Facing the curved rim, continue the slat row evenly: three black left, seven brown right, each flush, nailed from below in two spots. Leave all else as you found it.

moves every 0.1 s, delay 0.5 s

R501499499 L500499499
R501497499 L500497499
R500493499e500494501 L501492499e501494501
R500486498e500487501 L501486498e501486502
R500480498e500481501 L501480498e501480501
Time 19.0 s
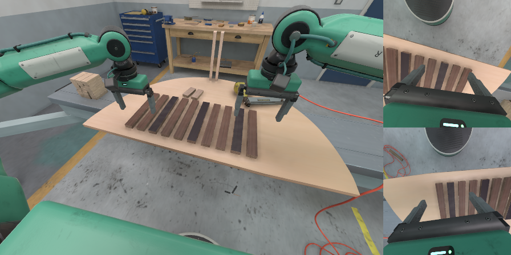C546 R549572331500600499402500520110e630529289 L450582353500600500402500520110e367542313 E512545

R501475498e499479501 L500475498e501478501
R501472499e499478501 L500472499e502477502
R500473499e499477501 L501473499e502477502
R500477499e499478501 L501476499e502477502
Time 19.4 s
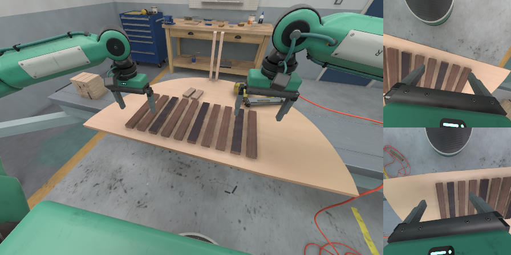C546 R549572331500600499402500520110e630529288 L450582353501600500402501520110e367542313 E512545

R500479499e500479501 L500478499e501478501
R501477498e500479501 L500477499e501478501
R501475498e500478500 L501475498e501477501
R501478498e500480501 L501477498e502479502
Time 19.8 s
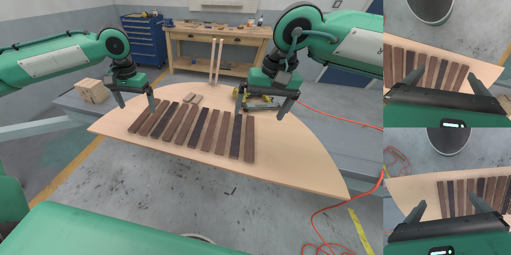C546 R549570331500600499402500520110e630528289 L450581353500600500402500520110e368542313 E512545

R500479499e499480501 L501478499e501479502
R500478499e499480501 L500479499e501479501
R500480499e500481501 L500480499e501480501
R501479498e500480501 L500478498e501480502
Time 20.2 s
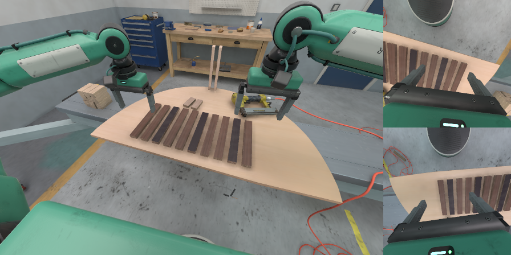C546 R549570331500600499402501520110e630528288 L450580353501600500402501520110e368541313 E512545

R501480498e500480501 L501479498e501479502
R501482499e500481501 L501483499e501479501
R500490499e500488501 L501490499e501487501
Re500496501
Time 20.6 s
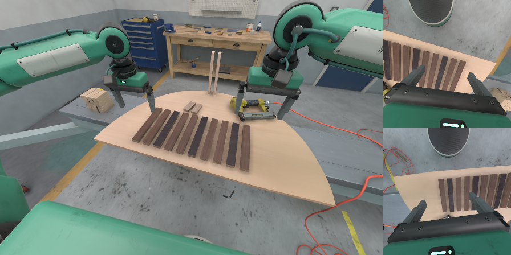C546 R548570331500600499402500520110e630528288 L450581353500600500402500520110e368541313 E512545

hold
hold
hold
R501498498 L500498498
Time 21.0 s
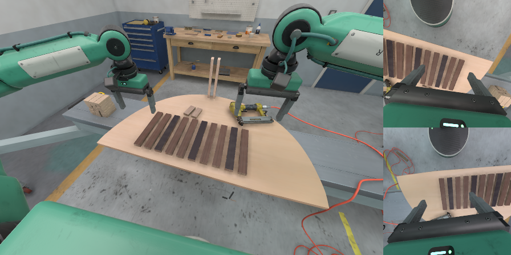C546 R549572331500600499402500520110e630528289 L450582353500600500402500520110e367542313 E512545

R504499499501500500460
R512502501504501499460
R524506504507502498460
R539510507511503497468
R550512509515503496500
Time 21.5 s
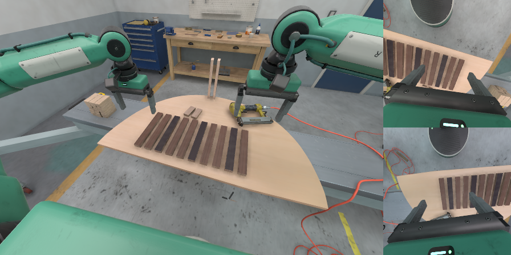C546 R548572331500600499402500520110e630528288 L450582353500600500402500520110e367542313 E512545

R556514510517504495500
R558514511517504495500e531516459
R559514512517504494500e528517458
R558514512518504494500e525519457
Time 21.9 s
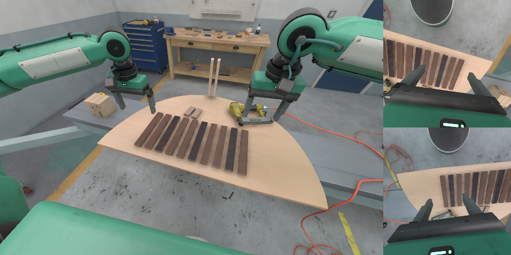C546 R555574333502600506402501522058e637531282 L450582353501600500402501520110e368542313 E512545

R558514511518504494500
R558513511517504495500
R555512510516504495500
R549510509515504495500
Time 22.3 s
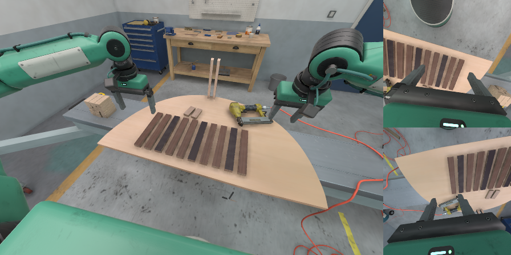C546 R579581338510595530404501527055e650538265 L450582353500600500402500520110e367542313 E512545

R535507506512503496500
R521504503507501498500
R509501501503500499500
hold
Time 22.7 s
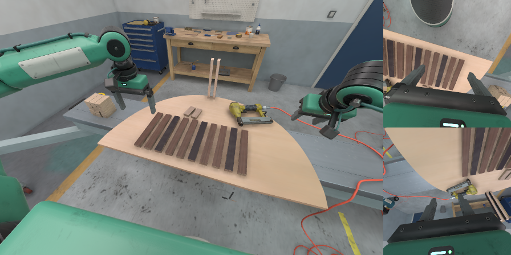C546 R603587344519584551406501533055e658548247 L450582353500600500402500520110e367542313 E512545

hold
hold
hold
hold
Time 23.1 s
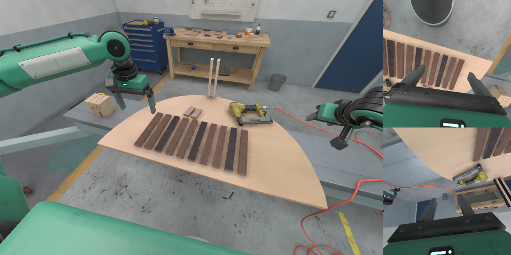C546 R617590346524575562407500536055e661552239 L450582353500600500402500520110e367542313 E512545

R499498498
hold
R499498498
hold
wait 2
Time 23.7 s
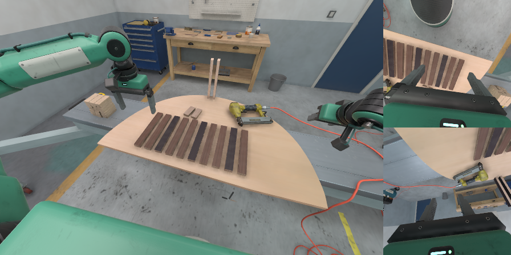C546 R617590346524574562407500536055e661552238 L450582353500600500402500520110e367542313 E512545

L500500499500501500500
L500501499500503499500
L500504499499507497500
L500507499498512496500e497513500
L500509500498516494500e497517500
L499512501499520493500e495519498
L499513501499523491500e494518496
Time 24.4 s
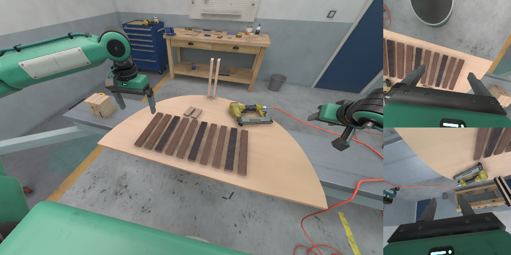C546 R617590346524574562407500536055e661552238 L450582353500600500402500521110e367542313 E512545

R499499499 L498515500500525490500e493519494
L497515501501526490500e492521493
L495515501503527489500e491522491
L494516501504527489500e491520490
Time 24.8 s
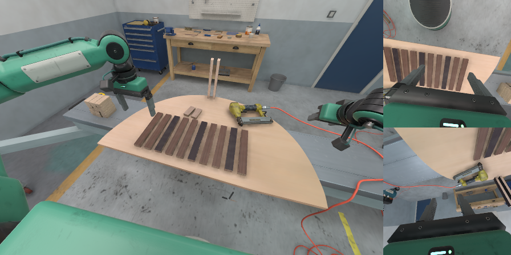C546 R617589346524574562407500536055e661552238 L450586354507600497408508539110e365548312 E512545

Re499498502 L492515501505526490500e492519488
L492514502506525490500e491518488
L491512502506523491500e494514490
L491512501507521492500e493512489
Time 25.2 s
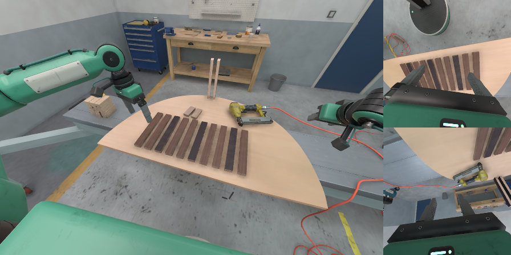C546 R617590346524574562407500536055e661552239 L450592355519598493431519570110e361557308 E512545

L492510501507518493500e494509490
L493508500506515494500e495510491
L494505500505512496500
L495504499503508498500
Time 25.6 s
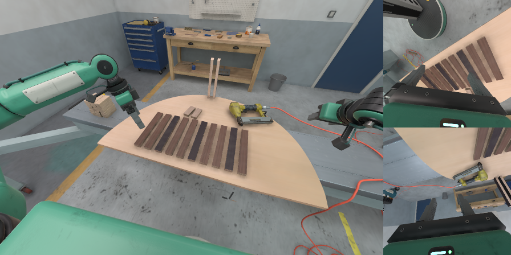C546 R617589346524574562407500536055e661550239 L447598356531595490465521591110e357563303 E512545

L498502499502504499500
L500499499501501499500
L500499499
hold
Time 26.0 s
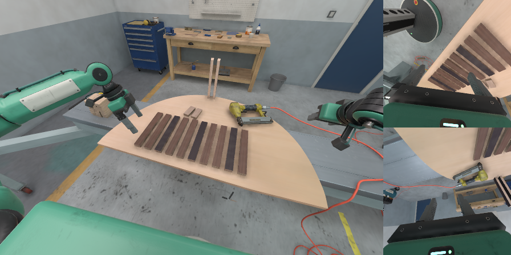C546 R617590346524574562407500536055e661551239 L443604357537592490491514599110e355568299 E512545

L500499499
hold
hold
L500498498
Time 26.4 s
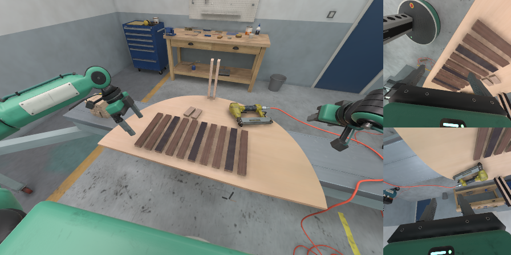C546 R617590346524574562407500536055e661551239 L442605357539592491496512599110e354568298 E512545

hold
L500498498
hold
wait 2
E512498
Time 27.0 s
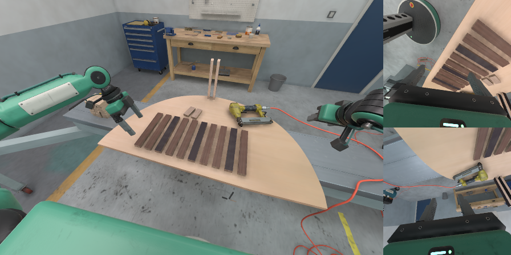C546 R617590346524574562407500536055e661551239 L442604357539592491496512599110e354568298 E512545

E539493
E573486
E602480
E615477
E610478
E585484
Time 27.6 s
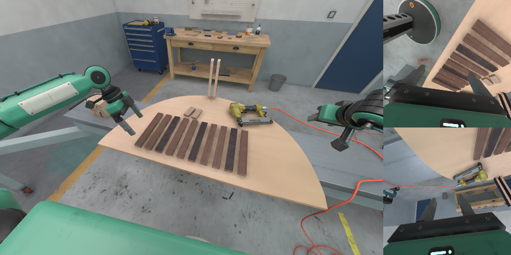C545 R619590344526574562408500538055e661551235 L445604358538592490498512599110e356568301 E513545

hold
hold
hold
hold
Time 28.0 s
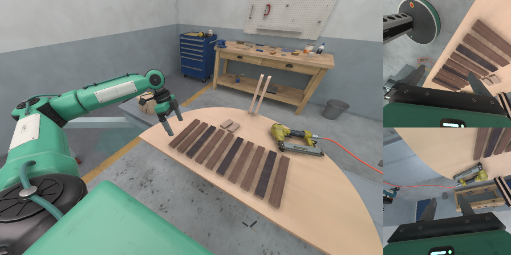C541 R655592286548574546430500572055e649553170 L501606368531592475538512592110e396570352 E537541

hold
hold
hold
hold
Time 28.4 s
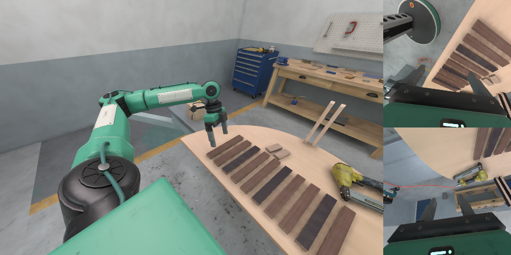C538 R663593249557574534449500586055e632554137 L532607364525592469558512581110e427570372 E550538

B500502500
B499506500
B498510500
B497513500
B497516500
B497520500
B496523500
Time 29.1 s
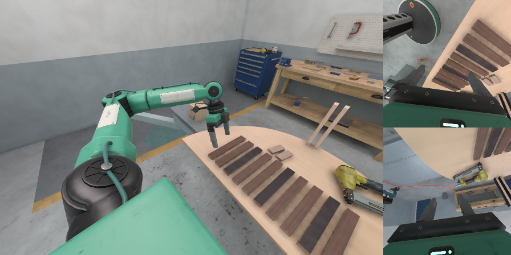C538 R663593249558574534449500586055e631554137 L533607364524592469558512580110e427570373 E550538

B495527500
B494530500
B494533500
B494536500
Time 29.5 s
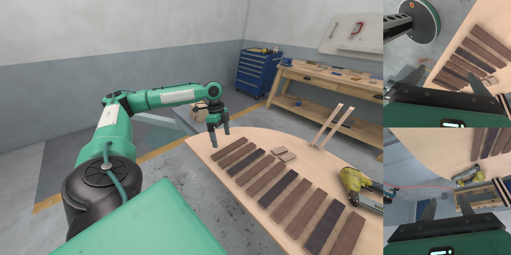C538 R663593249558574534449500586055e631554137 L533607364525592469558512580110e426570373 E550538

B493540500
B493542500
B492546500
B492548500
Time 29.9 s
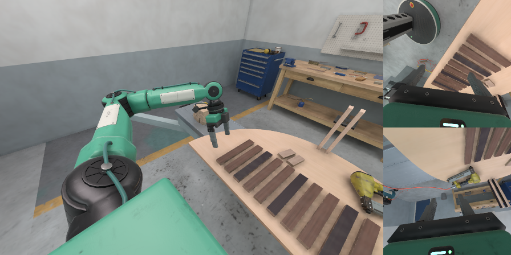C538 R663593249558574534449500586055e630554138 L533607364524592469558512580110e426570374 E550538

B491551500
B490553500
B490556500
B490558500
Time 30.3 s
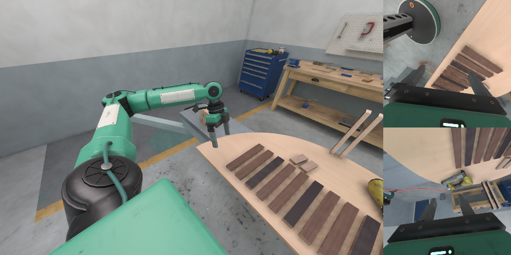C538 R663593249558574534449500586055e629554138 L533607364524592469558512580110e425570374 E550538

B489561500
B488563499
B488565500
B488566500
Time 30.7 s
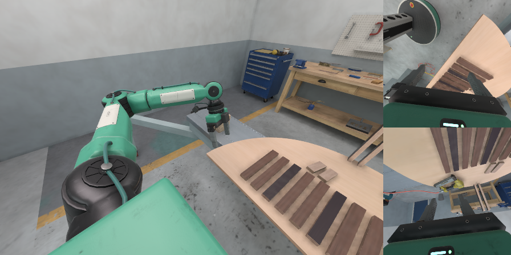C538 R663593249558574534449500586055e629554138 L533607364524592469558512580110e425570374 E550538

B488569500
B488571500
B487572500
B487572500
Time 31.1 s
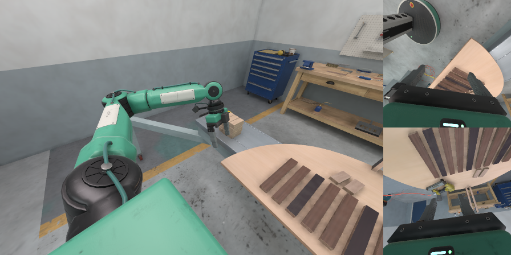C538 R663593249558574534449500586055e629554139 L533607364524592469558512580110e424570374 E550538

B487574500
B487574500
B487575500
B486577500
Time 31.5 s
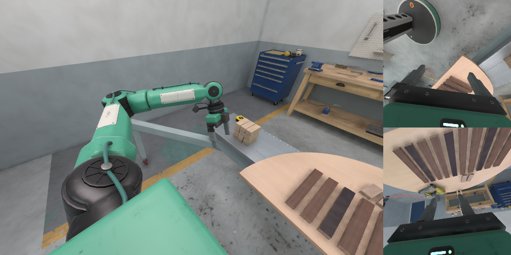C538 R663593249558574534449500586055e628554139 L533607364524592469558512580110e424570375 E550538

B486577499
B486577499
B487577500
B486578501
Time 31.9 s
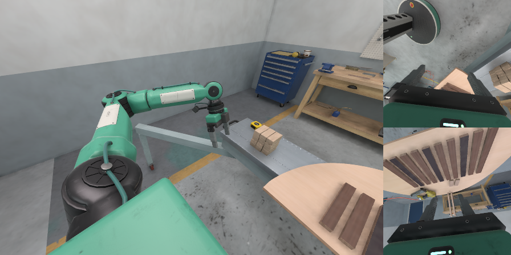C538 R663593249558574534449500586055e628554139 L533607364525592469558512580110e424570375 E550538

B487576500
B486577500
B486577500
B486575500
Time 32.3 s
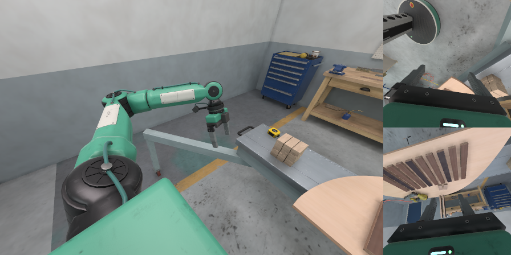C538 R663593249558574534449500586055e628554139 L533607364525592469558512580110e424570375 E550538

B487575500
B487575500
B487573499
B487571499
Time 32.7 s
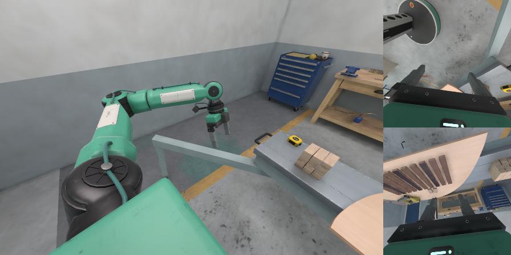C538 R663593249558574534449500586055e628554139 L533607364524592469558512580110e424570375 E550538

B488570500
B488569500
B488567500
B488566500
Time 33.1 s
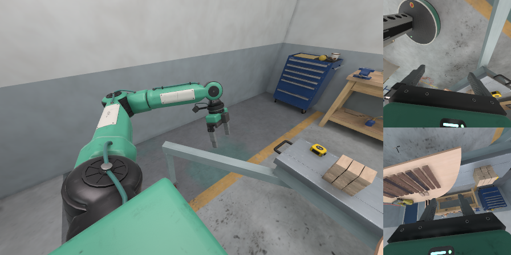C538 R664593249558574534449500586055e629554139 L533607364525592469558512580110e424570375 E550538

B489564500
B489562500
B489560500
B490557500
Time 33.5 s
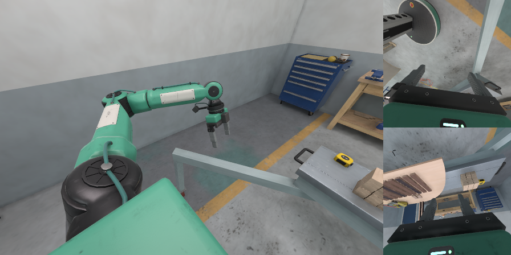C538 R664593248558574534449500586055e629554139 L533607364525592469558512580110e425570374 E550538

B490555500
B491552500
B491549500
B492546500
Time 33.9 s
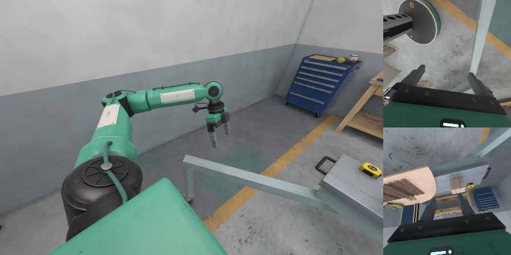C538 R664593248558574534449500586055e629554138 L533607364525592469558512580110e425570374 E550538

B492544500
B493541500
B493538500
B494535500
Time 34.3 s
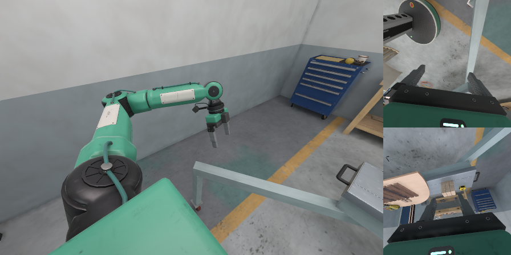C538 R664593248558574534449500586055e630554138 L533607364525592469558512580110e426570374 E550538

B494532500
B495529500
B496525500
B496521500
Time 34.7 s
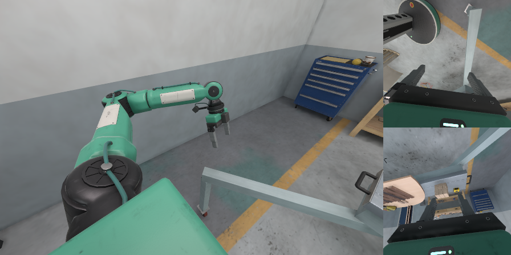C538 R664593248558574534449500586055e630554138 L533607364525592469558512580110e426570373 E550538

B497518500
B497515500
B498511500
B498508500
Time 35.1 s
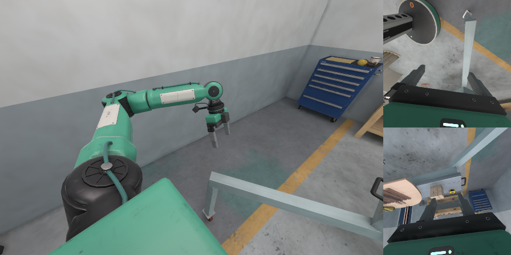C538 R664593248558574534449500586055e631554137 L533607364525592469558512580110e427570373 E550538

B500504500
B500502499
B499503497
B497507494
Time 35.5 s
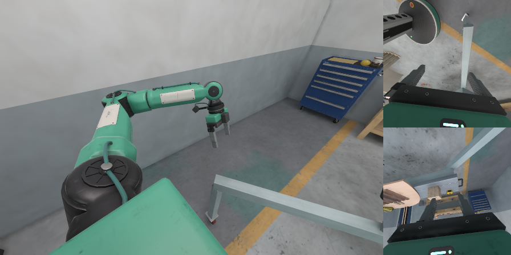C538 R664593248558574534449500586055e631554137 L533607364525592469558512580110e427570372 E550538

B496511490
B495515486
B494519483
B493522480
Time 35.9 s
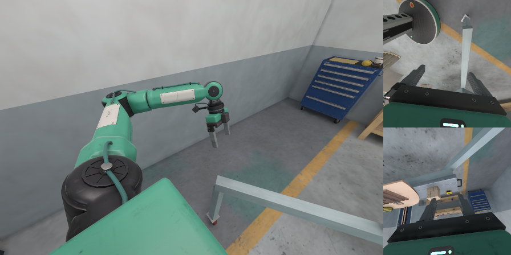C538 R664593248558574534449500586055e631554136 L533607364525592469558512580110e427570372 E550538

B492526476
B490529473
B489533470
B488537467
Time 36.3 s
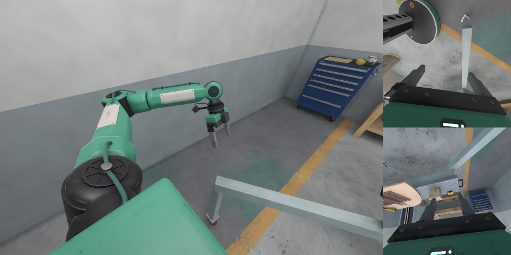C538 R663593248558574534449500586055e630554136 L533607364525592469558512580110e427570374 E550538

B488541463
B487543460
B486547458
B485549456
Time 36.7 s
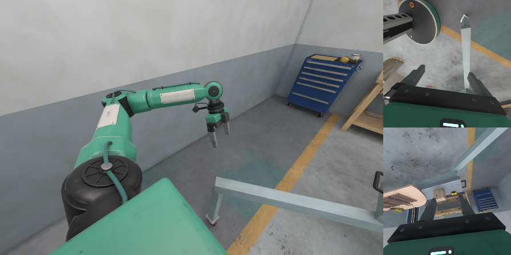C538 R663593249557574534449500586055e628554136 L533607364524592469558512580110e427570374 E550538

B484552452
B483555450
B482559447
B482561445
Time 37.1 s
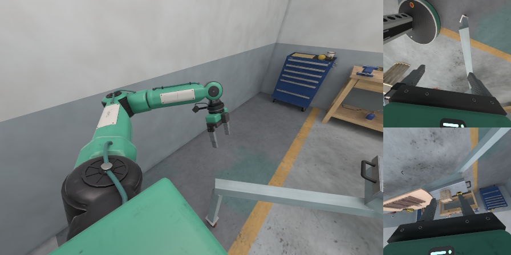C538 R663593249558574534449500586055e628554136 L533607364525592469558512580110e427570375 E550538

B482562443
B481565441
B481568439
B481569439
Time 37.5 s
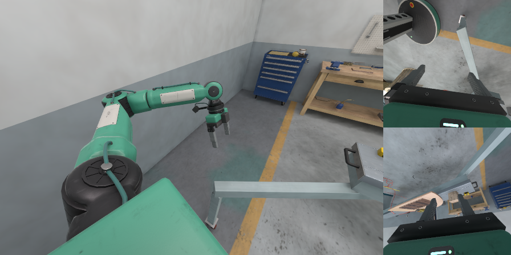C538 R663593249557574534449500586055e626554136 L533607364524592469558512580110e427570376 E550538

B480570437
B480571436
B479573434
B479573434
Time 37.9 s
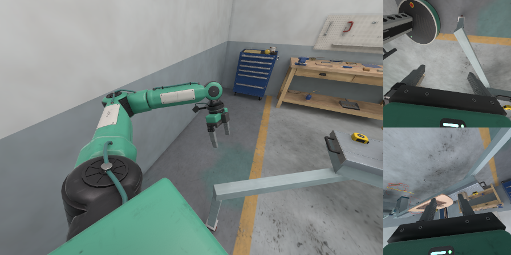C538 R664593249558574534449500586055e626554136 L533607364524592469558512580110e427570376 E550538

B479573433
B479575432
B479575432
B479575433
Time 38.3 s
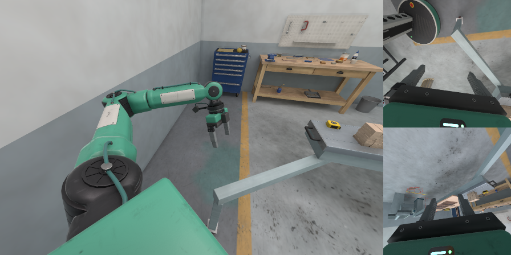C538 R664593249558574534449500586055e626554136 L533607364524592469558512580110e428571376 E550538

B479576432
B479574433
B479574433
B479574434
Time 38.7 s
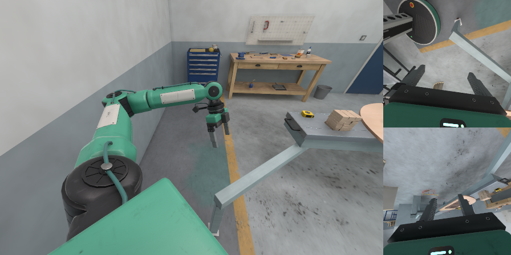C538 R664593249558574534449500586055e626554136 L533607364525592469558512580110e428571376 E550538

B480573435
B480571436
B480570436
B480568438
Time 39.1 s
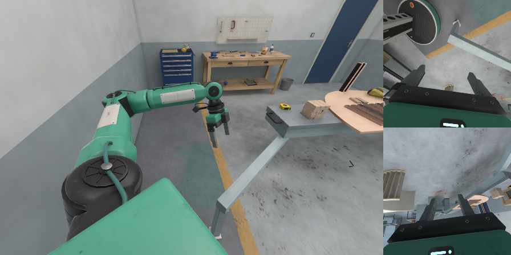C538 R664593249558574534449500586055e626554135 L533607364525592469558512580110e428571376 E550538

B481566441
B482564443
B482563443
B482560445
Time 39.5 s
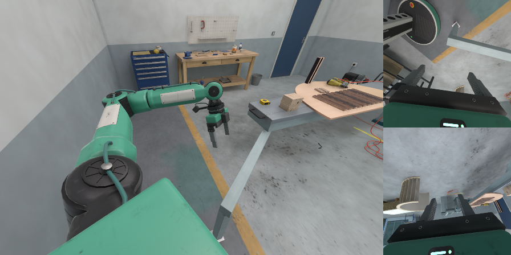C538 R664593249558574534449500586055e626554135 L533607364524592469558512580110e428571376 E550538

B483558447
B484554451
B484552453
B485549455
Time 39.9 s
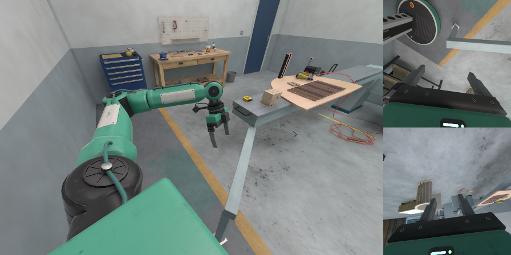C538 R664593249558574534449500586055e627554136 L533607364525592469558512580110e428571376 E550538

B487546459
B487543461
B487540464
B489535467
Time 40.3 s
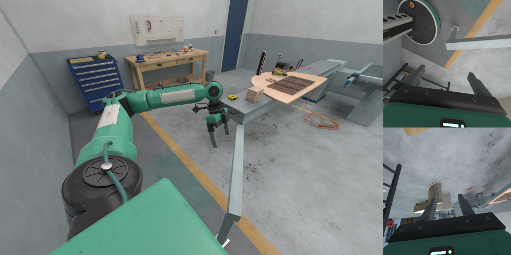C538 R664593249558574534449500586055e628554136 L533607364525592469558512580110e428570375 E550538

B490533470
B491529474
B491525477
B493521480
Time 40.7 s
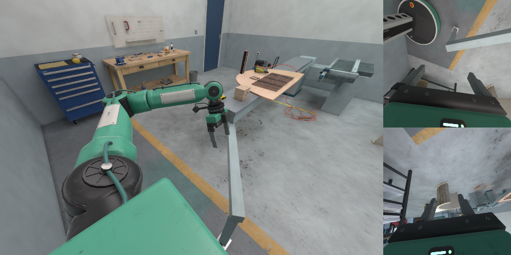C538 R664593249558574534449500586055e629554136 L533607364525592469558512580110e428570374 E550538

B494517484
B495514488
B497510491
B498506494
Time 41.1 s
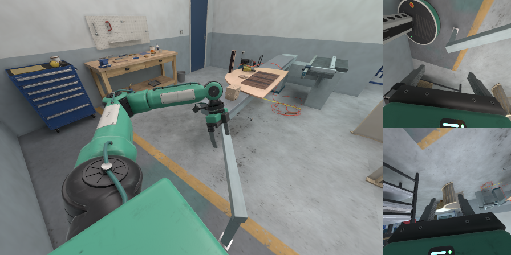C538 R664593249558574534449500586055e630554136 L533607364525592469558512580110e428570373 E550538

hold
hold
hold
B500501500
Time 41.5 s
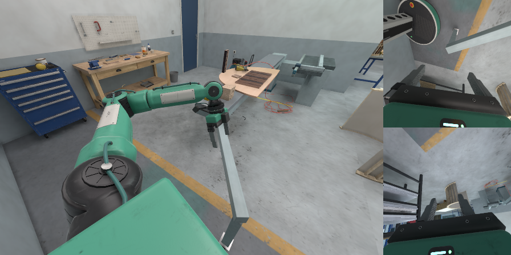C538 R664593249558574534449500586055e631554136 L533607364525592469558512580110e428570373 E550538

B500504499
B500507498
B501510497
B501514496
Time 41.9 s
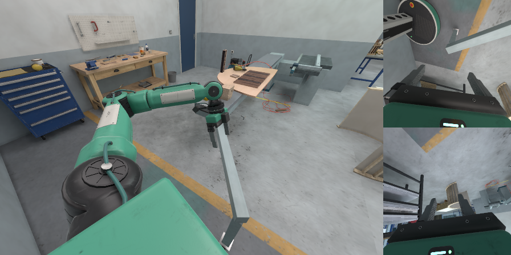C538 R664593249558574534449500586055e632554137 L533607364525592469558512580110e427570372 E550538

B502518495
B502521495
B502524494
B502527493
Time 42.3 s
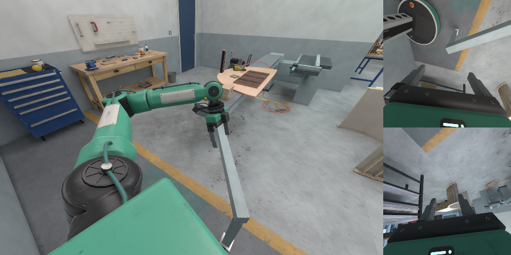C538 R663593249558574534449500586055e631554137 L533607364524592469558512580110e427570373 E550538

B503531492
B503534491
B503537490
B503540489
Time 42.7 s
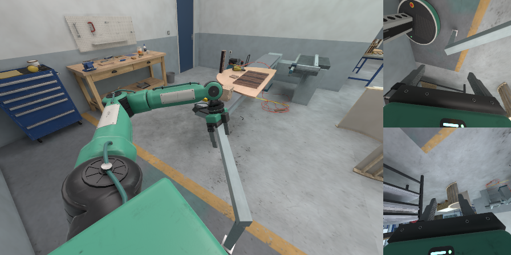C538 R663593249558574534449500586055e630554137 L533607364524592469558512580110e427570374 E550538

B504543489
B504547488
B505549487
B505551486
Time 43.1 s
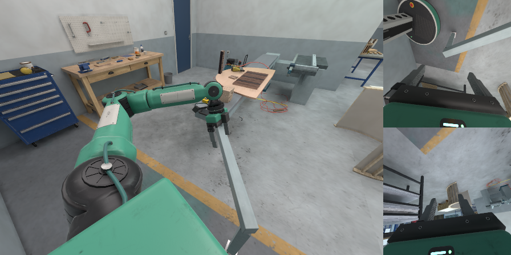C538 R663593249558574534449500586055e630554138 L533607364524592469558512580110e427570375 E550538

B505554486
B505557485
B505559484
B506561484
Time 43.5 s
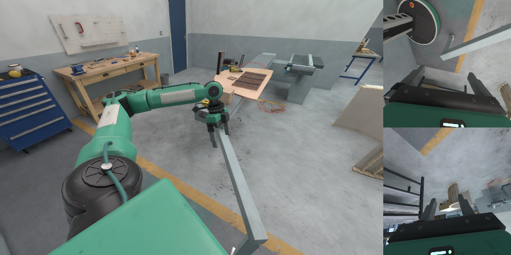C538 R663593249558574534449500586055e629554138 L533607364524592469558512580110e426570375 E550538

B506563483
B506565482
B506567482
B507570482
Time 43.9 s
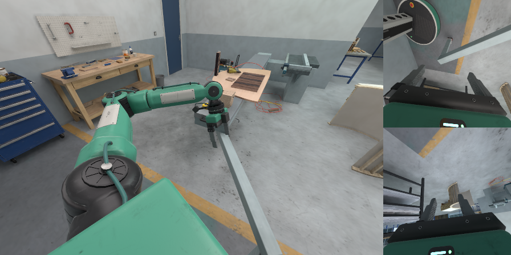C538 R663593249558574534449500586055e629554139 L533607364524592469558512580110e426570376 E550538

B507571482
B507572481
B507573480
B507574480
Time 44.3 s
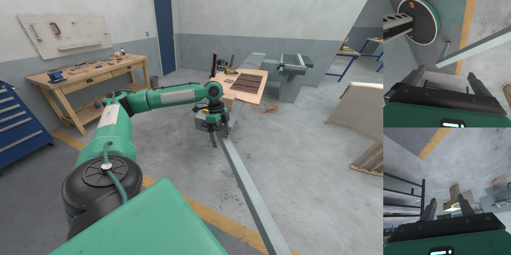C538 R663593249558574534449500586055e629554139 L533607364524592469558512580110e426570376 E550538

B507575480
B507577480
B507578480
B508579479
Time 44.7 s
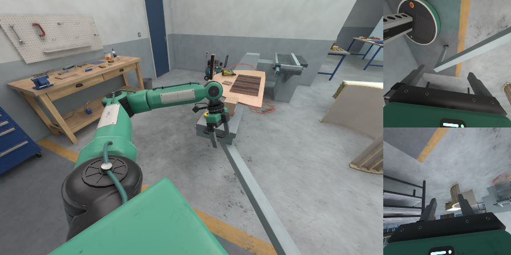C538 R664593249558574534449500586055e629554139 L533607364525592469558512580110e426570376 E550538

B508579479
B508578479
B507579479
B508578479
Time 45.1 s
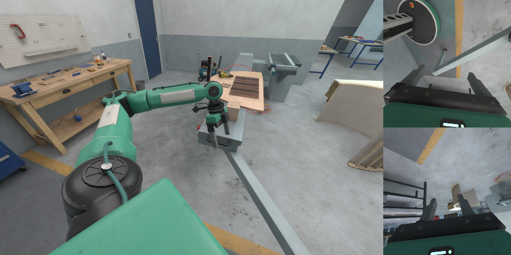C538 R663593249558574534449500586055e628554139 L533607364524592469558512580110e426570376 E550538

B508578480
B508577480
B507577480
B507576480
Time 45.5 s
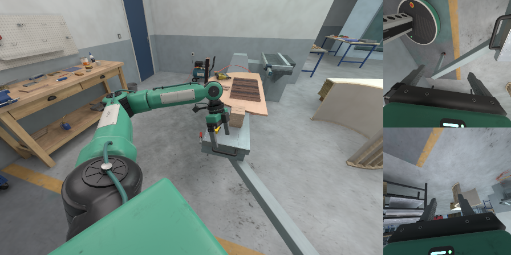C538 R664593249558574534449500586055e629554139 L533607364525592469558512580110e426570376 E550538

B507576480
B507574480
B507573480
B507571481
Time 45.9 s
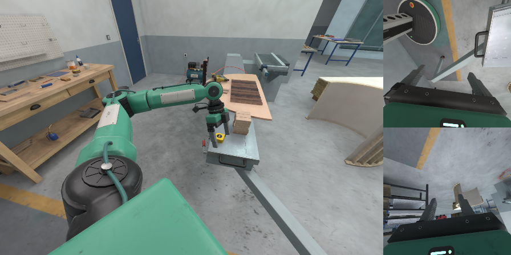C538 R664593249558574534449500586055e629554139 L533607364525592469558512580110e426570376 E550538

B507570481
B507569482
B506567482
B506565483
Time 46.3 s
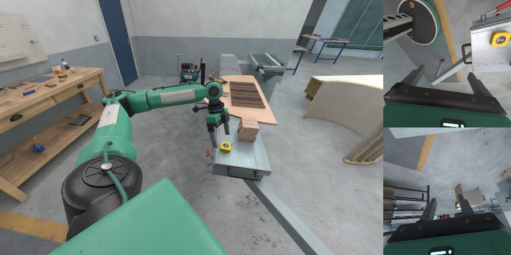C538 R664593248558574534449500586055e629554138 L533607364525592469558512580110e427570376 E550538

B506563483
B506561484
B505560484
B505557485
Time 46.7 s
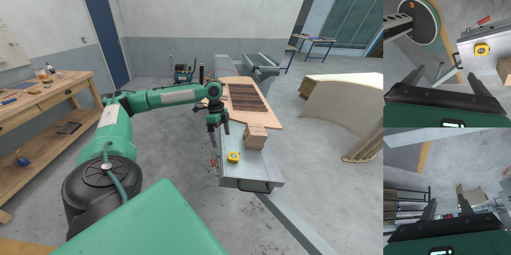C538 R664593249558574534449500586055e629554138 L533607364525592469558512580110e426570376 E550538

B505554486
B505551487
B504549487
B504546488
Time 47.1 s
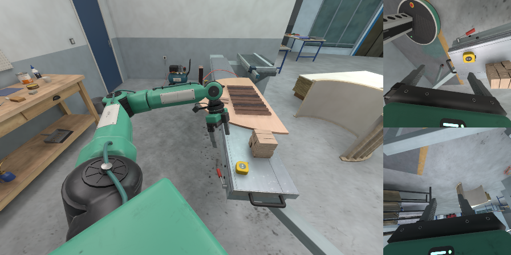C538 R664593249558574534449500586055e629554138 L533607364525592469558512580110e427570375 E550538

B504543488
B504540489
B503537490
B503535491
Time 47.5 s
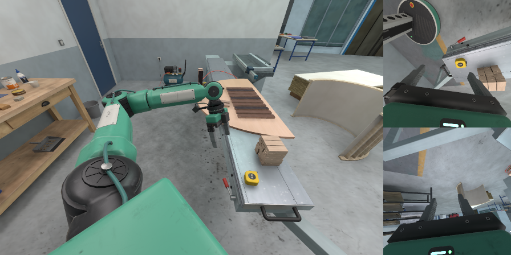C538 R664593248558574534449500586055e630554138 L533607364525592469558512580110e427570374 E550538

B502531492
B502527493
B502524494
B502521494
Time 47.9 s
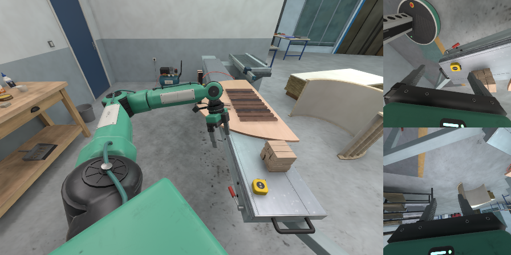C538 R664593248558574534449500586055e630554137 L533607364525592469558512580110e427570374 E550538

B502517495
B501514496
B501510498
B500507498
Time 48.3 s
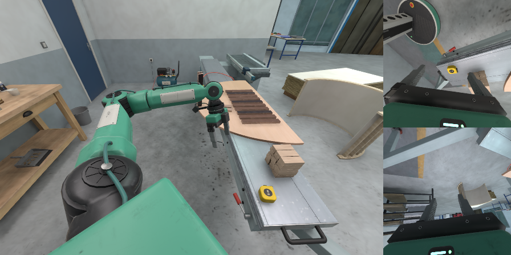C538 R664593248558574534449500586055e631554137 L533607364525592469558512580110e427570373 E550538

hold
B500502499
B501504500
B501508499
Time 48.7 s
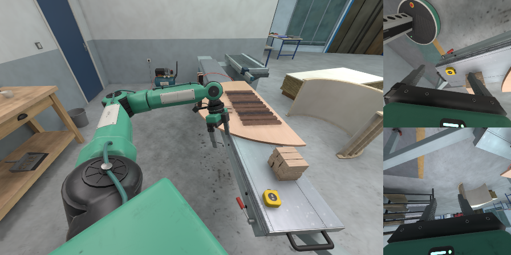C538 R663593248558574534449500586055e631554136 L533607364525592469558512580110e427570372 E550538

B501512498
B501515497
B501519496
B502523496
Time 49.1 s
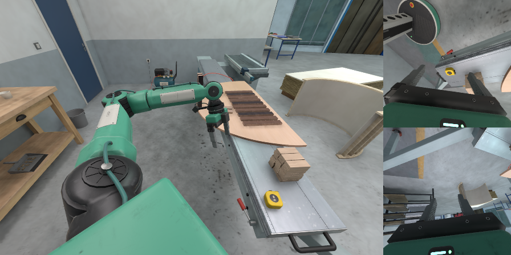C538 R663593249558574534449500586055e631554137 L533607364525592469558512580110e427570373 E550538

B502527495
B502530494
B502533494
B503537494
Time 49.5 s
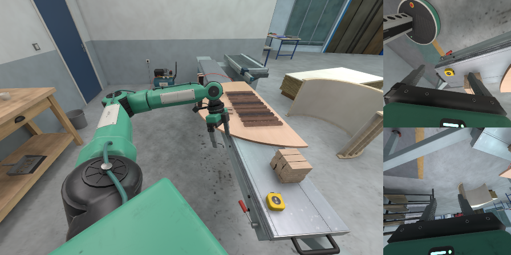C538 R663593249558574534449500586055e631554137 L533607364524592469558512580110e427570373 E550538

B504540493
B504543491
B504546491
B504549491
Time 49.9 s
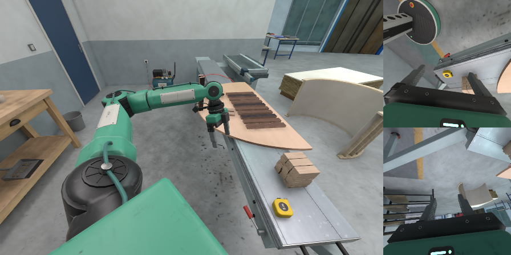C538 R663593249558574534449500586055e630554138 L533607364524592469558512580110e426570374 E550538

B504552491
B504555490
B505557489
B505560488
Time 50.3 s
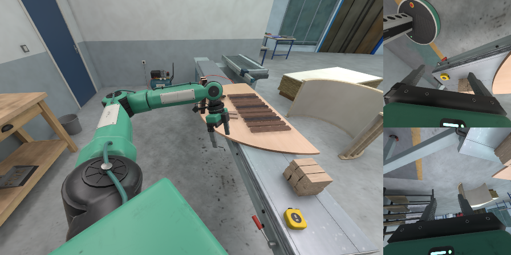C538 R663593249558574534449500586055e630554138 L533607364524592469558512580110e426570375 E550538

B505563488
B505565488
B506567488
B506569487
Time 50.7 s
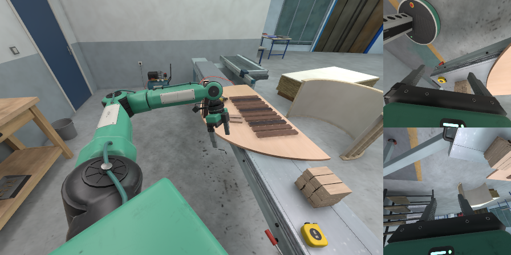C538 R663593249558574534449500586055e629554139 L533607364525592469558512580110e426570375 E550538

B506570487
B506572487
B506573486
B507575486
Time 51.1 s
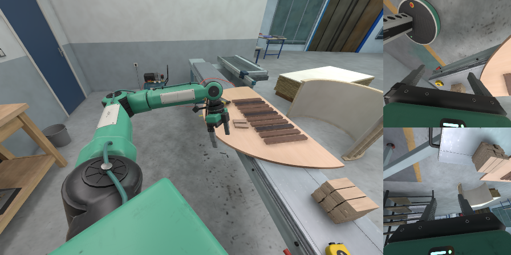C538 R663593249558574534449500586055e629554139 L533607364524592469558512580110e426570376 E550538

B507575486
B507577486
B506577485
B506578485
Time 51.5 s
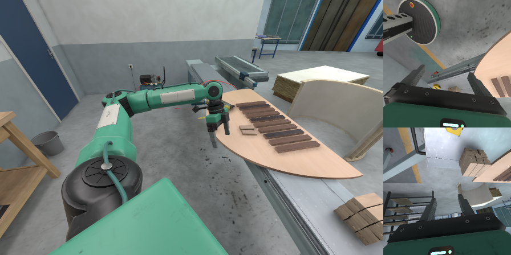C538 R663593249558574534449500586055e629554139 L533607364524592469558512580110e426570376 E550538

B507578486
B507578486
B507577486
B507578485
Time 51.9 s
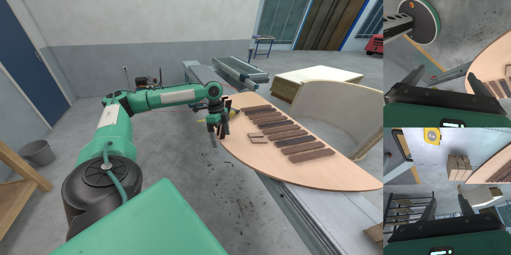C538 R664593249558574534449500586055e629554139 L533607364524592469558512580110e426570376 E550538

B507577485
B506578485
B506577486
B506576486
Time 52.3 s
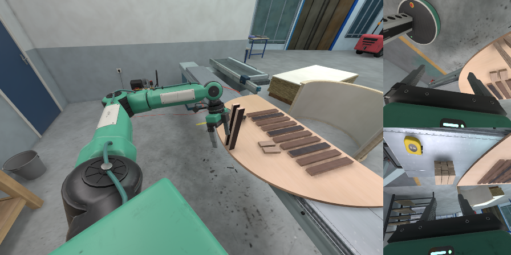C538 R664593249558574534449500586055e629554139 L533607364525592469558512580110e426570376 E550538

B507574486
B507573486
B506570487
B506570487
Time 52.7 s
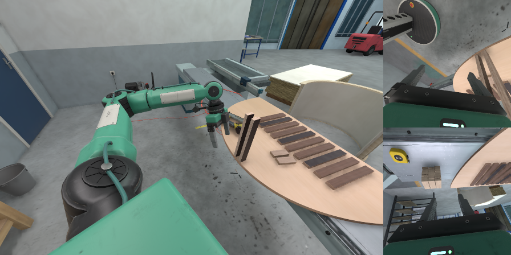C538 R663593249558574534449500586055e629554139 L533607364524592469558512580110e426570376 E550538

B506567488
B505566488
B505564488
B505562488
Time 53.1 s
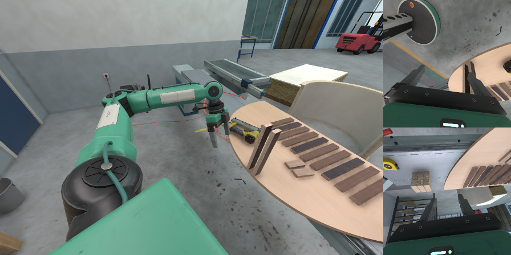C538 R664593249558574534449500586055e629554139 L533607364525592469558512580110e426570375 E550538

B505559489
B505556490
B505554490
B504551490
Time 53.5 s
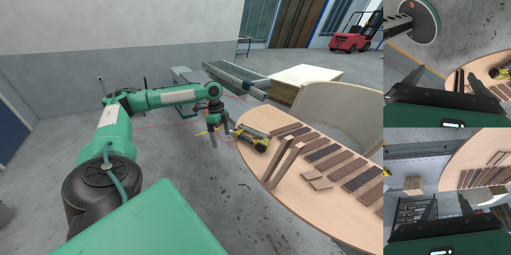C538 R663593248558574534449500586055e629554138 L533607364525592469558512580110e426570375 E550538

B504548491
B504545492
B503541492
B502538493
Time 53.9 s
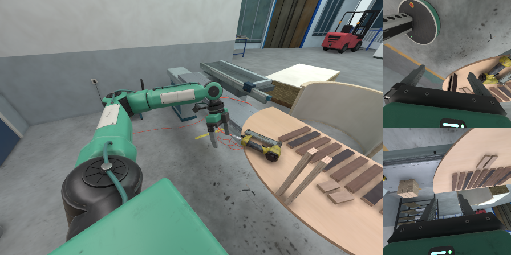C538 R664593248558574534449500586055e630554138 L533607364525592469558512580110e427570375 E550538

B503535494
B503531494
B502528494
B502524495
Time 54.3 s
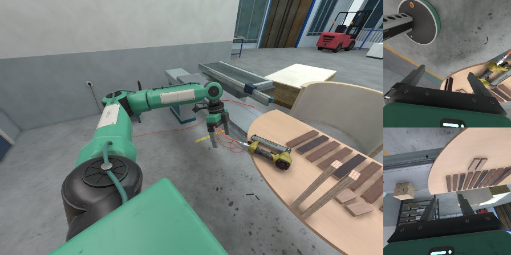C538 R664593248558574534449500586055e630554137 L533607364525592469558512580110e427570374 E550538

B502521496
B501517497
B501514498
B501510498
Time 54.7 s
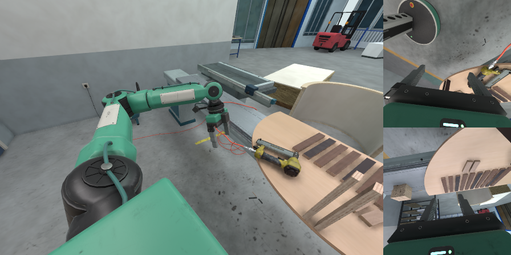C538 R664593248558574534449500586055e631554137 L533607364525592469558512580110e427570373 E550538

B500506499
hold
hold
hold
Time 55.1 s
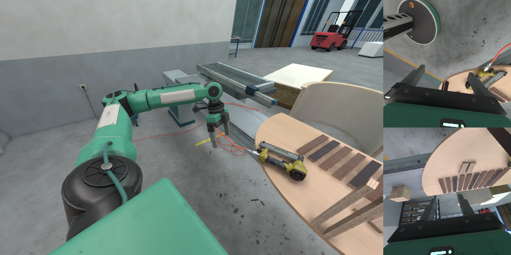C538 R663593248558574534449500586055e631554137 L533607364525592469558512580110e427570372 E550538

hold
hold
hold
hold
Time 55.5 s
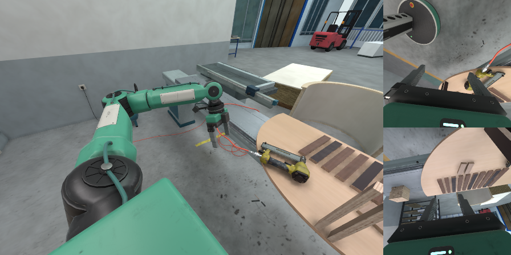C538 R664593248558574534449500586055e632554136 L533607364525592469558512580110e428570372 E550538

hold
E497500
E480506
E450517
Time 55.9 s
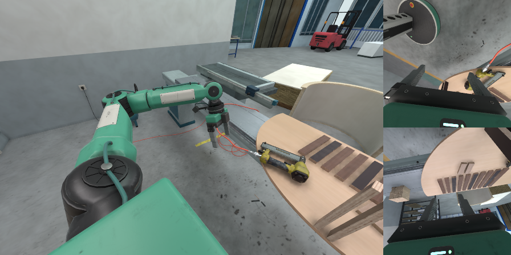C538 R663593248558574534449500586055e632554136 L533607364525592469558512580110e427570372 E550538

E416529
E386539
E369544
E369544
E385539
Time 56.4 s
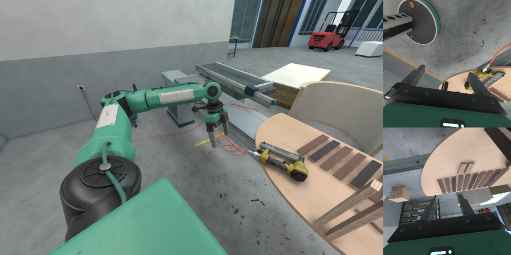C539 R663593255556574536446500584055e635554142 L527607365526592470555512583110e422570369 E548539

E415529
hold
hold
hold
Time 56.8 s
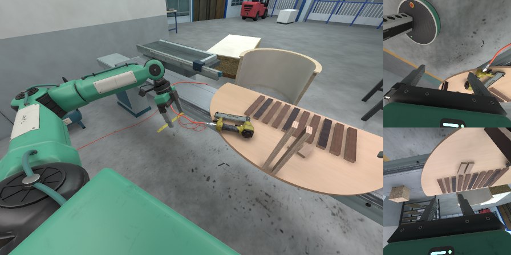C548 R634589327534574558414500551055e660550213 L463604365537592485512512599110e367567321 E521548

hold
hold
hold
hold
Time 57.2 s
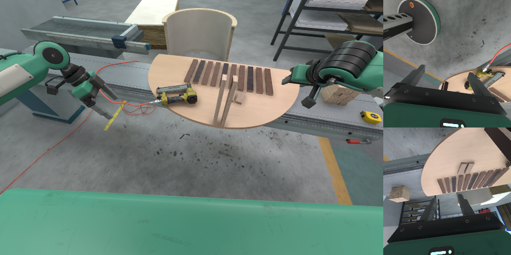C555 R592587368512574566402500518055e656548271 L419601345540592498477512597110e344565271 E501555

B501500500
B508499501
B518497503
B528496504
B537494505
B545493506
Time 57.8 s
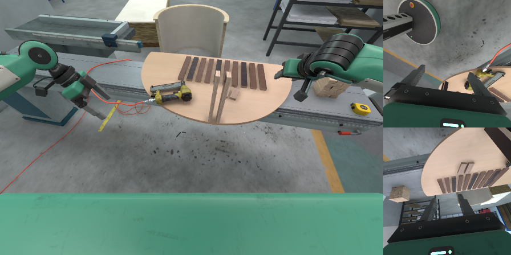C555 R590587370511574566401500516055e656548274 L418601344540592499476512596110e344565269 E500555

B551492507
B555492508
B559492508
B559492508
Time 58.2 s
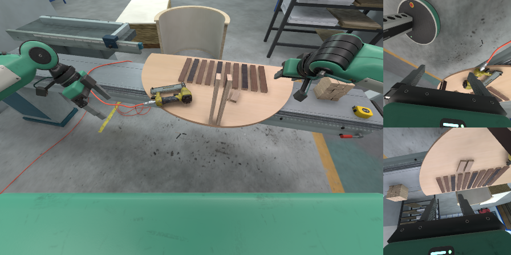C555 R590587371511574566401500516055e656548278 L418601345540592499476512596110e344565272 E500555

B556492508
B552492508
B547493507
B540494506
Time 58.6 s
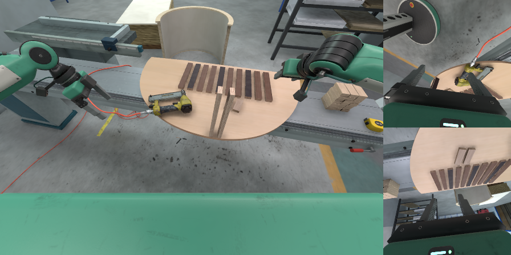C555 R590587370511574566401500516055e656548278 L418601344540592499476512596110e344565272 E500555

B531495504
B522497503
B512498502
hold
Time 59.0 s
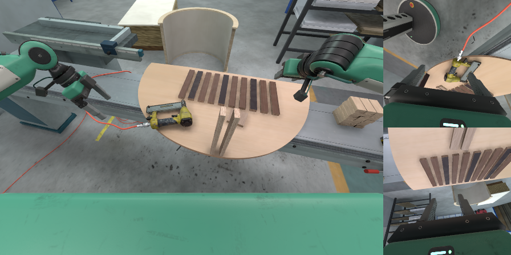C555 R590587369511574566401500516055e656548275 L418601344540592499476512596110e344565269 E500555

hold
hold
hold
hold
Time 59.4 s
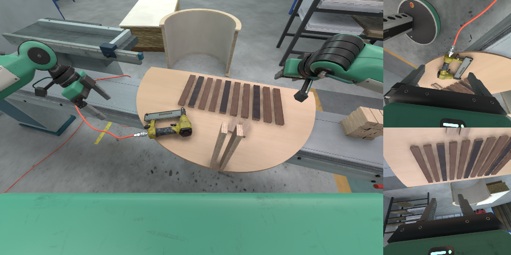C555 R590587369511575566401500516055e655548272 L418601343540592499476512596110e343564267 E500555

hold
hold
hold
L510504500500500500475
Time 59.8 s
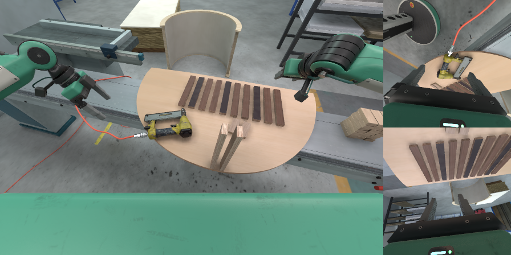C555 R590587370511574566401500516055e656548274 L418601344540592499476511596110e344565269 E500555

L522511503500501500500
L538520506
L550527508500501500500
L558531509501502500500
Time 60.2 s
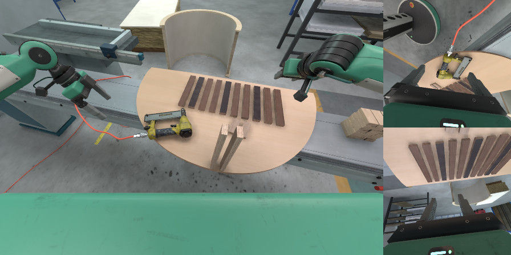C555 R590587370511574566401500516055e656548273 L418601344540592499476512596110e344565268 E500555

L559531509501502500500e528520542
L559533508
L555535508501501500500
L548543505
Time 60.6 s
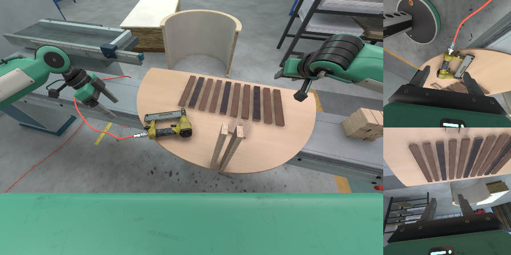C555 R590587370511574566401500516055e656548274 L429607346540592498477512597085e349570279 E500555

L537547502500501499500
R499499499 L523542500
L511532499
L504517498
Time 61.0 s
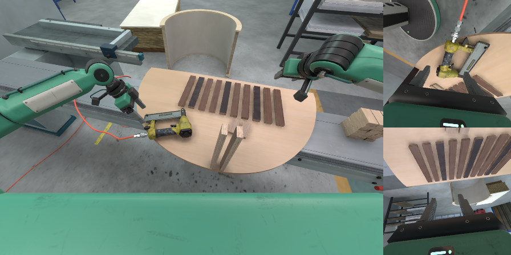C555 R590587370511574566401500516055e655548273 L454622351539592497479512597085e361580296 E500555

Le502500502
hold
hold
hold
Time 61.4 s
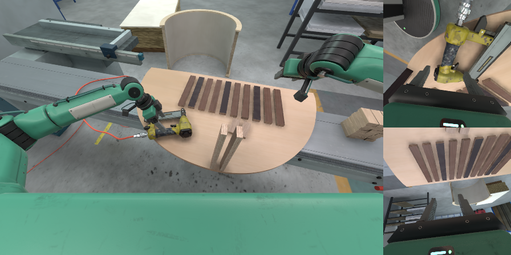C555 R590587370511574566401500516055e655548273 L468640352540592497481512597085e369589301 E500555

hold
L498499500
hold
hold
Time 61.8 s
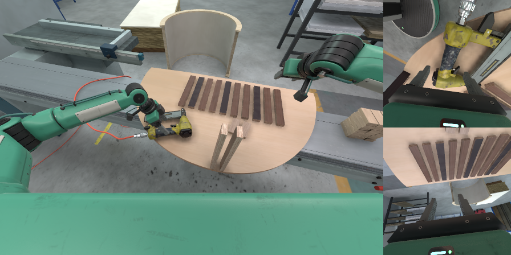C555 R590587370511574566401500516055e655548273 L469643352540592497480512597085e369589301 E500555

L499499499
hold
hold
L503505500501500501500
L506512501
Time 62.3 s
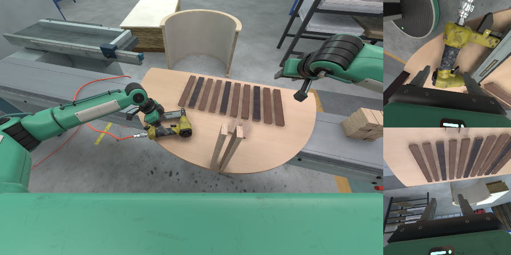C555 R590587370511574566401500516055e655548273 L468643352540592497480512597085e369589301 E500555

L510521501
L512526501
L511524499
L508517499
L505513498
L504510498500500500460
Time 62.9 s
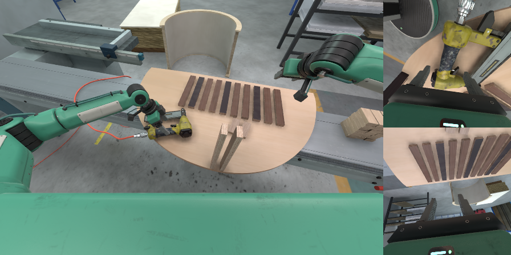C555 R590587370511574566401500516055e655548273 L470646353539592498480511597085e372591302 E500555

L501505499500500500460
L500501499500500500460
L500500498501500500490
L500500499501500500490
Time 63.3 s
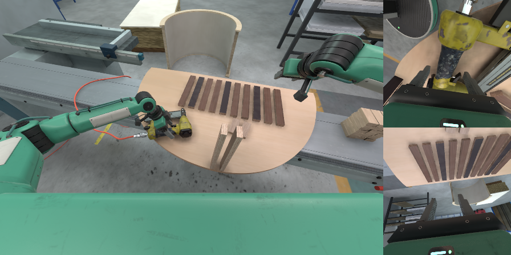C555 R590587370511574566401500516055e655548273 L474656353539592498480511597085e376596303 E500555

L500500499504500501490
L500499498509500502490
L500498498515500503500
L500497497520500504500
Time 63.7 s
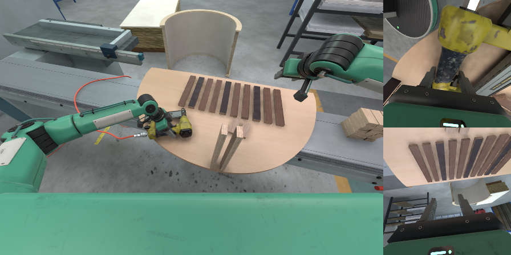C555 R590587370511574566401500516055e655548273 L475658353539592497480511597057e376597303 E500555

L499495497523500505500
L500494496525499506500
L500493497526498506500
L500493496526498506500e500511492
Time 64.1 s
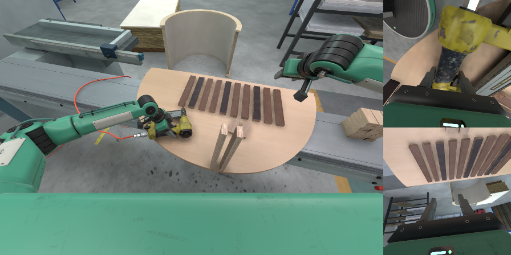C555 R590587370511574566401500516055e655548273 L475658353537593506480502598057e375597302 E500555

L500492496526498506500
L500491496526498506500
L501490496526498506500
L501490495527498505500
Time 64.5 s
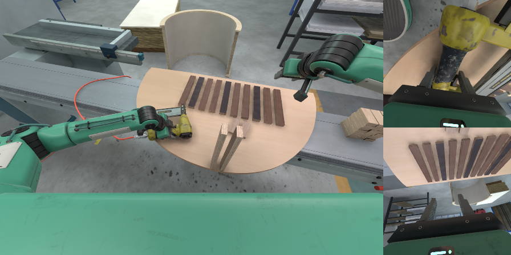C555 R590587370511574566401500516055e655548273 L475656352529589536479469593057e372600298 E500555

L501489495527499504500
L500489494527499504500
L500489494527500504500e506516490
L501489493527500504500e505514491
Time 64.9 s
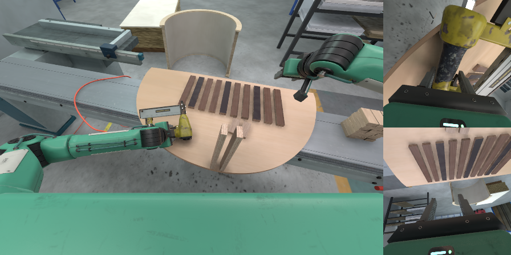C555 R590587370511574566401500516055e655548273 L474654350520572567480436574057e373607293 E500555

L501488494526502504500e505511492
R498500499 L501488492526504503500e502508492
R490504500 L500486490525507502500e497502494
R479508503 L500485486522511501500e491495494
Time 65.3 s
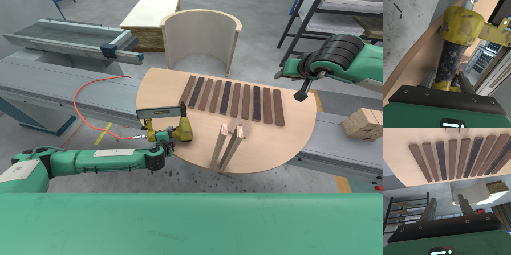C555 R590587370511574566401500516055e655548273 L475652348515543589484412545056e376616287 E500555

R464515508500501500500 L497486476515516500500e479484492
R452521512 L493489463509520500500e470476487
R444524513500502500500 L489492451504518500500e469476482
R442525513 L487495445502513500500e474483478
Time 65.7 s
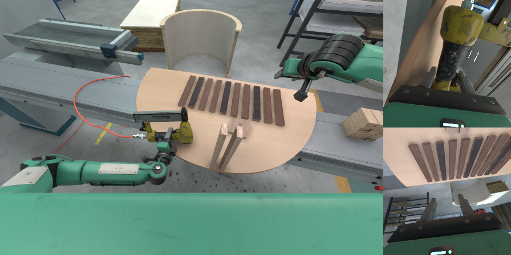C555 R590587370511574566401500516055e655548275 L475648346518508598489401510056e376619283 E500555

R442526512500501500500 L488501445501507500500e483493477
R443526513500501500500 L490510449501504500500e491501480
R444526513501501500500 L495528462500502500500e503512487
R443527514501501500500 L500544476e514522494
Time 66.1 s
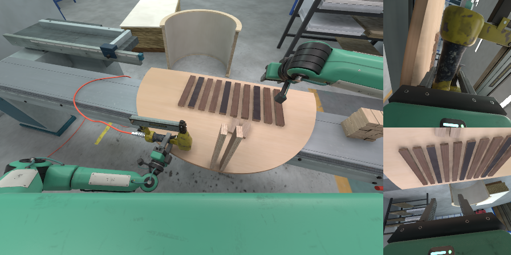C555 R574595374512575566402500517055e645548293 L474644333541489590489401493057e365611277 E500555

R443527514500502500500 L507552484e524530498
R444526514 L512552488501499501500e530533498
R444526513500501501500 L518552490500497501500e536537497
R444526513501501501500 L524550491500496501500e541539495
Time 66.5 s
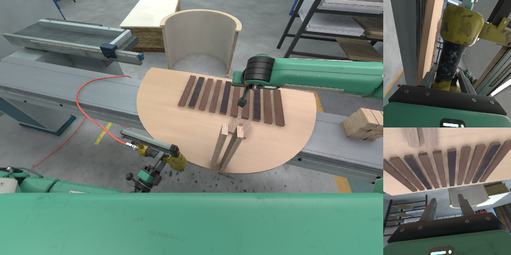C555 R549606380514575565402501520055e626552315 L470648312550488586488401494057e362611269 E500555

R446529512 L528548492500496501500e544538494
R449535512500501500500 L530547493501496501500e548536492
R461543509500501500500 L531545493500496501500e550533490
R473548506 L534542493500496501500e553530488
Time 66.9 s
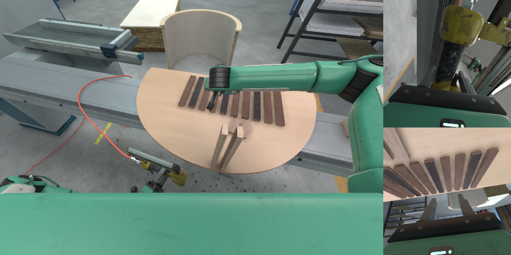C555 R525619386515575565402501522055e602559328 L473671305549488586488401494057e374626267 E500555

R487542503 L542534493500496501500e555527488
R497530501 L549525492
R502515499 L552514492
L549506494
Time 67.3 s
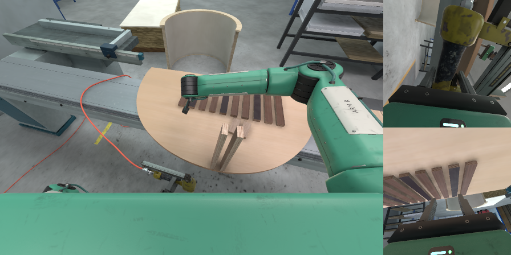C555 R502633392517575565403501524055e578569334 L484693303544488589488401493057e394641264 E500555

L539501495
L527500496
R500499499 L513499498
hold
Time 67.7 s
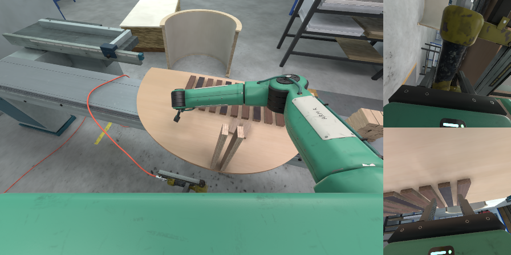C555 R497649393517574565403501524055e572577334 L502708300540489591489401493057e417651258 E500555

R500499499 L499498499501499500500
hold
hold
hold
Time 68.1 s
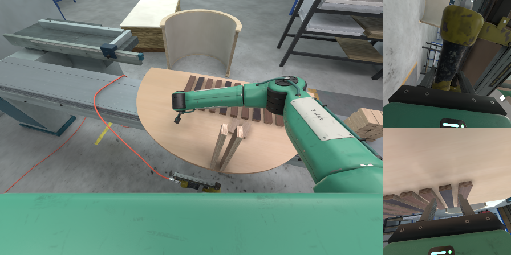C555 R497649393516574565403500524055e572577334 L517710299540489591489401493057e427653257 E500555

hold
L501497500502500500500
hold
L501497500501500500500
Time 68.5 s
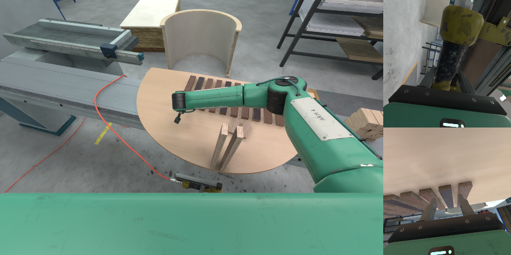C555 R497649394516574565403500524055e572577334 L517710299539489591489401493057e428653256 E500555

hold
hold
hold
R502507503500501500500
R504515507
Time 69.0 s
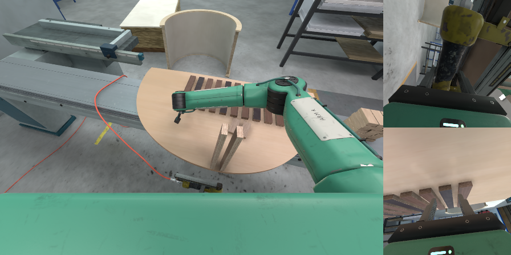C555 R497649394516574565403500524055e572577334 L517710299539489591489401492057e428653256 E500555

R506521511
R506521513
R505516512
R503510508500500500460
R501504503500500500460
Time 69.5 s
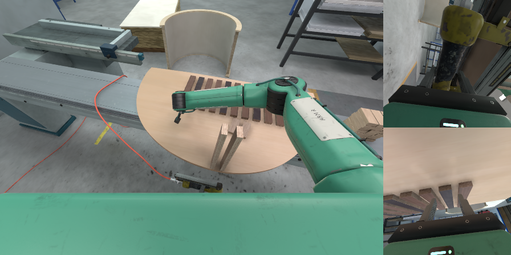C555 R497652395517574565403500525055e571579333 L517710299539489591489401492057e428653256 E500555

R500500500500500500460
R499498499500500500490
R500497499500500501490
R500490497500500501490
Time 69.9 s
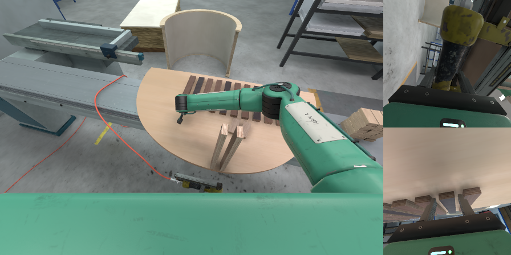C555 R499660400517575564403500525055e570583332 L517710299539489591489401492057e428653256 E500555

R501480494500501502500
R502464489498504505500
R505453484496508508500
R507446478494512513500
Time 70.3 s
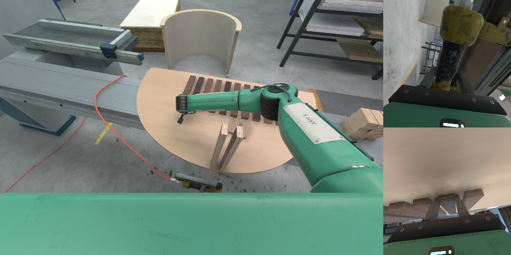C555 R499661401517575564403501525039e569583332 L517710299539489591489401492057e428653256 E500555

R509445472491515517500
R511445468490517520500
R511446467489518522500
R510449468489517522500e535496490
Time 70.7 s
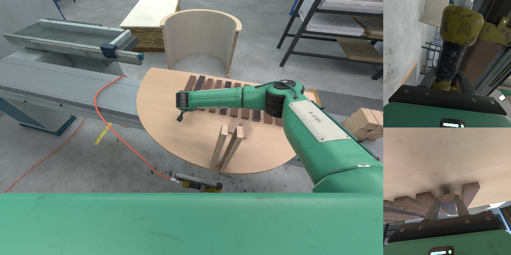C555 R500650398515578561405496529039e576576333 L517710299539489591489401492057e428653256 E500555

R509452470490516520500
R507462476492513515500
R504474483495509510500
R502486490498505506500
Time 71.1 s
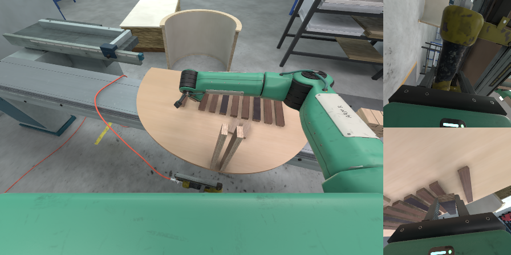C555 R504628386506588547417478552039e591570331 L517710299539489591489401492057e428653256 E500555

hold
hold
R499499499500500499500
hold
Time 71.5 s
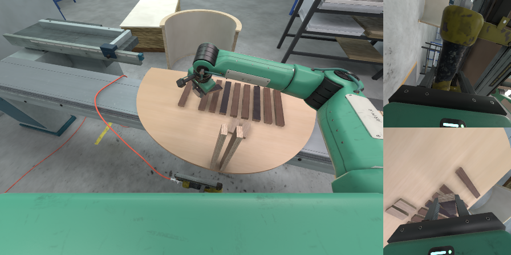C555 R507610376491594534438468571039e601568328 L517710299539489591489401492057e428653256 E500555

hold
R500498498
B495507496
B487518490
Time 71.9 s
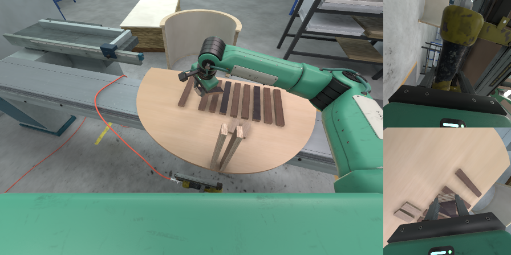C555 R508609374488594533441467574039e602568328 L517710299539489591489401492057e428653256 E500555

B479531484
L496496496 B473540479
B468547476
B467549475
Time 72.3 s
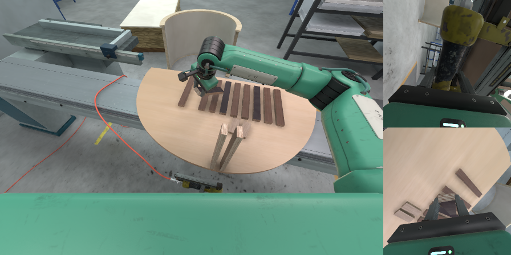C555 R508609374489594533441467574039e601568327 L517710299539489591489401492057e427653256 E500555

B469546476
B474539479
B480529484
B488517490
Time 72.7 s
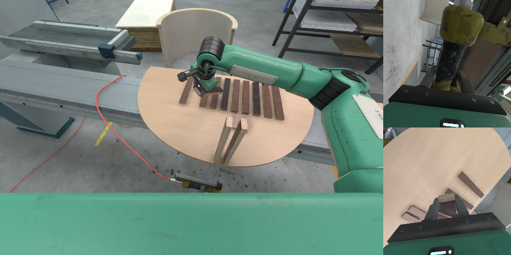C555 R507608373489594533441467574039e599568325 L517710298539489591489401492057e425653255 E500555

hold
R504499500501500500500
hold
R500498498
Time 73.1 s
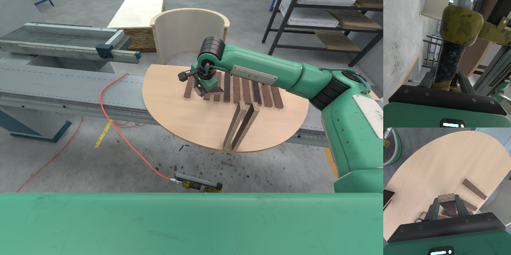C555 R508608375489594533441467574039e602568327 L518710299539488591489401492057e428653257 E500555

hold
hold
hold
hold
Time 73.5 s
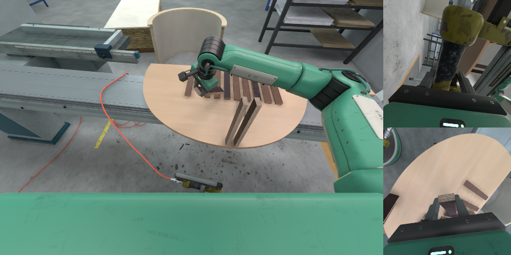C555 R508609374489594533441467574039e602568327 L517710299539489591489401493057e428653256 E500555

R503491495498503504500 L500497509
R506481490496507508500 L500496520501501500500
R513468485493511514500 L499495528
R518460482490514520500 L499495531500501501500
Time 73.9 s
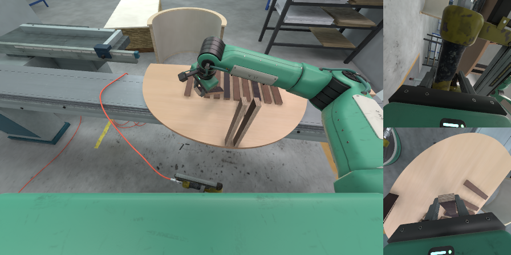C555 R508608374489594533441467573039e602568328 L517710299539489591489401492057e428653256 E500555

R524457483487516524500 L500495532500501501500
R529459487486517525500 L500495533501502501500
R532464489485517525500 L500495533
R532472488485516525500 L499495533501501501500
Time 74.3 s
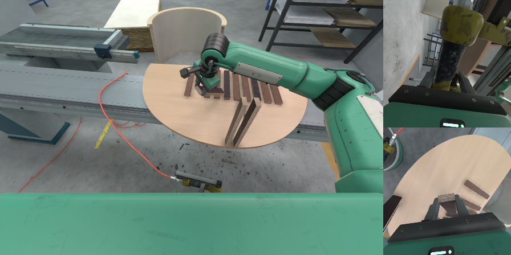C555 R510604372483594530449466579039e607568325 L517710304540489591489401493057e428652260 E500555

R531484479485517525500 L499495532500501501500
R528497469485516523500 L498495532
R519509456488513517500 L499494528501501500500e504493518
R509515450492509511500 L500495523501501500500e504494516
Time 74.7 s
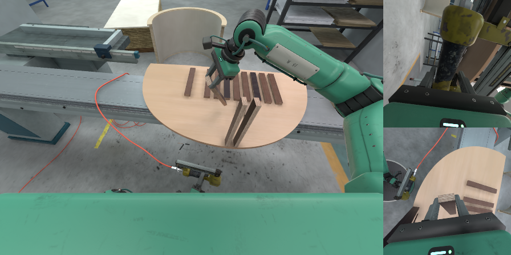C555 R520587366457588518481471594039e624571314 L517709318542490590489401494057e427650267 E500555

R501513456496505506500 L498496513e502496509
R498508469498502502500 L498497504
R498503484
hold
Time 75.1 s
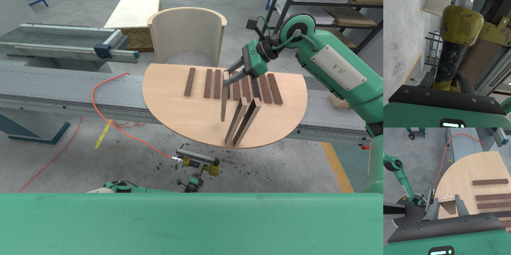C555 R533582356432572513511493599039e641578294 L517708332544491590490401495057e427648274 E500555

hold
hold
R499498498500500501500
hold
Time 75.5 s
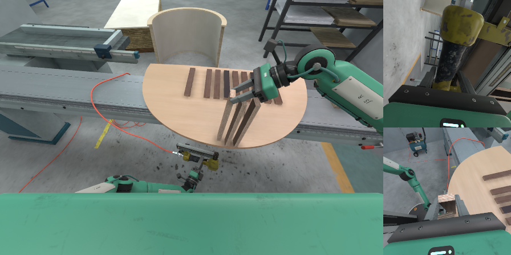C555 R534588341427567514519499598039e648578283 L516708338544491589490401495057e428647276 E500555

L499496498
hold
hold
hold
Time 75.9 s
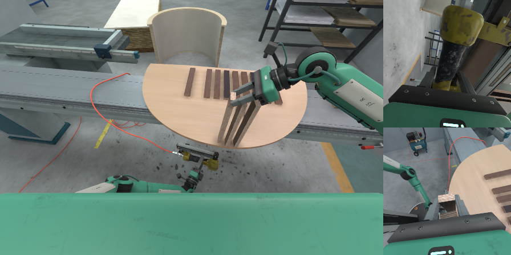C555 R534588340427567514518500598039e648578283 L516708337544491589490401495057e428647276 E500555

R496502496 L501496514
R495506494 L503497528
R496508495 L505496536
R498507498 L505497531
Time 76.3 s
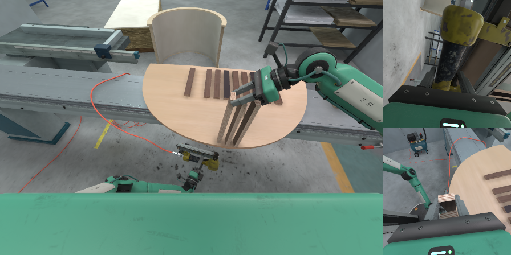C555 R535588340427567514518500598039e648578283 L516708337544491589490401495057e427647276 E500555

R499505498 L502492519
R499504498 L500489506
R498504497 L499487499
R498504498 L499486499
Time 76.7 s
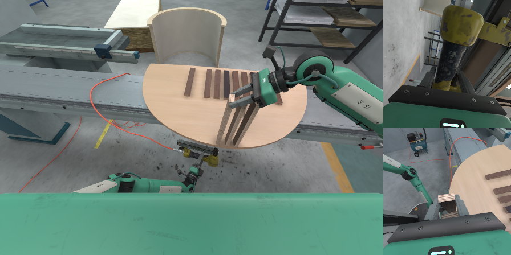C555 R533590339427567514518500598039e648579282 L518708347544491589490401495057e431645280 E500555

L501484500501501500500
L502482500502501500500
L503484500
hold
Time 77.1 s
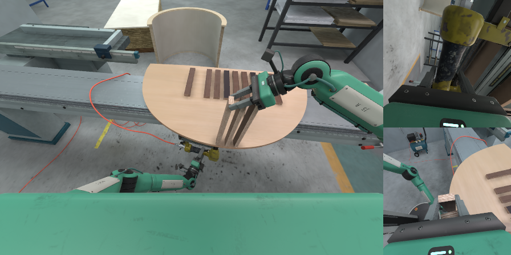C555 R534591339427566514519500598039e648580282 L518705352544492589490401495057e431644282 E500555

hold
hold
L506488500501500496510
L506488500501500496505
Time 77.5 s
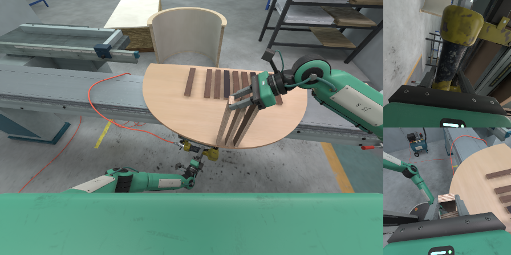C555 R534591339427566514519500598039e649579281 L517703351545494589494400496057e427643282 E500555

hold
L501491499
hold
L502490499502501496490
R498504497500500499500 L502490499502501496490
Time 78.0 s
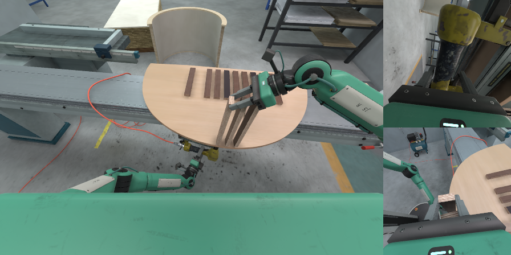C555 R534591339426566514519500598039e649580281 L518702352544494589494400496070e428643283 E500555

L504490499502500496490
L503499499502500496490
L504506497502501495490
L500506490501501496490
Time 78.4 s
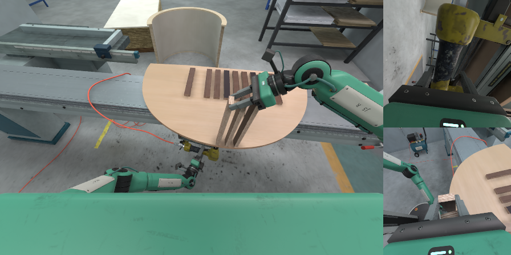C555 R534591339426566514519500598039e648580281 L517703351544494590494400497062e427643282 E500555

L496501484501500498490
L493495487501500500490
L497487494501500500490
L499485500e491496508
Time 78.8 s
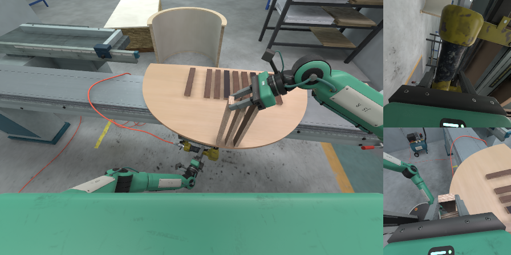C555 R534591339426566514519500598039e649580281 L518705352544493589493400496058e431644282 E500555

L502484501501500499510
R499503497 L502486501501500499505
hold
hold
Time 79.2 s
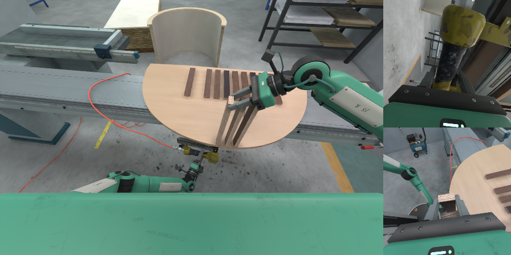C555 R533592339426566515519500598040e648580282 L517705347544492589491401496057e427645280 E500555

L502491499
hold
L502491499502501497490
hold
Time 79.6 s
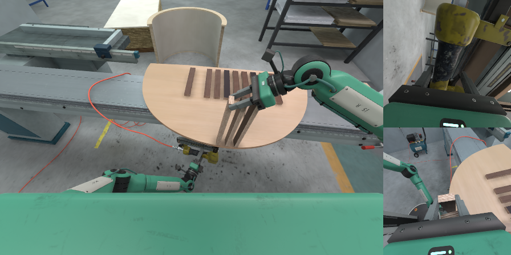C555 R533591339426566515519500598040e648580281 L516702347544494589493400496066e425644282 E500555

L503492499502501497490
R499498497 L503504499502500496490
R499495497 L504514499501500496490
R499494497 L503512498501500497490
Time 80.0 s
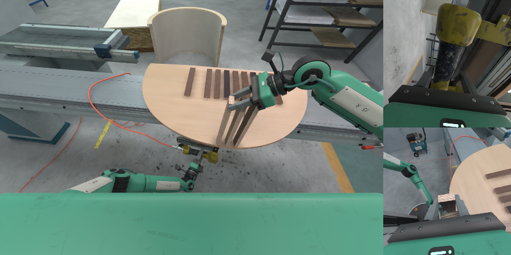C555 R533592339427566514519500598039e648580281 L516703347544494589494400496062e425644281 E500555

L498505498501500499490
hold
hold
hold
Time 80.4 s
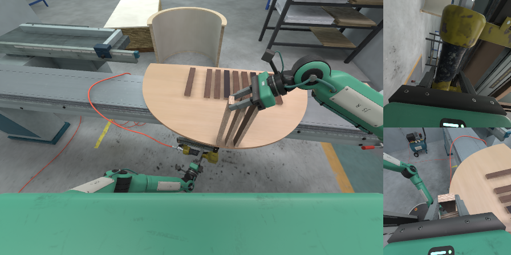C555 R533592339427566514519500598039e648580281 L517706347544492589491400496058e429645280 E500555

hold
R499495497500499500516 L492497495
R499496497 L484497491501501500500
L477498487
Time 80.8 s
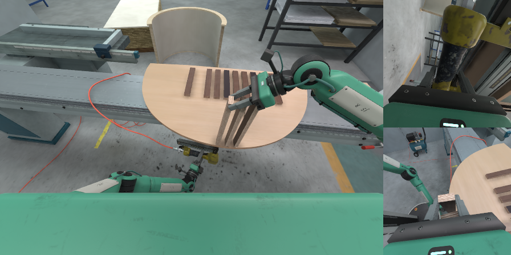C555 R533592339427567514519500598039e648580281 L517708347544492589490401496057e431645279 E500555

R500500498499500499500 L476497486502501500500
R507495498 L477497488
R515488499 L482497491
R524481510502498498500 L490497494501500501500
R530480524504496495500
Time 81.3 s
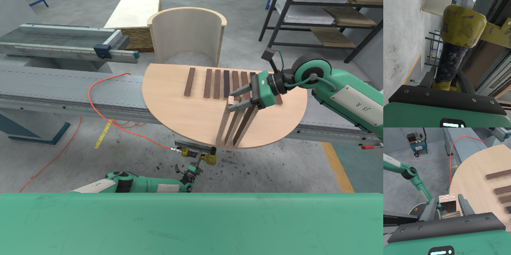C555 R533591339427566514518499598055e648580282 L511708344545491589490401496057e425645279 E500555

R533490540508490489500e492493518
R533502548512485483500e486494528
R532510548515481478500
R532514542516480476500
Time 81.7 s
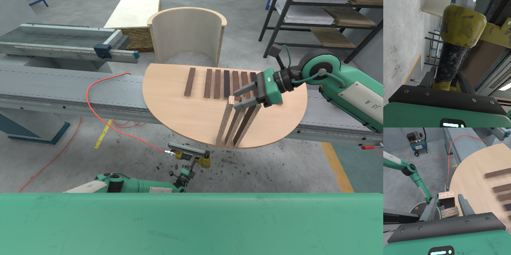C555 R539586341427567514518499598055e650577280 L504708340545491589490401495057e418645278 E500555

R531517536517480476500
R530519534517480476500
R530521533517480476500
R529523532517480476500
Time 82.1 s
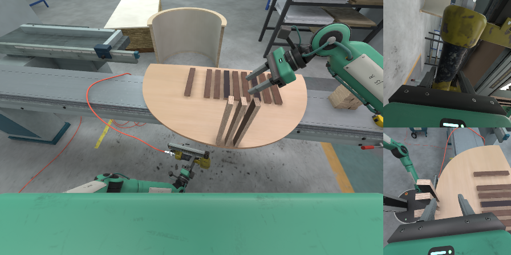C555 R554586359441580512495482598055e646574289 L504709340545491589491401495057e418645277 E500555

R529525531518479476500
R529527530518479476500
R530530529518480476500
R530533529518480476500
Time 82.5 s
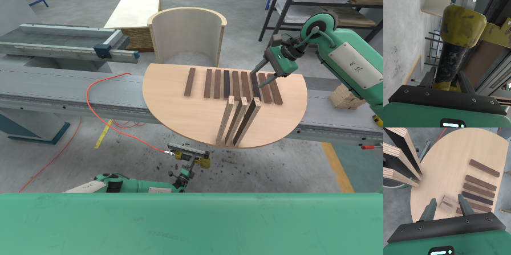C555 R567594375465592519459467585055e641573296 L504708340545491589491401495057e418645277 E500555

R530538529517479476500
R530544527517479476500
R529550524516481478500
R527554519514484481500
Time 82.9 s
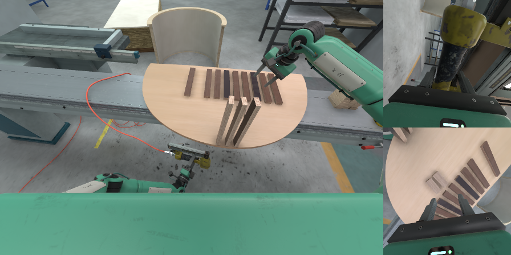C555 R580606388488593535426468559055e641573296 L504708340545491589491401495057e418645277 E500555

R523556514511487485500
R518555508508491490500
R511545504505494494500
R506532500503496497500
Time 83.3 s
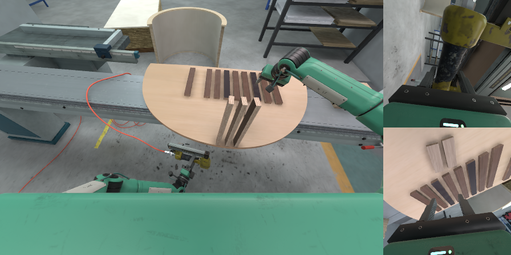C555 R593624401504583555405486528055e642578292 L504708340545491589491401495057e418645277 E500555

R502515499502498498500
hold
R499499498
hold
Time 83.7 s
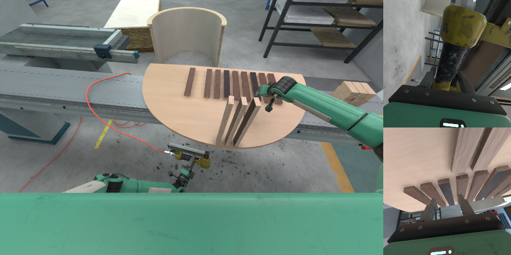C555 R602646405508576565401499513055e641586289 L504708340545491589491401495057e418645277 E500555

R499500499
R499505504500501501500
R499511509
R499516513
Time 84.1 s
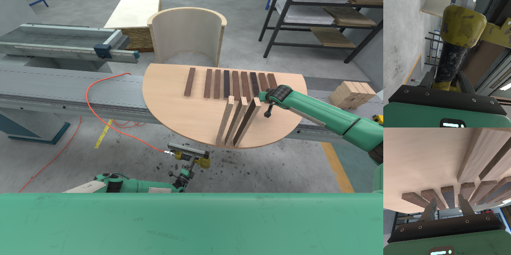C555 R603651406508574566401501512055e641588289 L504708340545491589491401495057e418645277 E500555

R499517514
R500514512
R500509508500501500460
R499503503500500500460
R499499500500500500460
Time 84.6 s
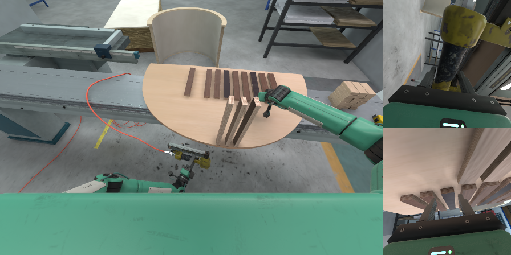C555 R603654409508574566401500512055e638590292 L504708340545491589491401495057e418645277 E500555

R500498499500500500490
R500496498500500500490
R498489497500501500490
R495477495499502502500
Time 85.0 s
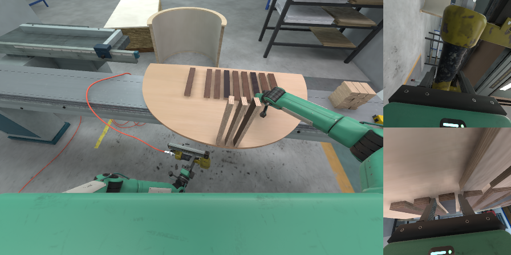C555 R603661413509575566401500513040e634592295 L504708340545491589491401495057e418645277 E500555

R489461491497505505500
R482449485495508509500
R474445481492512514500
R468444478489516518500
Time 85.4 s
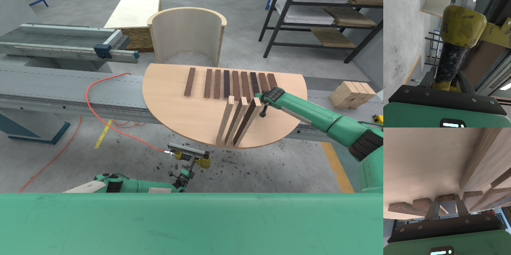C555 R603660413508575566401500513039e635592295 L504708340545491589491401495057e418645277 E500555

R463445477488518520500
R461446476487518520500
R460447475487518521500e494485513
R460447474487519522500
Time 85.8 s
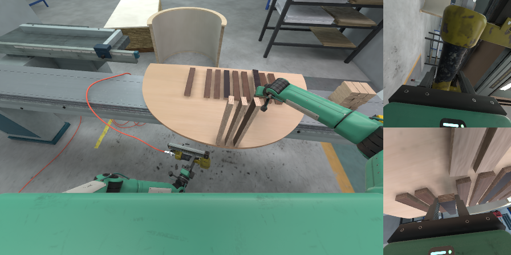C555 R598644409507580559403492523039e638585295 L504708340545491589491401495057e418645277 E500555

R460447473487520522500
R457448472486520522500
R456451472486520522500
R455453470486520523500
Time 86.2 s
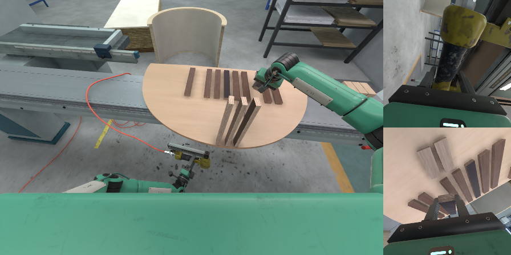C555 R583622399496591542418473551039e637578299 L504708340545491589491401495057e418645277 E500555

R454459468485520524500
R454464466485521524500
R453471464485521523500
R453477461485520523500
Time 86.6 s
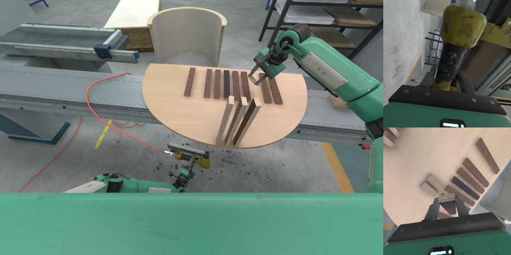C555 R567601389476594526447465578039e634574304 L504708340545491589491401495057e418645277 E500555

R453489456486520522500
R455501452487519520500
R461511449489514516500
R469515450492509511500
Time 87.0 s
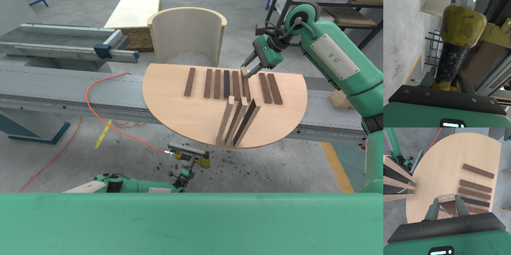C555 R548585375452586517485473595039e633576304 L504708340545491589491401495057e418645277 E500555

R479513458496506507500
R487508470498503503500
R494502484
R497500494
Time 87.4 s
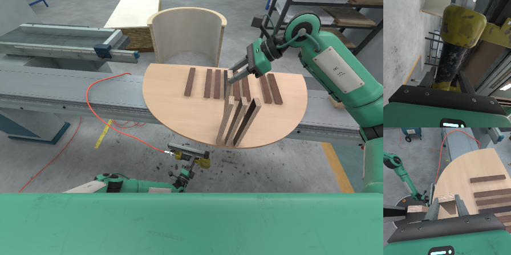C555 R530582357433572517517493598039e636583299 L504708340545491589491401495057e418645277 E500555

hold
hold
hold
hold
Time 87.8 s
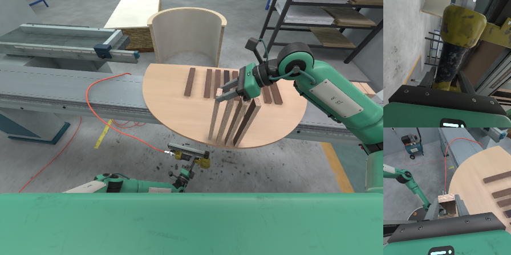C555 R522587343428567518525501597039e638587295 L504708340545491589491401495057e418645278 E500555

hold
R498499498
hold
hold
hold
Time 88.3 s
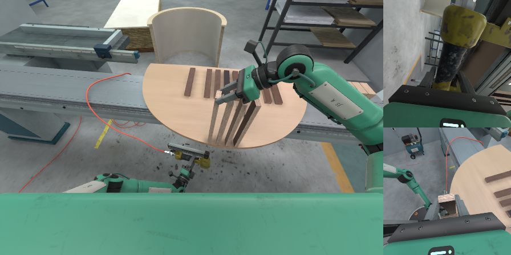C555 R522588342428568517524501597039e638587294 L504708340545491589491401495057e418645277 E500555

R499503498e501499499 L503497514
R499507498 L506497529
R500508499 L509496538
R500506499 L509496534
R499505498 L505492521
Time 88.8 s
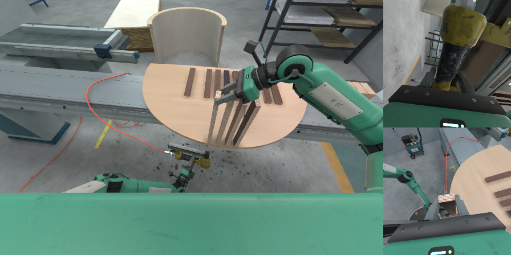C555 R522588342428568518524501597039e638587294 L504708340545491589491401495057e418645277 E500555

R498505497 L500487507
R498506498500500500500 L499486499
L499485500
L499485500501501501500
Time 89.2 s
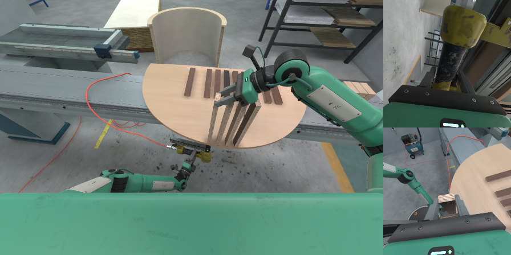C555 R522591342428567517525501597039e638587293 L507708353546491589491401495057e425643282 E500555

L501482501e491494508
L502485500502500499500e496495507
L504488500
L505488500
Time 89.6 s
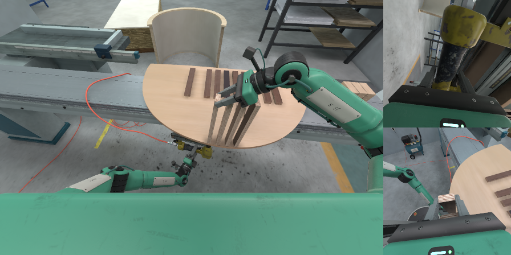C555 R522591342428567518525500597039e639588293 L507705356545492589492400495057e422642285 E500555

hold
L505488500502501497510
L505488500502501497505
L503490500501500497500
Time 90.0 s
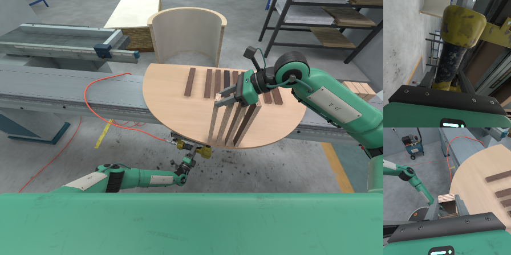C555 R523591342428567518525501597039e639588292 L507703355546493589495400495057e420640285 E500555

L501491500
hold
hold
L502490500502500496490
L502490500502500496490
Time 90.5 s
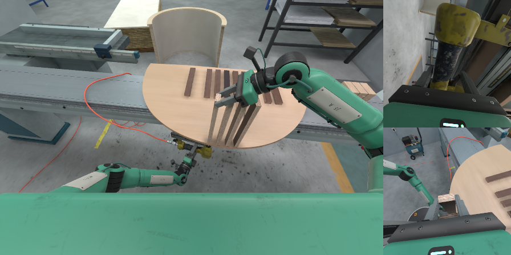C555 R522591342427566518524501597039e639588292 L507702355546493588495400495066e419640286 E500555

L504491500502501496490
L504499500502501496490
L503507498501501495490
L500507490501500496490
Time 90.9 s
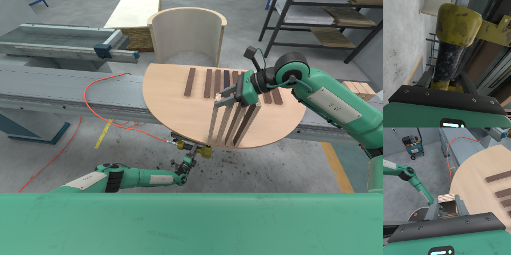C555 R522591342427566518524501597039e639588292 L507702355546494589496400495062e419640286 E500555

L495502483501500498490
L495494486501500499490
L497486495501500500490
R498505498 L499485500
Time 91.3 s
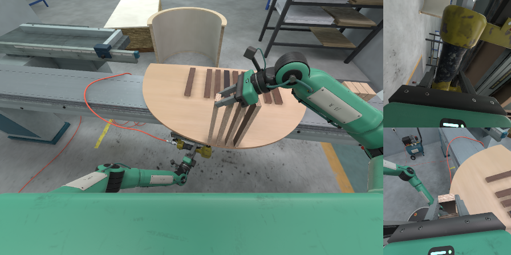C555 R522591342427566518525501597039e639588292 L507704356546492589494400495058e422641285 E500555

L501483501502500500510
L502486501501500499506
hold
L502490500
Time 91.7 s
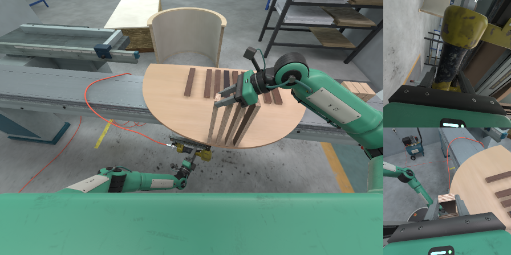C555 R522591342427566518524500597040e639588292 L506705351545491589491401495056e419642283 E500555

hold
L502491499502501497496
L502491499502501497490
hold
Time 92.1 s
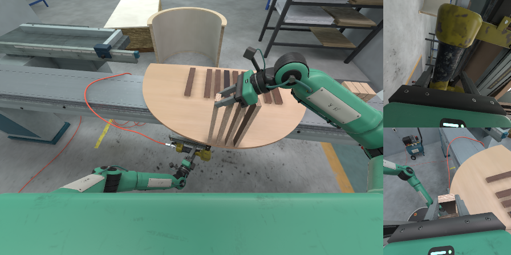C555 R522591342427566518524500597040e639588292 L506702351546493589494400495066e416641283 E500555

L504492499502500496490
R499498497 L504504500502500496490
R499495497 L505514499501501496490
R499494498 L503512498501501497490
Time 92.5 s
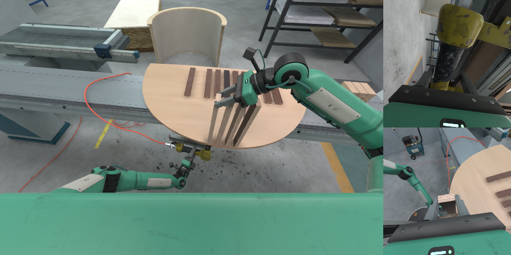C555 R522592342427566518524501597040e639588292 L505702351546494589495400495062e416641283 E500555

L499505498501500499490
L498498499501500499490
L499497499500500500490
R500494497
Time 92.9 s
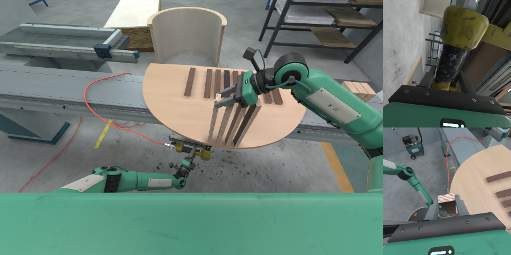C555 R522592342428567518524500597039e639588292 L506705351545492589493400494057e421642282 E500555

L499497499501500500500
hold
hold
hold
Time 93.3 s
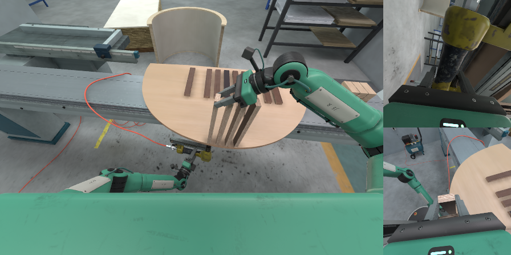C555 R522592342428567517524501597039e638588293 L506707351546491588490401494056e422643282 E500555

R499495497500500500516 L492497495500501500500
L484498490
R499496498 L477498487500501500500
R501495497 L476498486499502500500
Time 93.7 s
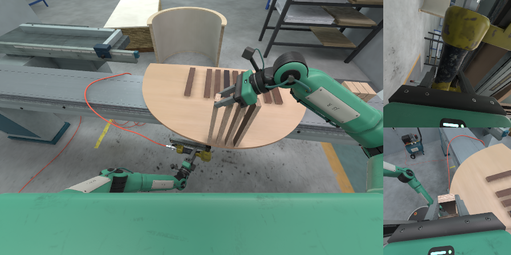C555 R522592342428567517524501597039e638588292 L506708351546491588491401494056e422643281 E500555

R506490496 L476498488499502501500
R514484496 L480498490
R523483509501499498500 L490497494500501500500e492496503
R529483525503496495500 L497497498
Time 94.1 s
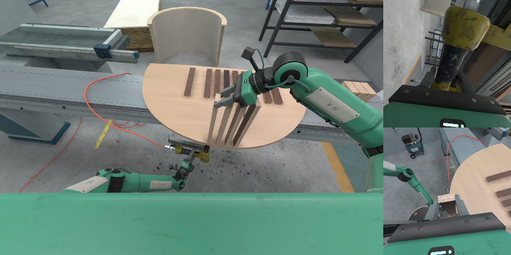C555 R522592342428567517524501597039e638588292 L502708348547491588490401495056e417642280 E500555

R527492540507489488500
R522503549512484481500
R517510547515481478500
R515514542516480477500
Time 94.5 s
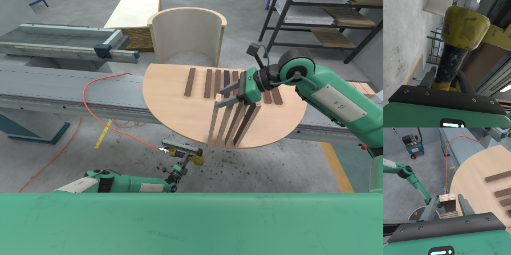C555 R526587342428567518524500597055e642584291 L494708344549493587491400497056e409641280 E500555

R514517536516479476500
R514519534516479476500
R513521533516479476500
R512523533516480476500
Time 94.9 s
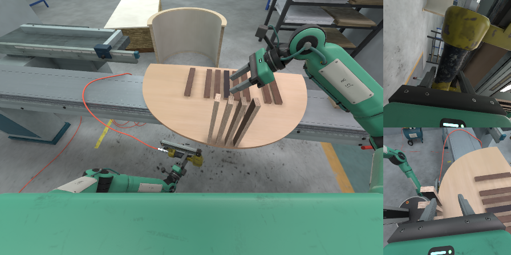C555 R537585360439578515505484599055e635580300 L493709344549494587491400498056e409640281 E500555

R511524531517480476500
R510526530517479476500
R510529529516479476500
R510532529516480477500
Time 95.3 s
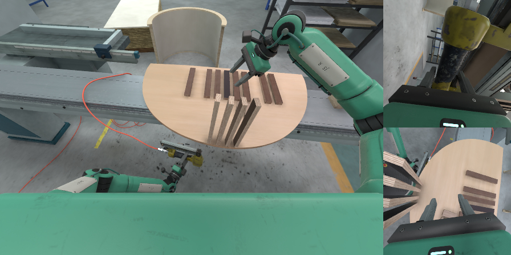C555 R543593376462590519467467589055e628576309 L493708344549494587491400498056e409640281 E500555

R509537528517480477500
R509542528517479477500
R507550526516480478500
R506555523514482480500
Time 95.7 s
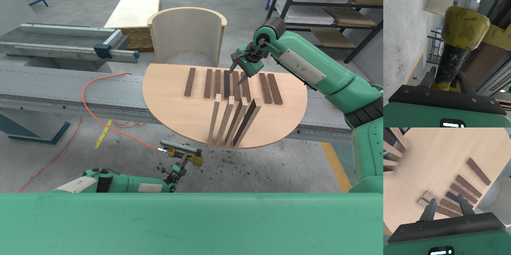C555 R548604390486593533432466565055e624575313 L493708344549494587491400498056e409640281 E500555

R504559516511486484500
R503558511508490489500
R501547505505494494500
R500532501503497497500
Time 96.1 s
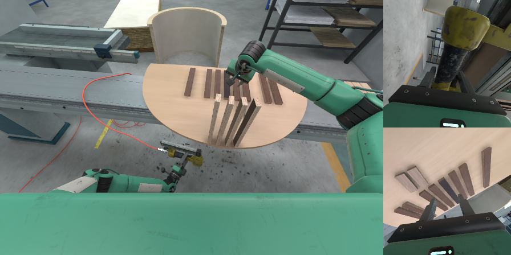C555 R552621403502585553408482534055e622579313 L493708344549494587491400498056e409640281 E500555

R500516499
hold
hold
R499499498
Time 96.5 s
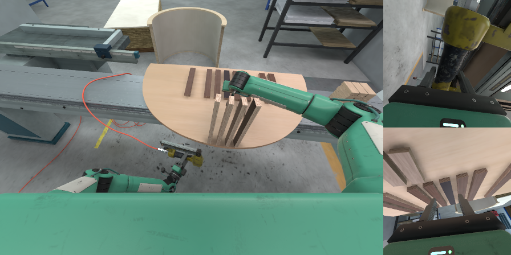C555 R554645410508576565401498515055e618588313 L493708344549494587491400498056e409640280 E500555

R500500499
R500505504
R501511511500499499500
R501516515
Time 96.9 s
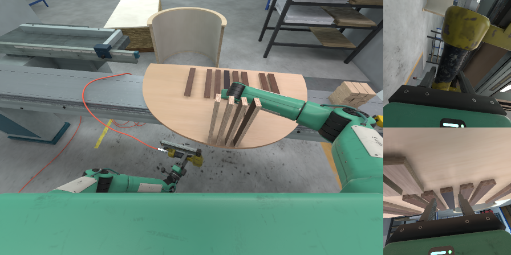C555 R555651411508574566401500513055e617590313 L493708344549494587491400498056e409640280 E500555

R502517516
R502514512
R501509508500500500460
R500504503500500500460
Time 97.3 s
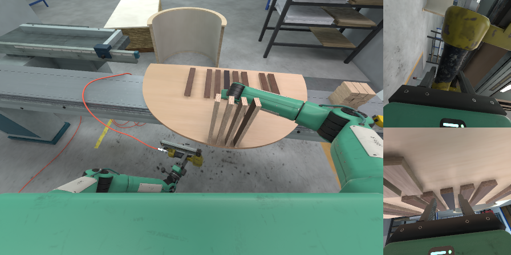C555 R555654413508574566401500512055e615591314 L493708344549494587491400498056e409640281 E500555

R500500500500500500460
R500498499500500500490
R500497499500500500490
R499489497500501501490
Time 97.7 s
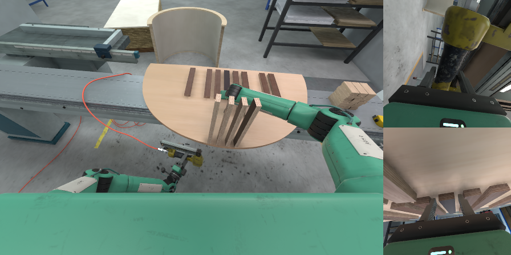C555 R556661419508575566401501512052e611593315 L493708344549494587491400498056e409640280 E500555

R498478495499502502500
R495462490498505505500
R491450484495509509500
R488443479492513515500
R484443475489517519500
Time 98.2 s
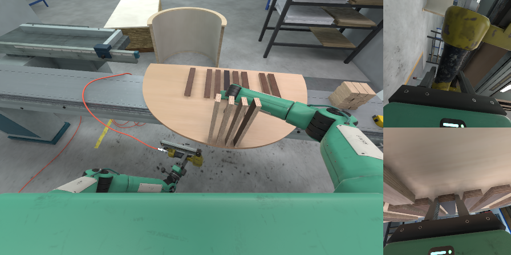C555 R556661419508575566401500512039e611593316 L493708344549494587491400498056e409640280 E500555

R482443473487520521500
R480444473487520522500
R480445472488520523500
R479445471487520523500
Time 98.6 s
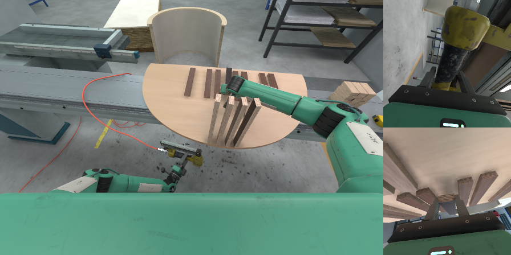C555 R553644415507580560403492523039e615586316 L493708344549494587491400498056e409640280 E500555

R479448471487520522500
R478450471487520522500
R477453470487521523500
R477455468487521523500
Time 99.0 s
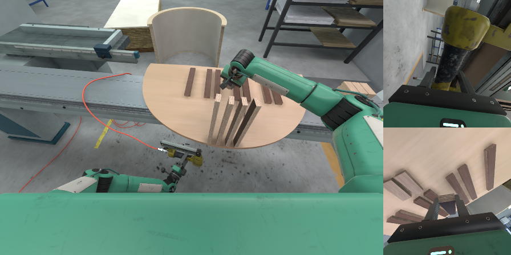C555 R546622404495591542420471552039e617579317 L493708344549494587491400498056e409640280 E500555

R477461467487520522500
R476465466486520523500
R475472464486520523500
R475478461486521523500
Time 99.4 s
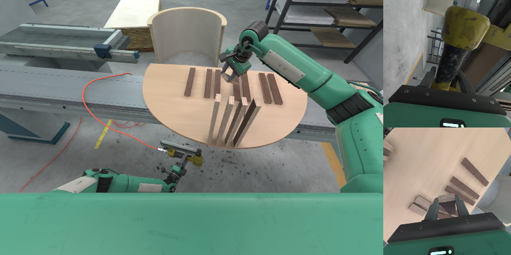C555 R537600392475593528451463579039e617577317 L493708344549494587491400498056e409640280 E500555

R474489455486521522500
R473500450487519521500
R475510448490515517500
R479515450493510512500
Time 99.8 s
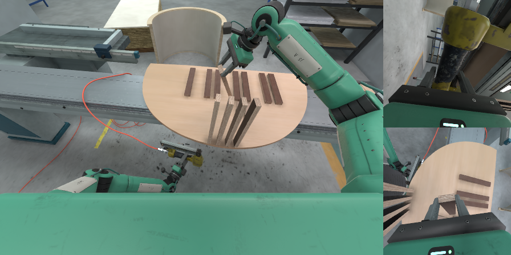C555 R527585379453586520489472595039e619579315 L493708344549494587491400498056e409640280 E500555

R486514460496506506500
R491508471
R495503485499500501500
hold
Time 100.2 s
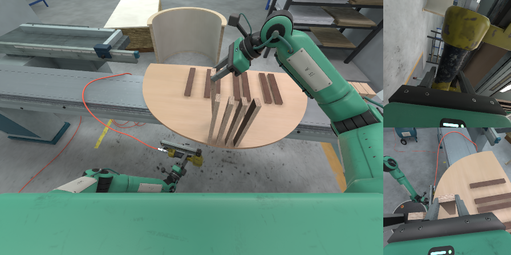C555 R517582360434572521523493597039e624589307 L493708344549494587491400498056e409640281 E500555

R500499498500500500500
R500498498
hold
L500497501
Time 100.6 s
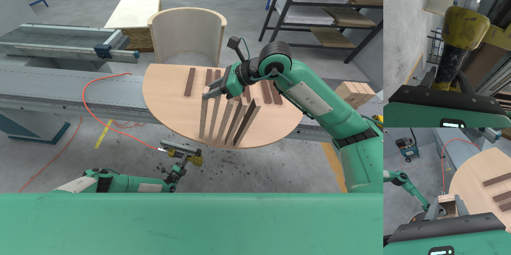C555 R511587345430567522530500595039e626594303 L493708344549494587491400498056e409640281 E500555

R501503500 L503497514
R502506500 L507497528
R502507500 L510497536
R501506499 L509496534
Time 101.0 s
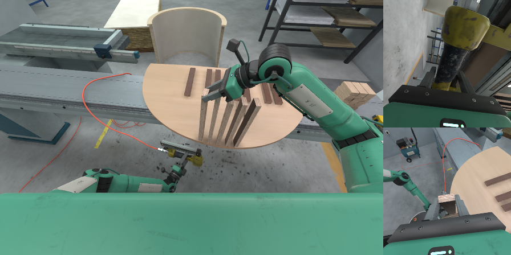C555 R511588345429567522530501595039e626594303 L493708344549494587491400498056e409640281 E500555

R500506498 L505492520
R499505497 L501487506
R499505498 L500485499
L499485499
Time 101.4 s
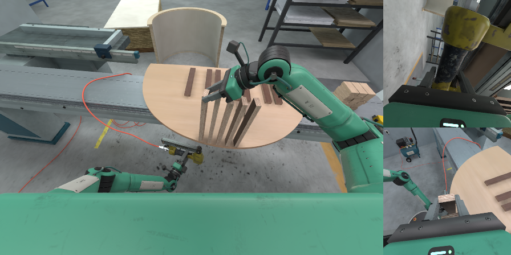C555 R512590346429567522530501595039e627595302 L495709352549494587490400498056e414640284 E500555

R499505500 L499485500501500501500
L501483500502500501500
L502485500
L504488500
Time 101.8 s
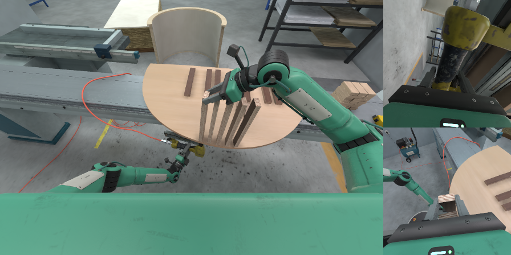C555 R512591346429567523530500595039e628596301 L497706360549494587491400498056e415639287 E500555

hold
hold
L505489500502501497510
L505489500502501497506
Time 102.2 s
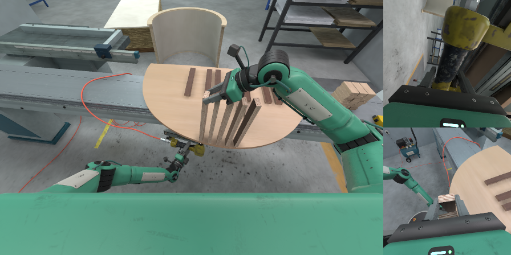C555 R513591346429567522530501595039e628596301 L496703359549496587495400498056e410637287 E500555

hold
L502491500
L502491500501500498500
L502490500501500498490
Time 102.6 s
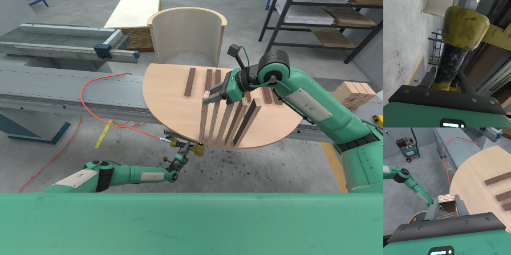C555 R513591346429567522530500595039e628596301 L496702359549496587495400498064e410637287 E500555

L502491500501500497490
L504491500502500496490
L504500500502500495490
L504508498501501495490
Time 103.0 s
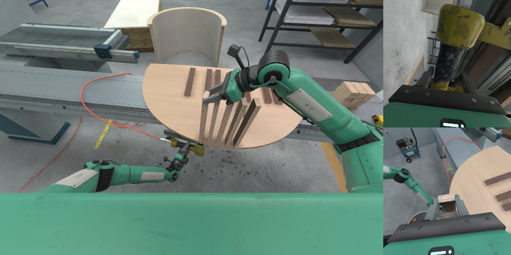C555 R512591346429567522530500595039e628596301 L496702359549496587495400498066e410637287 E500555

L500507490500501496490
L495501483501500498490
L495494486501500499490
L498487495501500500490e490495504
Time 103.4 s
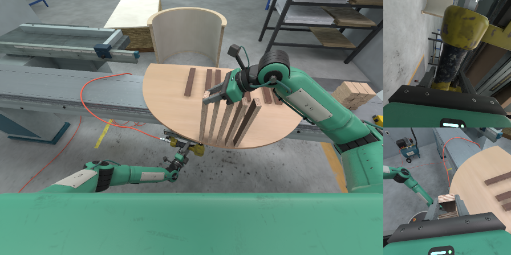C555 R513591346429567522530500595039e628596301 L496703359548495587494400497058e412637287 E500555

L499484500501500501500
L502483501501501501510
L503486501501501500506
L502489500
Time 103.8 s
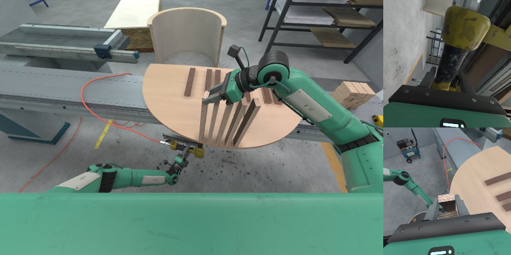C555 R512591346428566522531501595040e628596301 L496705355549493587491400497056e412639285 E500555

L502491499
hold
L502491500
L502491500502500497490
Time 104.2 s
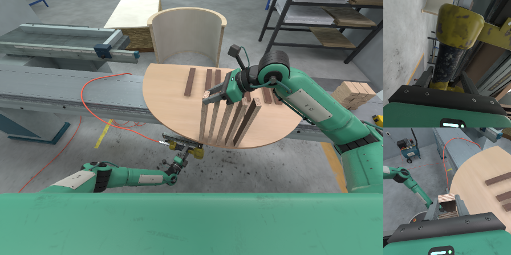C555 R512591346428566522530501595040e628596300 L495702355549496587495400498066e408637286 E500555

hold
L505492499501501496490
R499500498 L504504499501501495490
R499497498 L505515499501500495490
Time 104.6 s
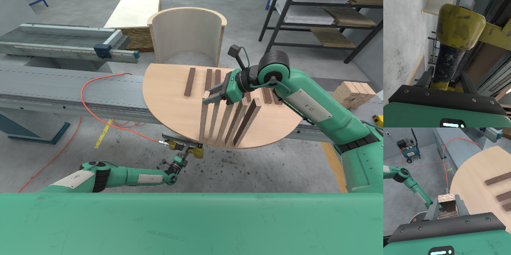C555 R512591345428566522530501595040e628596300 L495702355549496587496400498066e407636286 E500555

R499496498 L503512498501500496490
L499505499500500498490
L498498500500500499490
L500497499500500500490
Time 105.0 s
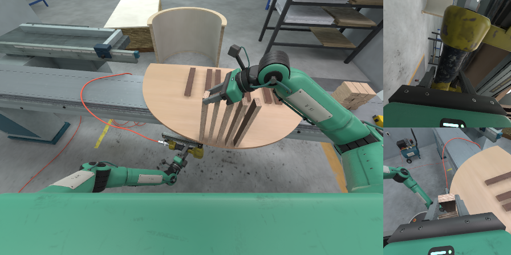C555 R513591345429566522531501595039e628596300 L495703355549495587494400498058e409637286 E500555

L500497498
hold
hold
R499497498501500499516 L501498490
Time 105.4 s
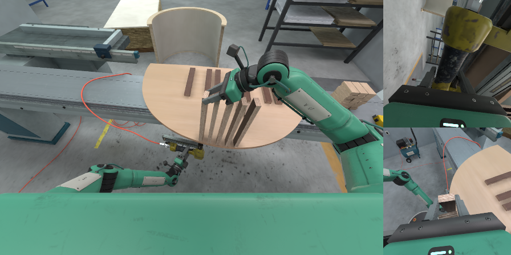C555 R512591345429567522531501595039e627596301 L495707355549493587491400498056e413639284 E500555

L503498480
R499500497 L505499472500501499500
R501501498 L505499470
R507495496 L506499469500501500500
R514486497500499500500 L506499467500501500500e497504491
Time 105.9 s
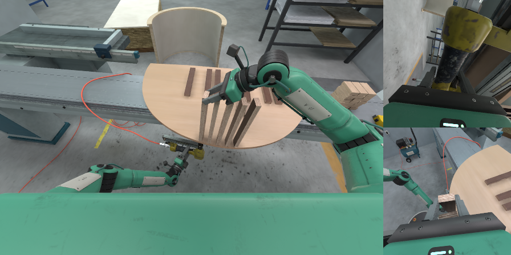C555 R512591345429567522531501595041e627595301 L495707354549494587491400498056e413640284 E500555

R521478510502498497500 L506498468
R524474525504496492500 L507499467500501499500
R515473530509492483500 L507499468
R504476527513489476500 L506500469499501500500
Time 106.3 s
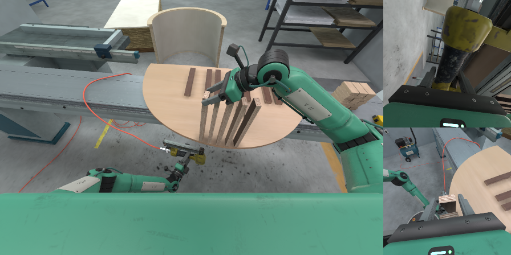C555 R513591346430567523531500595055e628595301 L498708343549494587490400499056e411642279 E500555

R497484526515486472500 L505499468
R496493525513486473500 L505499468500501499500
R497499521510488479500 L506498471
R499501516507491485500 L505498477
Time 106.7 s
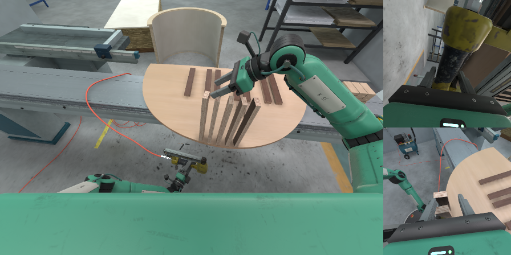C555 R521582352434572523526494596055e628586306 L500709330550494586490401499056e411644274 E500555

R500501508503495492500 L503498487500500500500e501501499
hold
hold
L500497500
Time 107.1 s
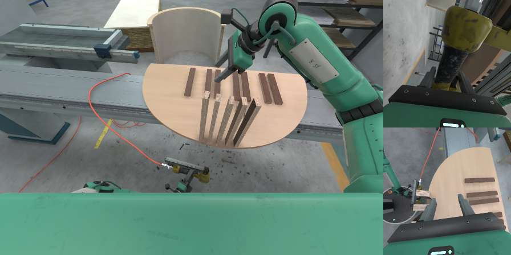C555 R521577364460587527499470595055e618572318 L503710317551495586489401501056e411647268 E500555

hold
B500499501
B503493507
B507482517
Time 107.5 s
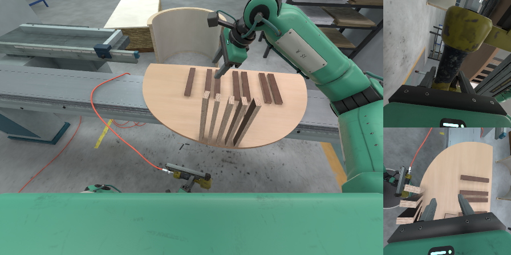C555 R521577367467590528490467594055e615570320 L504710312551496586489401501056e411647268 E500555

B513470529
B518459540
B523450549
B525444555
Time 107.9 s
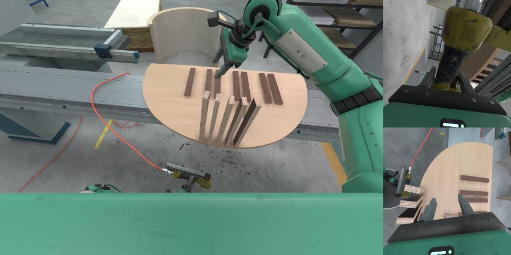C555 R521577367467590529490466594055e616570321 L505710312551495586489401501056e412647268 E500555

B526442558
R500498498501500500500 B526444557
B525448552
B521454546
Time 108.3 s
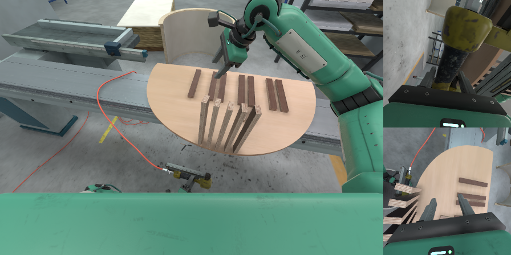C555 R521577368466590529490466594055e616570321 L505710313551496586489401501056e412647268 E500555

R497499498 B516462537
B511474525
B506487513
hold
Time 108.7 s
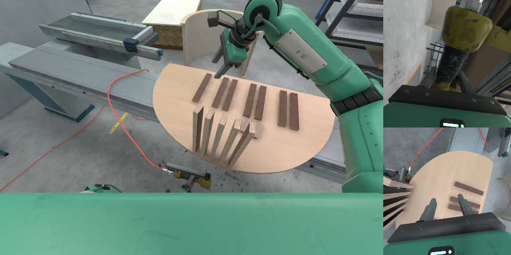C555 R521577367466589529490466593055e615570320 L504710312551496586489401501056e410647268 E500555

hold
hold
hold
hold
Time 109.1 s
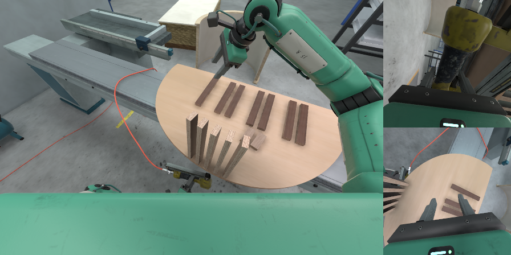C555 R520577367466589529490466593055e614570320 L503710312551496586489401501056e409647267 E500555

hold
hold
hold
R500503505502497496500 L499499499500500500500
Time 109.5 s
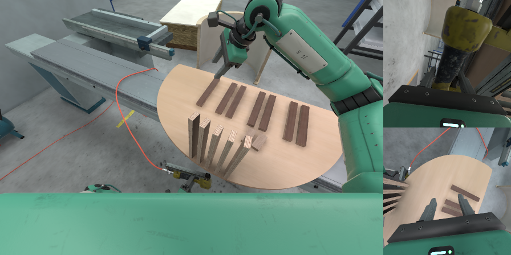C555 R521577367466590529490466593055e616570320 L504710312551495586489401501056e412647268 E500555

R501509514504493490500
R501518525506488483500
R500526532509483478500
R500533536510481474500
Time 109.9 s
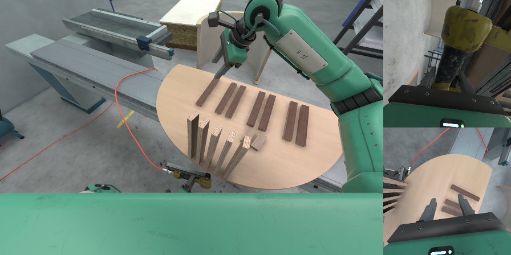C555 R521577367466590529490466593055e616570320 L504710312551496586489401501056e411647268 E500555

R499538536511481472500
R497545534510482472500
R495551533510482472500
R493556530509484473500
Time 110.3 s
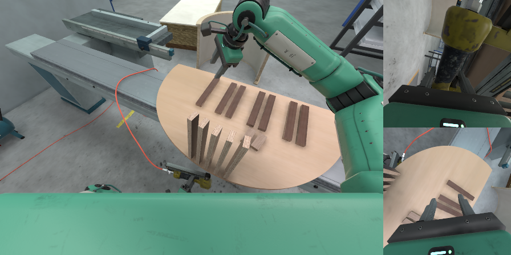C555 R521585377481593532467463587055e610568324 L504711312551496586489401502056e411647268 E500555

R491559527508486475500
R490560522507488479500
R489561519505489482500
R488561515504492487500
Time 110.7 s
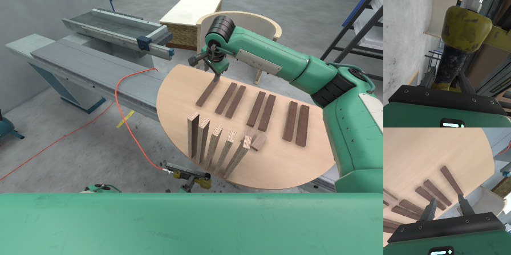C555 R521604393508589544432473568055e599567329 L504711312551496586489401502056e411647268 E500555

R488558512503495491500
R490547507502497494500
R492533503501498497500
R496516500501499499500e490513498
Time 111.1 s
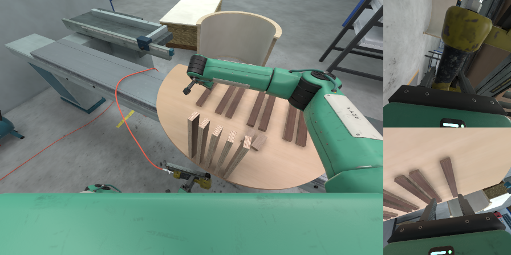C555 R517630403526579555415492552055e585573332 L504711312551496586489401502056e411647268 E500555

R499505499 L501497499
hold
hold
hold
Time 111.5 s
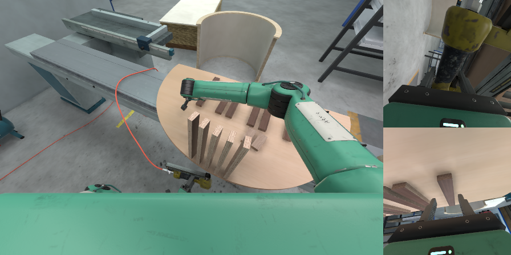C555 R513650407531575559412500547055e574582332 L504711312551496586489401502056e412647267 E500555

hold
R501498499
R502498499
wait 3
R504504504
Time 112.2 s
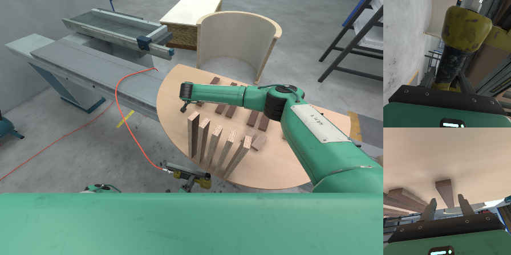C555 R512651407531574559412500547055e574584332 L504711312551496586489401502056e411647268 E500555

R507510510
R509516514
R509517514
R508514512
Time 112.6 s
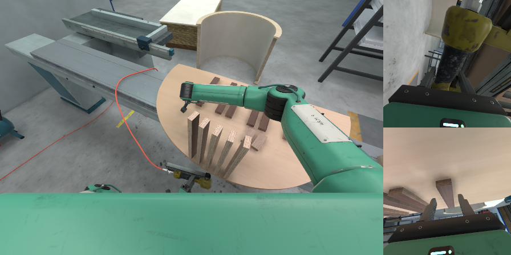C555 R513651408531574559412500547055e574583332 L504711312551496586489401502056e411647268 E500555

R506509508500500500460
R503504503500500500460
R501500499500500500460
R500499498500499500490
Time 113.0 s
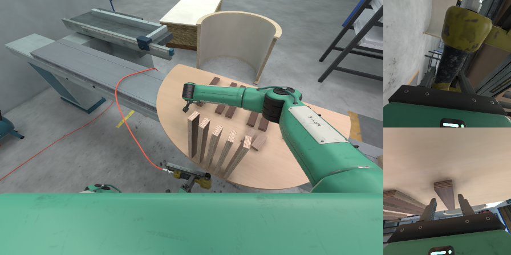C555 R516657413531574559412500547055e572586331 L504711312551496586489401502056e411647268 E500555

R500498498500500500490
R501490496500500501490
R500479493499501502500
R494463486498502505500
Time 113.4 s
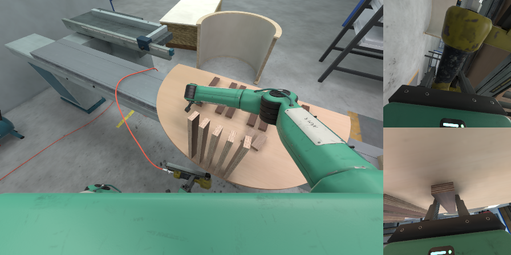C555 R517660416532574559412500547039e571587331 L504711312551496586489401502056e411647268 E500555

R483453479496502509500
R470450474494502513500
R460454470493502516500
R457457466491503518500e497494502
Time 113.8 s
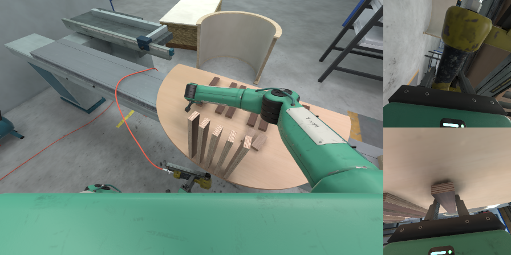C555 R517656414531575558412499547039e573585331 L504711312551496586489401502056e411647267 E500555

R461457463489504519500e501497500
R474456459488506520500
R488456457488508520500
R498463464489508516500
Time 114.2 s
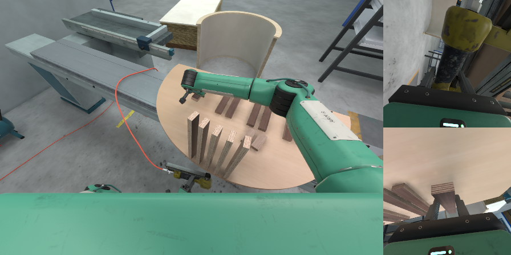C555 R506638404518585550414488550039e577578333 L504711312551496586489401502056e411647268 E500555

R503475475492506511500
R502487487496504506500
hold
R500498498
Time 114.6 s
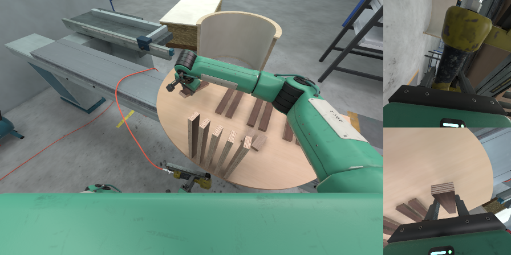C555 R495621388496594534425475561039e582577332 L505711312551496586489401502056e412647267 E500555

hold
B500500499
B499500491
B497501475
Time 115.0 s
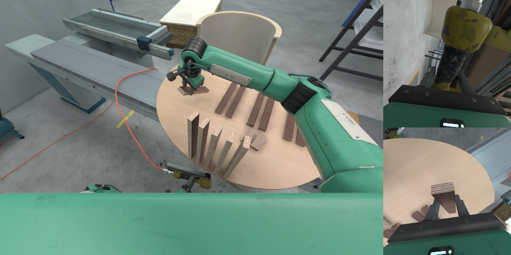C555 R495614382488595527432472567039e586577331 L504711312551496586489401502056e411647268 E500555

B495502458
B494502444
B493502435
B493502431
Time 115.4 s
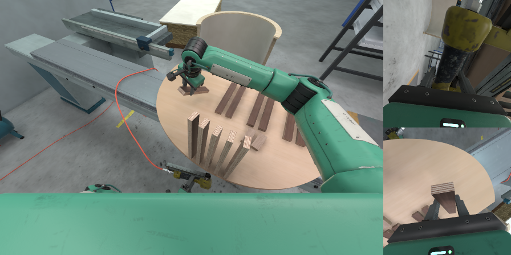C555 R495614382488595527431472567039e587577331 L504711312551496586489401502056e412647267 E500555

B493502433
B494502442
B495502453
B497501469
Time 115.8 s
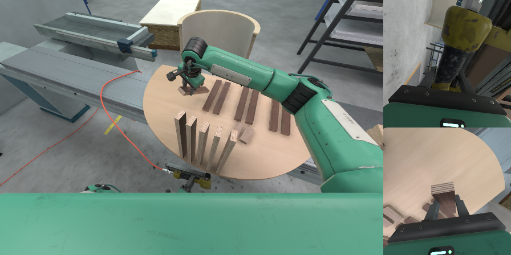C555 R495614382488595527431472567039e587577331 L504711312551496586489401502056e412647267 E500555

B499500486
hold
hold
hold
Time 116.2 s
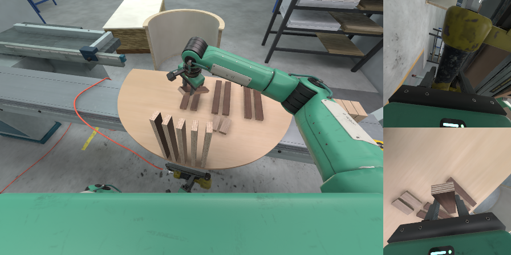C555 R495614382488595527432472567039e586577331 L504711312551496586489401502056e411647268 E500555

hold
hold
hold
hold
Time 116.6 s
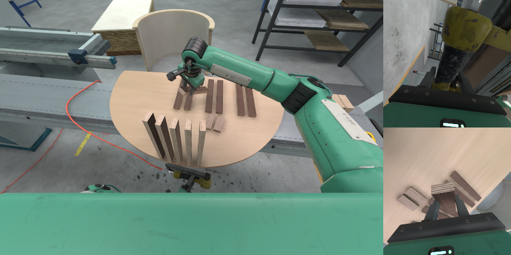C555 R495614382488595527432472567039e586577331 L504711312551496586489401502056e412647267 E500555

R505492491498503503500 L501494496
R512484482495506508500 L502490494501501500500
R521474469490510514500 L502490494
R526467459486513518500
R527464449483515522500 L501497499
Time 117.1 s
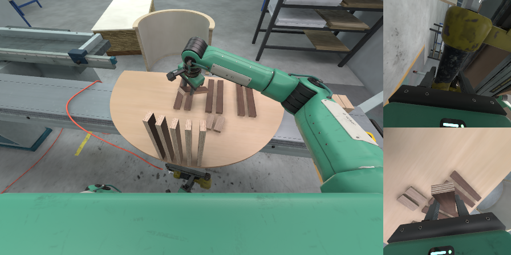C555 R495614382488595527432472567039e586577331 L504711312551496586489401502056e411647267 E500555

R524466444482515523500
R521472439481515524500
R518479435480515524500
R517491434481514521500
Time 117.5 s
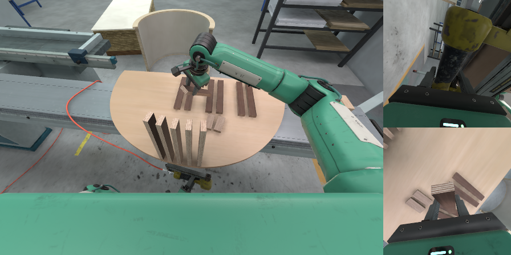C555 R501607373477595519444471577039e599579326 L505709310552496585489401502056e410646267 E500555

R517502434483512518500
R515512435487510515500
R511517440491507510500
R505514453494504505500
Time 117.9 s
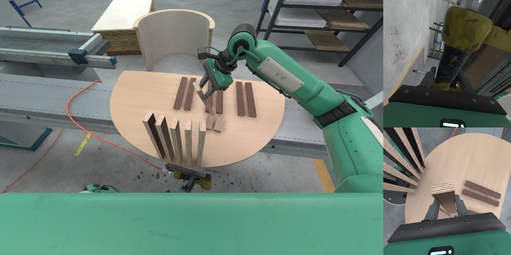C555 R511594349448585503472480594039e619588312 L505709311552496585489401502056e410646267 E500555

R501508467497502502500
R499503483
hold
R499499498
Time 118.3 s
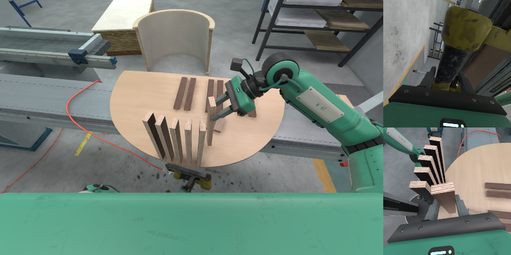C555 R518596323428570497492496600039e637596290 L505709311552496585489401502056e410647268 E500555

hold
hold
hold
R498499499
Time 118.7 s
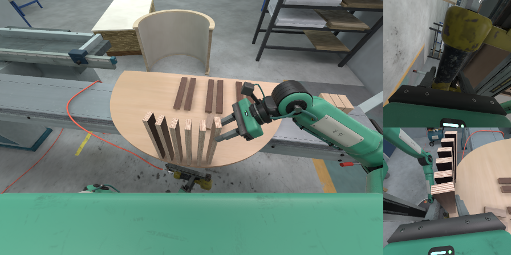C555 R519599312426567496495500600039e640597284 L505709311552496585489401502056e410647268 E500555

R498500499
hold
R499499498
R499498498500500501500
hold
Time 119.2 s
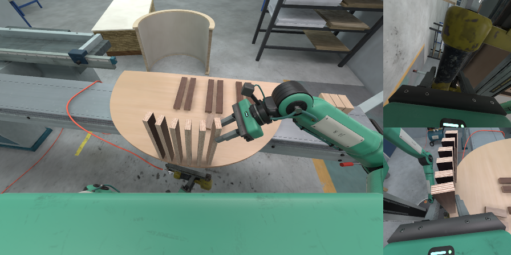C555 R519599312426567496495500600039e640597285 L505709311552496585489401502056e410647268 E500555

R500501498 L499498507
R500504497 L499498521
R500506497 L498497533
R500506498 L498497536
R499506499 L498495527
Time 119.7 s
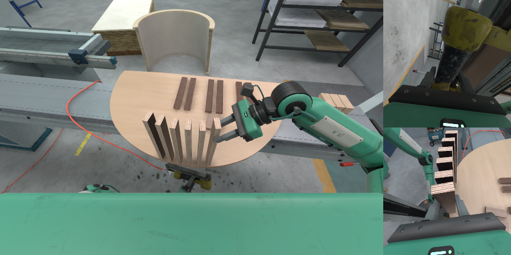C555 R519599312426567496495500600039e640597284 L505709311552496585489401502056e410647268 E500555

R499506498 L499490513
R499504498 L499486501
L499485498
L499485500501500501500
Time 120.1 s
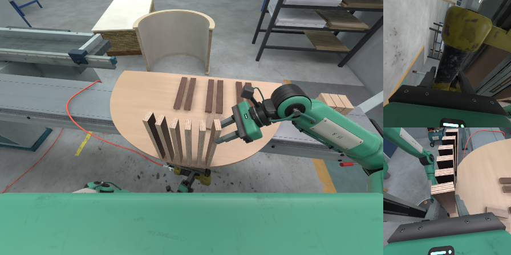C555 R519602311426567496495500600039e641598282 L504709321552496585489401502056e411645273 E500555

L500484501501500502500e492494507
L502483500
L503487499501500499500
hold
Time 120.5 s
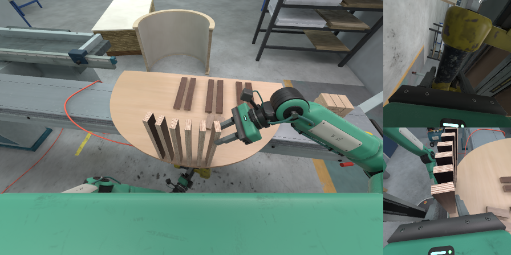C555 R519603312425566496495500600039e641598282 L504706326552496585489401502056e408644275 E500555

hold
hold
L505489499502500497510
L505488499502500497506
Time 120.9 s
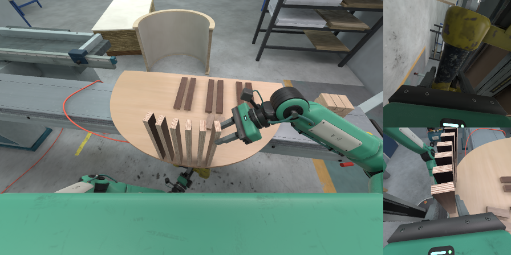C555 R519603311426567496495501600039e642598281 L503704326552499585494400503056e406642275 E500555

hold
L502492500
L502492500
hold
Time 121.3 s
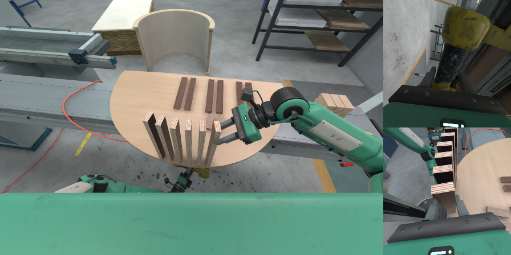C555 R519603311425567496495500600039e641598281 L503703326552499586494400502068e406642275 E500555

hold
L503491499501501496490
L503491499501501496490
L504491498501501496490
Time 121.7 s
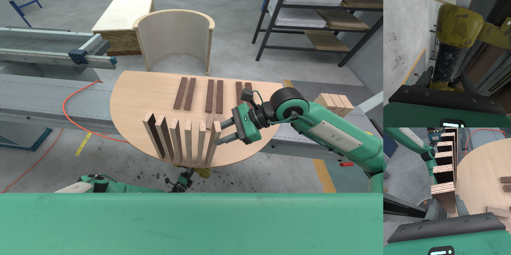C555 R519603311425566496495500600039e641598281 L503702326552498586494400502069e406642276 E500555

L504500499501500495490
L505507497501500494490
L503507489501501495490
L502501482500501498490
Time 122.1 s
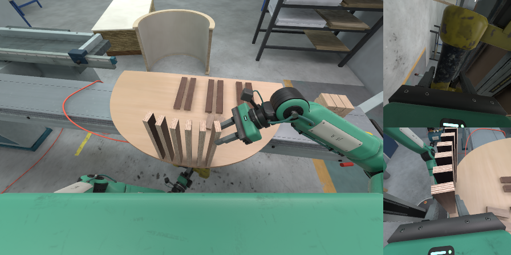C555 R519603311425566496495500600039e641598281 L503703326552499585495400502062e406642275 E500555

L499494486500500500490
L499487495501500500490
L499486500501500501500
L502484500502500500510
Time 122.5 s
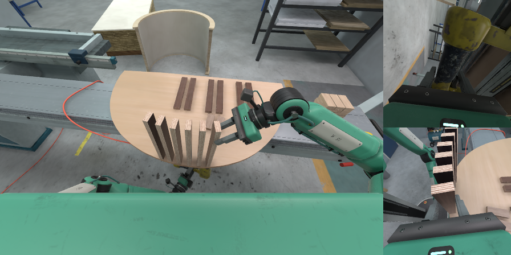C555 R519603312425566496495500600039e641598282 L504706325552496585490401502056e409644274 E500555

L502487499501500499506
R499503497500500498500 L504489499501500498500
L502491500
hold
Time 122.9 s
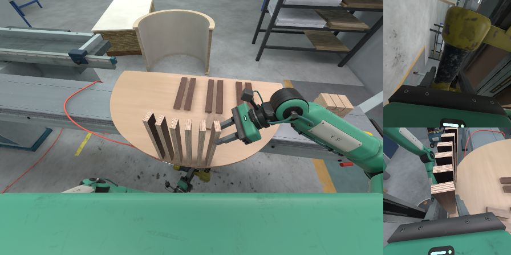C555 R519603312425566496495500600040e642598281 L504704321552498585492400502056e406643273 E500555

hold
L502491499501500497490
hold
L504492499501501496490
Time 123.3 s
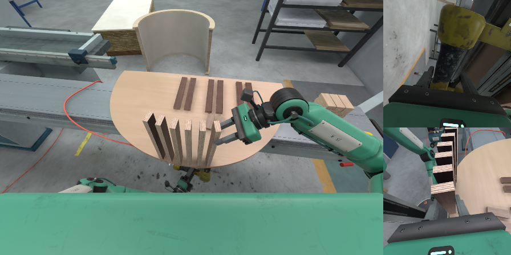C555 R519603311425566496495500600040e641598281 L504703321552498585494400502066e405643273 E500555

R500499497 L504504499501501495490
R500495497 L505515498501501494490
L503513497500500496490
L499506498500500498490
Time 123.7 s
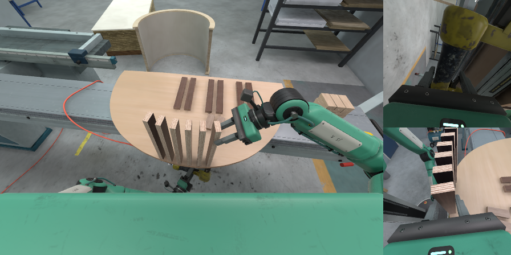C555 R519603311425566496495500600039e642598281 L503703321552499586495400502062e405643272 E500555

L499498500501500499490
L499497499501500500490
R500494497
hold
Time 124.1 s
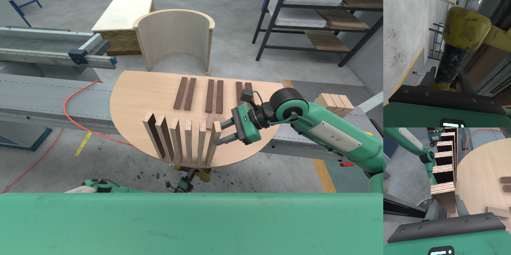C555 R519603311425566496495500600039e641598281 L504708321552497585490401502056e410645271 E500555

hold
R500495497500500499516 L507498494
R500496497 L514498488500501500500e509503500
R500498498 L521498482499502500500e512505499
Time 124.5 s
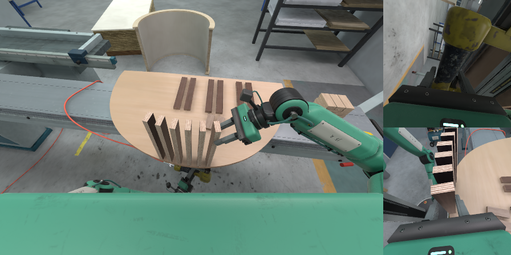C555 R519603311426567496495500600039e641598281 L504708321552496585489401502056e410645271 E500555

R501500499 L522498482e513505496
R507494500 L521498483499501500500e513505494
R515485501 L517498485
R524476508501499500500 L510498491500501500500
R527472518502498498500
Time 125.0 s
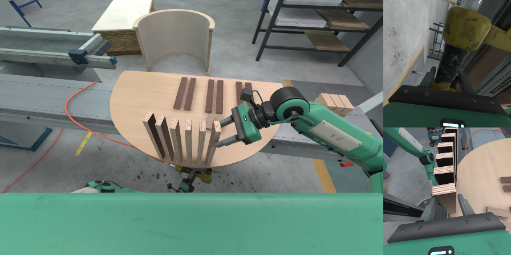C555 R519602311426567496495500600055e641598283 L508708318553496585489401502056e413646271 E500555

R514481538506494493500
R495495555510490488500
R481506563515486484500
R476511561519483480500
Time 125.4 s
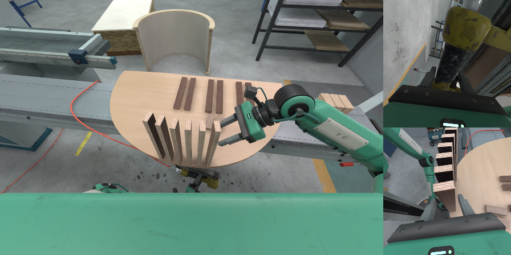C555 R524599312426567496495500600055e645593280 L516709312554498584489401504056e418648269 E500555

R475513555521481478500
R474514551521481477500
R474516549522482477500
R473518548522482477500
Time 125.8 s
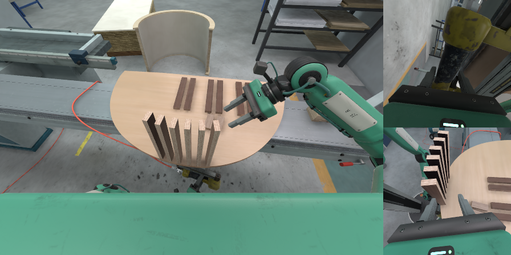C555 R527593330435576496484491598055e634591297 L516709312554498584490401505056e418648269 E500555

R472521547522481477500
R471523545521481477500
R470525544521481478500
R468528543522481478500
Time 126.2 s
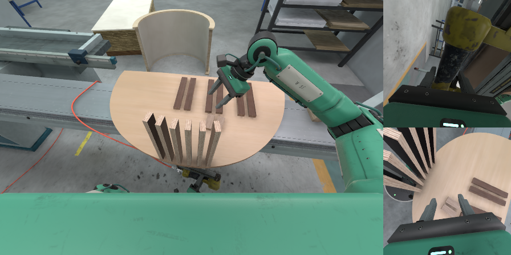C555 R518599354460592506452474584055e614585317 L517709312554498584490401505056e418648268 E500555

R466533542521481479500
R464539540520482479500
R464544536519483481500
R465548530517485484500
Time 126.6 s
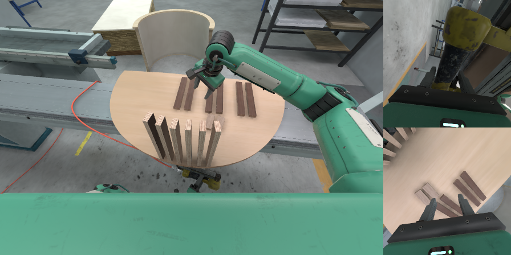C555 R506609374487595527423473558055e596578328 L517709312554498584490401505056e418648268 E500555

R468551522513489488500
R472550515509492492500
R479543508505495495500
R486530503503497497500
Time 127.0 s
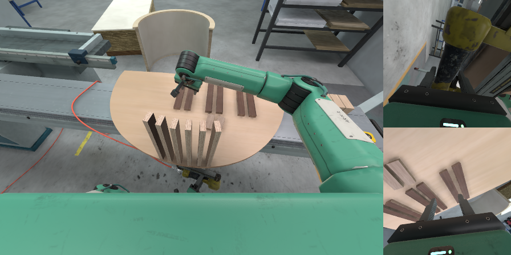C555 R493624392504586551405487530055e576577333 L517709312554498584489401505056e418648268 E500555

R492515500502498499500
hold
R500500498
hold
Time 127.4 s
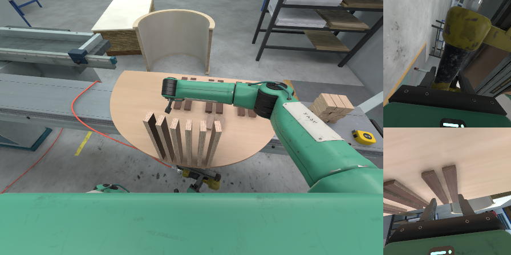C555 R481645401509575565401499514055e560585332 L517709312554498584489401505056e418648268 E500555

hold
hold
hold
R501499499
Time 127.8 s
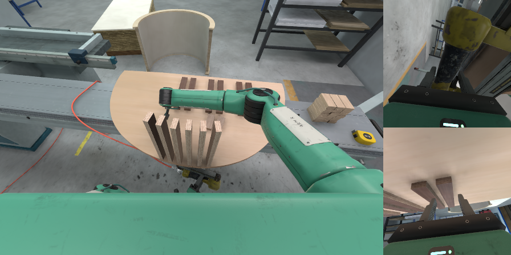C555 R478651402509574567401501513055e557587331 L517709312554498584489401505056e418648268 E500555

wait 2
R501498498
hold
R501502502
R501508507
R501514511499500500500
R502517514
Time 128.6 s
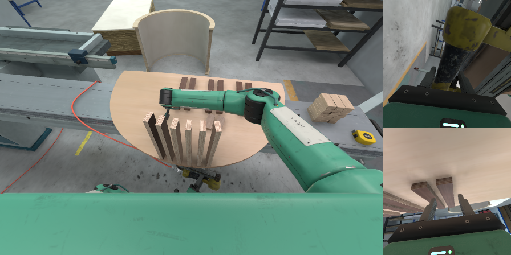C555 R478651402509574567401500512055e557587331 L517709312554498584489401505056e418648268 E500555

R503516514
R502512510
R502506506500501501460
R501501502500501501460
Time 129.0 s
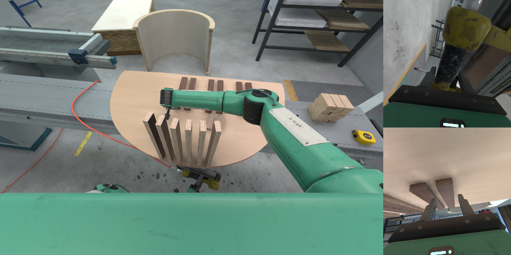C555 R478654405509574566401501512055e555588331 L517709312554498584489401505056e418648268 E500555

R500499499501500500460
R500499498501499500490
R501494497500500500490
R502486496499501501490
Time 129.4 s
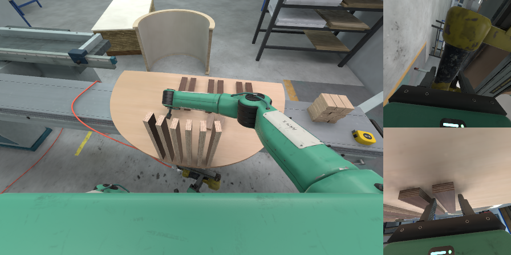C555 R479660410509575566401500513043e551590329 L517709312554498584489401505056e418648268 E500555

R505471492498502503500
R511458484496505505500
R517449477492508509500
R522449471488511512500
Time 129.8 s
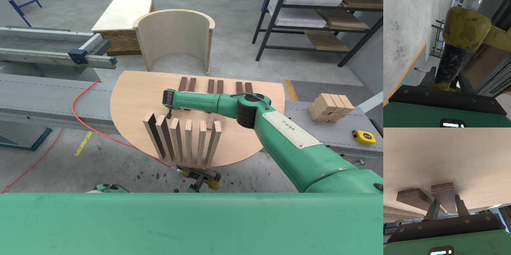C555 R479660410509575566401500513039e552590329 L517709312554498584489401505056e418648268 E500555

R526451467485513515500
R528451464484514517500
R528453462483514517500
R528454461483515517500
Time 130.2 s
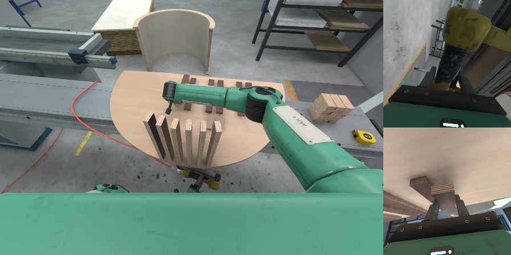C555 R483645404507580559402494520039e562583332 L517709311554498584489401505056e419648268 E500555

R528455459482516518500
R529456458482516519500
R529459456481516519500
R529461454481516519500
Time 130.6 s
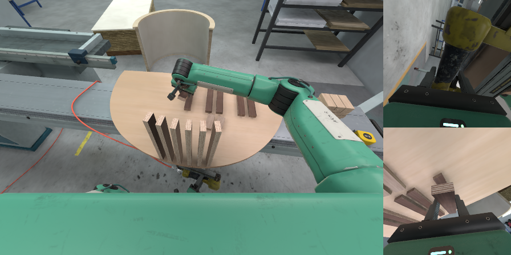C555 R494625390496592538412479542039e581578332 L517709312554498584489401505056e418648268 E500555

R529464452480517519500
R529468449480517520500
R529474446480517520500
R529481444480517520500
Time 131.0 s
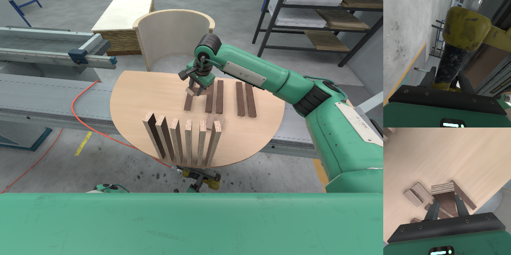C555 R506608373477596516431473567039e600578326 L517709312554498584489401505056e418648268 E500555

R526490442481515519500
R524500440483514517500
R519509442486511513500
R512515444490508509500
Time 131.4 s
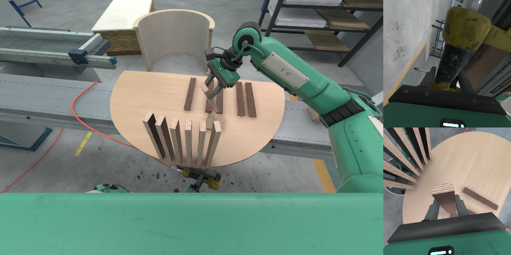C555 R518595352452588498458480589039e620583314 L517709312554498584489401505056e418648268 E500555

R506515451493505506500 L499497499
R502510463496503503500
R500505477
hold
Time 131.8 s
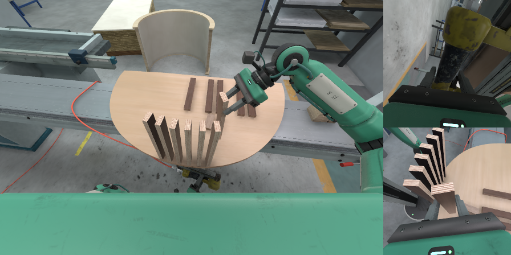C555 R528594329431572490481495598039e640589290 L516709312554498584490401505056e418648269 E500555

hold
hold
hold
hold
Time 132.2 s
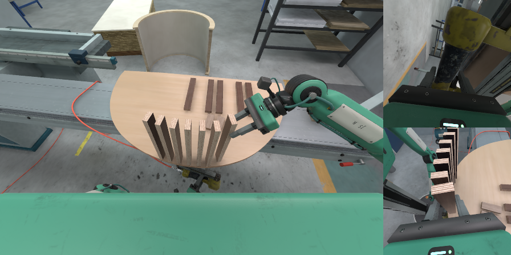C555 R530599314427567490486501599039e648589276 L516709312554498584490401505056e418648269 E500555

hold
R498499498
hold
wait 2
R497504498 L498497515
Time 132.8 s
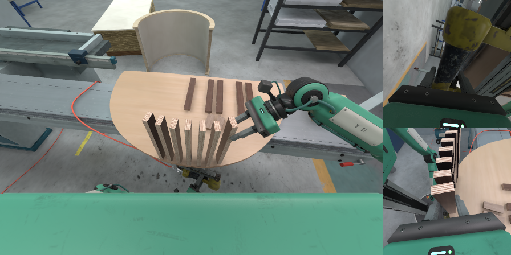C555 R530599313427567489486501599039e648589276 L517709312554498584490401505056e418648269 E500555

R496508498 L496497530
R497509499 L494497539
R499507499 L495497535
R499506498 L497492522
R499507498 L498488507
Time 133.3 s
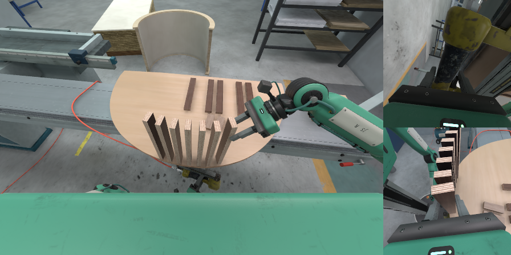C555 R530599313427567489486501599039e648589276 L517709312554498584490401505056e418648269 E500555

L498486499
L499485499
L500484500501500501500e492496507
L501482501502500501500
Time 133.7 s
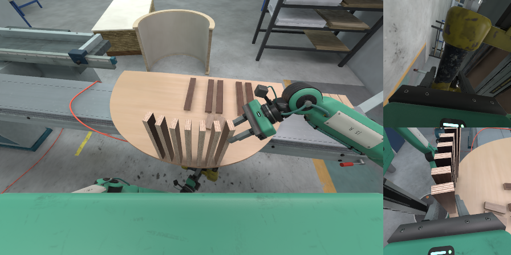C555 R530603313426567489486501599039e648590275 L515709327554498584489401505056e418646275 E500555

L503484500
hold
hold
R499507497
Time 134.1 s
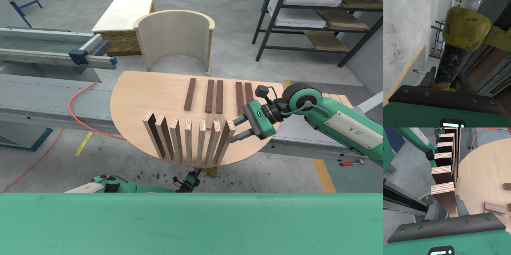C555 R530603313426567489486501599039e648590275 L514705328554499584491401505056e414644277 E500555

L506488500502501497510
L506488500501501497506
L504490499501500497500
L502490499
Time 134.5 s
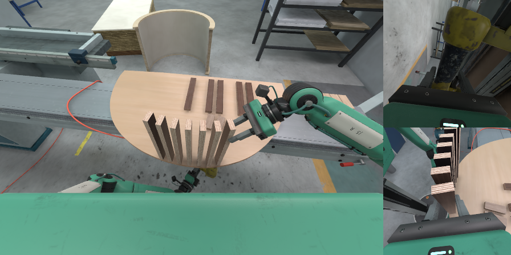C555 R530602313426567489486501599039e649590275 L513703328554501584494400504056e413643277 E500555

hold
hold
L503490500501500497490
hold
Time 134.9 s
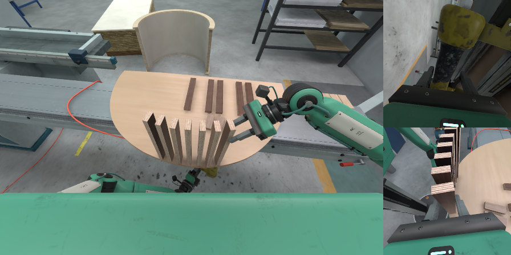C555 R530603313426566489486500599039e648590275 L514703328554500584494400504066e413643277 E500555

L504489499501500496490
L504489499501500496490
L505490499501501495490
L505498499501501494490
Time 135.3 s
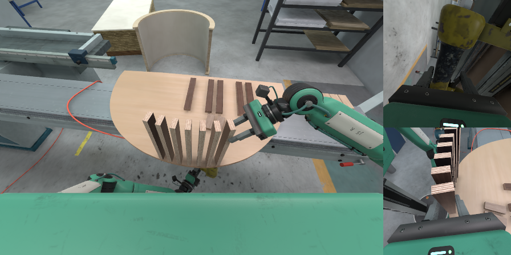C555 R530603313426566489486501599039e649590274 L514703328554501584495400504062e413643277 E500555

L505506497500501494490
L504506489500500495490
L503500482501500497490
L501494486
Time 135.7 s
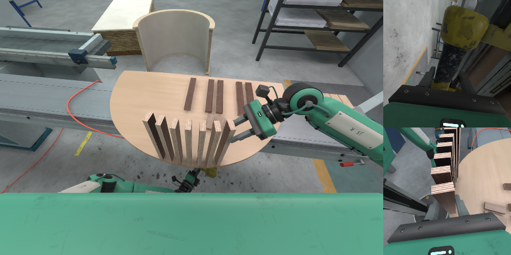C555 R530603313426566489486501599039e649590274 L513703328554501584495400504057e413643277 E500555

L500488495
L500485500501500501500
L502484500501500501510
L503486500501500500506
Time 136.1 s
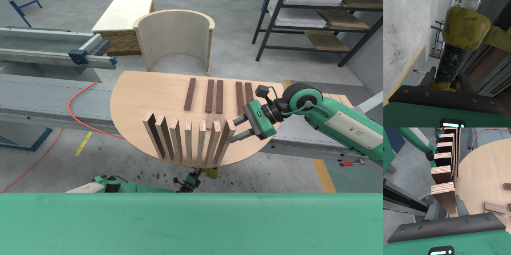C555 R530603313426566489486500599039e648590275 L515706324554498584489401504056e416646275 E500555

L503489500
hold
hold
L502491500
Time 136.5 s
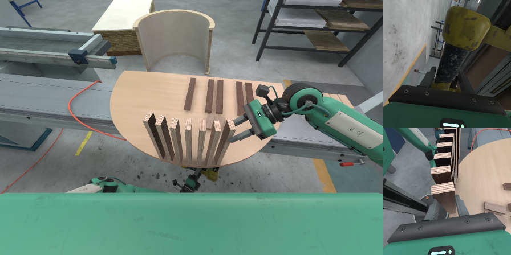C555 R530603313426566489486501599039e649590275 L515703323554500584493400504070e413645275 E500555

L502491500501500497490
hold
R498506497 L504492499501501496490
R498501497 L504504499500501495490
R498497497 L505514499500501494490
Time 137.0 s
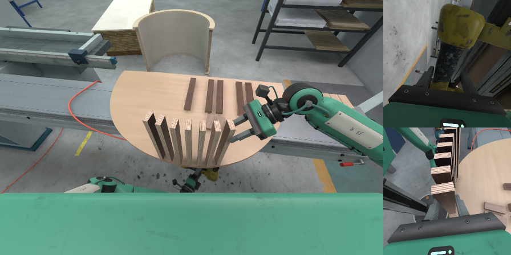C555 R530603313426566489486501599039e648590275 L515703323554500584494400504066e413645275 E500555

R499496497 L503512499500500496490
L498505498500500499490
L498498498501500499490
L498497499501500500490
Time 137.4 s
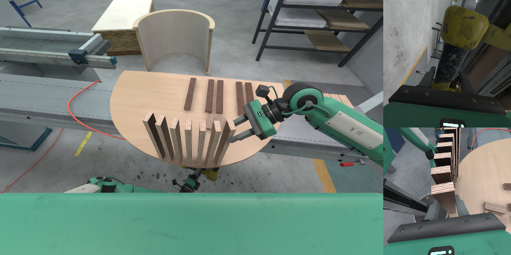C555 R530603313426566489486501599039e649590275 L514704323554500584494400504058e414645274 E500555

hold
hold
hold
hold
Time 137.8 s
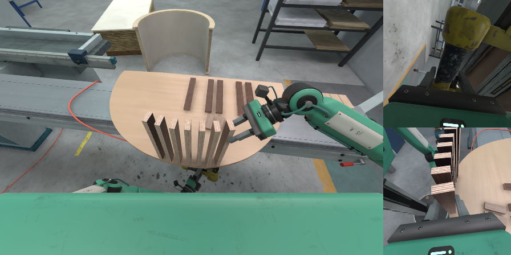C555 R529602313426567489486501599039e648590275 L515708323554498584490401505056e417646273 E500555

R499497497500500499516 L507498494
L515498488500499499500e514504497
R499498498 L522498483500498499500
R501499499 L524499483
R506494500 L522499484499499499500
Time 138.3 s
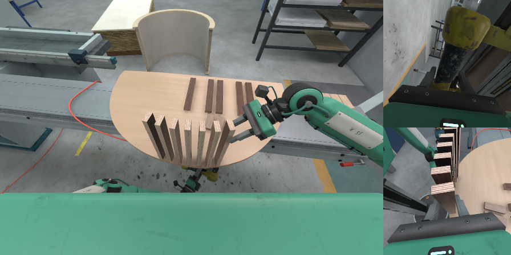C555 R529603313426567489486501599039e648590275 L515708323554498584490401504056e417646273 E500555

R514486502 L518498487499499499500
R523476509501499500500 L511497491
R527471519502498498500
R513481538506495494500
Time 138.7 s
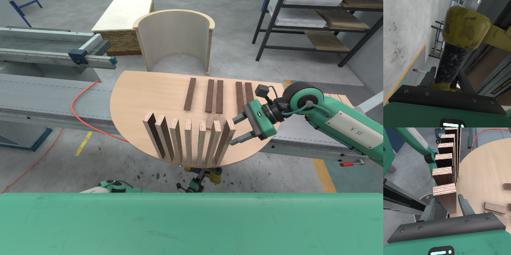C555 R530602313427567489486501599055e648590275 L522709318553498585489401505056e425649270 E500555

R494496554510491489500
R481507561515487484500
R477511559519484481500
R476513553522483479500
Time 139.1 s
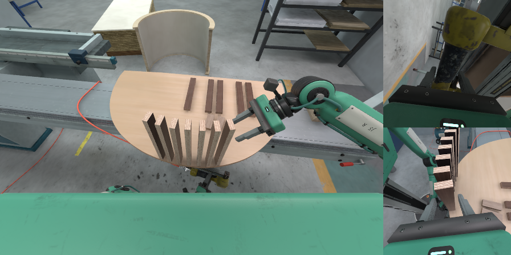C555 R537595316427567489485500599055e651584273 L528709314551499586488401506056e429650268 E500555

R477515549523482478500
R476517547523482478500
R476519546522482478500
R475521544522482479500
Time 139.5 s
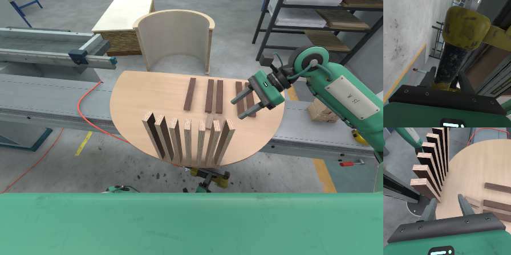C555 R535594338441580492470488595055e635587297 L528709314552499586488401506056e429650267 E500555

R474523542522482479500
R472526541522482479500
R471529541523482479500
R469534540523482479500
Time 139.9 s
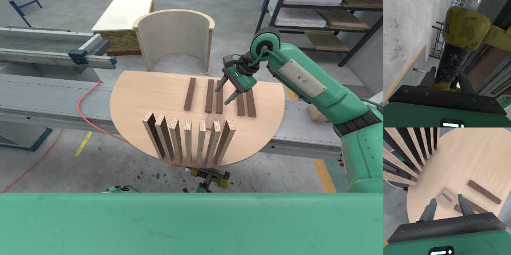C555 R526601360468594507441474576055e617583316 L529709314552499586488401506056e429650267 E500555

R468539538521483480500
R467545534519484482500
R468549528517486484500
R471552520513489488500
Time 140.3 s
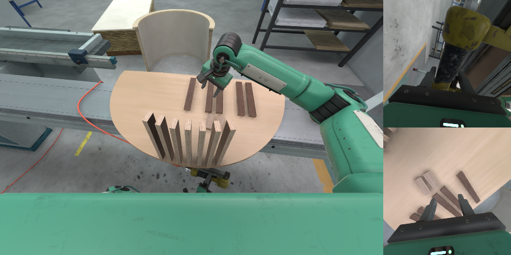C555 R516612378492595531416477549055e601579325 L529709314552499586488401506056e429650267 E500555

R475551513509493492500
R481543507506495496500
R486530503504497498500
R493515500
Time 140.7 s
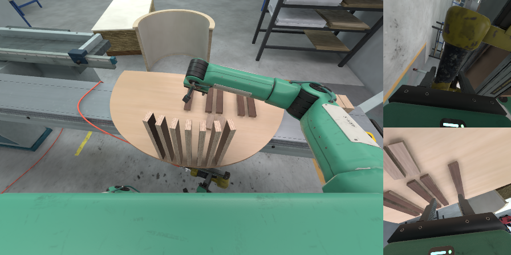C555 R503629394506583556403491523055e585582330 L529709314552499586488401506056e429650267 E500555

R497505498
hold
hold
R501505504
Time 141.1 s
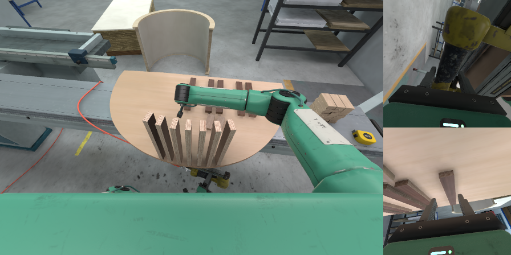C555 R495648399509575566401500513055e574589330 L529709314552499586488401506056e429650267 E500555

R502512510
R502517514499500499500
R502517515
R502514513
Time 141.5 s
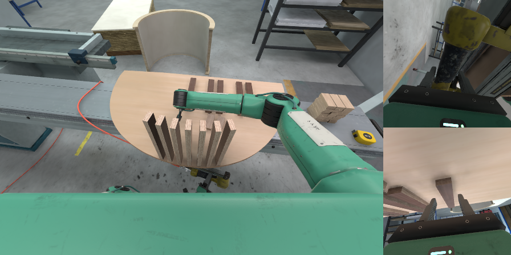C555 R493651400509574567401500513055e573590330 L529709314552499586488401506056e429650267 E500555

R502509508500499501460
R501504503500499501460e496499501
R501500500501500500460
R500500499501500500490
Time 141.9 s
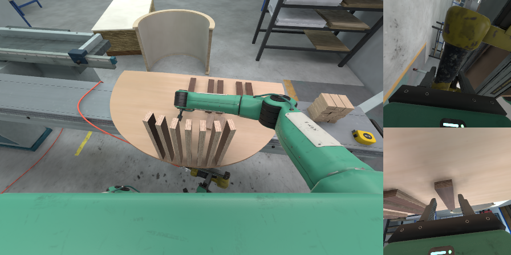C555 R494657405509575566401501513055e569592329 L529709314552499586488401506056e429650267 E500555

R500498499500500500490
R501490497499501500490
R503478494499502501500
R508461487496504505500
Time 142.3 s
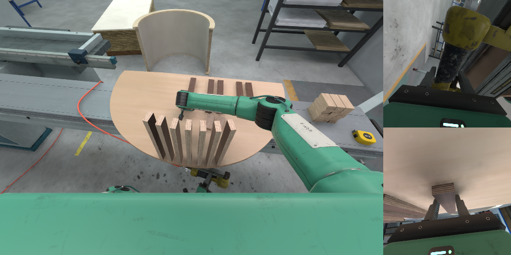C555 R494661408508575566401500512039e568592329 L529709314552499586488401506056e429650267 E500555

R513448479492507508500
R519443472488510512500
R523445466484512515500
R526447463482514517500
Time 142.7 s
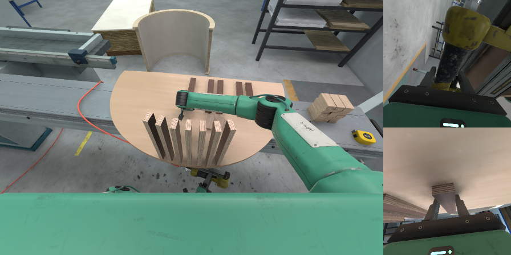C555 R495658407509575565401500513039e570590330 L529709314552499586488401506056e430650267 E500555

R526448461481515518500e539494490
R526450459480516519500e537497488
R527451456479516519500
R527452455479516519500
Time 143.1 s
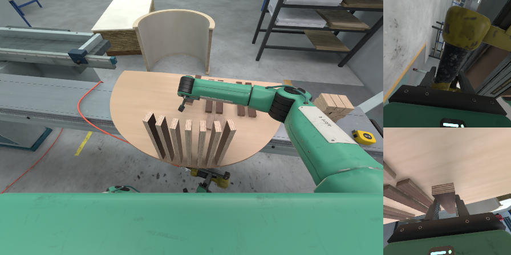C555 R501638398504585553404489525039e585582330 L529709314552499586488401506056e430650267 E500555

R527454452478517520500
R528459450477518521500
R528464447477518521500
R528471444477517521500
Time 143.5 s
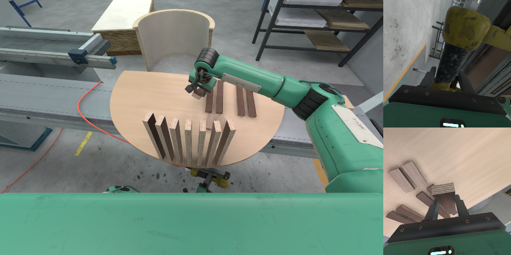C555 R512617382489596527417476551039e602579325 L529709314552499586488401506056e429650267 E500555

R527477441478517521500
R526489439479516519500
R524500437481514517500
R518511438485511513500
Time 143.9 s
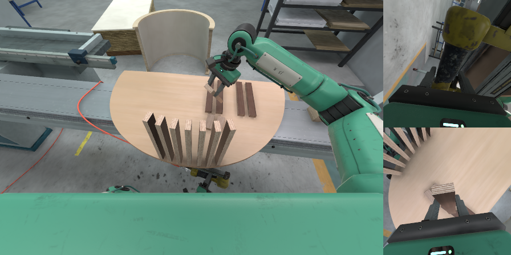C555 R524599363464593501441476577039e620581314 L529709314552499586488401506056e429650267 E500555

R512516442489507509500
R506514453494504505500
R502508467497502502500
R500503483
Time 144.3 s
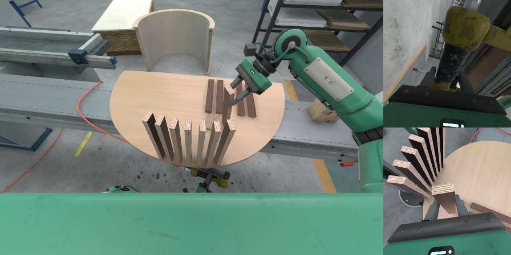C555 R535593338438577486467490594039e641586291 L529709314552499586488401506056e429650267 E500555

R500500494
hold
hold
R498503498 L497497514
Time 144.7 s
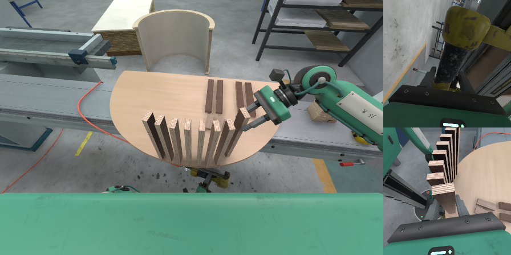C555 R540598317428567483477499597039e652584271 L528709314552499586488401506056e429650268 E500555

R497507498 L495497529
R498508499 L493497539
R499507500 L493497534
R499506498 L495492521
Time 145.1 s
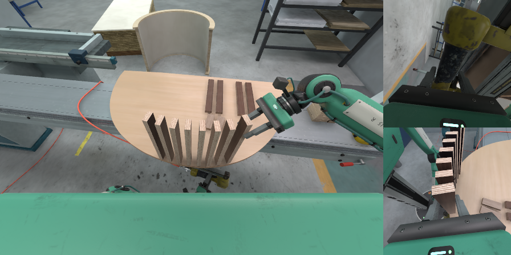C555 R541599315428567483477500597039e653583270 L528709314552499586488401506056e429650268 E500555

R499505497 L498488506
L499485498e493497506
L498485499
R498506499 L499485500502500502500
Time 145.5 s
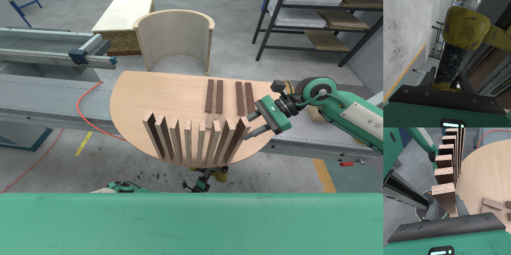C555 R541602315428567483477500597039e652584269 L527709326552499586488401506056e429648274 E500555

L502482501502500501500
L503484500
hold
hold
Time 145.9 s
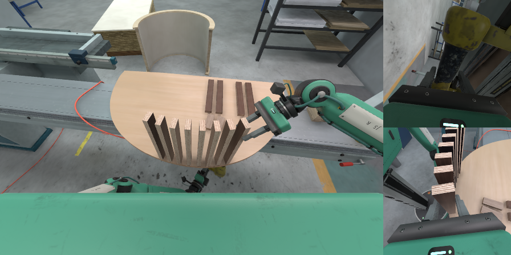C555 R541603315427567483477500597039e653584269 L526706330551500586489401506056e426647276 E500555

hold
L507487499501500497510
L507487499501500497506
hold
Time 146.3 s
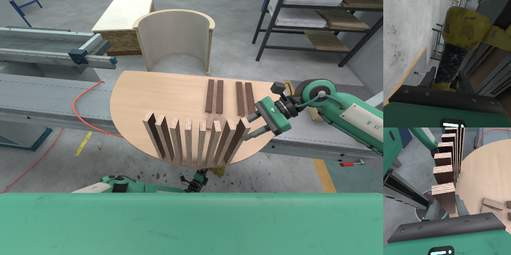C555 R541602315427566483477500597039e653584268 L524704329551501586493400506056e423646276 E500555

L503490500
hold
L503489500501501497490
L503489500501501497490
L505490499501500496490
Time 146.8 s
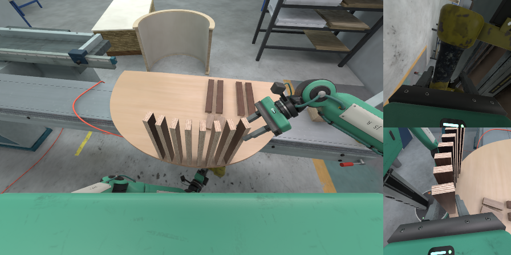C555 R541602315427566483477500597039e653584268 L525703329551501586493400505066e423646276 E500555

L505499499501500494490
L506506498500501493490
L505506490500501495490
L504500483501500497490
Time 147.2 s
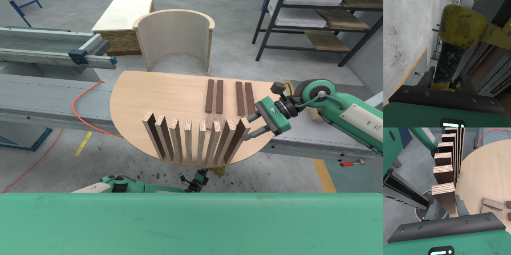C555 R541602315427566483477500597039e653584268 L525703329551502586495400505062e423646276 E500555

L501494485501500499490
L500487495501500500490
L500484500501500501500
L502483500501500501510
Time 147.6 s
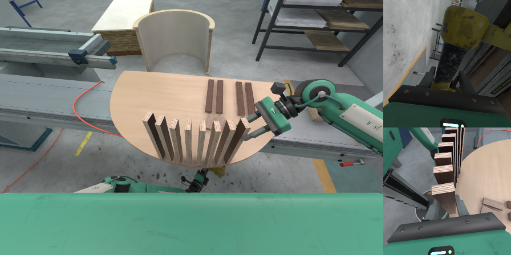C555 R541603315427566483477500597039e653584269 L526706329552500586490401506057e427647275 E500555

L503486500501500500506
L502488501
hold
hold
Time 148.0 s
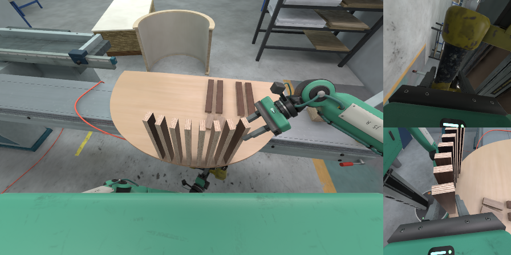C555 R541602315427566483477500597039e653584269 L526705325551500586490401505056e425648274 E500555

L503490500
L503490500501500497490
L503490500501500497490
R498505498 L504491499501501496490
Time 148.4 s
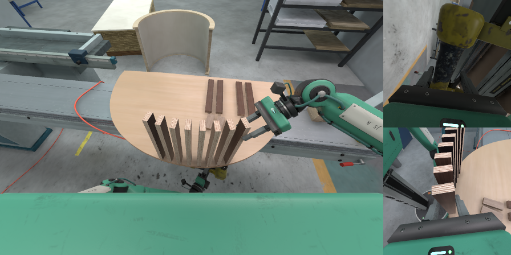C555 R541602315427566483477500597039e653584268 L526703325551501586493400505066e423647274 E500555

R498500498 L504503499501501495490
R498496498 L505513499500500494490
R498495498e500497504 L503512499500500495490
L499504499500500498490
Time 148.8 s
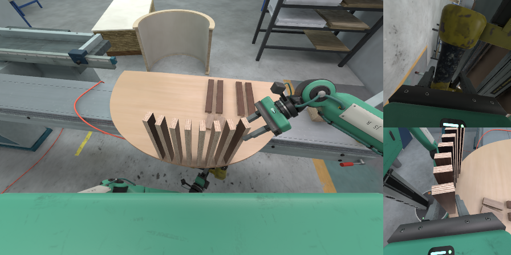C555 R541602315427566483477500597039e653584268 L526703325551502586494400505062e423647273 E500555

L497499499500500500490
L498497498501500500490
L499498498501500500490
hold
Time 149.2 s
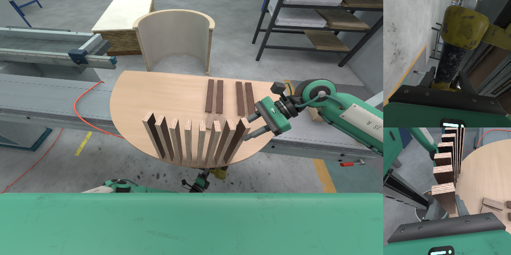C555 R540602314427566483477500597039e653584269 L527707325551499586489401506057e428649272 E500555

L499497499
hold
hold
R498496498500500500516 L490498497e495498503
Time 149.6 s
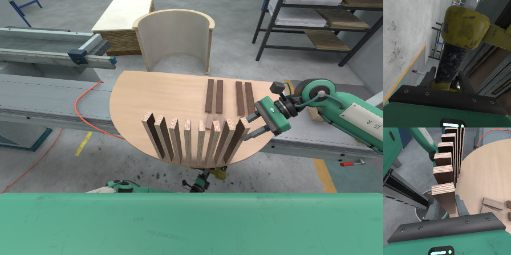C555 R540602314427567483477500597039e652583269 L527708325551499586488401506056e428649272 E500555

L480499495500498500500e487497501
R499498498 L471500494500497500500
R501500499 L469499493500496500500
R507494501 L467499493500496500500
R515486504 L468499492500496500500
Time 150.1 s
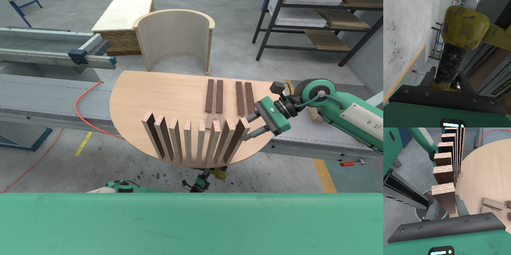C555 R540602314427567483477500597040e652583269 L526708325551499586488401506056e427648272 E500555

R523476511501499499500 L467499493501496500500
R526472521502498498500 L467499493501497501500
R514482538506495494500 L467500493500497501500
R498495551510492490500 L467500493500496500500e479495496
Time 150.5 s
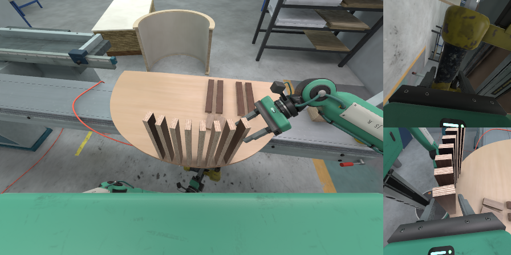C555 R541602315427566483477500597055e653583268 L515709322547500588488401506056e418648270 E500555

R490503546511492489500 L471500494500496500500
R491503531510493491500 L476499495
R496501513506496495500 L486497496
L496497497501499500500
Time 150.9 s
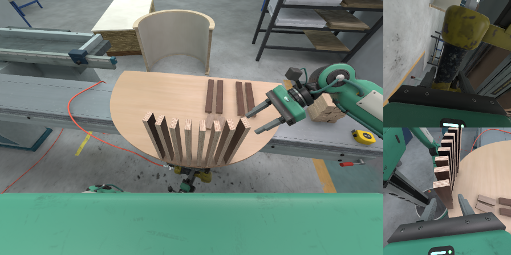C555 R551592322429568483475498597055e653580272 L501710320543500590488401506056e409647267 E500555

hold
R499500499
hold
B500499499
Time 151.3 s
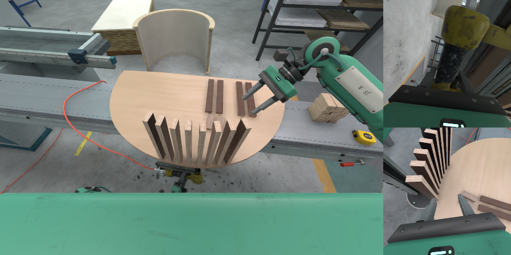C555 R549593339440579486464489593055e644583287 L490711316539501592487401507056e403645264 E500555

L499497499 B501492496
B501478489
B502462481
B502450475
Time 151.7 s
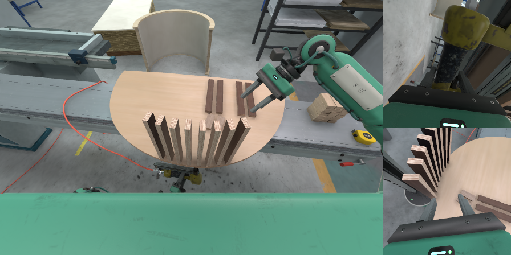C555 R548593340441580486464489592055e644584288 L490711317538501593487401506056e403645265 E500555

B502444473
B502444472
B502449474
B502460480
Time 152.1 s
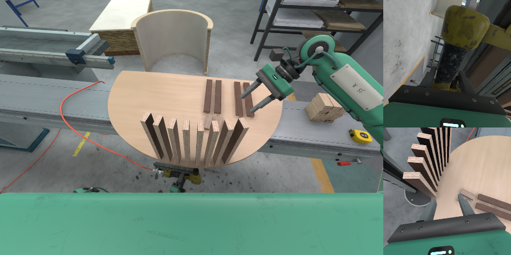C555 R549593339442580486463489592055e650584287 L491711317538501592486401506056e409645266 E500555

B501474487
hold
hold
hold
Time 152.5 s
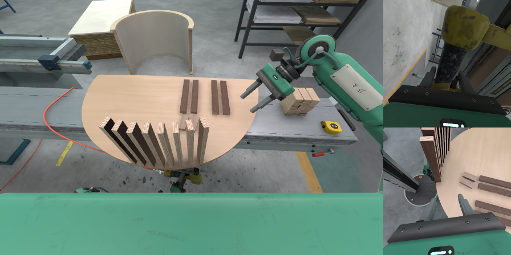C555 R548593339441579486464489592055e646584287 L489711317538501593488401506056e405645265 E500555

hold
hold
hold
hold
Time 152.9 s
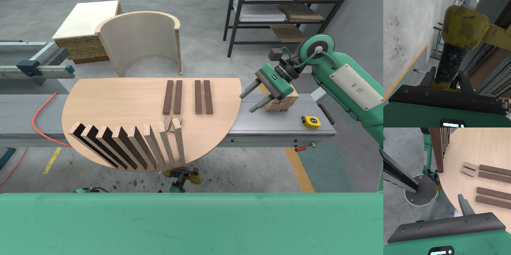C555 R547593339441579486464489592055e641584288 L488711317538501593488401506056e401645264 E500555

hold
L499499499500500500500
hold
hold
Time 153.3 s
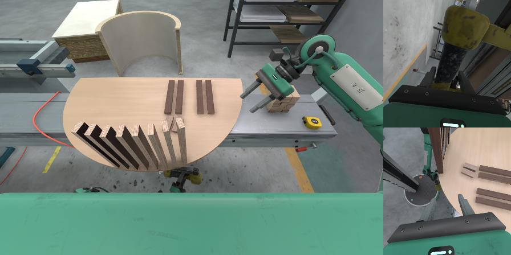C555 R548593339441580486464489592055e644584288 L490711317538501593487401506056e403645265 E500555

hold
hold
R494501506504497497500
R488504515508494493500
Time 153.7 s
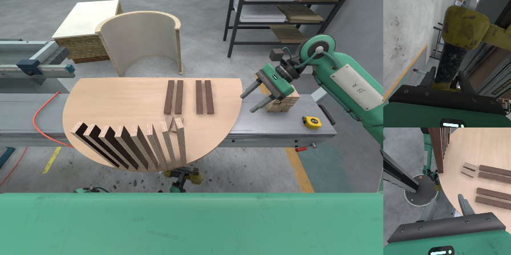C555 R548593339441580486464489592055e644584288 L490711317538501593487401507056e404645265 E500555

R477509528513489488500
R467513537518485483500
R458516540522483481500
R452517539523482481500
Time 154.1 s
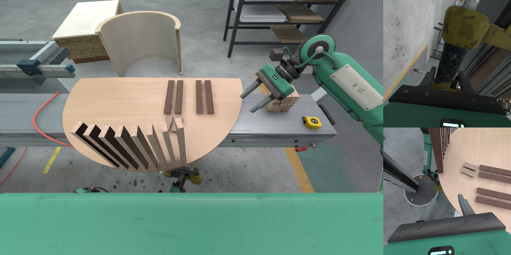C555 R548593340441580487463488592055e643584289 L490711317538502593487401507056e403645265 E500555

R448518537523481481500
R447519535522482482500
R446521533521483483500
R445522531521483484500
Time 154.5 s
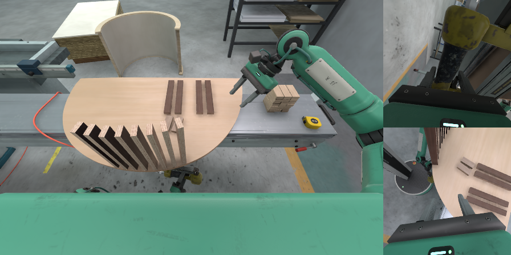C555 R537598353459591496444479580055e627584308 L490712317538502593487401507056e403645264 E500555

R444524529521483485500
R444526527520483486500
R446530525519484487500
R446533524518485487500
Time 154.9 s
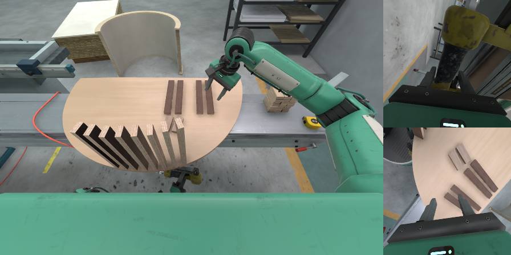C555 R516607368483597518420475554055e604581324 L490711316538501593487401507056e404645264 E500555

R449538521517487489500
R452542518515488490500
R459547513512490493500e454522495
R466549509509492495500
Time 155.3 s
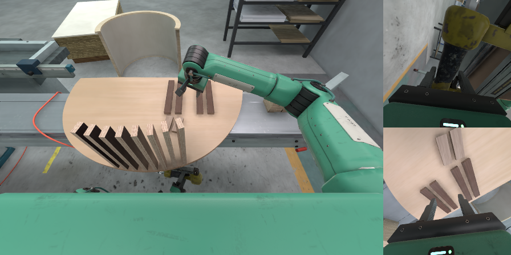C555 R493618381496591542405483526055e581579332 L490711316538501593487401507056e404645264 E500555

R477543505506495497500e470515493
R487530502504497498500e479502497
R495514500e490498499
R499505499
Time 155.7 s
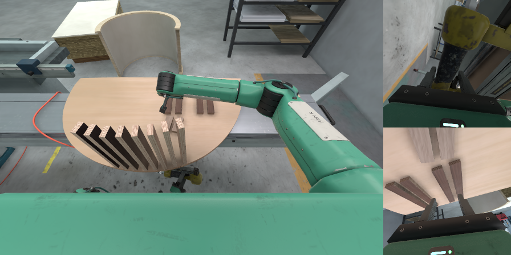C555 R472635390500579561400496506055e560584332 L490711316538501593487401507056e404645264 E500555

hold
hold
hold
hold
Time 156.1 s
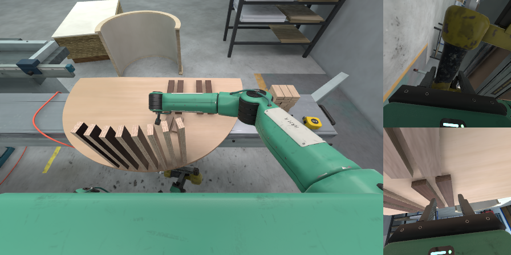C555 R463650392500574567400501499055e550587331 L490711316538501593487401507056e404645264 E500555

R502498499
R504498499
hold
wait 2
R501505504
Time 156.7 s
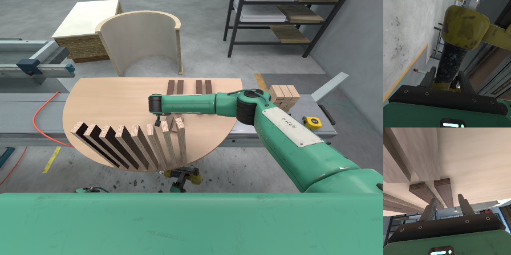C555 R463651392500574567400500499055e550587331 L490711316538501593487401507056e404645264 E500555

R501511510
R502516513
R502516514
R501513512
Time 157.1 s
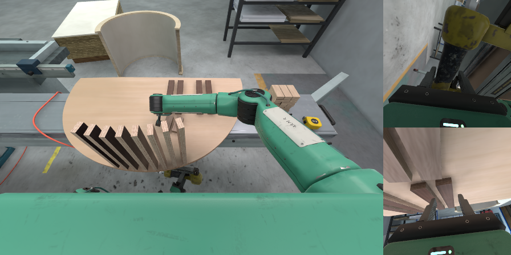C555 R464651393500574567400500499055e551587331 L490711316538501593487401507056e404645264 E500555

R501508508500500501460
R501504504500500501460
R502500501500500500460
R501499499500500500490
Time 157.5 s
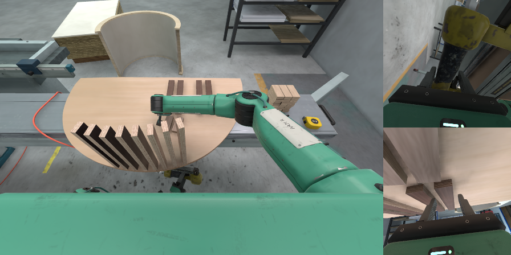C555 R464657397500574567400500499055e548589329 L490711316538501593487401507056e404645264 E500555

R501498498500500500490
R501490497499501500490 L501492499
R503479494498502501500 L501488499
R506462489495503504500 L501489499
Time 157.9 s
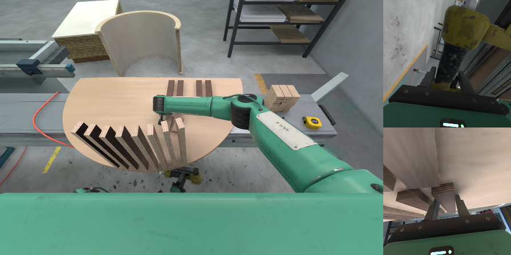C555 R464660401499574567400500499039e546590329 L490711316538501593487401507056e404645264 E500555

R510450483492505506500
R514443477486509509500e526479509
R517444472482512512500e529485506
R519445468479514514500
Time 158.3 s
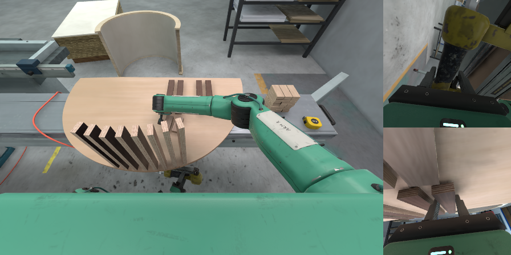C555 R464657400500576565400500501039e547588329 L490709316538502593487401507056e403645264 E500555

R520445465477515515500
R520447463476515516500
R520448461475516516500
R520452460475516516500
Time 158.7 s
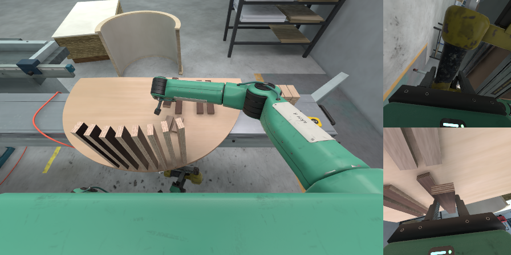C555 R469636391497587550402489514039e559580333 L490709316538501593487401507056e402645264 E500555

R520455459475516516500
R521460457475516516500
R521465455475515516500
R521472452475515516500e532528484
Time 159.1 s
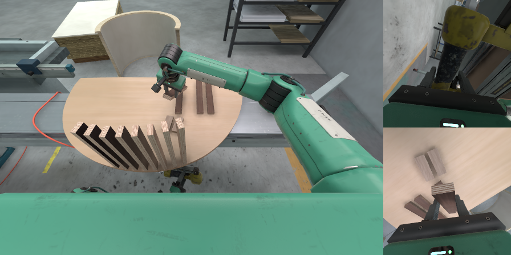C555 R477614376484597519412477542039e572577334 L490709316538501593487401507056e402645264 E500555

R522479449475516516500
R522491445476515515500
R522502442478513514500
R520512442483510511500
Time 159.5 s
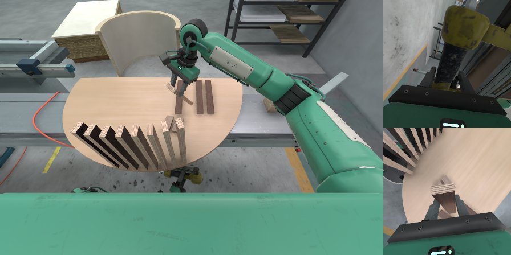C555 R486597359463592490430479568039e585581330 L490709316538501593487401507056e402645264 E500555

R517516445488507507500
R512513457493504504500
R507508470
R503504484
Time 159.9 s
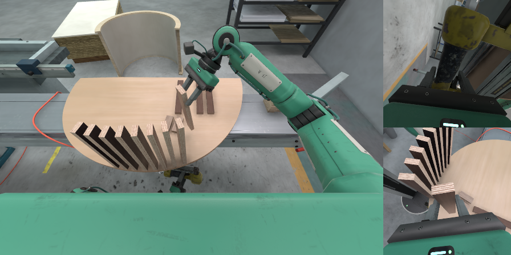C555 R495593337440575472450493586039e601597319 L490709316538502593487401507056e402645264 E500555

hold
R499499498499500500500
hold
R500499498 L499497501
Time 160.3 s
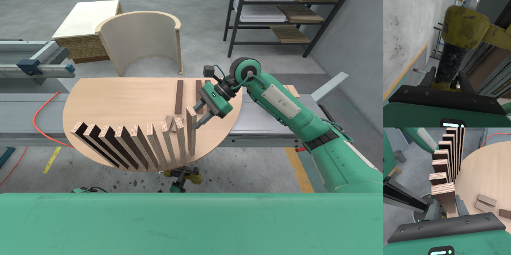C555 R500598320433567468457500590039e612606307 L490709317538501593487401507056e402645265 E500555

R501503499 L495497513
R502508499 L490497526
R502509499 L487497533
R501507499 L487497530
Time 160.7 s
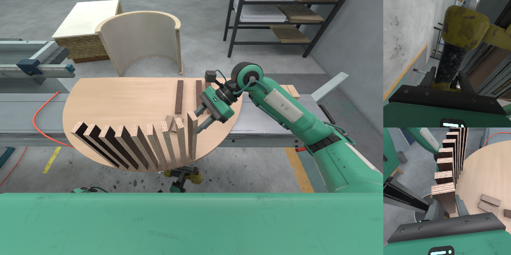C555 R500598318433567467457501590039e613606307 L490709316538502593487401507056e402645265 E500555

R500506499 L491493518
R500505498 L497490505
R500505498 L500487499
L500486499e495496504
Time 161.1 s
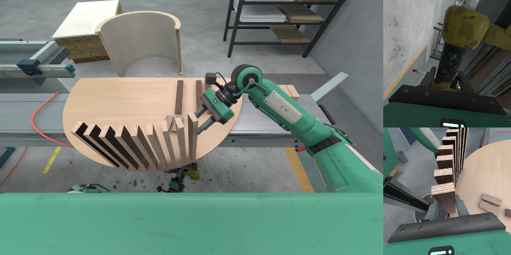C555 R501601318433566467457501590039e614608305 L487709326538502592487401507056e400643268 E500555

L500486500502500502500e494495505
L502484501502500501500
L504486500
hold
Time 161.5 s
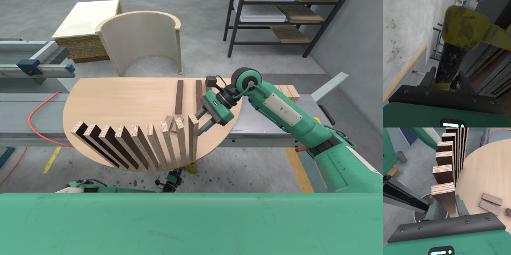C555 R501602319433566468457500590039e614608305 L485706331538502593487401507056e398641271 E500555

L506489500
hold
L506489500502500498510
L506489500502500498506
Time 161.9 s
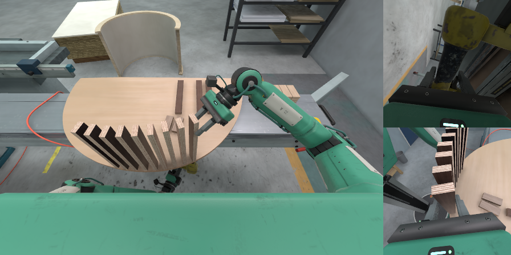C555 R501602318433566467457501590039e615608304 L484704330538503593491401507056e396639271 E500555

hold
L502491500
hold
hold
L503491500501500498490
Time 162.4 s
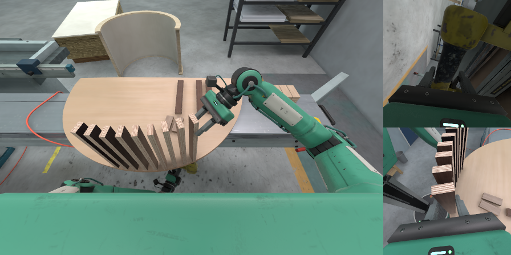C555 R501602318433566467457500590039e615608304 L484703330537503593491401506066e396639271 E500555

hold
L504490500501500497490
L504490500501500496490
L505491500502501496490
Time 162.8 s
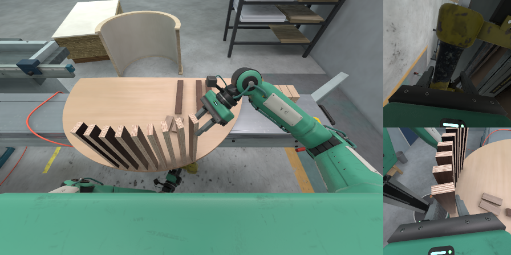C555 R501602318433566467457500590039e615608304 L484703330537503593492401506066e396639271 E500555

L505499500502501495490
L506507498501500494490
L507507491500500496490
L508502484501500498490
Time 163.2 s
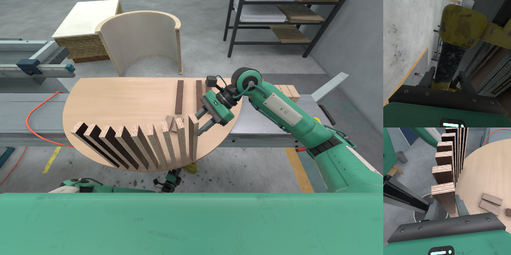C555 R501602318433566467457501590039e615608304 L484704330537504593493400507060e395639271 E500555

L505494487
L503487494
L500485500500500501500
L502484501501500501510
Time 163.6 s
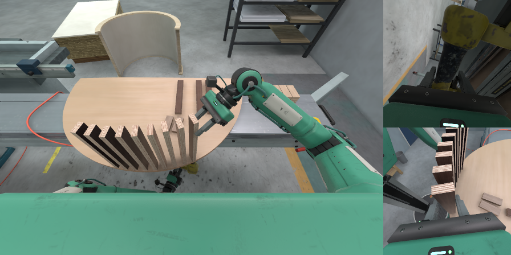C555 R501603319432566467457500590040e614608304 L485707329538502593488401506056e399641270 E500555

L502487501501500501506
hold
L502492500501500498500
hold
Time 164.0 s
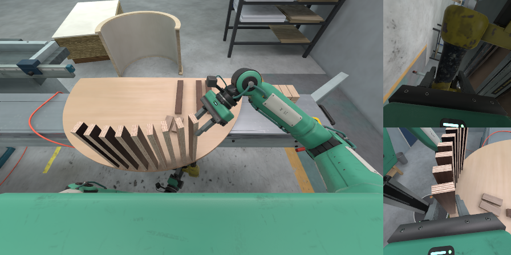C555 R501603318432565467457501590040e615609304 L486705326538502593489401506056e398641269 E500555

L502491500
L502491500501500497490
hold
R500503498 L504492500501500496490
R500500498 L504504500501500496490e511503504
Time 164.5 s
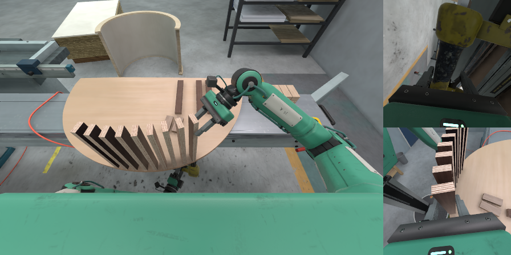C555 R501603318432565467457501590040e615609304 L486703326538503593492401506066e396641269 E500555

R500496498 L505515500501500495490
R500495498 L504513499501501496490
L500505498500500498490
L498498499501500500490
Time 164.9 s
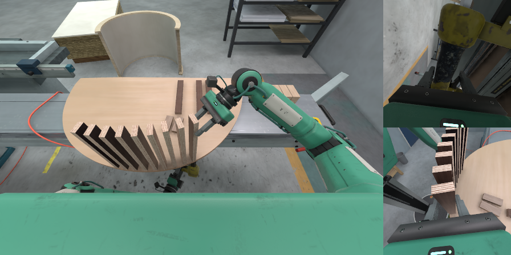C555 R501603318432565467456501590039e615609304 L486704326537503593492401507059e396641268 E500555

L499497499501500500490
hold
hold
hold
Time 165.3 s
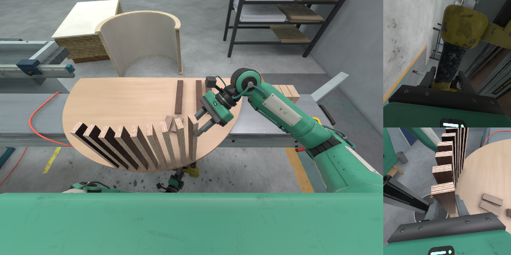C555 R501603318433566467456501590039e614608304 L487709326538501593487401506057e401643268 E500555

R500496498501500500516 L508498497500500501500
R500497498 L516497495
L524497493501500501500
R502500500 L526497493501499501500
R508494503 L525497493
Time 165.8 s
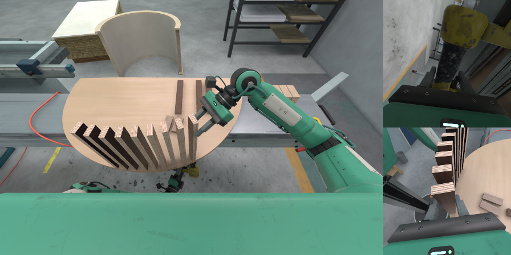C555 R501603318433566467456501590039e614608304 L487709326538501593487401506056e401643268 E500555

R514486508 L520497494500500501500
R520476518501500499500 L511497496
R520472530503498498500 L504497498
R505483545509494494500
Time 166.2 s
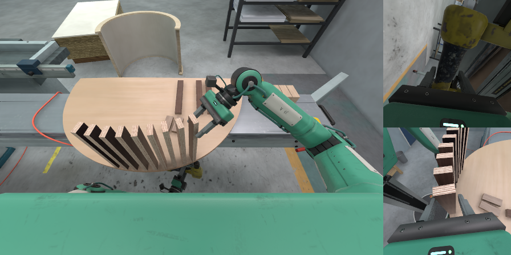C555 R501602318433566467456500590055e614608305 L494710325537501593489401506056e407646268 E500555

R488498556516490490500
R478508556522486486500
R479513552526484483500
R482516545528484483500
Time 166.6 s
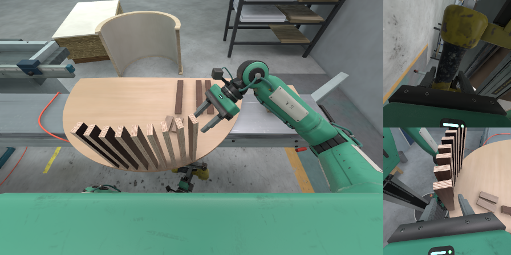C555 R507595324433567468456499590055e616602307 L501709323537502593490401507056e411647267 E500555

R484518541529484483500
R484520539529483483500
R484522538528483482500
R484525537528483483500
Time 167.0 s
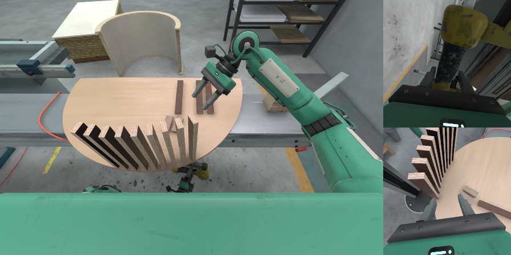C555 R503595347449583476441487580055e602590322 L501710323537502593490401507056e411647266 E500555

R483527536529483483500
R482532534529483483500
R481538532528483483500
R481547529526484484500e477513501
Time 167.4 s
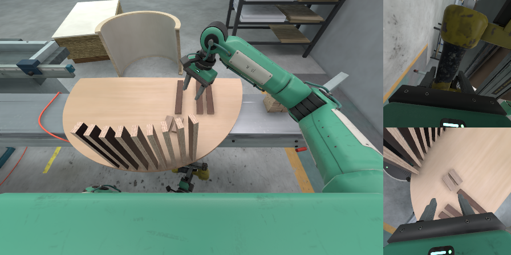C555 R497603365474596503420476555055e590581329 L501709323537502593490401507056e411647267 E500555

R481554526524485485500
R482558519519488489500
R484557511514491493500
R489548504508494496500
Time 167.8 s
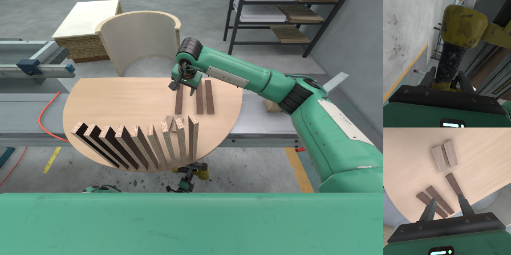C555 R490616380492592538405482524055e581578332 L501709323537502593489401507056e411647267 E500555

R493533501504497498500
R496517499
hold
R500500498
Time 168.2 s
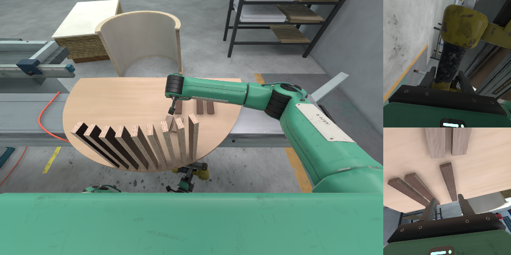C555 R482638391499578563400497502055e571586331 L501709323537502593489401507056e411647267 E500555

hold
hold
hold
hold
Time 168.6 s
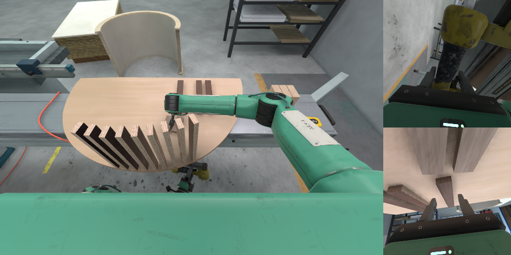C555 R480651392499574567400500499055e568590330 L501709323537502593489401507056e411647267 E500555

R500499498
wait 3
R501505505
R501511511500501500500
R501516514500501499500
R501517515
R501514512e491499500
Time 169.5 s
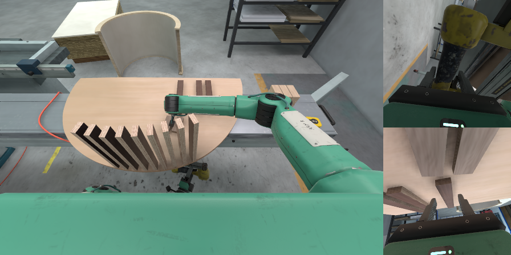C555 R479651392499574567400500498055e568590330 L501709323537502593489401507056e411647267 E500555

R501509508500500500460e492495502
R501503504500500500460e495497501
R501500501500500500460e498499500
R501499499501500501490
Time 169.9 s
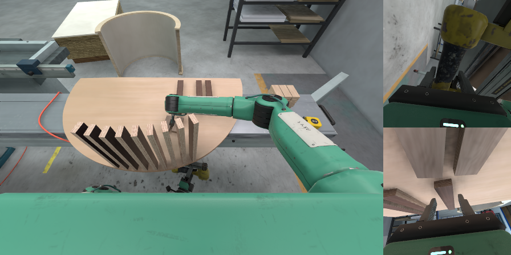C555 R479657397500574567400501499055e564593329 L501709323537502593489401507056e411647267 E500555

R501497498500500501490
R501490497500500500490
R501480495499501501500
R503464490496503503500
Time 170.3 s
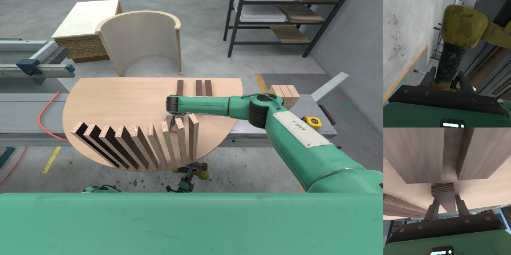C555 R480660401500574567400501499039e562591330 L501709323537502593489401507056e411647267 E500555

R506451485492505505500
R510444479486508508500
R513443474481511511500
R515443470478513513500
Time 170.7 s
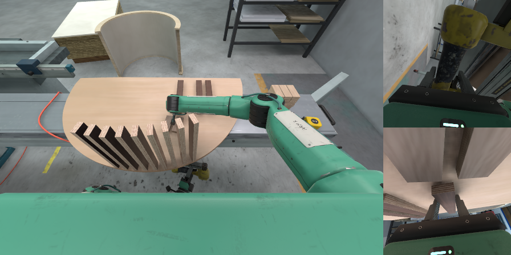C555 R480658400500575566400500499039e563589330 L501709322537502593489401507056e411647266 E500555

R515445467477514514500
R515446465475514514500e522492498
R515448464475514514500
R515451463474514515500
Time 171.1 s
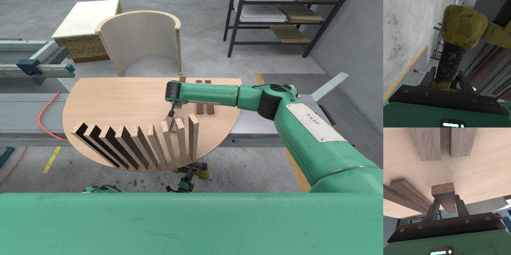C555 R483639393498585553401492510039e572579333 L501709323537502593489401507056e411647267 E500555

R516455462474515515500
R517461460474515515500
R517465458474515515500
R518472455474514515500
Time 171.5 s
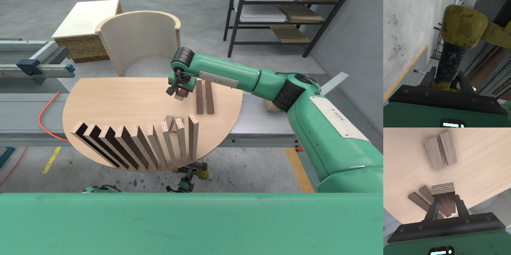C555 R489616380488597522408481534039e582575333 L501709323537502593489401507056e411647267 E500555

R518479452474514514500
R520491447475513514500
R521502444477513513500
R520512444482510510500
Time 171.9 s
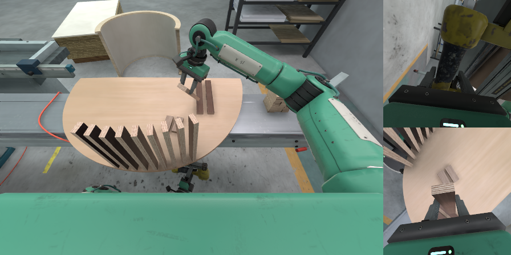C555 R496599364468594490423481561039e593577329 L501709323537502593489401507056e411647266 E500555

R517515448488506506500
R512513459494503503500
R508508472497501501500
R504503485
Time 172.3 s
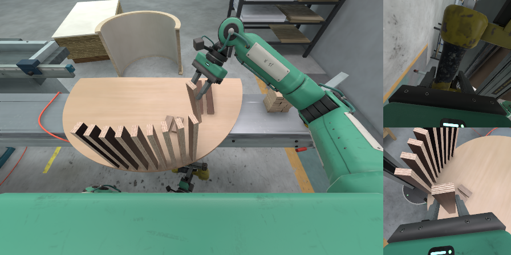C555 R504593344446578467440492580039e609590318 L501709323537502593489401507056e411647266 E500555

R501500494
hold
hold
hold
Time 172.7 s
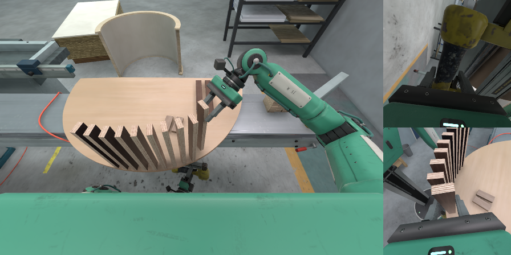C555 R510598326437568461447500585039e620597307 L501709323537502593490401507056e411647267 E500555

hold
R499499498
hold
hold
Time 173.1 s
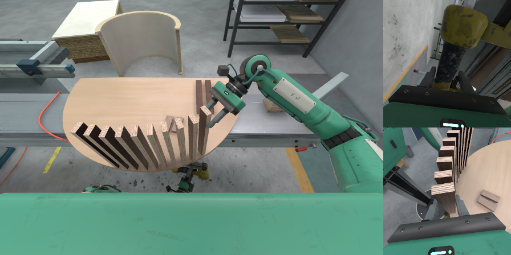C555 R511599324437567461447501585039e621598306 L501709323537502593490401507056e411647267 E500555

hold
R498503499 L493497512
R496507499 L487497525
R497508499 L483497532e492491518
R498507499 L484497528e493491517
R500506499 L489493517
R500505498 L496488505
R500506498 L500486499
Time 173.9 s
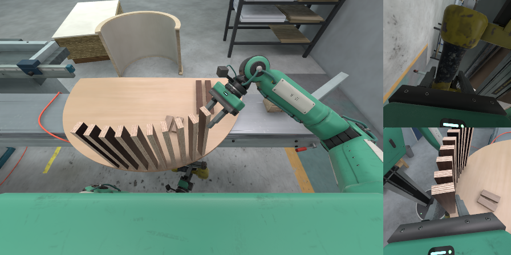C555 R510601324437567461447501585039e620599306 L498709328537502593489401507056e409646269 E500555

L500485500
L500485500501500501500
L501483500502500501500
L503486500
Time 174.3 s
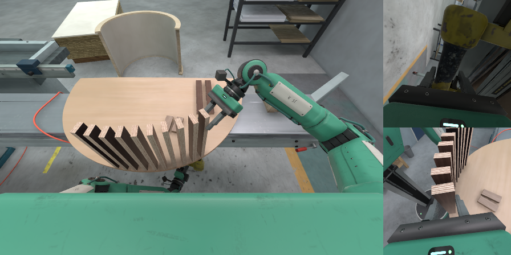C555 R510603324437567460447501585039e621600305 L494708336537502593489401507056e407643273 E500555

hold
hold
hold
L505488500501501498510
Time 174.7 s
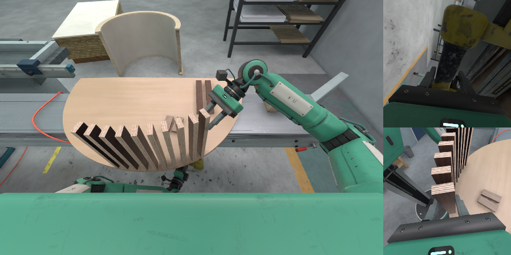C555 R510602324437567460447501585039e621600305 L493704336537504593493401507056e403642273 E500555

L505488500501501498506
hold
L503492500
L503491500502500497500
L503491500502500497490
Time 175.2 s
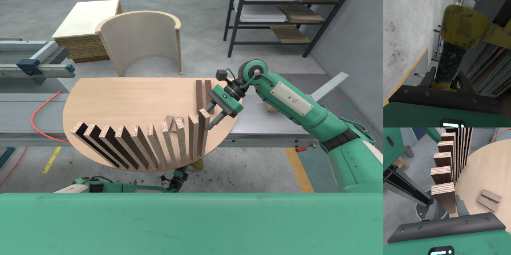C555 R510602324437567460447501585039e621599305 L493704335537504593493400507064e403641274 E500555

L503491500501500497490
L504491500501500497490
L504500500501500496490
L505509499501500495490
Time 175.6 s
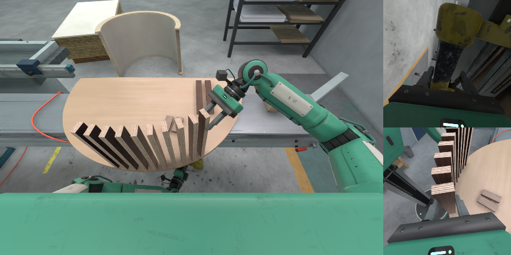C555 R510603324437567460447501585039e621600305 L493703336537504593494400507066e403641274 E500555

L509508492500500496490
L510501485500500498490
L506494487500500499490
L502487495501500500490
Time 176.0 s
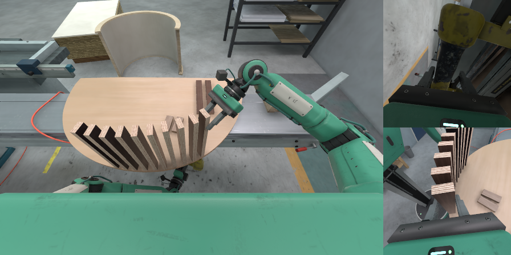C555 R510603324437567460447501585039e621600305 L493704336537504593494400507059e404642273 E500555

L499485500501500501500
L501484501501501500510
L503486501501500500506
L503489500
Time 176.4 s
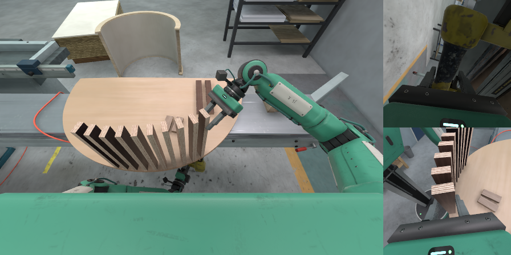C555 R510603324437567460447501585039e621600305 L496707332537502593490401506056e407644271 E500555

L502491500502500498500
hold
hold
L502491500501500497490
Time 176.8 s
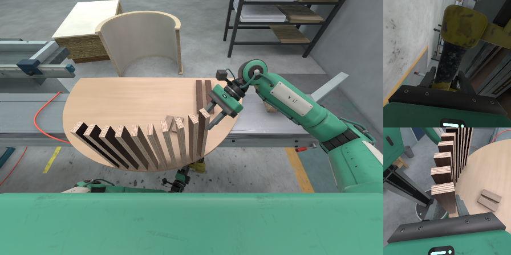C555 R510602324437567460447501585039e621600305 L496703332537504593493401507069e404643271 E500555

L502491500501500497490e500498506
R499505498 L504492500501500496490e502498506
R499501498 L504503501501500495490
R499496497 L505514500501501495490
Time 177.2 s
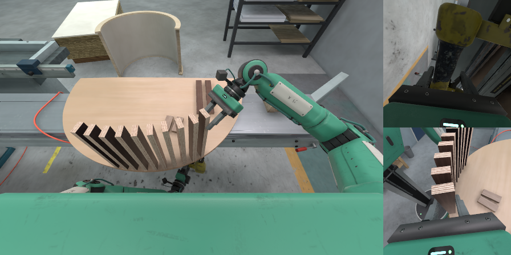C555 R510603324437567460447501585039e621600305 L496703332537504593494400507066e404643271 E500555

L503512499501500497490
R499495498 L499505498500500499490
L499498499500500499490
L498498499501500500490
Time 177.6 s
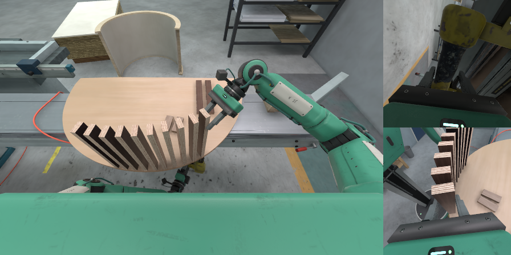C555 R510602324437567460447501585039e621599305 L496704331537504593493400507059e405643272 E500555

L500497499501500500500
hold
L499497499
hold
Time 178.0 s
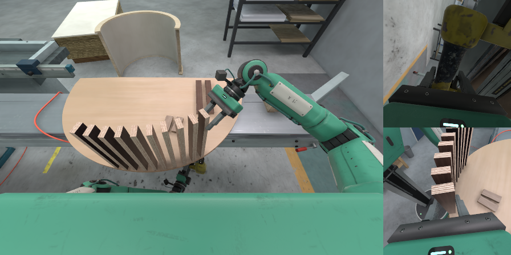C555 R510602323437567460447501585039e620599305 L496709331537502593490401507056e408645271 E500555

hold
hold
R499496498500500500516 L508497497
R499497498 L517498495500500501500
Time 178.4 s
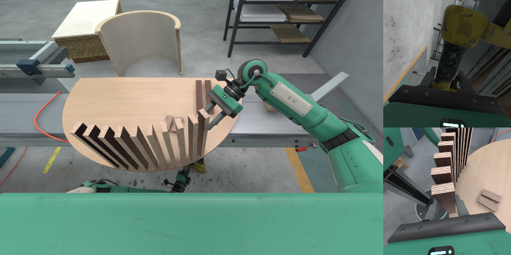C555 R510602323437567460447501585039e621599305 L497709331537502593489401507056e408645271 E500555

L526498494
R502501500 L528498494500499501500
R507494503 L526497494
R512486508 L521497495500500501500
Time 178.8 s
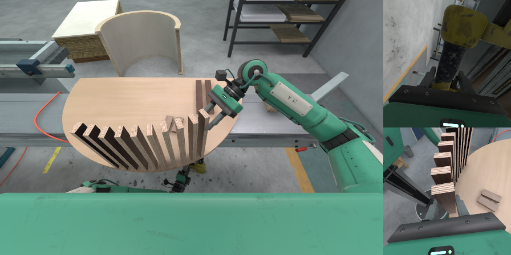C555 R510602323437567460447501585043e621599305 L496709331537502593489401507056e409645271 E500555

R518476518501500499500 L512497497
R520472529503499498500
R507482544509495495500
R491497554517490491500
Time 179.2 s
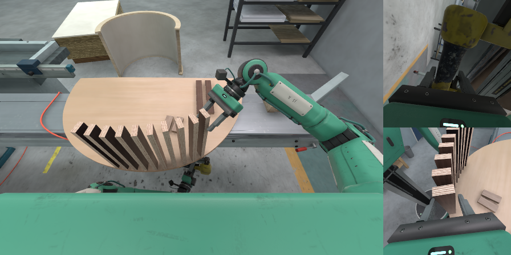C555 R510602324437567460447501585055e621599305 L507709330536504593491401507056e418648269 E500555

R486508554523487487500
R489513547526486485500
R494516541528485484500
R497518537529485484500
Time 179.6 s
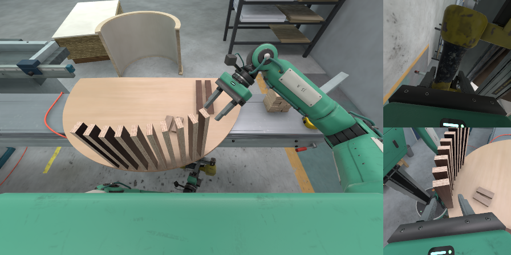C555 R518593335439569462446499584055e619591310 L511709329536504593491401508056e420648269 E500555

R498520535529485484500
R497523534529484485500
R497525533529484485500
R498528532529485484500
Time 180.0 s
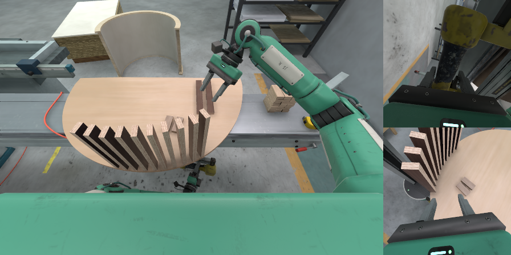C555 R514596356459589478430485570055e607582322 L511709329536504593491401508056e420648269 E500555

R498532530529485484500
R498538529528484484500
R498547526527485485500
R497555523525486487500
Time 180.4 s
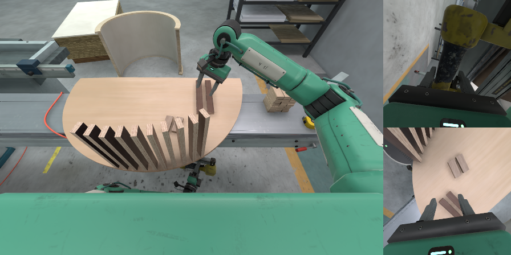C555 R513606372481598510412479543055e602578326 L511709329536504593491401508056e420648269 E500555

R497560516519489490500
R497558509513492493500
R497548503508495496500
R498533500504497498500
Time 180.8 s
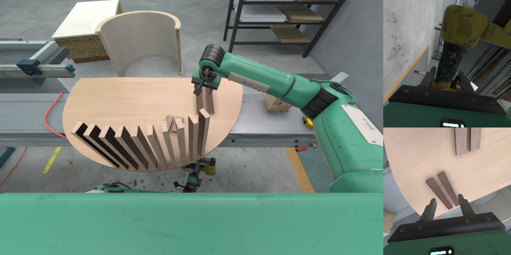C555 R512620385496589545402488516055e600580326 L511709329536504593491401508056e420648269 E500555

R499517499
hold
hold
hold
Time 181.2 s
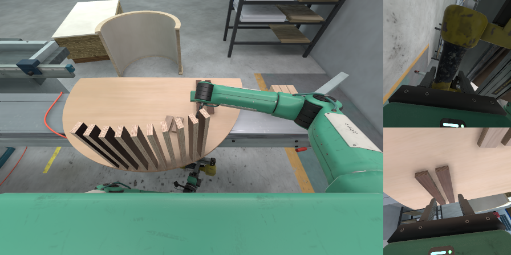C555 R512644392500576565400499500055e598590323 L511709329536504593491401508056e420648269 E500555

R499505504
R500512509500501500500
R500517513
R500518515
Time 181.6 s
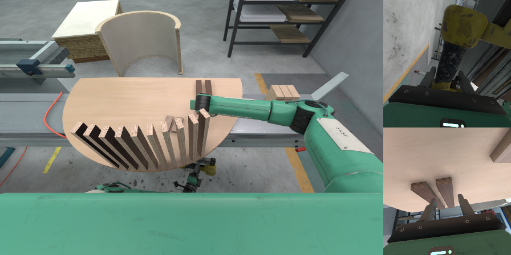C555 R511651392499574567400500499055e597592323 L511709329536504593491401508056e420648269 E500555

R500515512
R500509508501500500460
R500503504501500500460
R500500500500500500460
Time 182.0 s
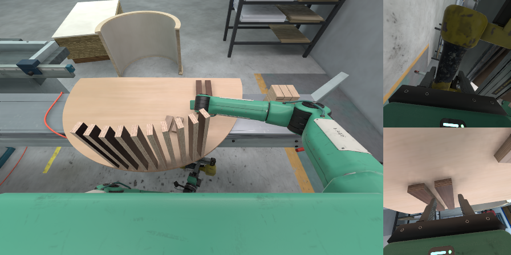C555 R511655396500575567400500500055e595594323 L511709329536504593491401508056e420648269 E500555

hold
R500498499
R500490497499500501500
R500478495498501501500e505494501
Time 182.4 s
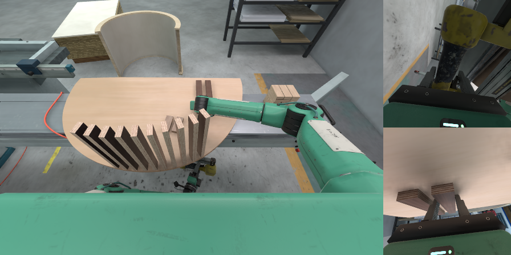C555 R511660401500574567400500500039e592596323 L511709329536504593491401508056e420648269 E500555

R500459490494503503500
R500446484490506505500
R500438478484509509500
R499438472478511512500
R499437468474513514500
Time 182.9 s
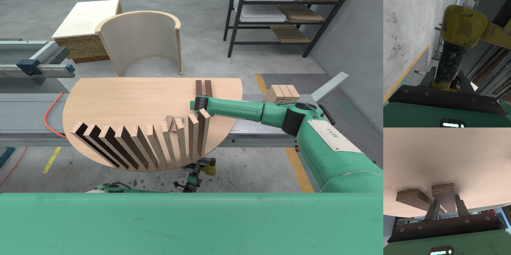C555 R511658400500575566400499500039e593594323 L511709329536504593491401508056e420648269 E500555

R499440466473514514500
R499442465472514514500
R500445463471514514500e501493501
R500451462471514515500e503499499
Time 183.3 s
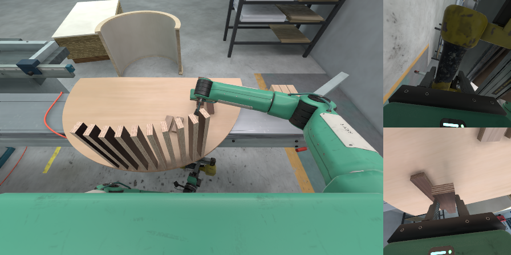C555 R512636393498586550401491511039e597583326 L511709329536504593491401508056e420648269 E500555

R500457460471514515500
R502464458471515514500
R503471455472514514500
R505482449472514514500
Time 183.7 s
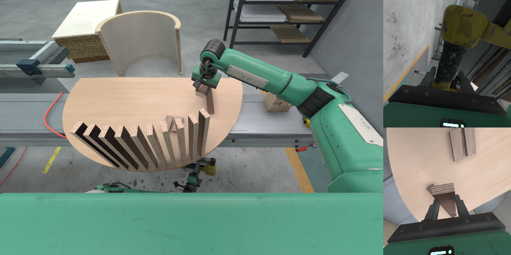C555 R511612379485598513409481537039e599577327 L511709329536504593491401508056e420648269 E500555

R508493443472514514500
R512507442477511511500
R514517444484508508500
R512515455491504504500
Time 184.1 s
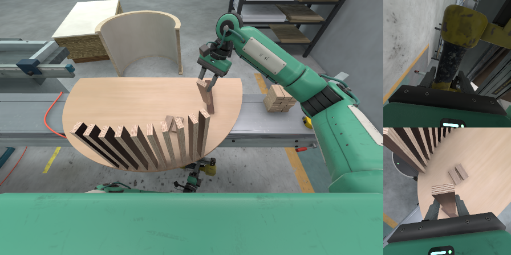C555 R512595363465591478423485562039e604580324 L511709329536504593491401508056e420648269 E500555

R509509469
R503504484499500500500
R500501494
hold
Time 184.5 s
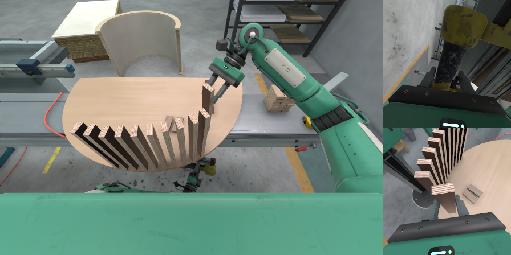C555 R516595340444571457437498578039e617593311 L511709329536504593491401508056e420648269 E500555

hold
R500502498 L491497511
R500505498 L483497523e491492514
R499507499 L477497530e489490518
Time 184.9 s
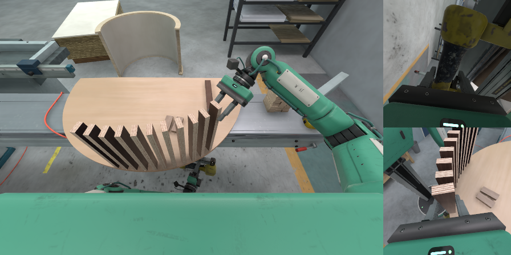C555 R519599330442567455439500579039e622596306 L511709329536504593491401508056e420648269 E500555

R499507500 L479496527
R499506499 L486493516
R499505497 L495488505
R499505497 L500485499
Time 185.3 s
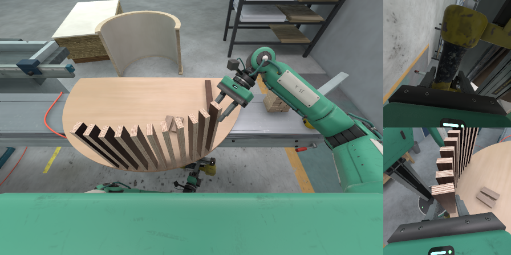C555 R520600330442567455439501579039e623596305 L509709332536504593491401508056e418647272 E500555

L500485499
L499485500501500501500
L501483501501500501500
L502485500
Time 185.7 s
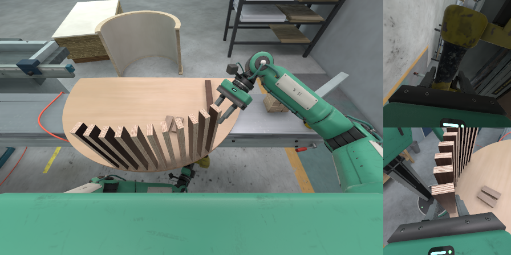C555 R520602330442567455439501579039e623597304 L502708341536504593491401508056e414644275 E500555

hold
hold
L505489501502500497500
hold
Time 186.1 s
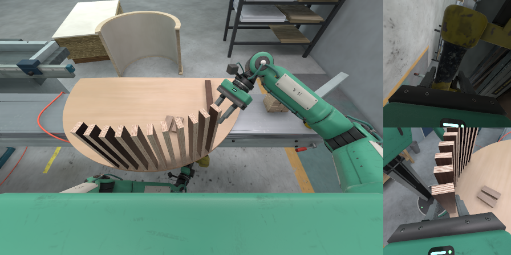C555 R520602330441567455439501579039e623597304 L502704341536505593494401508056e410643276 E500555

hold
L505489500501500497510
L505489500501500497506
hold
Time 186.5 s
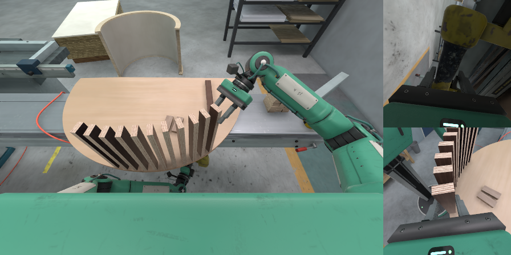C555 R520602330441567454439501579039e623597304 L501704341536506593496400508056e410643275 E500555

L502491500
hold
L502491500501500497490
L502491499501500497490
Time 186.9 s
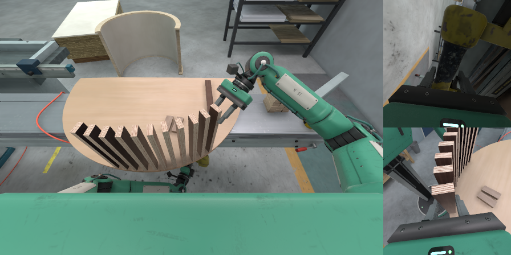C555 R520602330441567455439500579039e623597304 L502703341535505593495400508069e410643276 E500555

L504490499501501497490
L504490500501501497490
L504492500501500497490
L504499500501500495490
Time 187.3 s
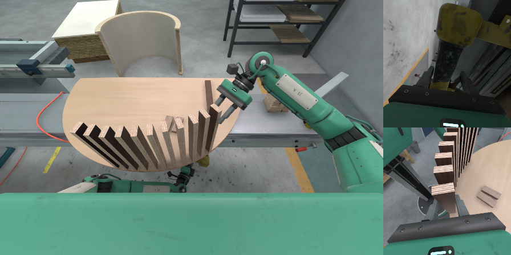C555 R520602330441567454439500579039e623597304 L501703341535506593496400508062e410643275 E500555

L505508498501500495490
L508508492501500496490
L511502485500500498490
L507494488500500500490
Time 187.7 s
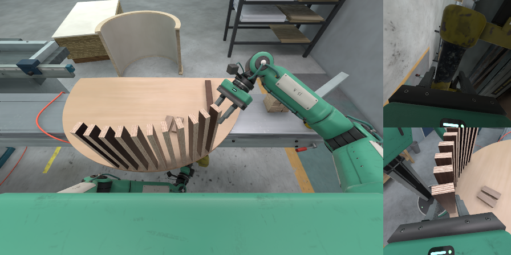C555 R520602330441567454439501579039e623597304 L501703341536506593496400508059e410643275 E500555

L502487495500500500490
L498485500501500501500e491495506
L500484501502501500510
L502487500501501499506
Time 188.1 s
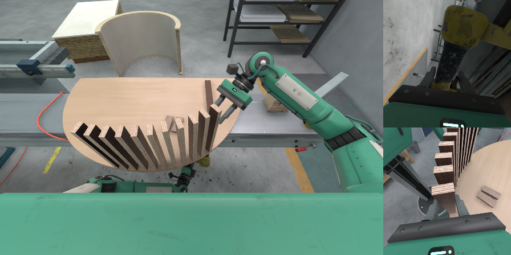C555 R520602330441567455439500579039e623597304 L504707340535504593491401507056e415646274 E500555

L503489500501500498500
hold
hold
L501492500
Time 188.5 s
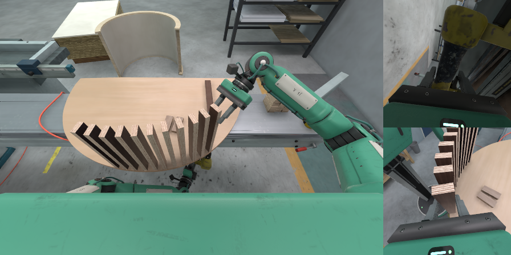C555 R520602330441567455439500579039e623597304 L505704337535505593494400508056e412644275 E500555

L502491500501500498490
hold
L504491499501501497490
L504491499501500497490
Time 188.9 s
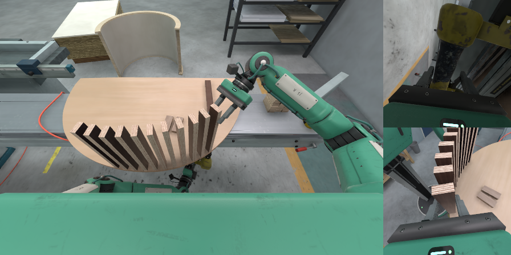C555 R520602330441567455439500579039e623597304 L505703337536505593495400507066e412644275 E500555

R499504497 L504492499501500496490
R499500497 L504504500501500495490
R499497497 L504515500501501495490
R499496497 L502513499501501497490
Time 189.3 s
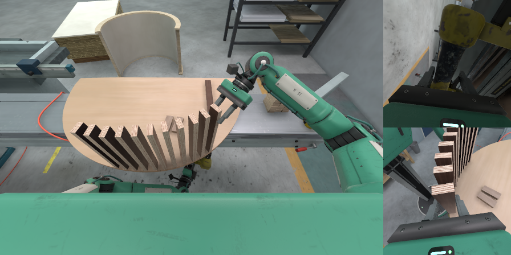C555 R520602330441567454439501579039e623597304 L504703337535506593496400508059e412644274 E500555

L499505497500500499490
hold
hold
hold
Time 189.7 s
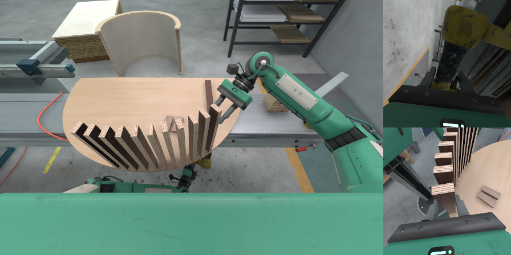C555 R520602330441567455439500579039e623597304 L505706337535504593493401507057e415645274 E500555

hold
R499497497500500500516 L507498498501498500500
L516498496501496500500
R499498498 L526497494500494500500
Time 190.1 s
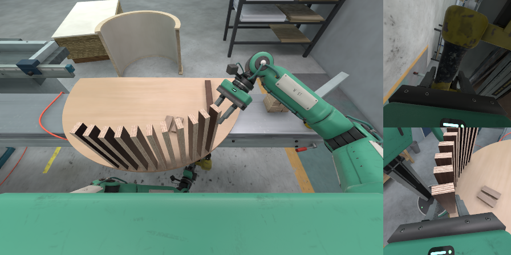C555 R520602329441567455439500579039e623597304 L505709337536504593491401508056e416646273 E500555

R501499500 L527498494500493501500
R505494504 L526498495500494500500
R511486509 L521498495500495500500
R516476519 L512497496
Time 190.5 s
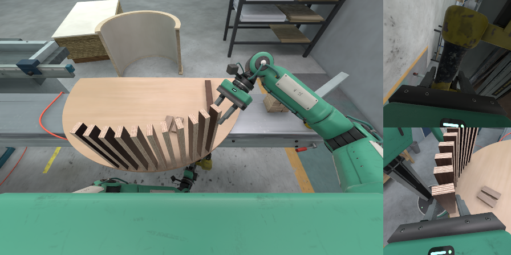C555 R520602329441567455439500579055e623597304 L509709337533504594490401507056e420647272 E500555

R517471529502499499500 L503497498501499500500
R505481543510495495500
R490498552518492491500
R486509550524489488500
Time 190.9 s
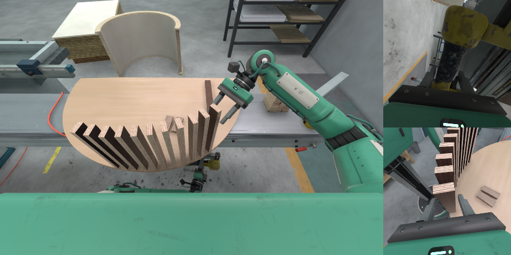C555 R522599332441567455439500579055e623596305 L519709335524505597490401507056e433650268 E500555

R492514543527487486500 L499496499
R498516536529486485500
R500518533529486486500
R501521531529486486500
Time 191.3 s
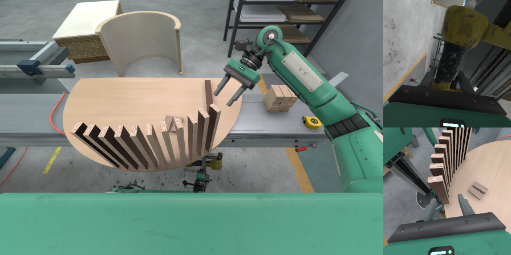C555 R524593349448576460434494575055e616588314 L520710335523504597490401507056e434651268 E500555

R502523530529486486500
R502525529529486485500
R503527527529486486500
R503532526529486486500
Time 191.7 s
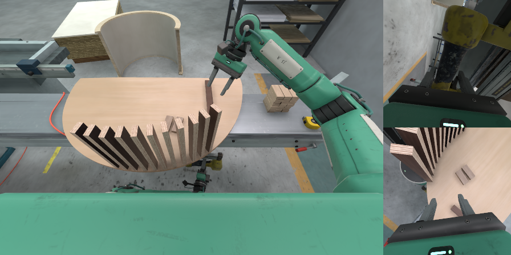C555 R523600366470595486419483555055e609581321 L520709335523504597490401507056e435651268 E500555

R504539524529486486500
R504548522527487487500
R504556519525488489500
R503558514519491491500
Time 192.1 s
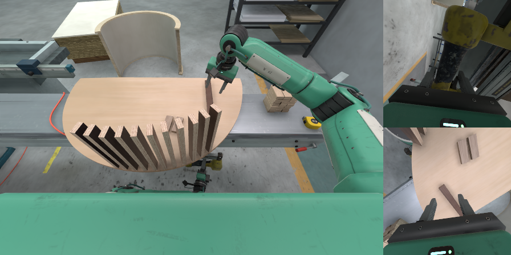C555 R524610379489597522406483530055e609579322 L520709335523504597490401507056e435651268 E500555

R502556507512494494500
R500546503507496497500
R500531500504498499500
R500515499
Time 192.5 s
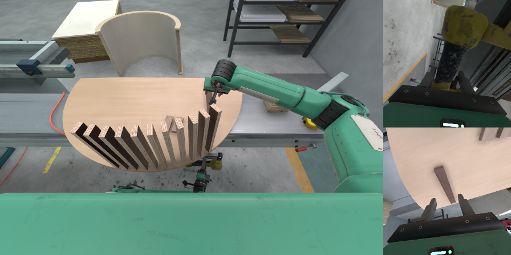C555 R526630390498582557400494506055e611586318 L520709335523504597490401507056e435651268 E500555

R500505498
hold
hold
hold
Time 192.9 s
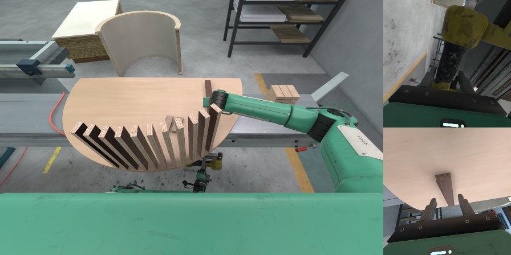C555 R527649392499575567400499499055e610595315 L520709335523504597490401507056e435650268 E500555

hold
R499498499
hold
hold
R499498499
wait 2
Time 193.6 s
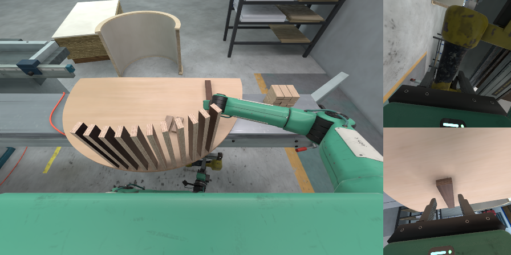C555 R527651392499575567400499499055e610596315 L520709335523504597490401507056e435651268 E500555

R499505504500500499500
R499512510
R499517515
R499517516501500499500
R500514513
R500510508500500500460
R499504503500500500460
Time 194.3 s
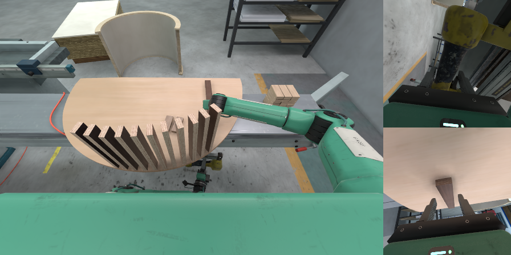C555 R527654395499575567400500499055e609596315 L520709335523504597490401507056e435651268 E500555

R499500500500500500460
R500499499500500500490
R500497498500501500490
R499489497500501500490
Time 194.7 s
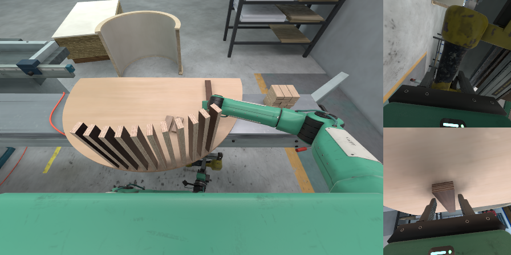C555 R527660401500574567400501499054e605598316 L520709335523504597490401507056e435650268 E500555

R498478495498501501500
R498461491495502503500
R497446486490505505500
R495439481484508507500e502475510
R493438476478510509500e499476510
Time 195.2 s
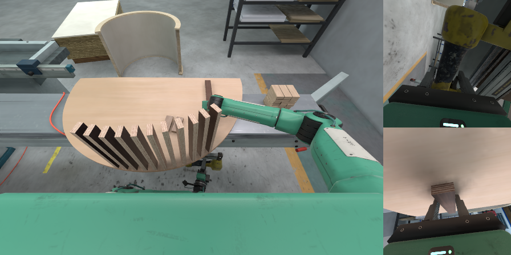C555 R527660401500575566400501500039e605598317 L520709335523504597490401507056e435650268 E500555

R492438472474511512500
R492439471472512513500
R493442469471512513500
R492445468471513513500
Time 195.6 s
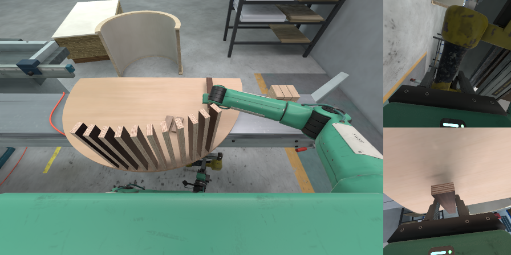C555 R526643397499582557400495506039e607589319 L520709335523504597490401507056e434651268 E500555

R493450466471513513500
R494456465471512513500e499489503
R495462462471513513500e507489499
R497469459471513512500e514490495
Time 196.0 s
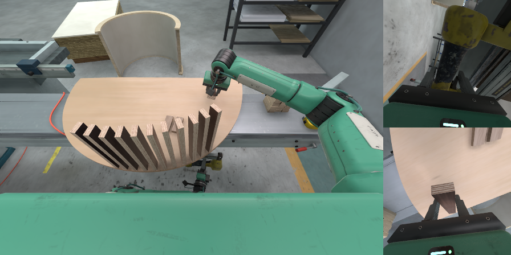C555 R524618386491597523405485526039e605579323 L520709335523504597490401507056e435650268 E500555

R500480453471513513500e523503487
R504491449472513513500
R509507446477510510500
R513516448483507507500
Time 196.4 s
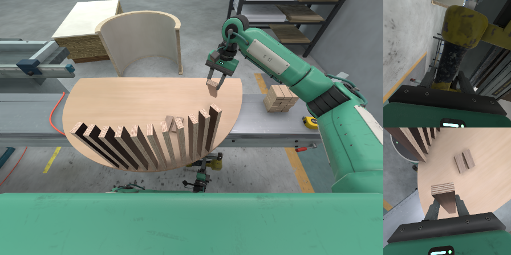C555 R522599372473595484415485550039e606574324 L520709335523504597490401507056e435651267 E500555

R512515458490504504500
R510509470
R504504484
R500501494499500500500
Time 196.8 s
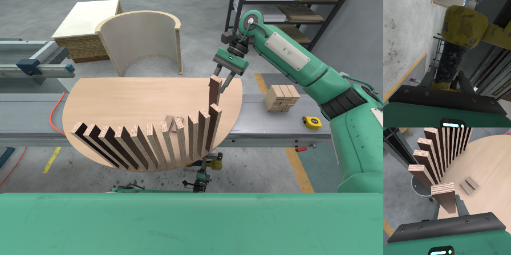C555 R523593352452576455428495569039e617580316 L520709335523504597490401507056e434650268 E500555

hold
hold
hold
hold
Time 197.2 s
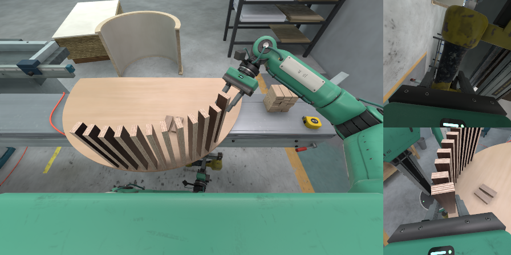C555 R528598337446567449431500573039e626585308 L520709335523504597490401507056e434650268 E500555

R499499497
hold
hold
hold
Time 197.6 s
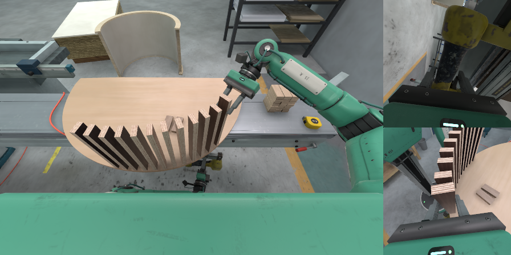C555 R528599337446567448431501572039e626585307 L520709335523504597490401507056e434650268 E500555

R499504499 L489497510e493496510
R498509499 L479497522
R498509499 L472498529
R498507499 L476497526
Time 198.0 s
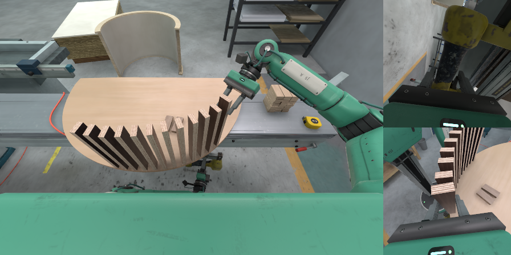C555 R528599337446567449431501573039e626586307 L520709335523504597490401507056e434650268 E500555

R499506498 L484492516
R500505498 L495487504
R500505498 L499485498
L499485499
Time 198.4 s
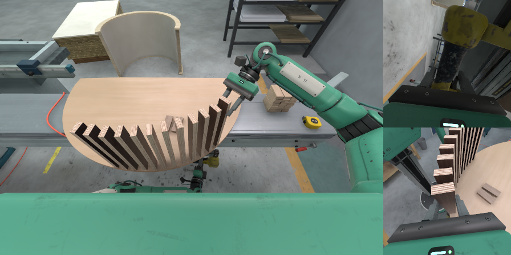C555 R528602337446567449431501573039e626587307 L513709342523505597490401507056e430649272 E500555

L499485500501500501500
L500484501501500501500
L502485501501500500500
hold
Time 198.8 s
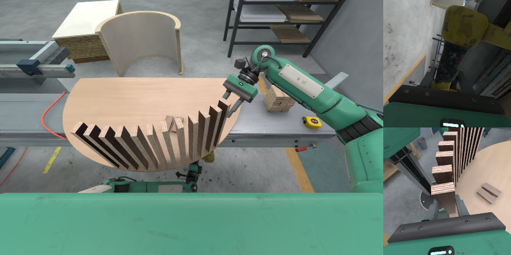C555 R528603337446567449431500573039e627588307 L509706347523504597490401507056e425647275 E500555

hold
hold
L504489500501500498510
L504489500501500498506
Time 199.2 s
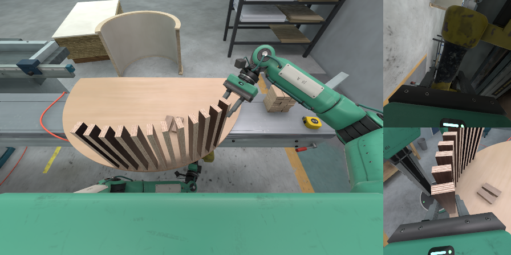C555 R528603337446566448431501572039e627587306 L508703346523506597494400507056e422647274 E500555

hold
L502492501
hold
L502491500501500497490
L502492500501500497490
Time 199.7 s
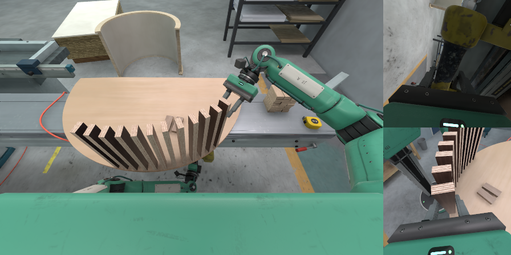C555 R528603337446566448431500572039e627588306 L509703346523506597495400507069e422647274 E500555

L504492500501500497490
L503501500501500496490
L505508498501500495490
L509508492501500496490
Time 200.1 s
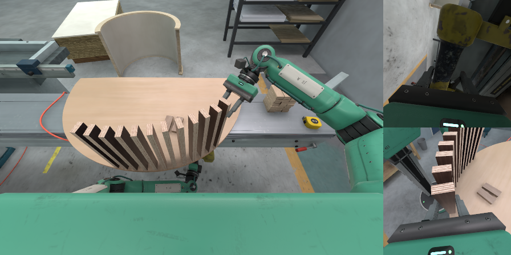C555 R528603337446566448431500572039e627588306 L508703346523506597495400507062e421647274 E500555

L511502487501500498490
L507493490500500499490
L503486495500500500490e494498504
L499485499501500502500
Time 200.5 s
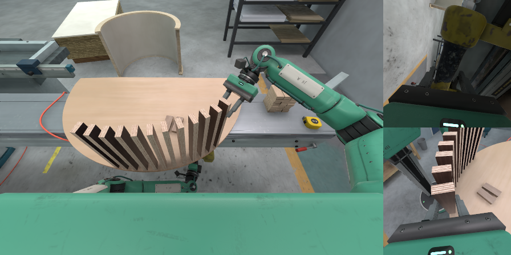C555 R528603337446566448431500572039e627588306 L509705346523505597493401507058e424647274 E500555

L501483500502500501510
L502486500501501500506
hold
L501491501
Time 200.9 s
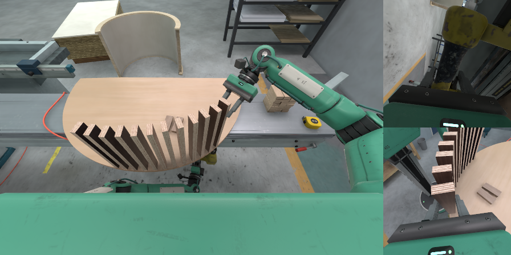C555 R528603337446566448431500572039e626588307 L512705343523505597490401507056e426648273 E500555

L502491500502500498500
hold
L503491500501500498490
hold
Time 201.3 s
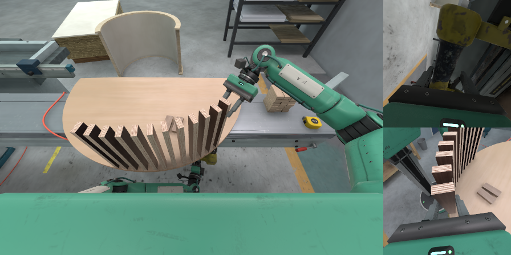C555 R528603337446566448431500572039e626588306 L512703343523506597494400508066e423647274 E500555

L504490500501500497490
L504490500502500497490
L505491500502500497490
R498501497 L504503500502501496490
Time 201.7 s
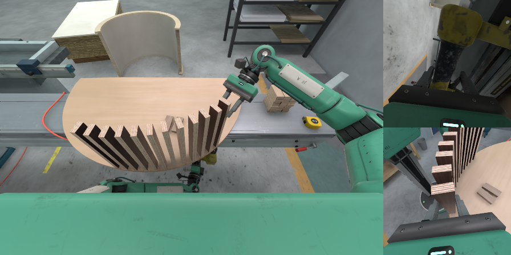C555 R528603337446566448431500572039e626587306 L511703343523506597495400508062e423647273 E500555

R498497497 L504515500501501495490
R499496498 L503513499501500496490
L500505497500500498490
L498498498501500500490
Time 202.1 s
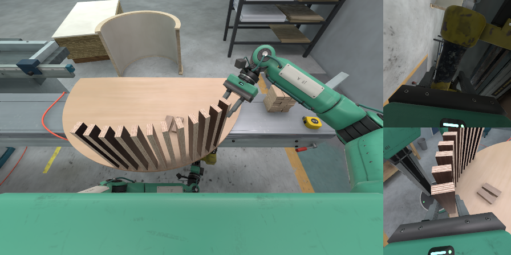C555 R528603337446566448431500572039e627587306 L511703343522506597495400508059e424647273 E500555

hold
hold
hold
hold
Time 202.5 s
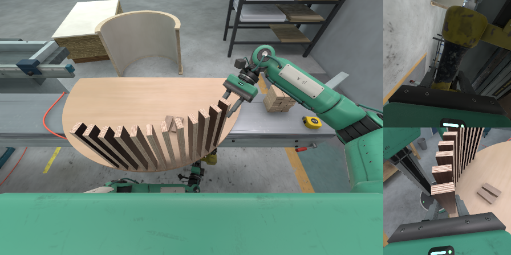C555 R528603337446566448431500572039e626587306 L512708343523504597490401507056e428648272 E500555

R498497498500500499516 L494499489500500500500
L488501479
R499498498 L476503468499500500500
R500500499 L465503464
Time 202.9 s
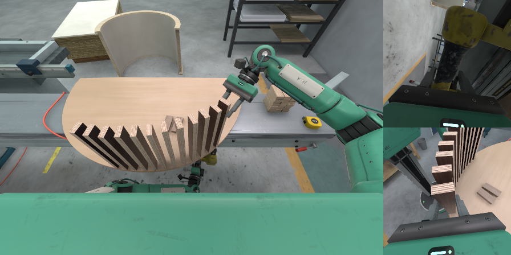C555 R528603337446567448431500572039e626587306 L512708343523504597490401507056e429648272 E500555

R504496503 L455502465e459496486
R508488507 L450499470e457492489
R515479513 L448498473500500500500e456490490
R520471516 L447498474e457488488
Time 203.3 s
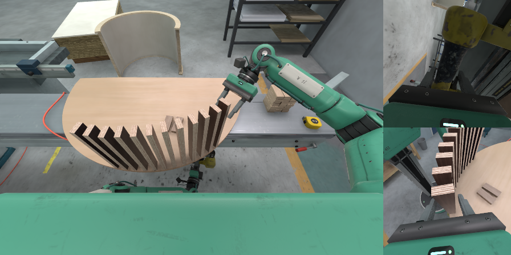C555 R528602337446567448431501572055e626587307 L508710336523505597490401508056e423649268 E500555

R518463511 L447497474e459486488
R513458502501500500500 L447497475e462485488
R510456495 L447497474e463485488
R509456492 L446497474e465483487
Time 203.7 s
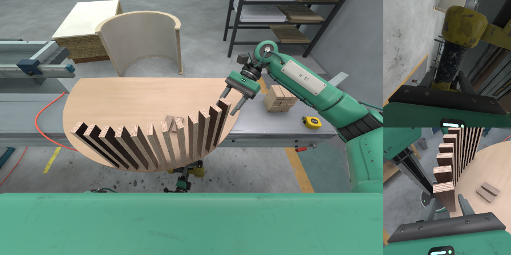C555 R532598340447567448431501572055e627585307 L488711322523506597489401509056e406647262 E500555

R507464492 L448497474e468483487
R505474494 L448498475e470482488
R502486496 L447496475e471481488
L446492477e470478489
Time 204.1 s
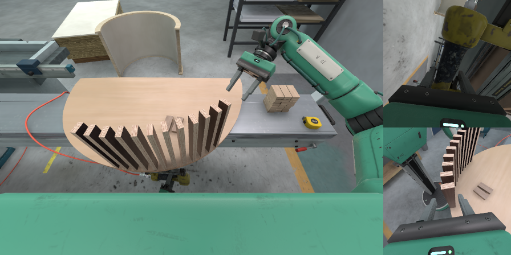C555 R538581343446567449431500573055e629577309 L466711311523507597489401509056e389641257 E500555

L447485482e468473491
L449478488e467469494
R501499499 L450470494
L452465497
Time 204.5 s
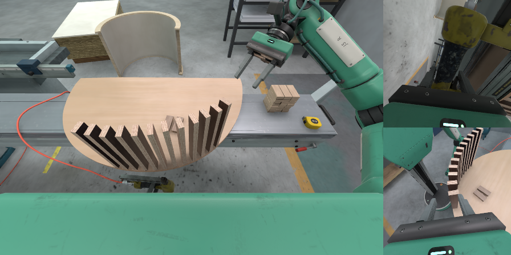C555 R541570341446567449431500573055e630572309 L444711300523506597489401509056e376633251 E500555

L454463499
L454460499
L454460499
L454461499
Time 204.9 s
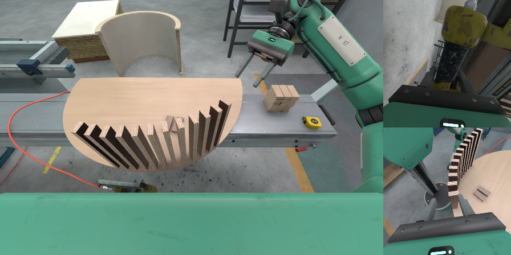C555 R541570341447567449431501573055e630572310 L422703294523506597489401509056e362620248 E500555

L455463499
L456462500
L460458501
L465453503
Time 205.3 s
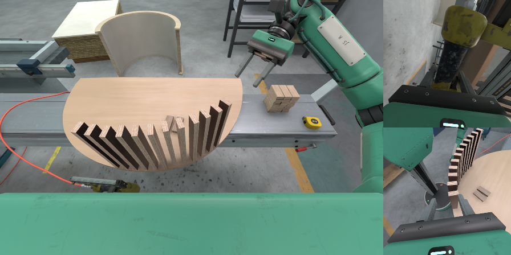C555 R541570342447567449431501573055e630572310 L402688294523507597489401509056e349601245 E500555

L475446506
L485444510
L492445519501499501500
L495452529
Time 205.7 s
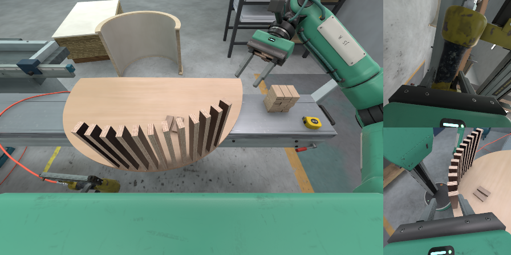C555 R541570342447567449431501573055e630572310 L384672294523507597489401509056e342581241 E500555

L498470542502498501500
L499488552502496501500
L499497557501493500500
L499498558501490500500
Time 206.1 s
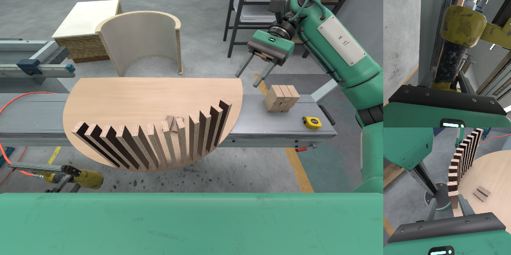C555 R541570342447567449431501573055e630572310 L375651299523507597489401510056e338558235 E500555

L501499552499484501500
L504502542496480501500
L507506526489482499500
L508509511483486496500
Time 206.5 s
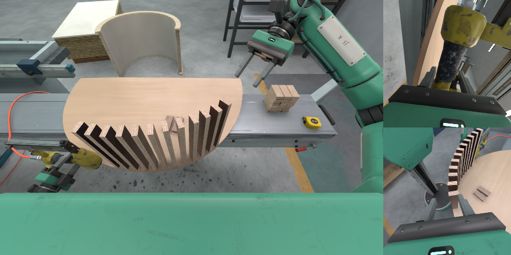C555 R541570342447567449431501573055e630572310 L374644320517507598488401509056e338556235 E500555

L509508502480491494500
L510505499478495493500
L510503497477498492500
L509501497478499491500
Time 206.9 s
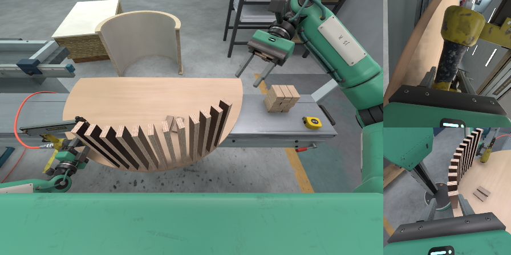C555 R541570341447567449431501573055e630572309 L374646338493516598485402515056e339565240 E500555

L510501496478500491500
L510502496479499490500
L509502496480499490500
L508502497481499491500
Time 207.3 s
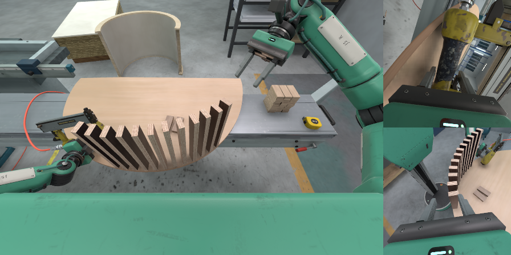C555 R541570341447567449431501573055e630572309 L377651339488549586472415544057e338561239 E500555

L508501497480499491500
L508501496479499490500
L509501495479499490500
L509501496479499490500e503511522
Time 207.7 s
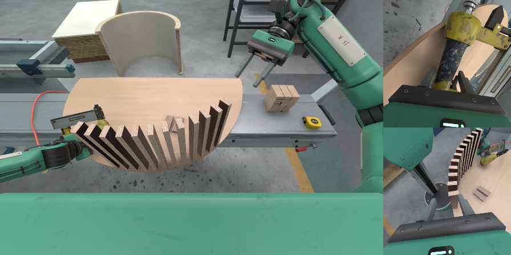C555 R541570341447567449431501573055e630572309 L381653338496576564462439570056e338559239 E500555

L509501496478499490500
L509501496479499491500
L508501495482499492500
L506499496487499494500
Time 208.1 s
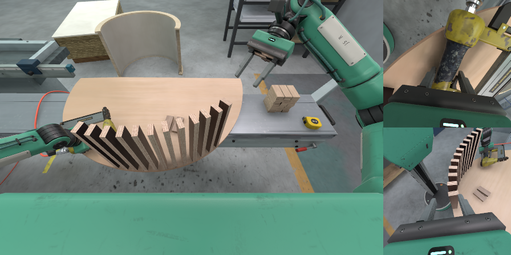C555 R541570341447567449431501573055e630572309 L384655337508593536455471585056e339563244 E500555

L505500496491499496500
L504501496493499497500
L503503496494500498500
L503503496
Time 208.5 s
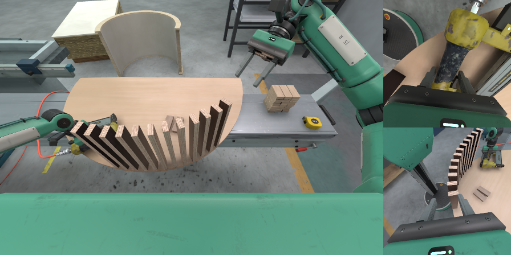C555 R541570341447567449431501573055e630572309 L387657335522598504454506588056e341568253 E500555

hold
hold
hold
hold
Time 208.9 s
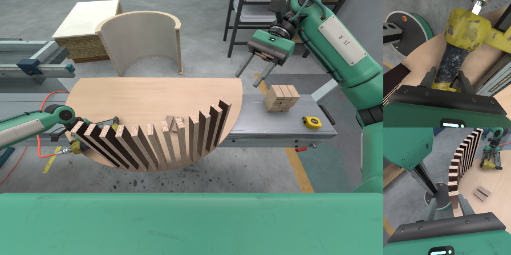C555 R541570341447567449431500573055e630572310 L388657336526597496453516587056e341570257 E500555

R502499499
R503499500
R503500500
hold
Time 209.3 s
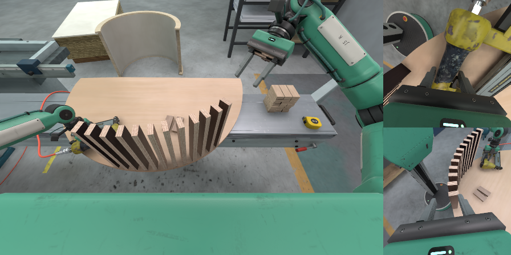C555 R541570341447567449431500573055e630572310 L388657336525597496453516587056e341570257 E500555

hold
hold
hold
hold
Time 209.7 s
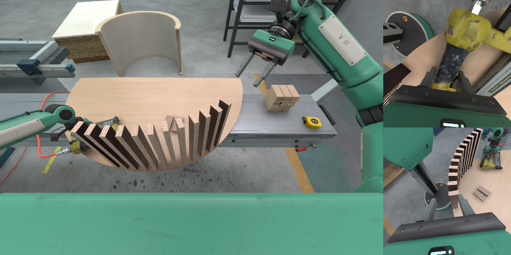C555 R541570342446567449431500573055e630572310 L388657336525597496453516587056e341570257 E500555

L504507496497500499529
hold
L503505496
L500500498498500499500
L500499498
L500498498
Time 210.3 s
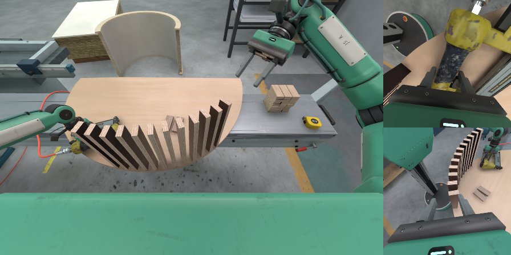C555 R541570342447567449431500573055e630572310 L388657336526597496453516587063e341570257 E500555

R501499499 L498490499
L495478499
L493465500
L492455501
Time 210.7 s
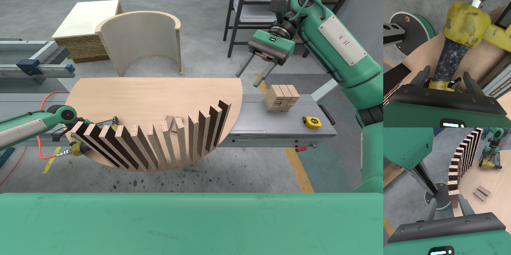C555 R541570342447567449431500573055e630572309 L388658335527596493454519587085e342571258 E500555

L491450501
L493452500
L495459500
L497470500
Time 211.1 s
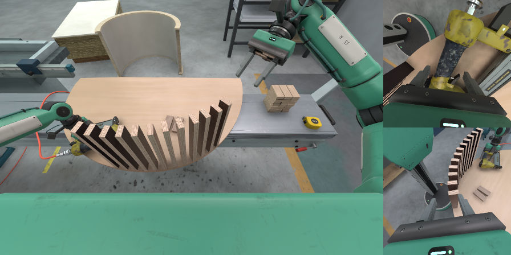C555 R541570342447567449431500573055e630572309 L387650335527596493454519587085e341568256 E500555

L499483500
L500494499
hold
hold
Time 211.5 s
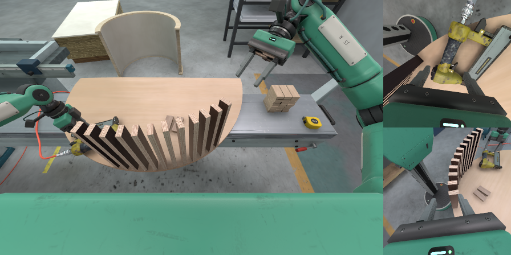C555 R541570342447567449431500573055e630572309 L383630336527596493454519587085e340563252 E500555

hold
hold
L503500499
hold
hold
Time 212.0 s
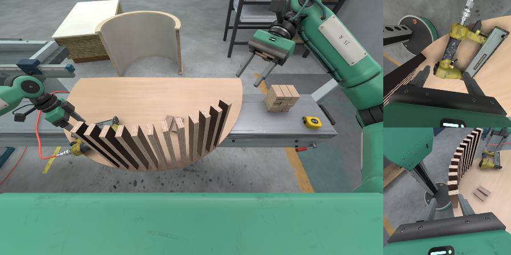C555 R541570342447567449431500573055e630572309 L383626336527596493454519587085e339562251 E500555

L501499499
hold
hold
hold
hold
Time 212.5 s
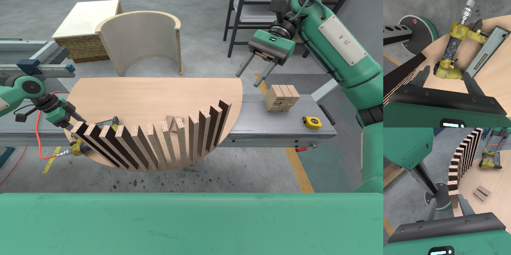C555 R541570342447567449431500573055e630572309 L383627336527596493454519587085e339563252 E500555

hold
hold
hold
hold
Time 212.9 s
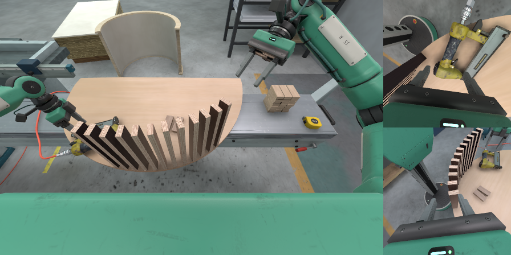C555 R541570342447567449431500573055e630572309 L383627336527596493454519587085e339563252 E500555

hold
hold
hold
hold
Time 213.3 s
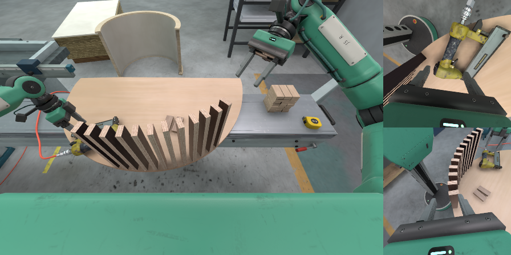C555 R541570342447567449431500573055e630572309 L383627336527596493454519587085e339563252 E500555

done
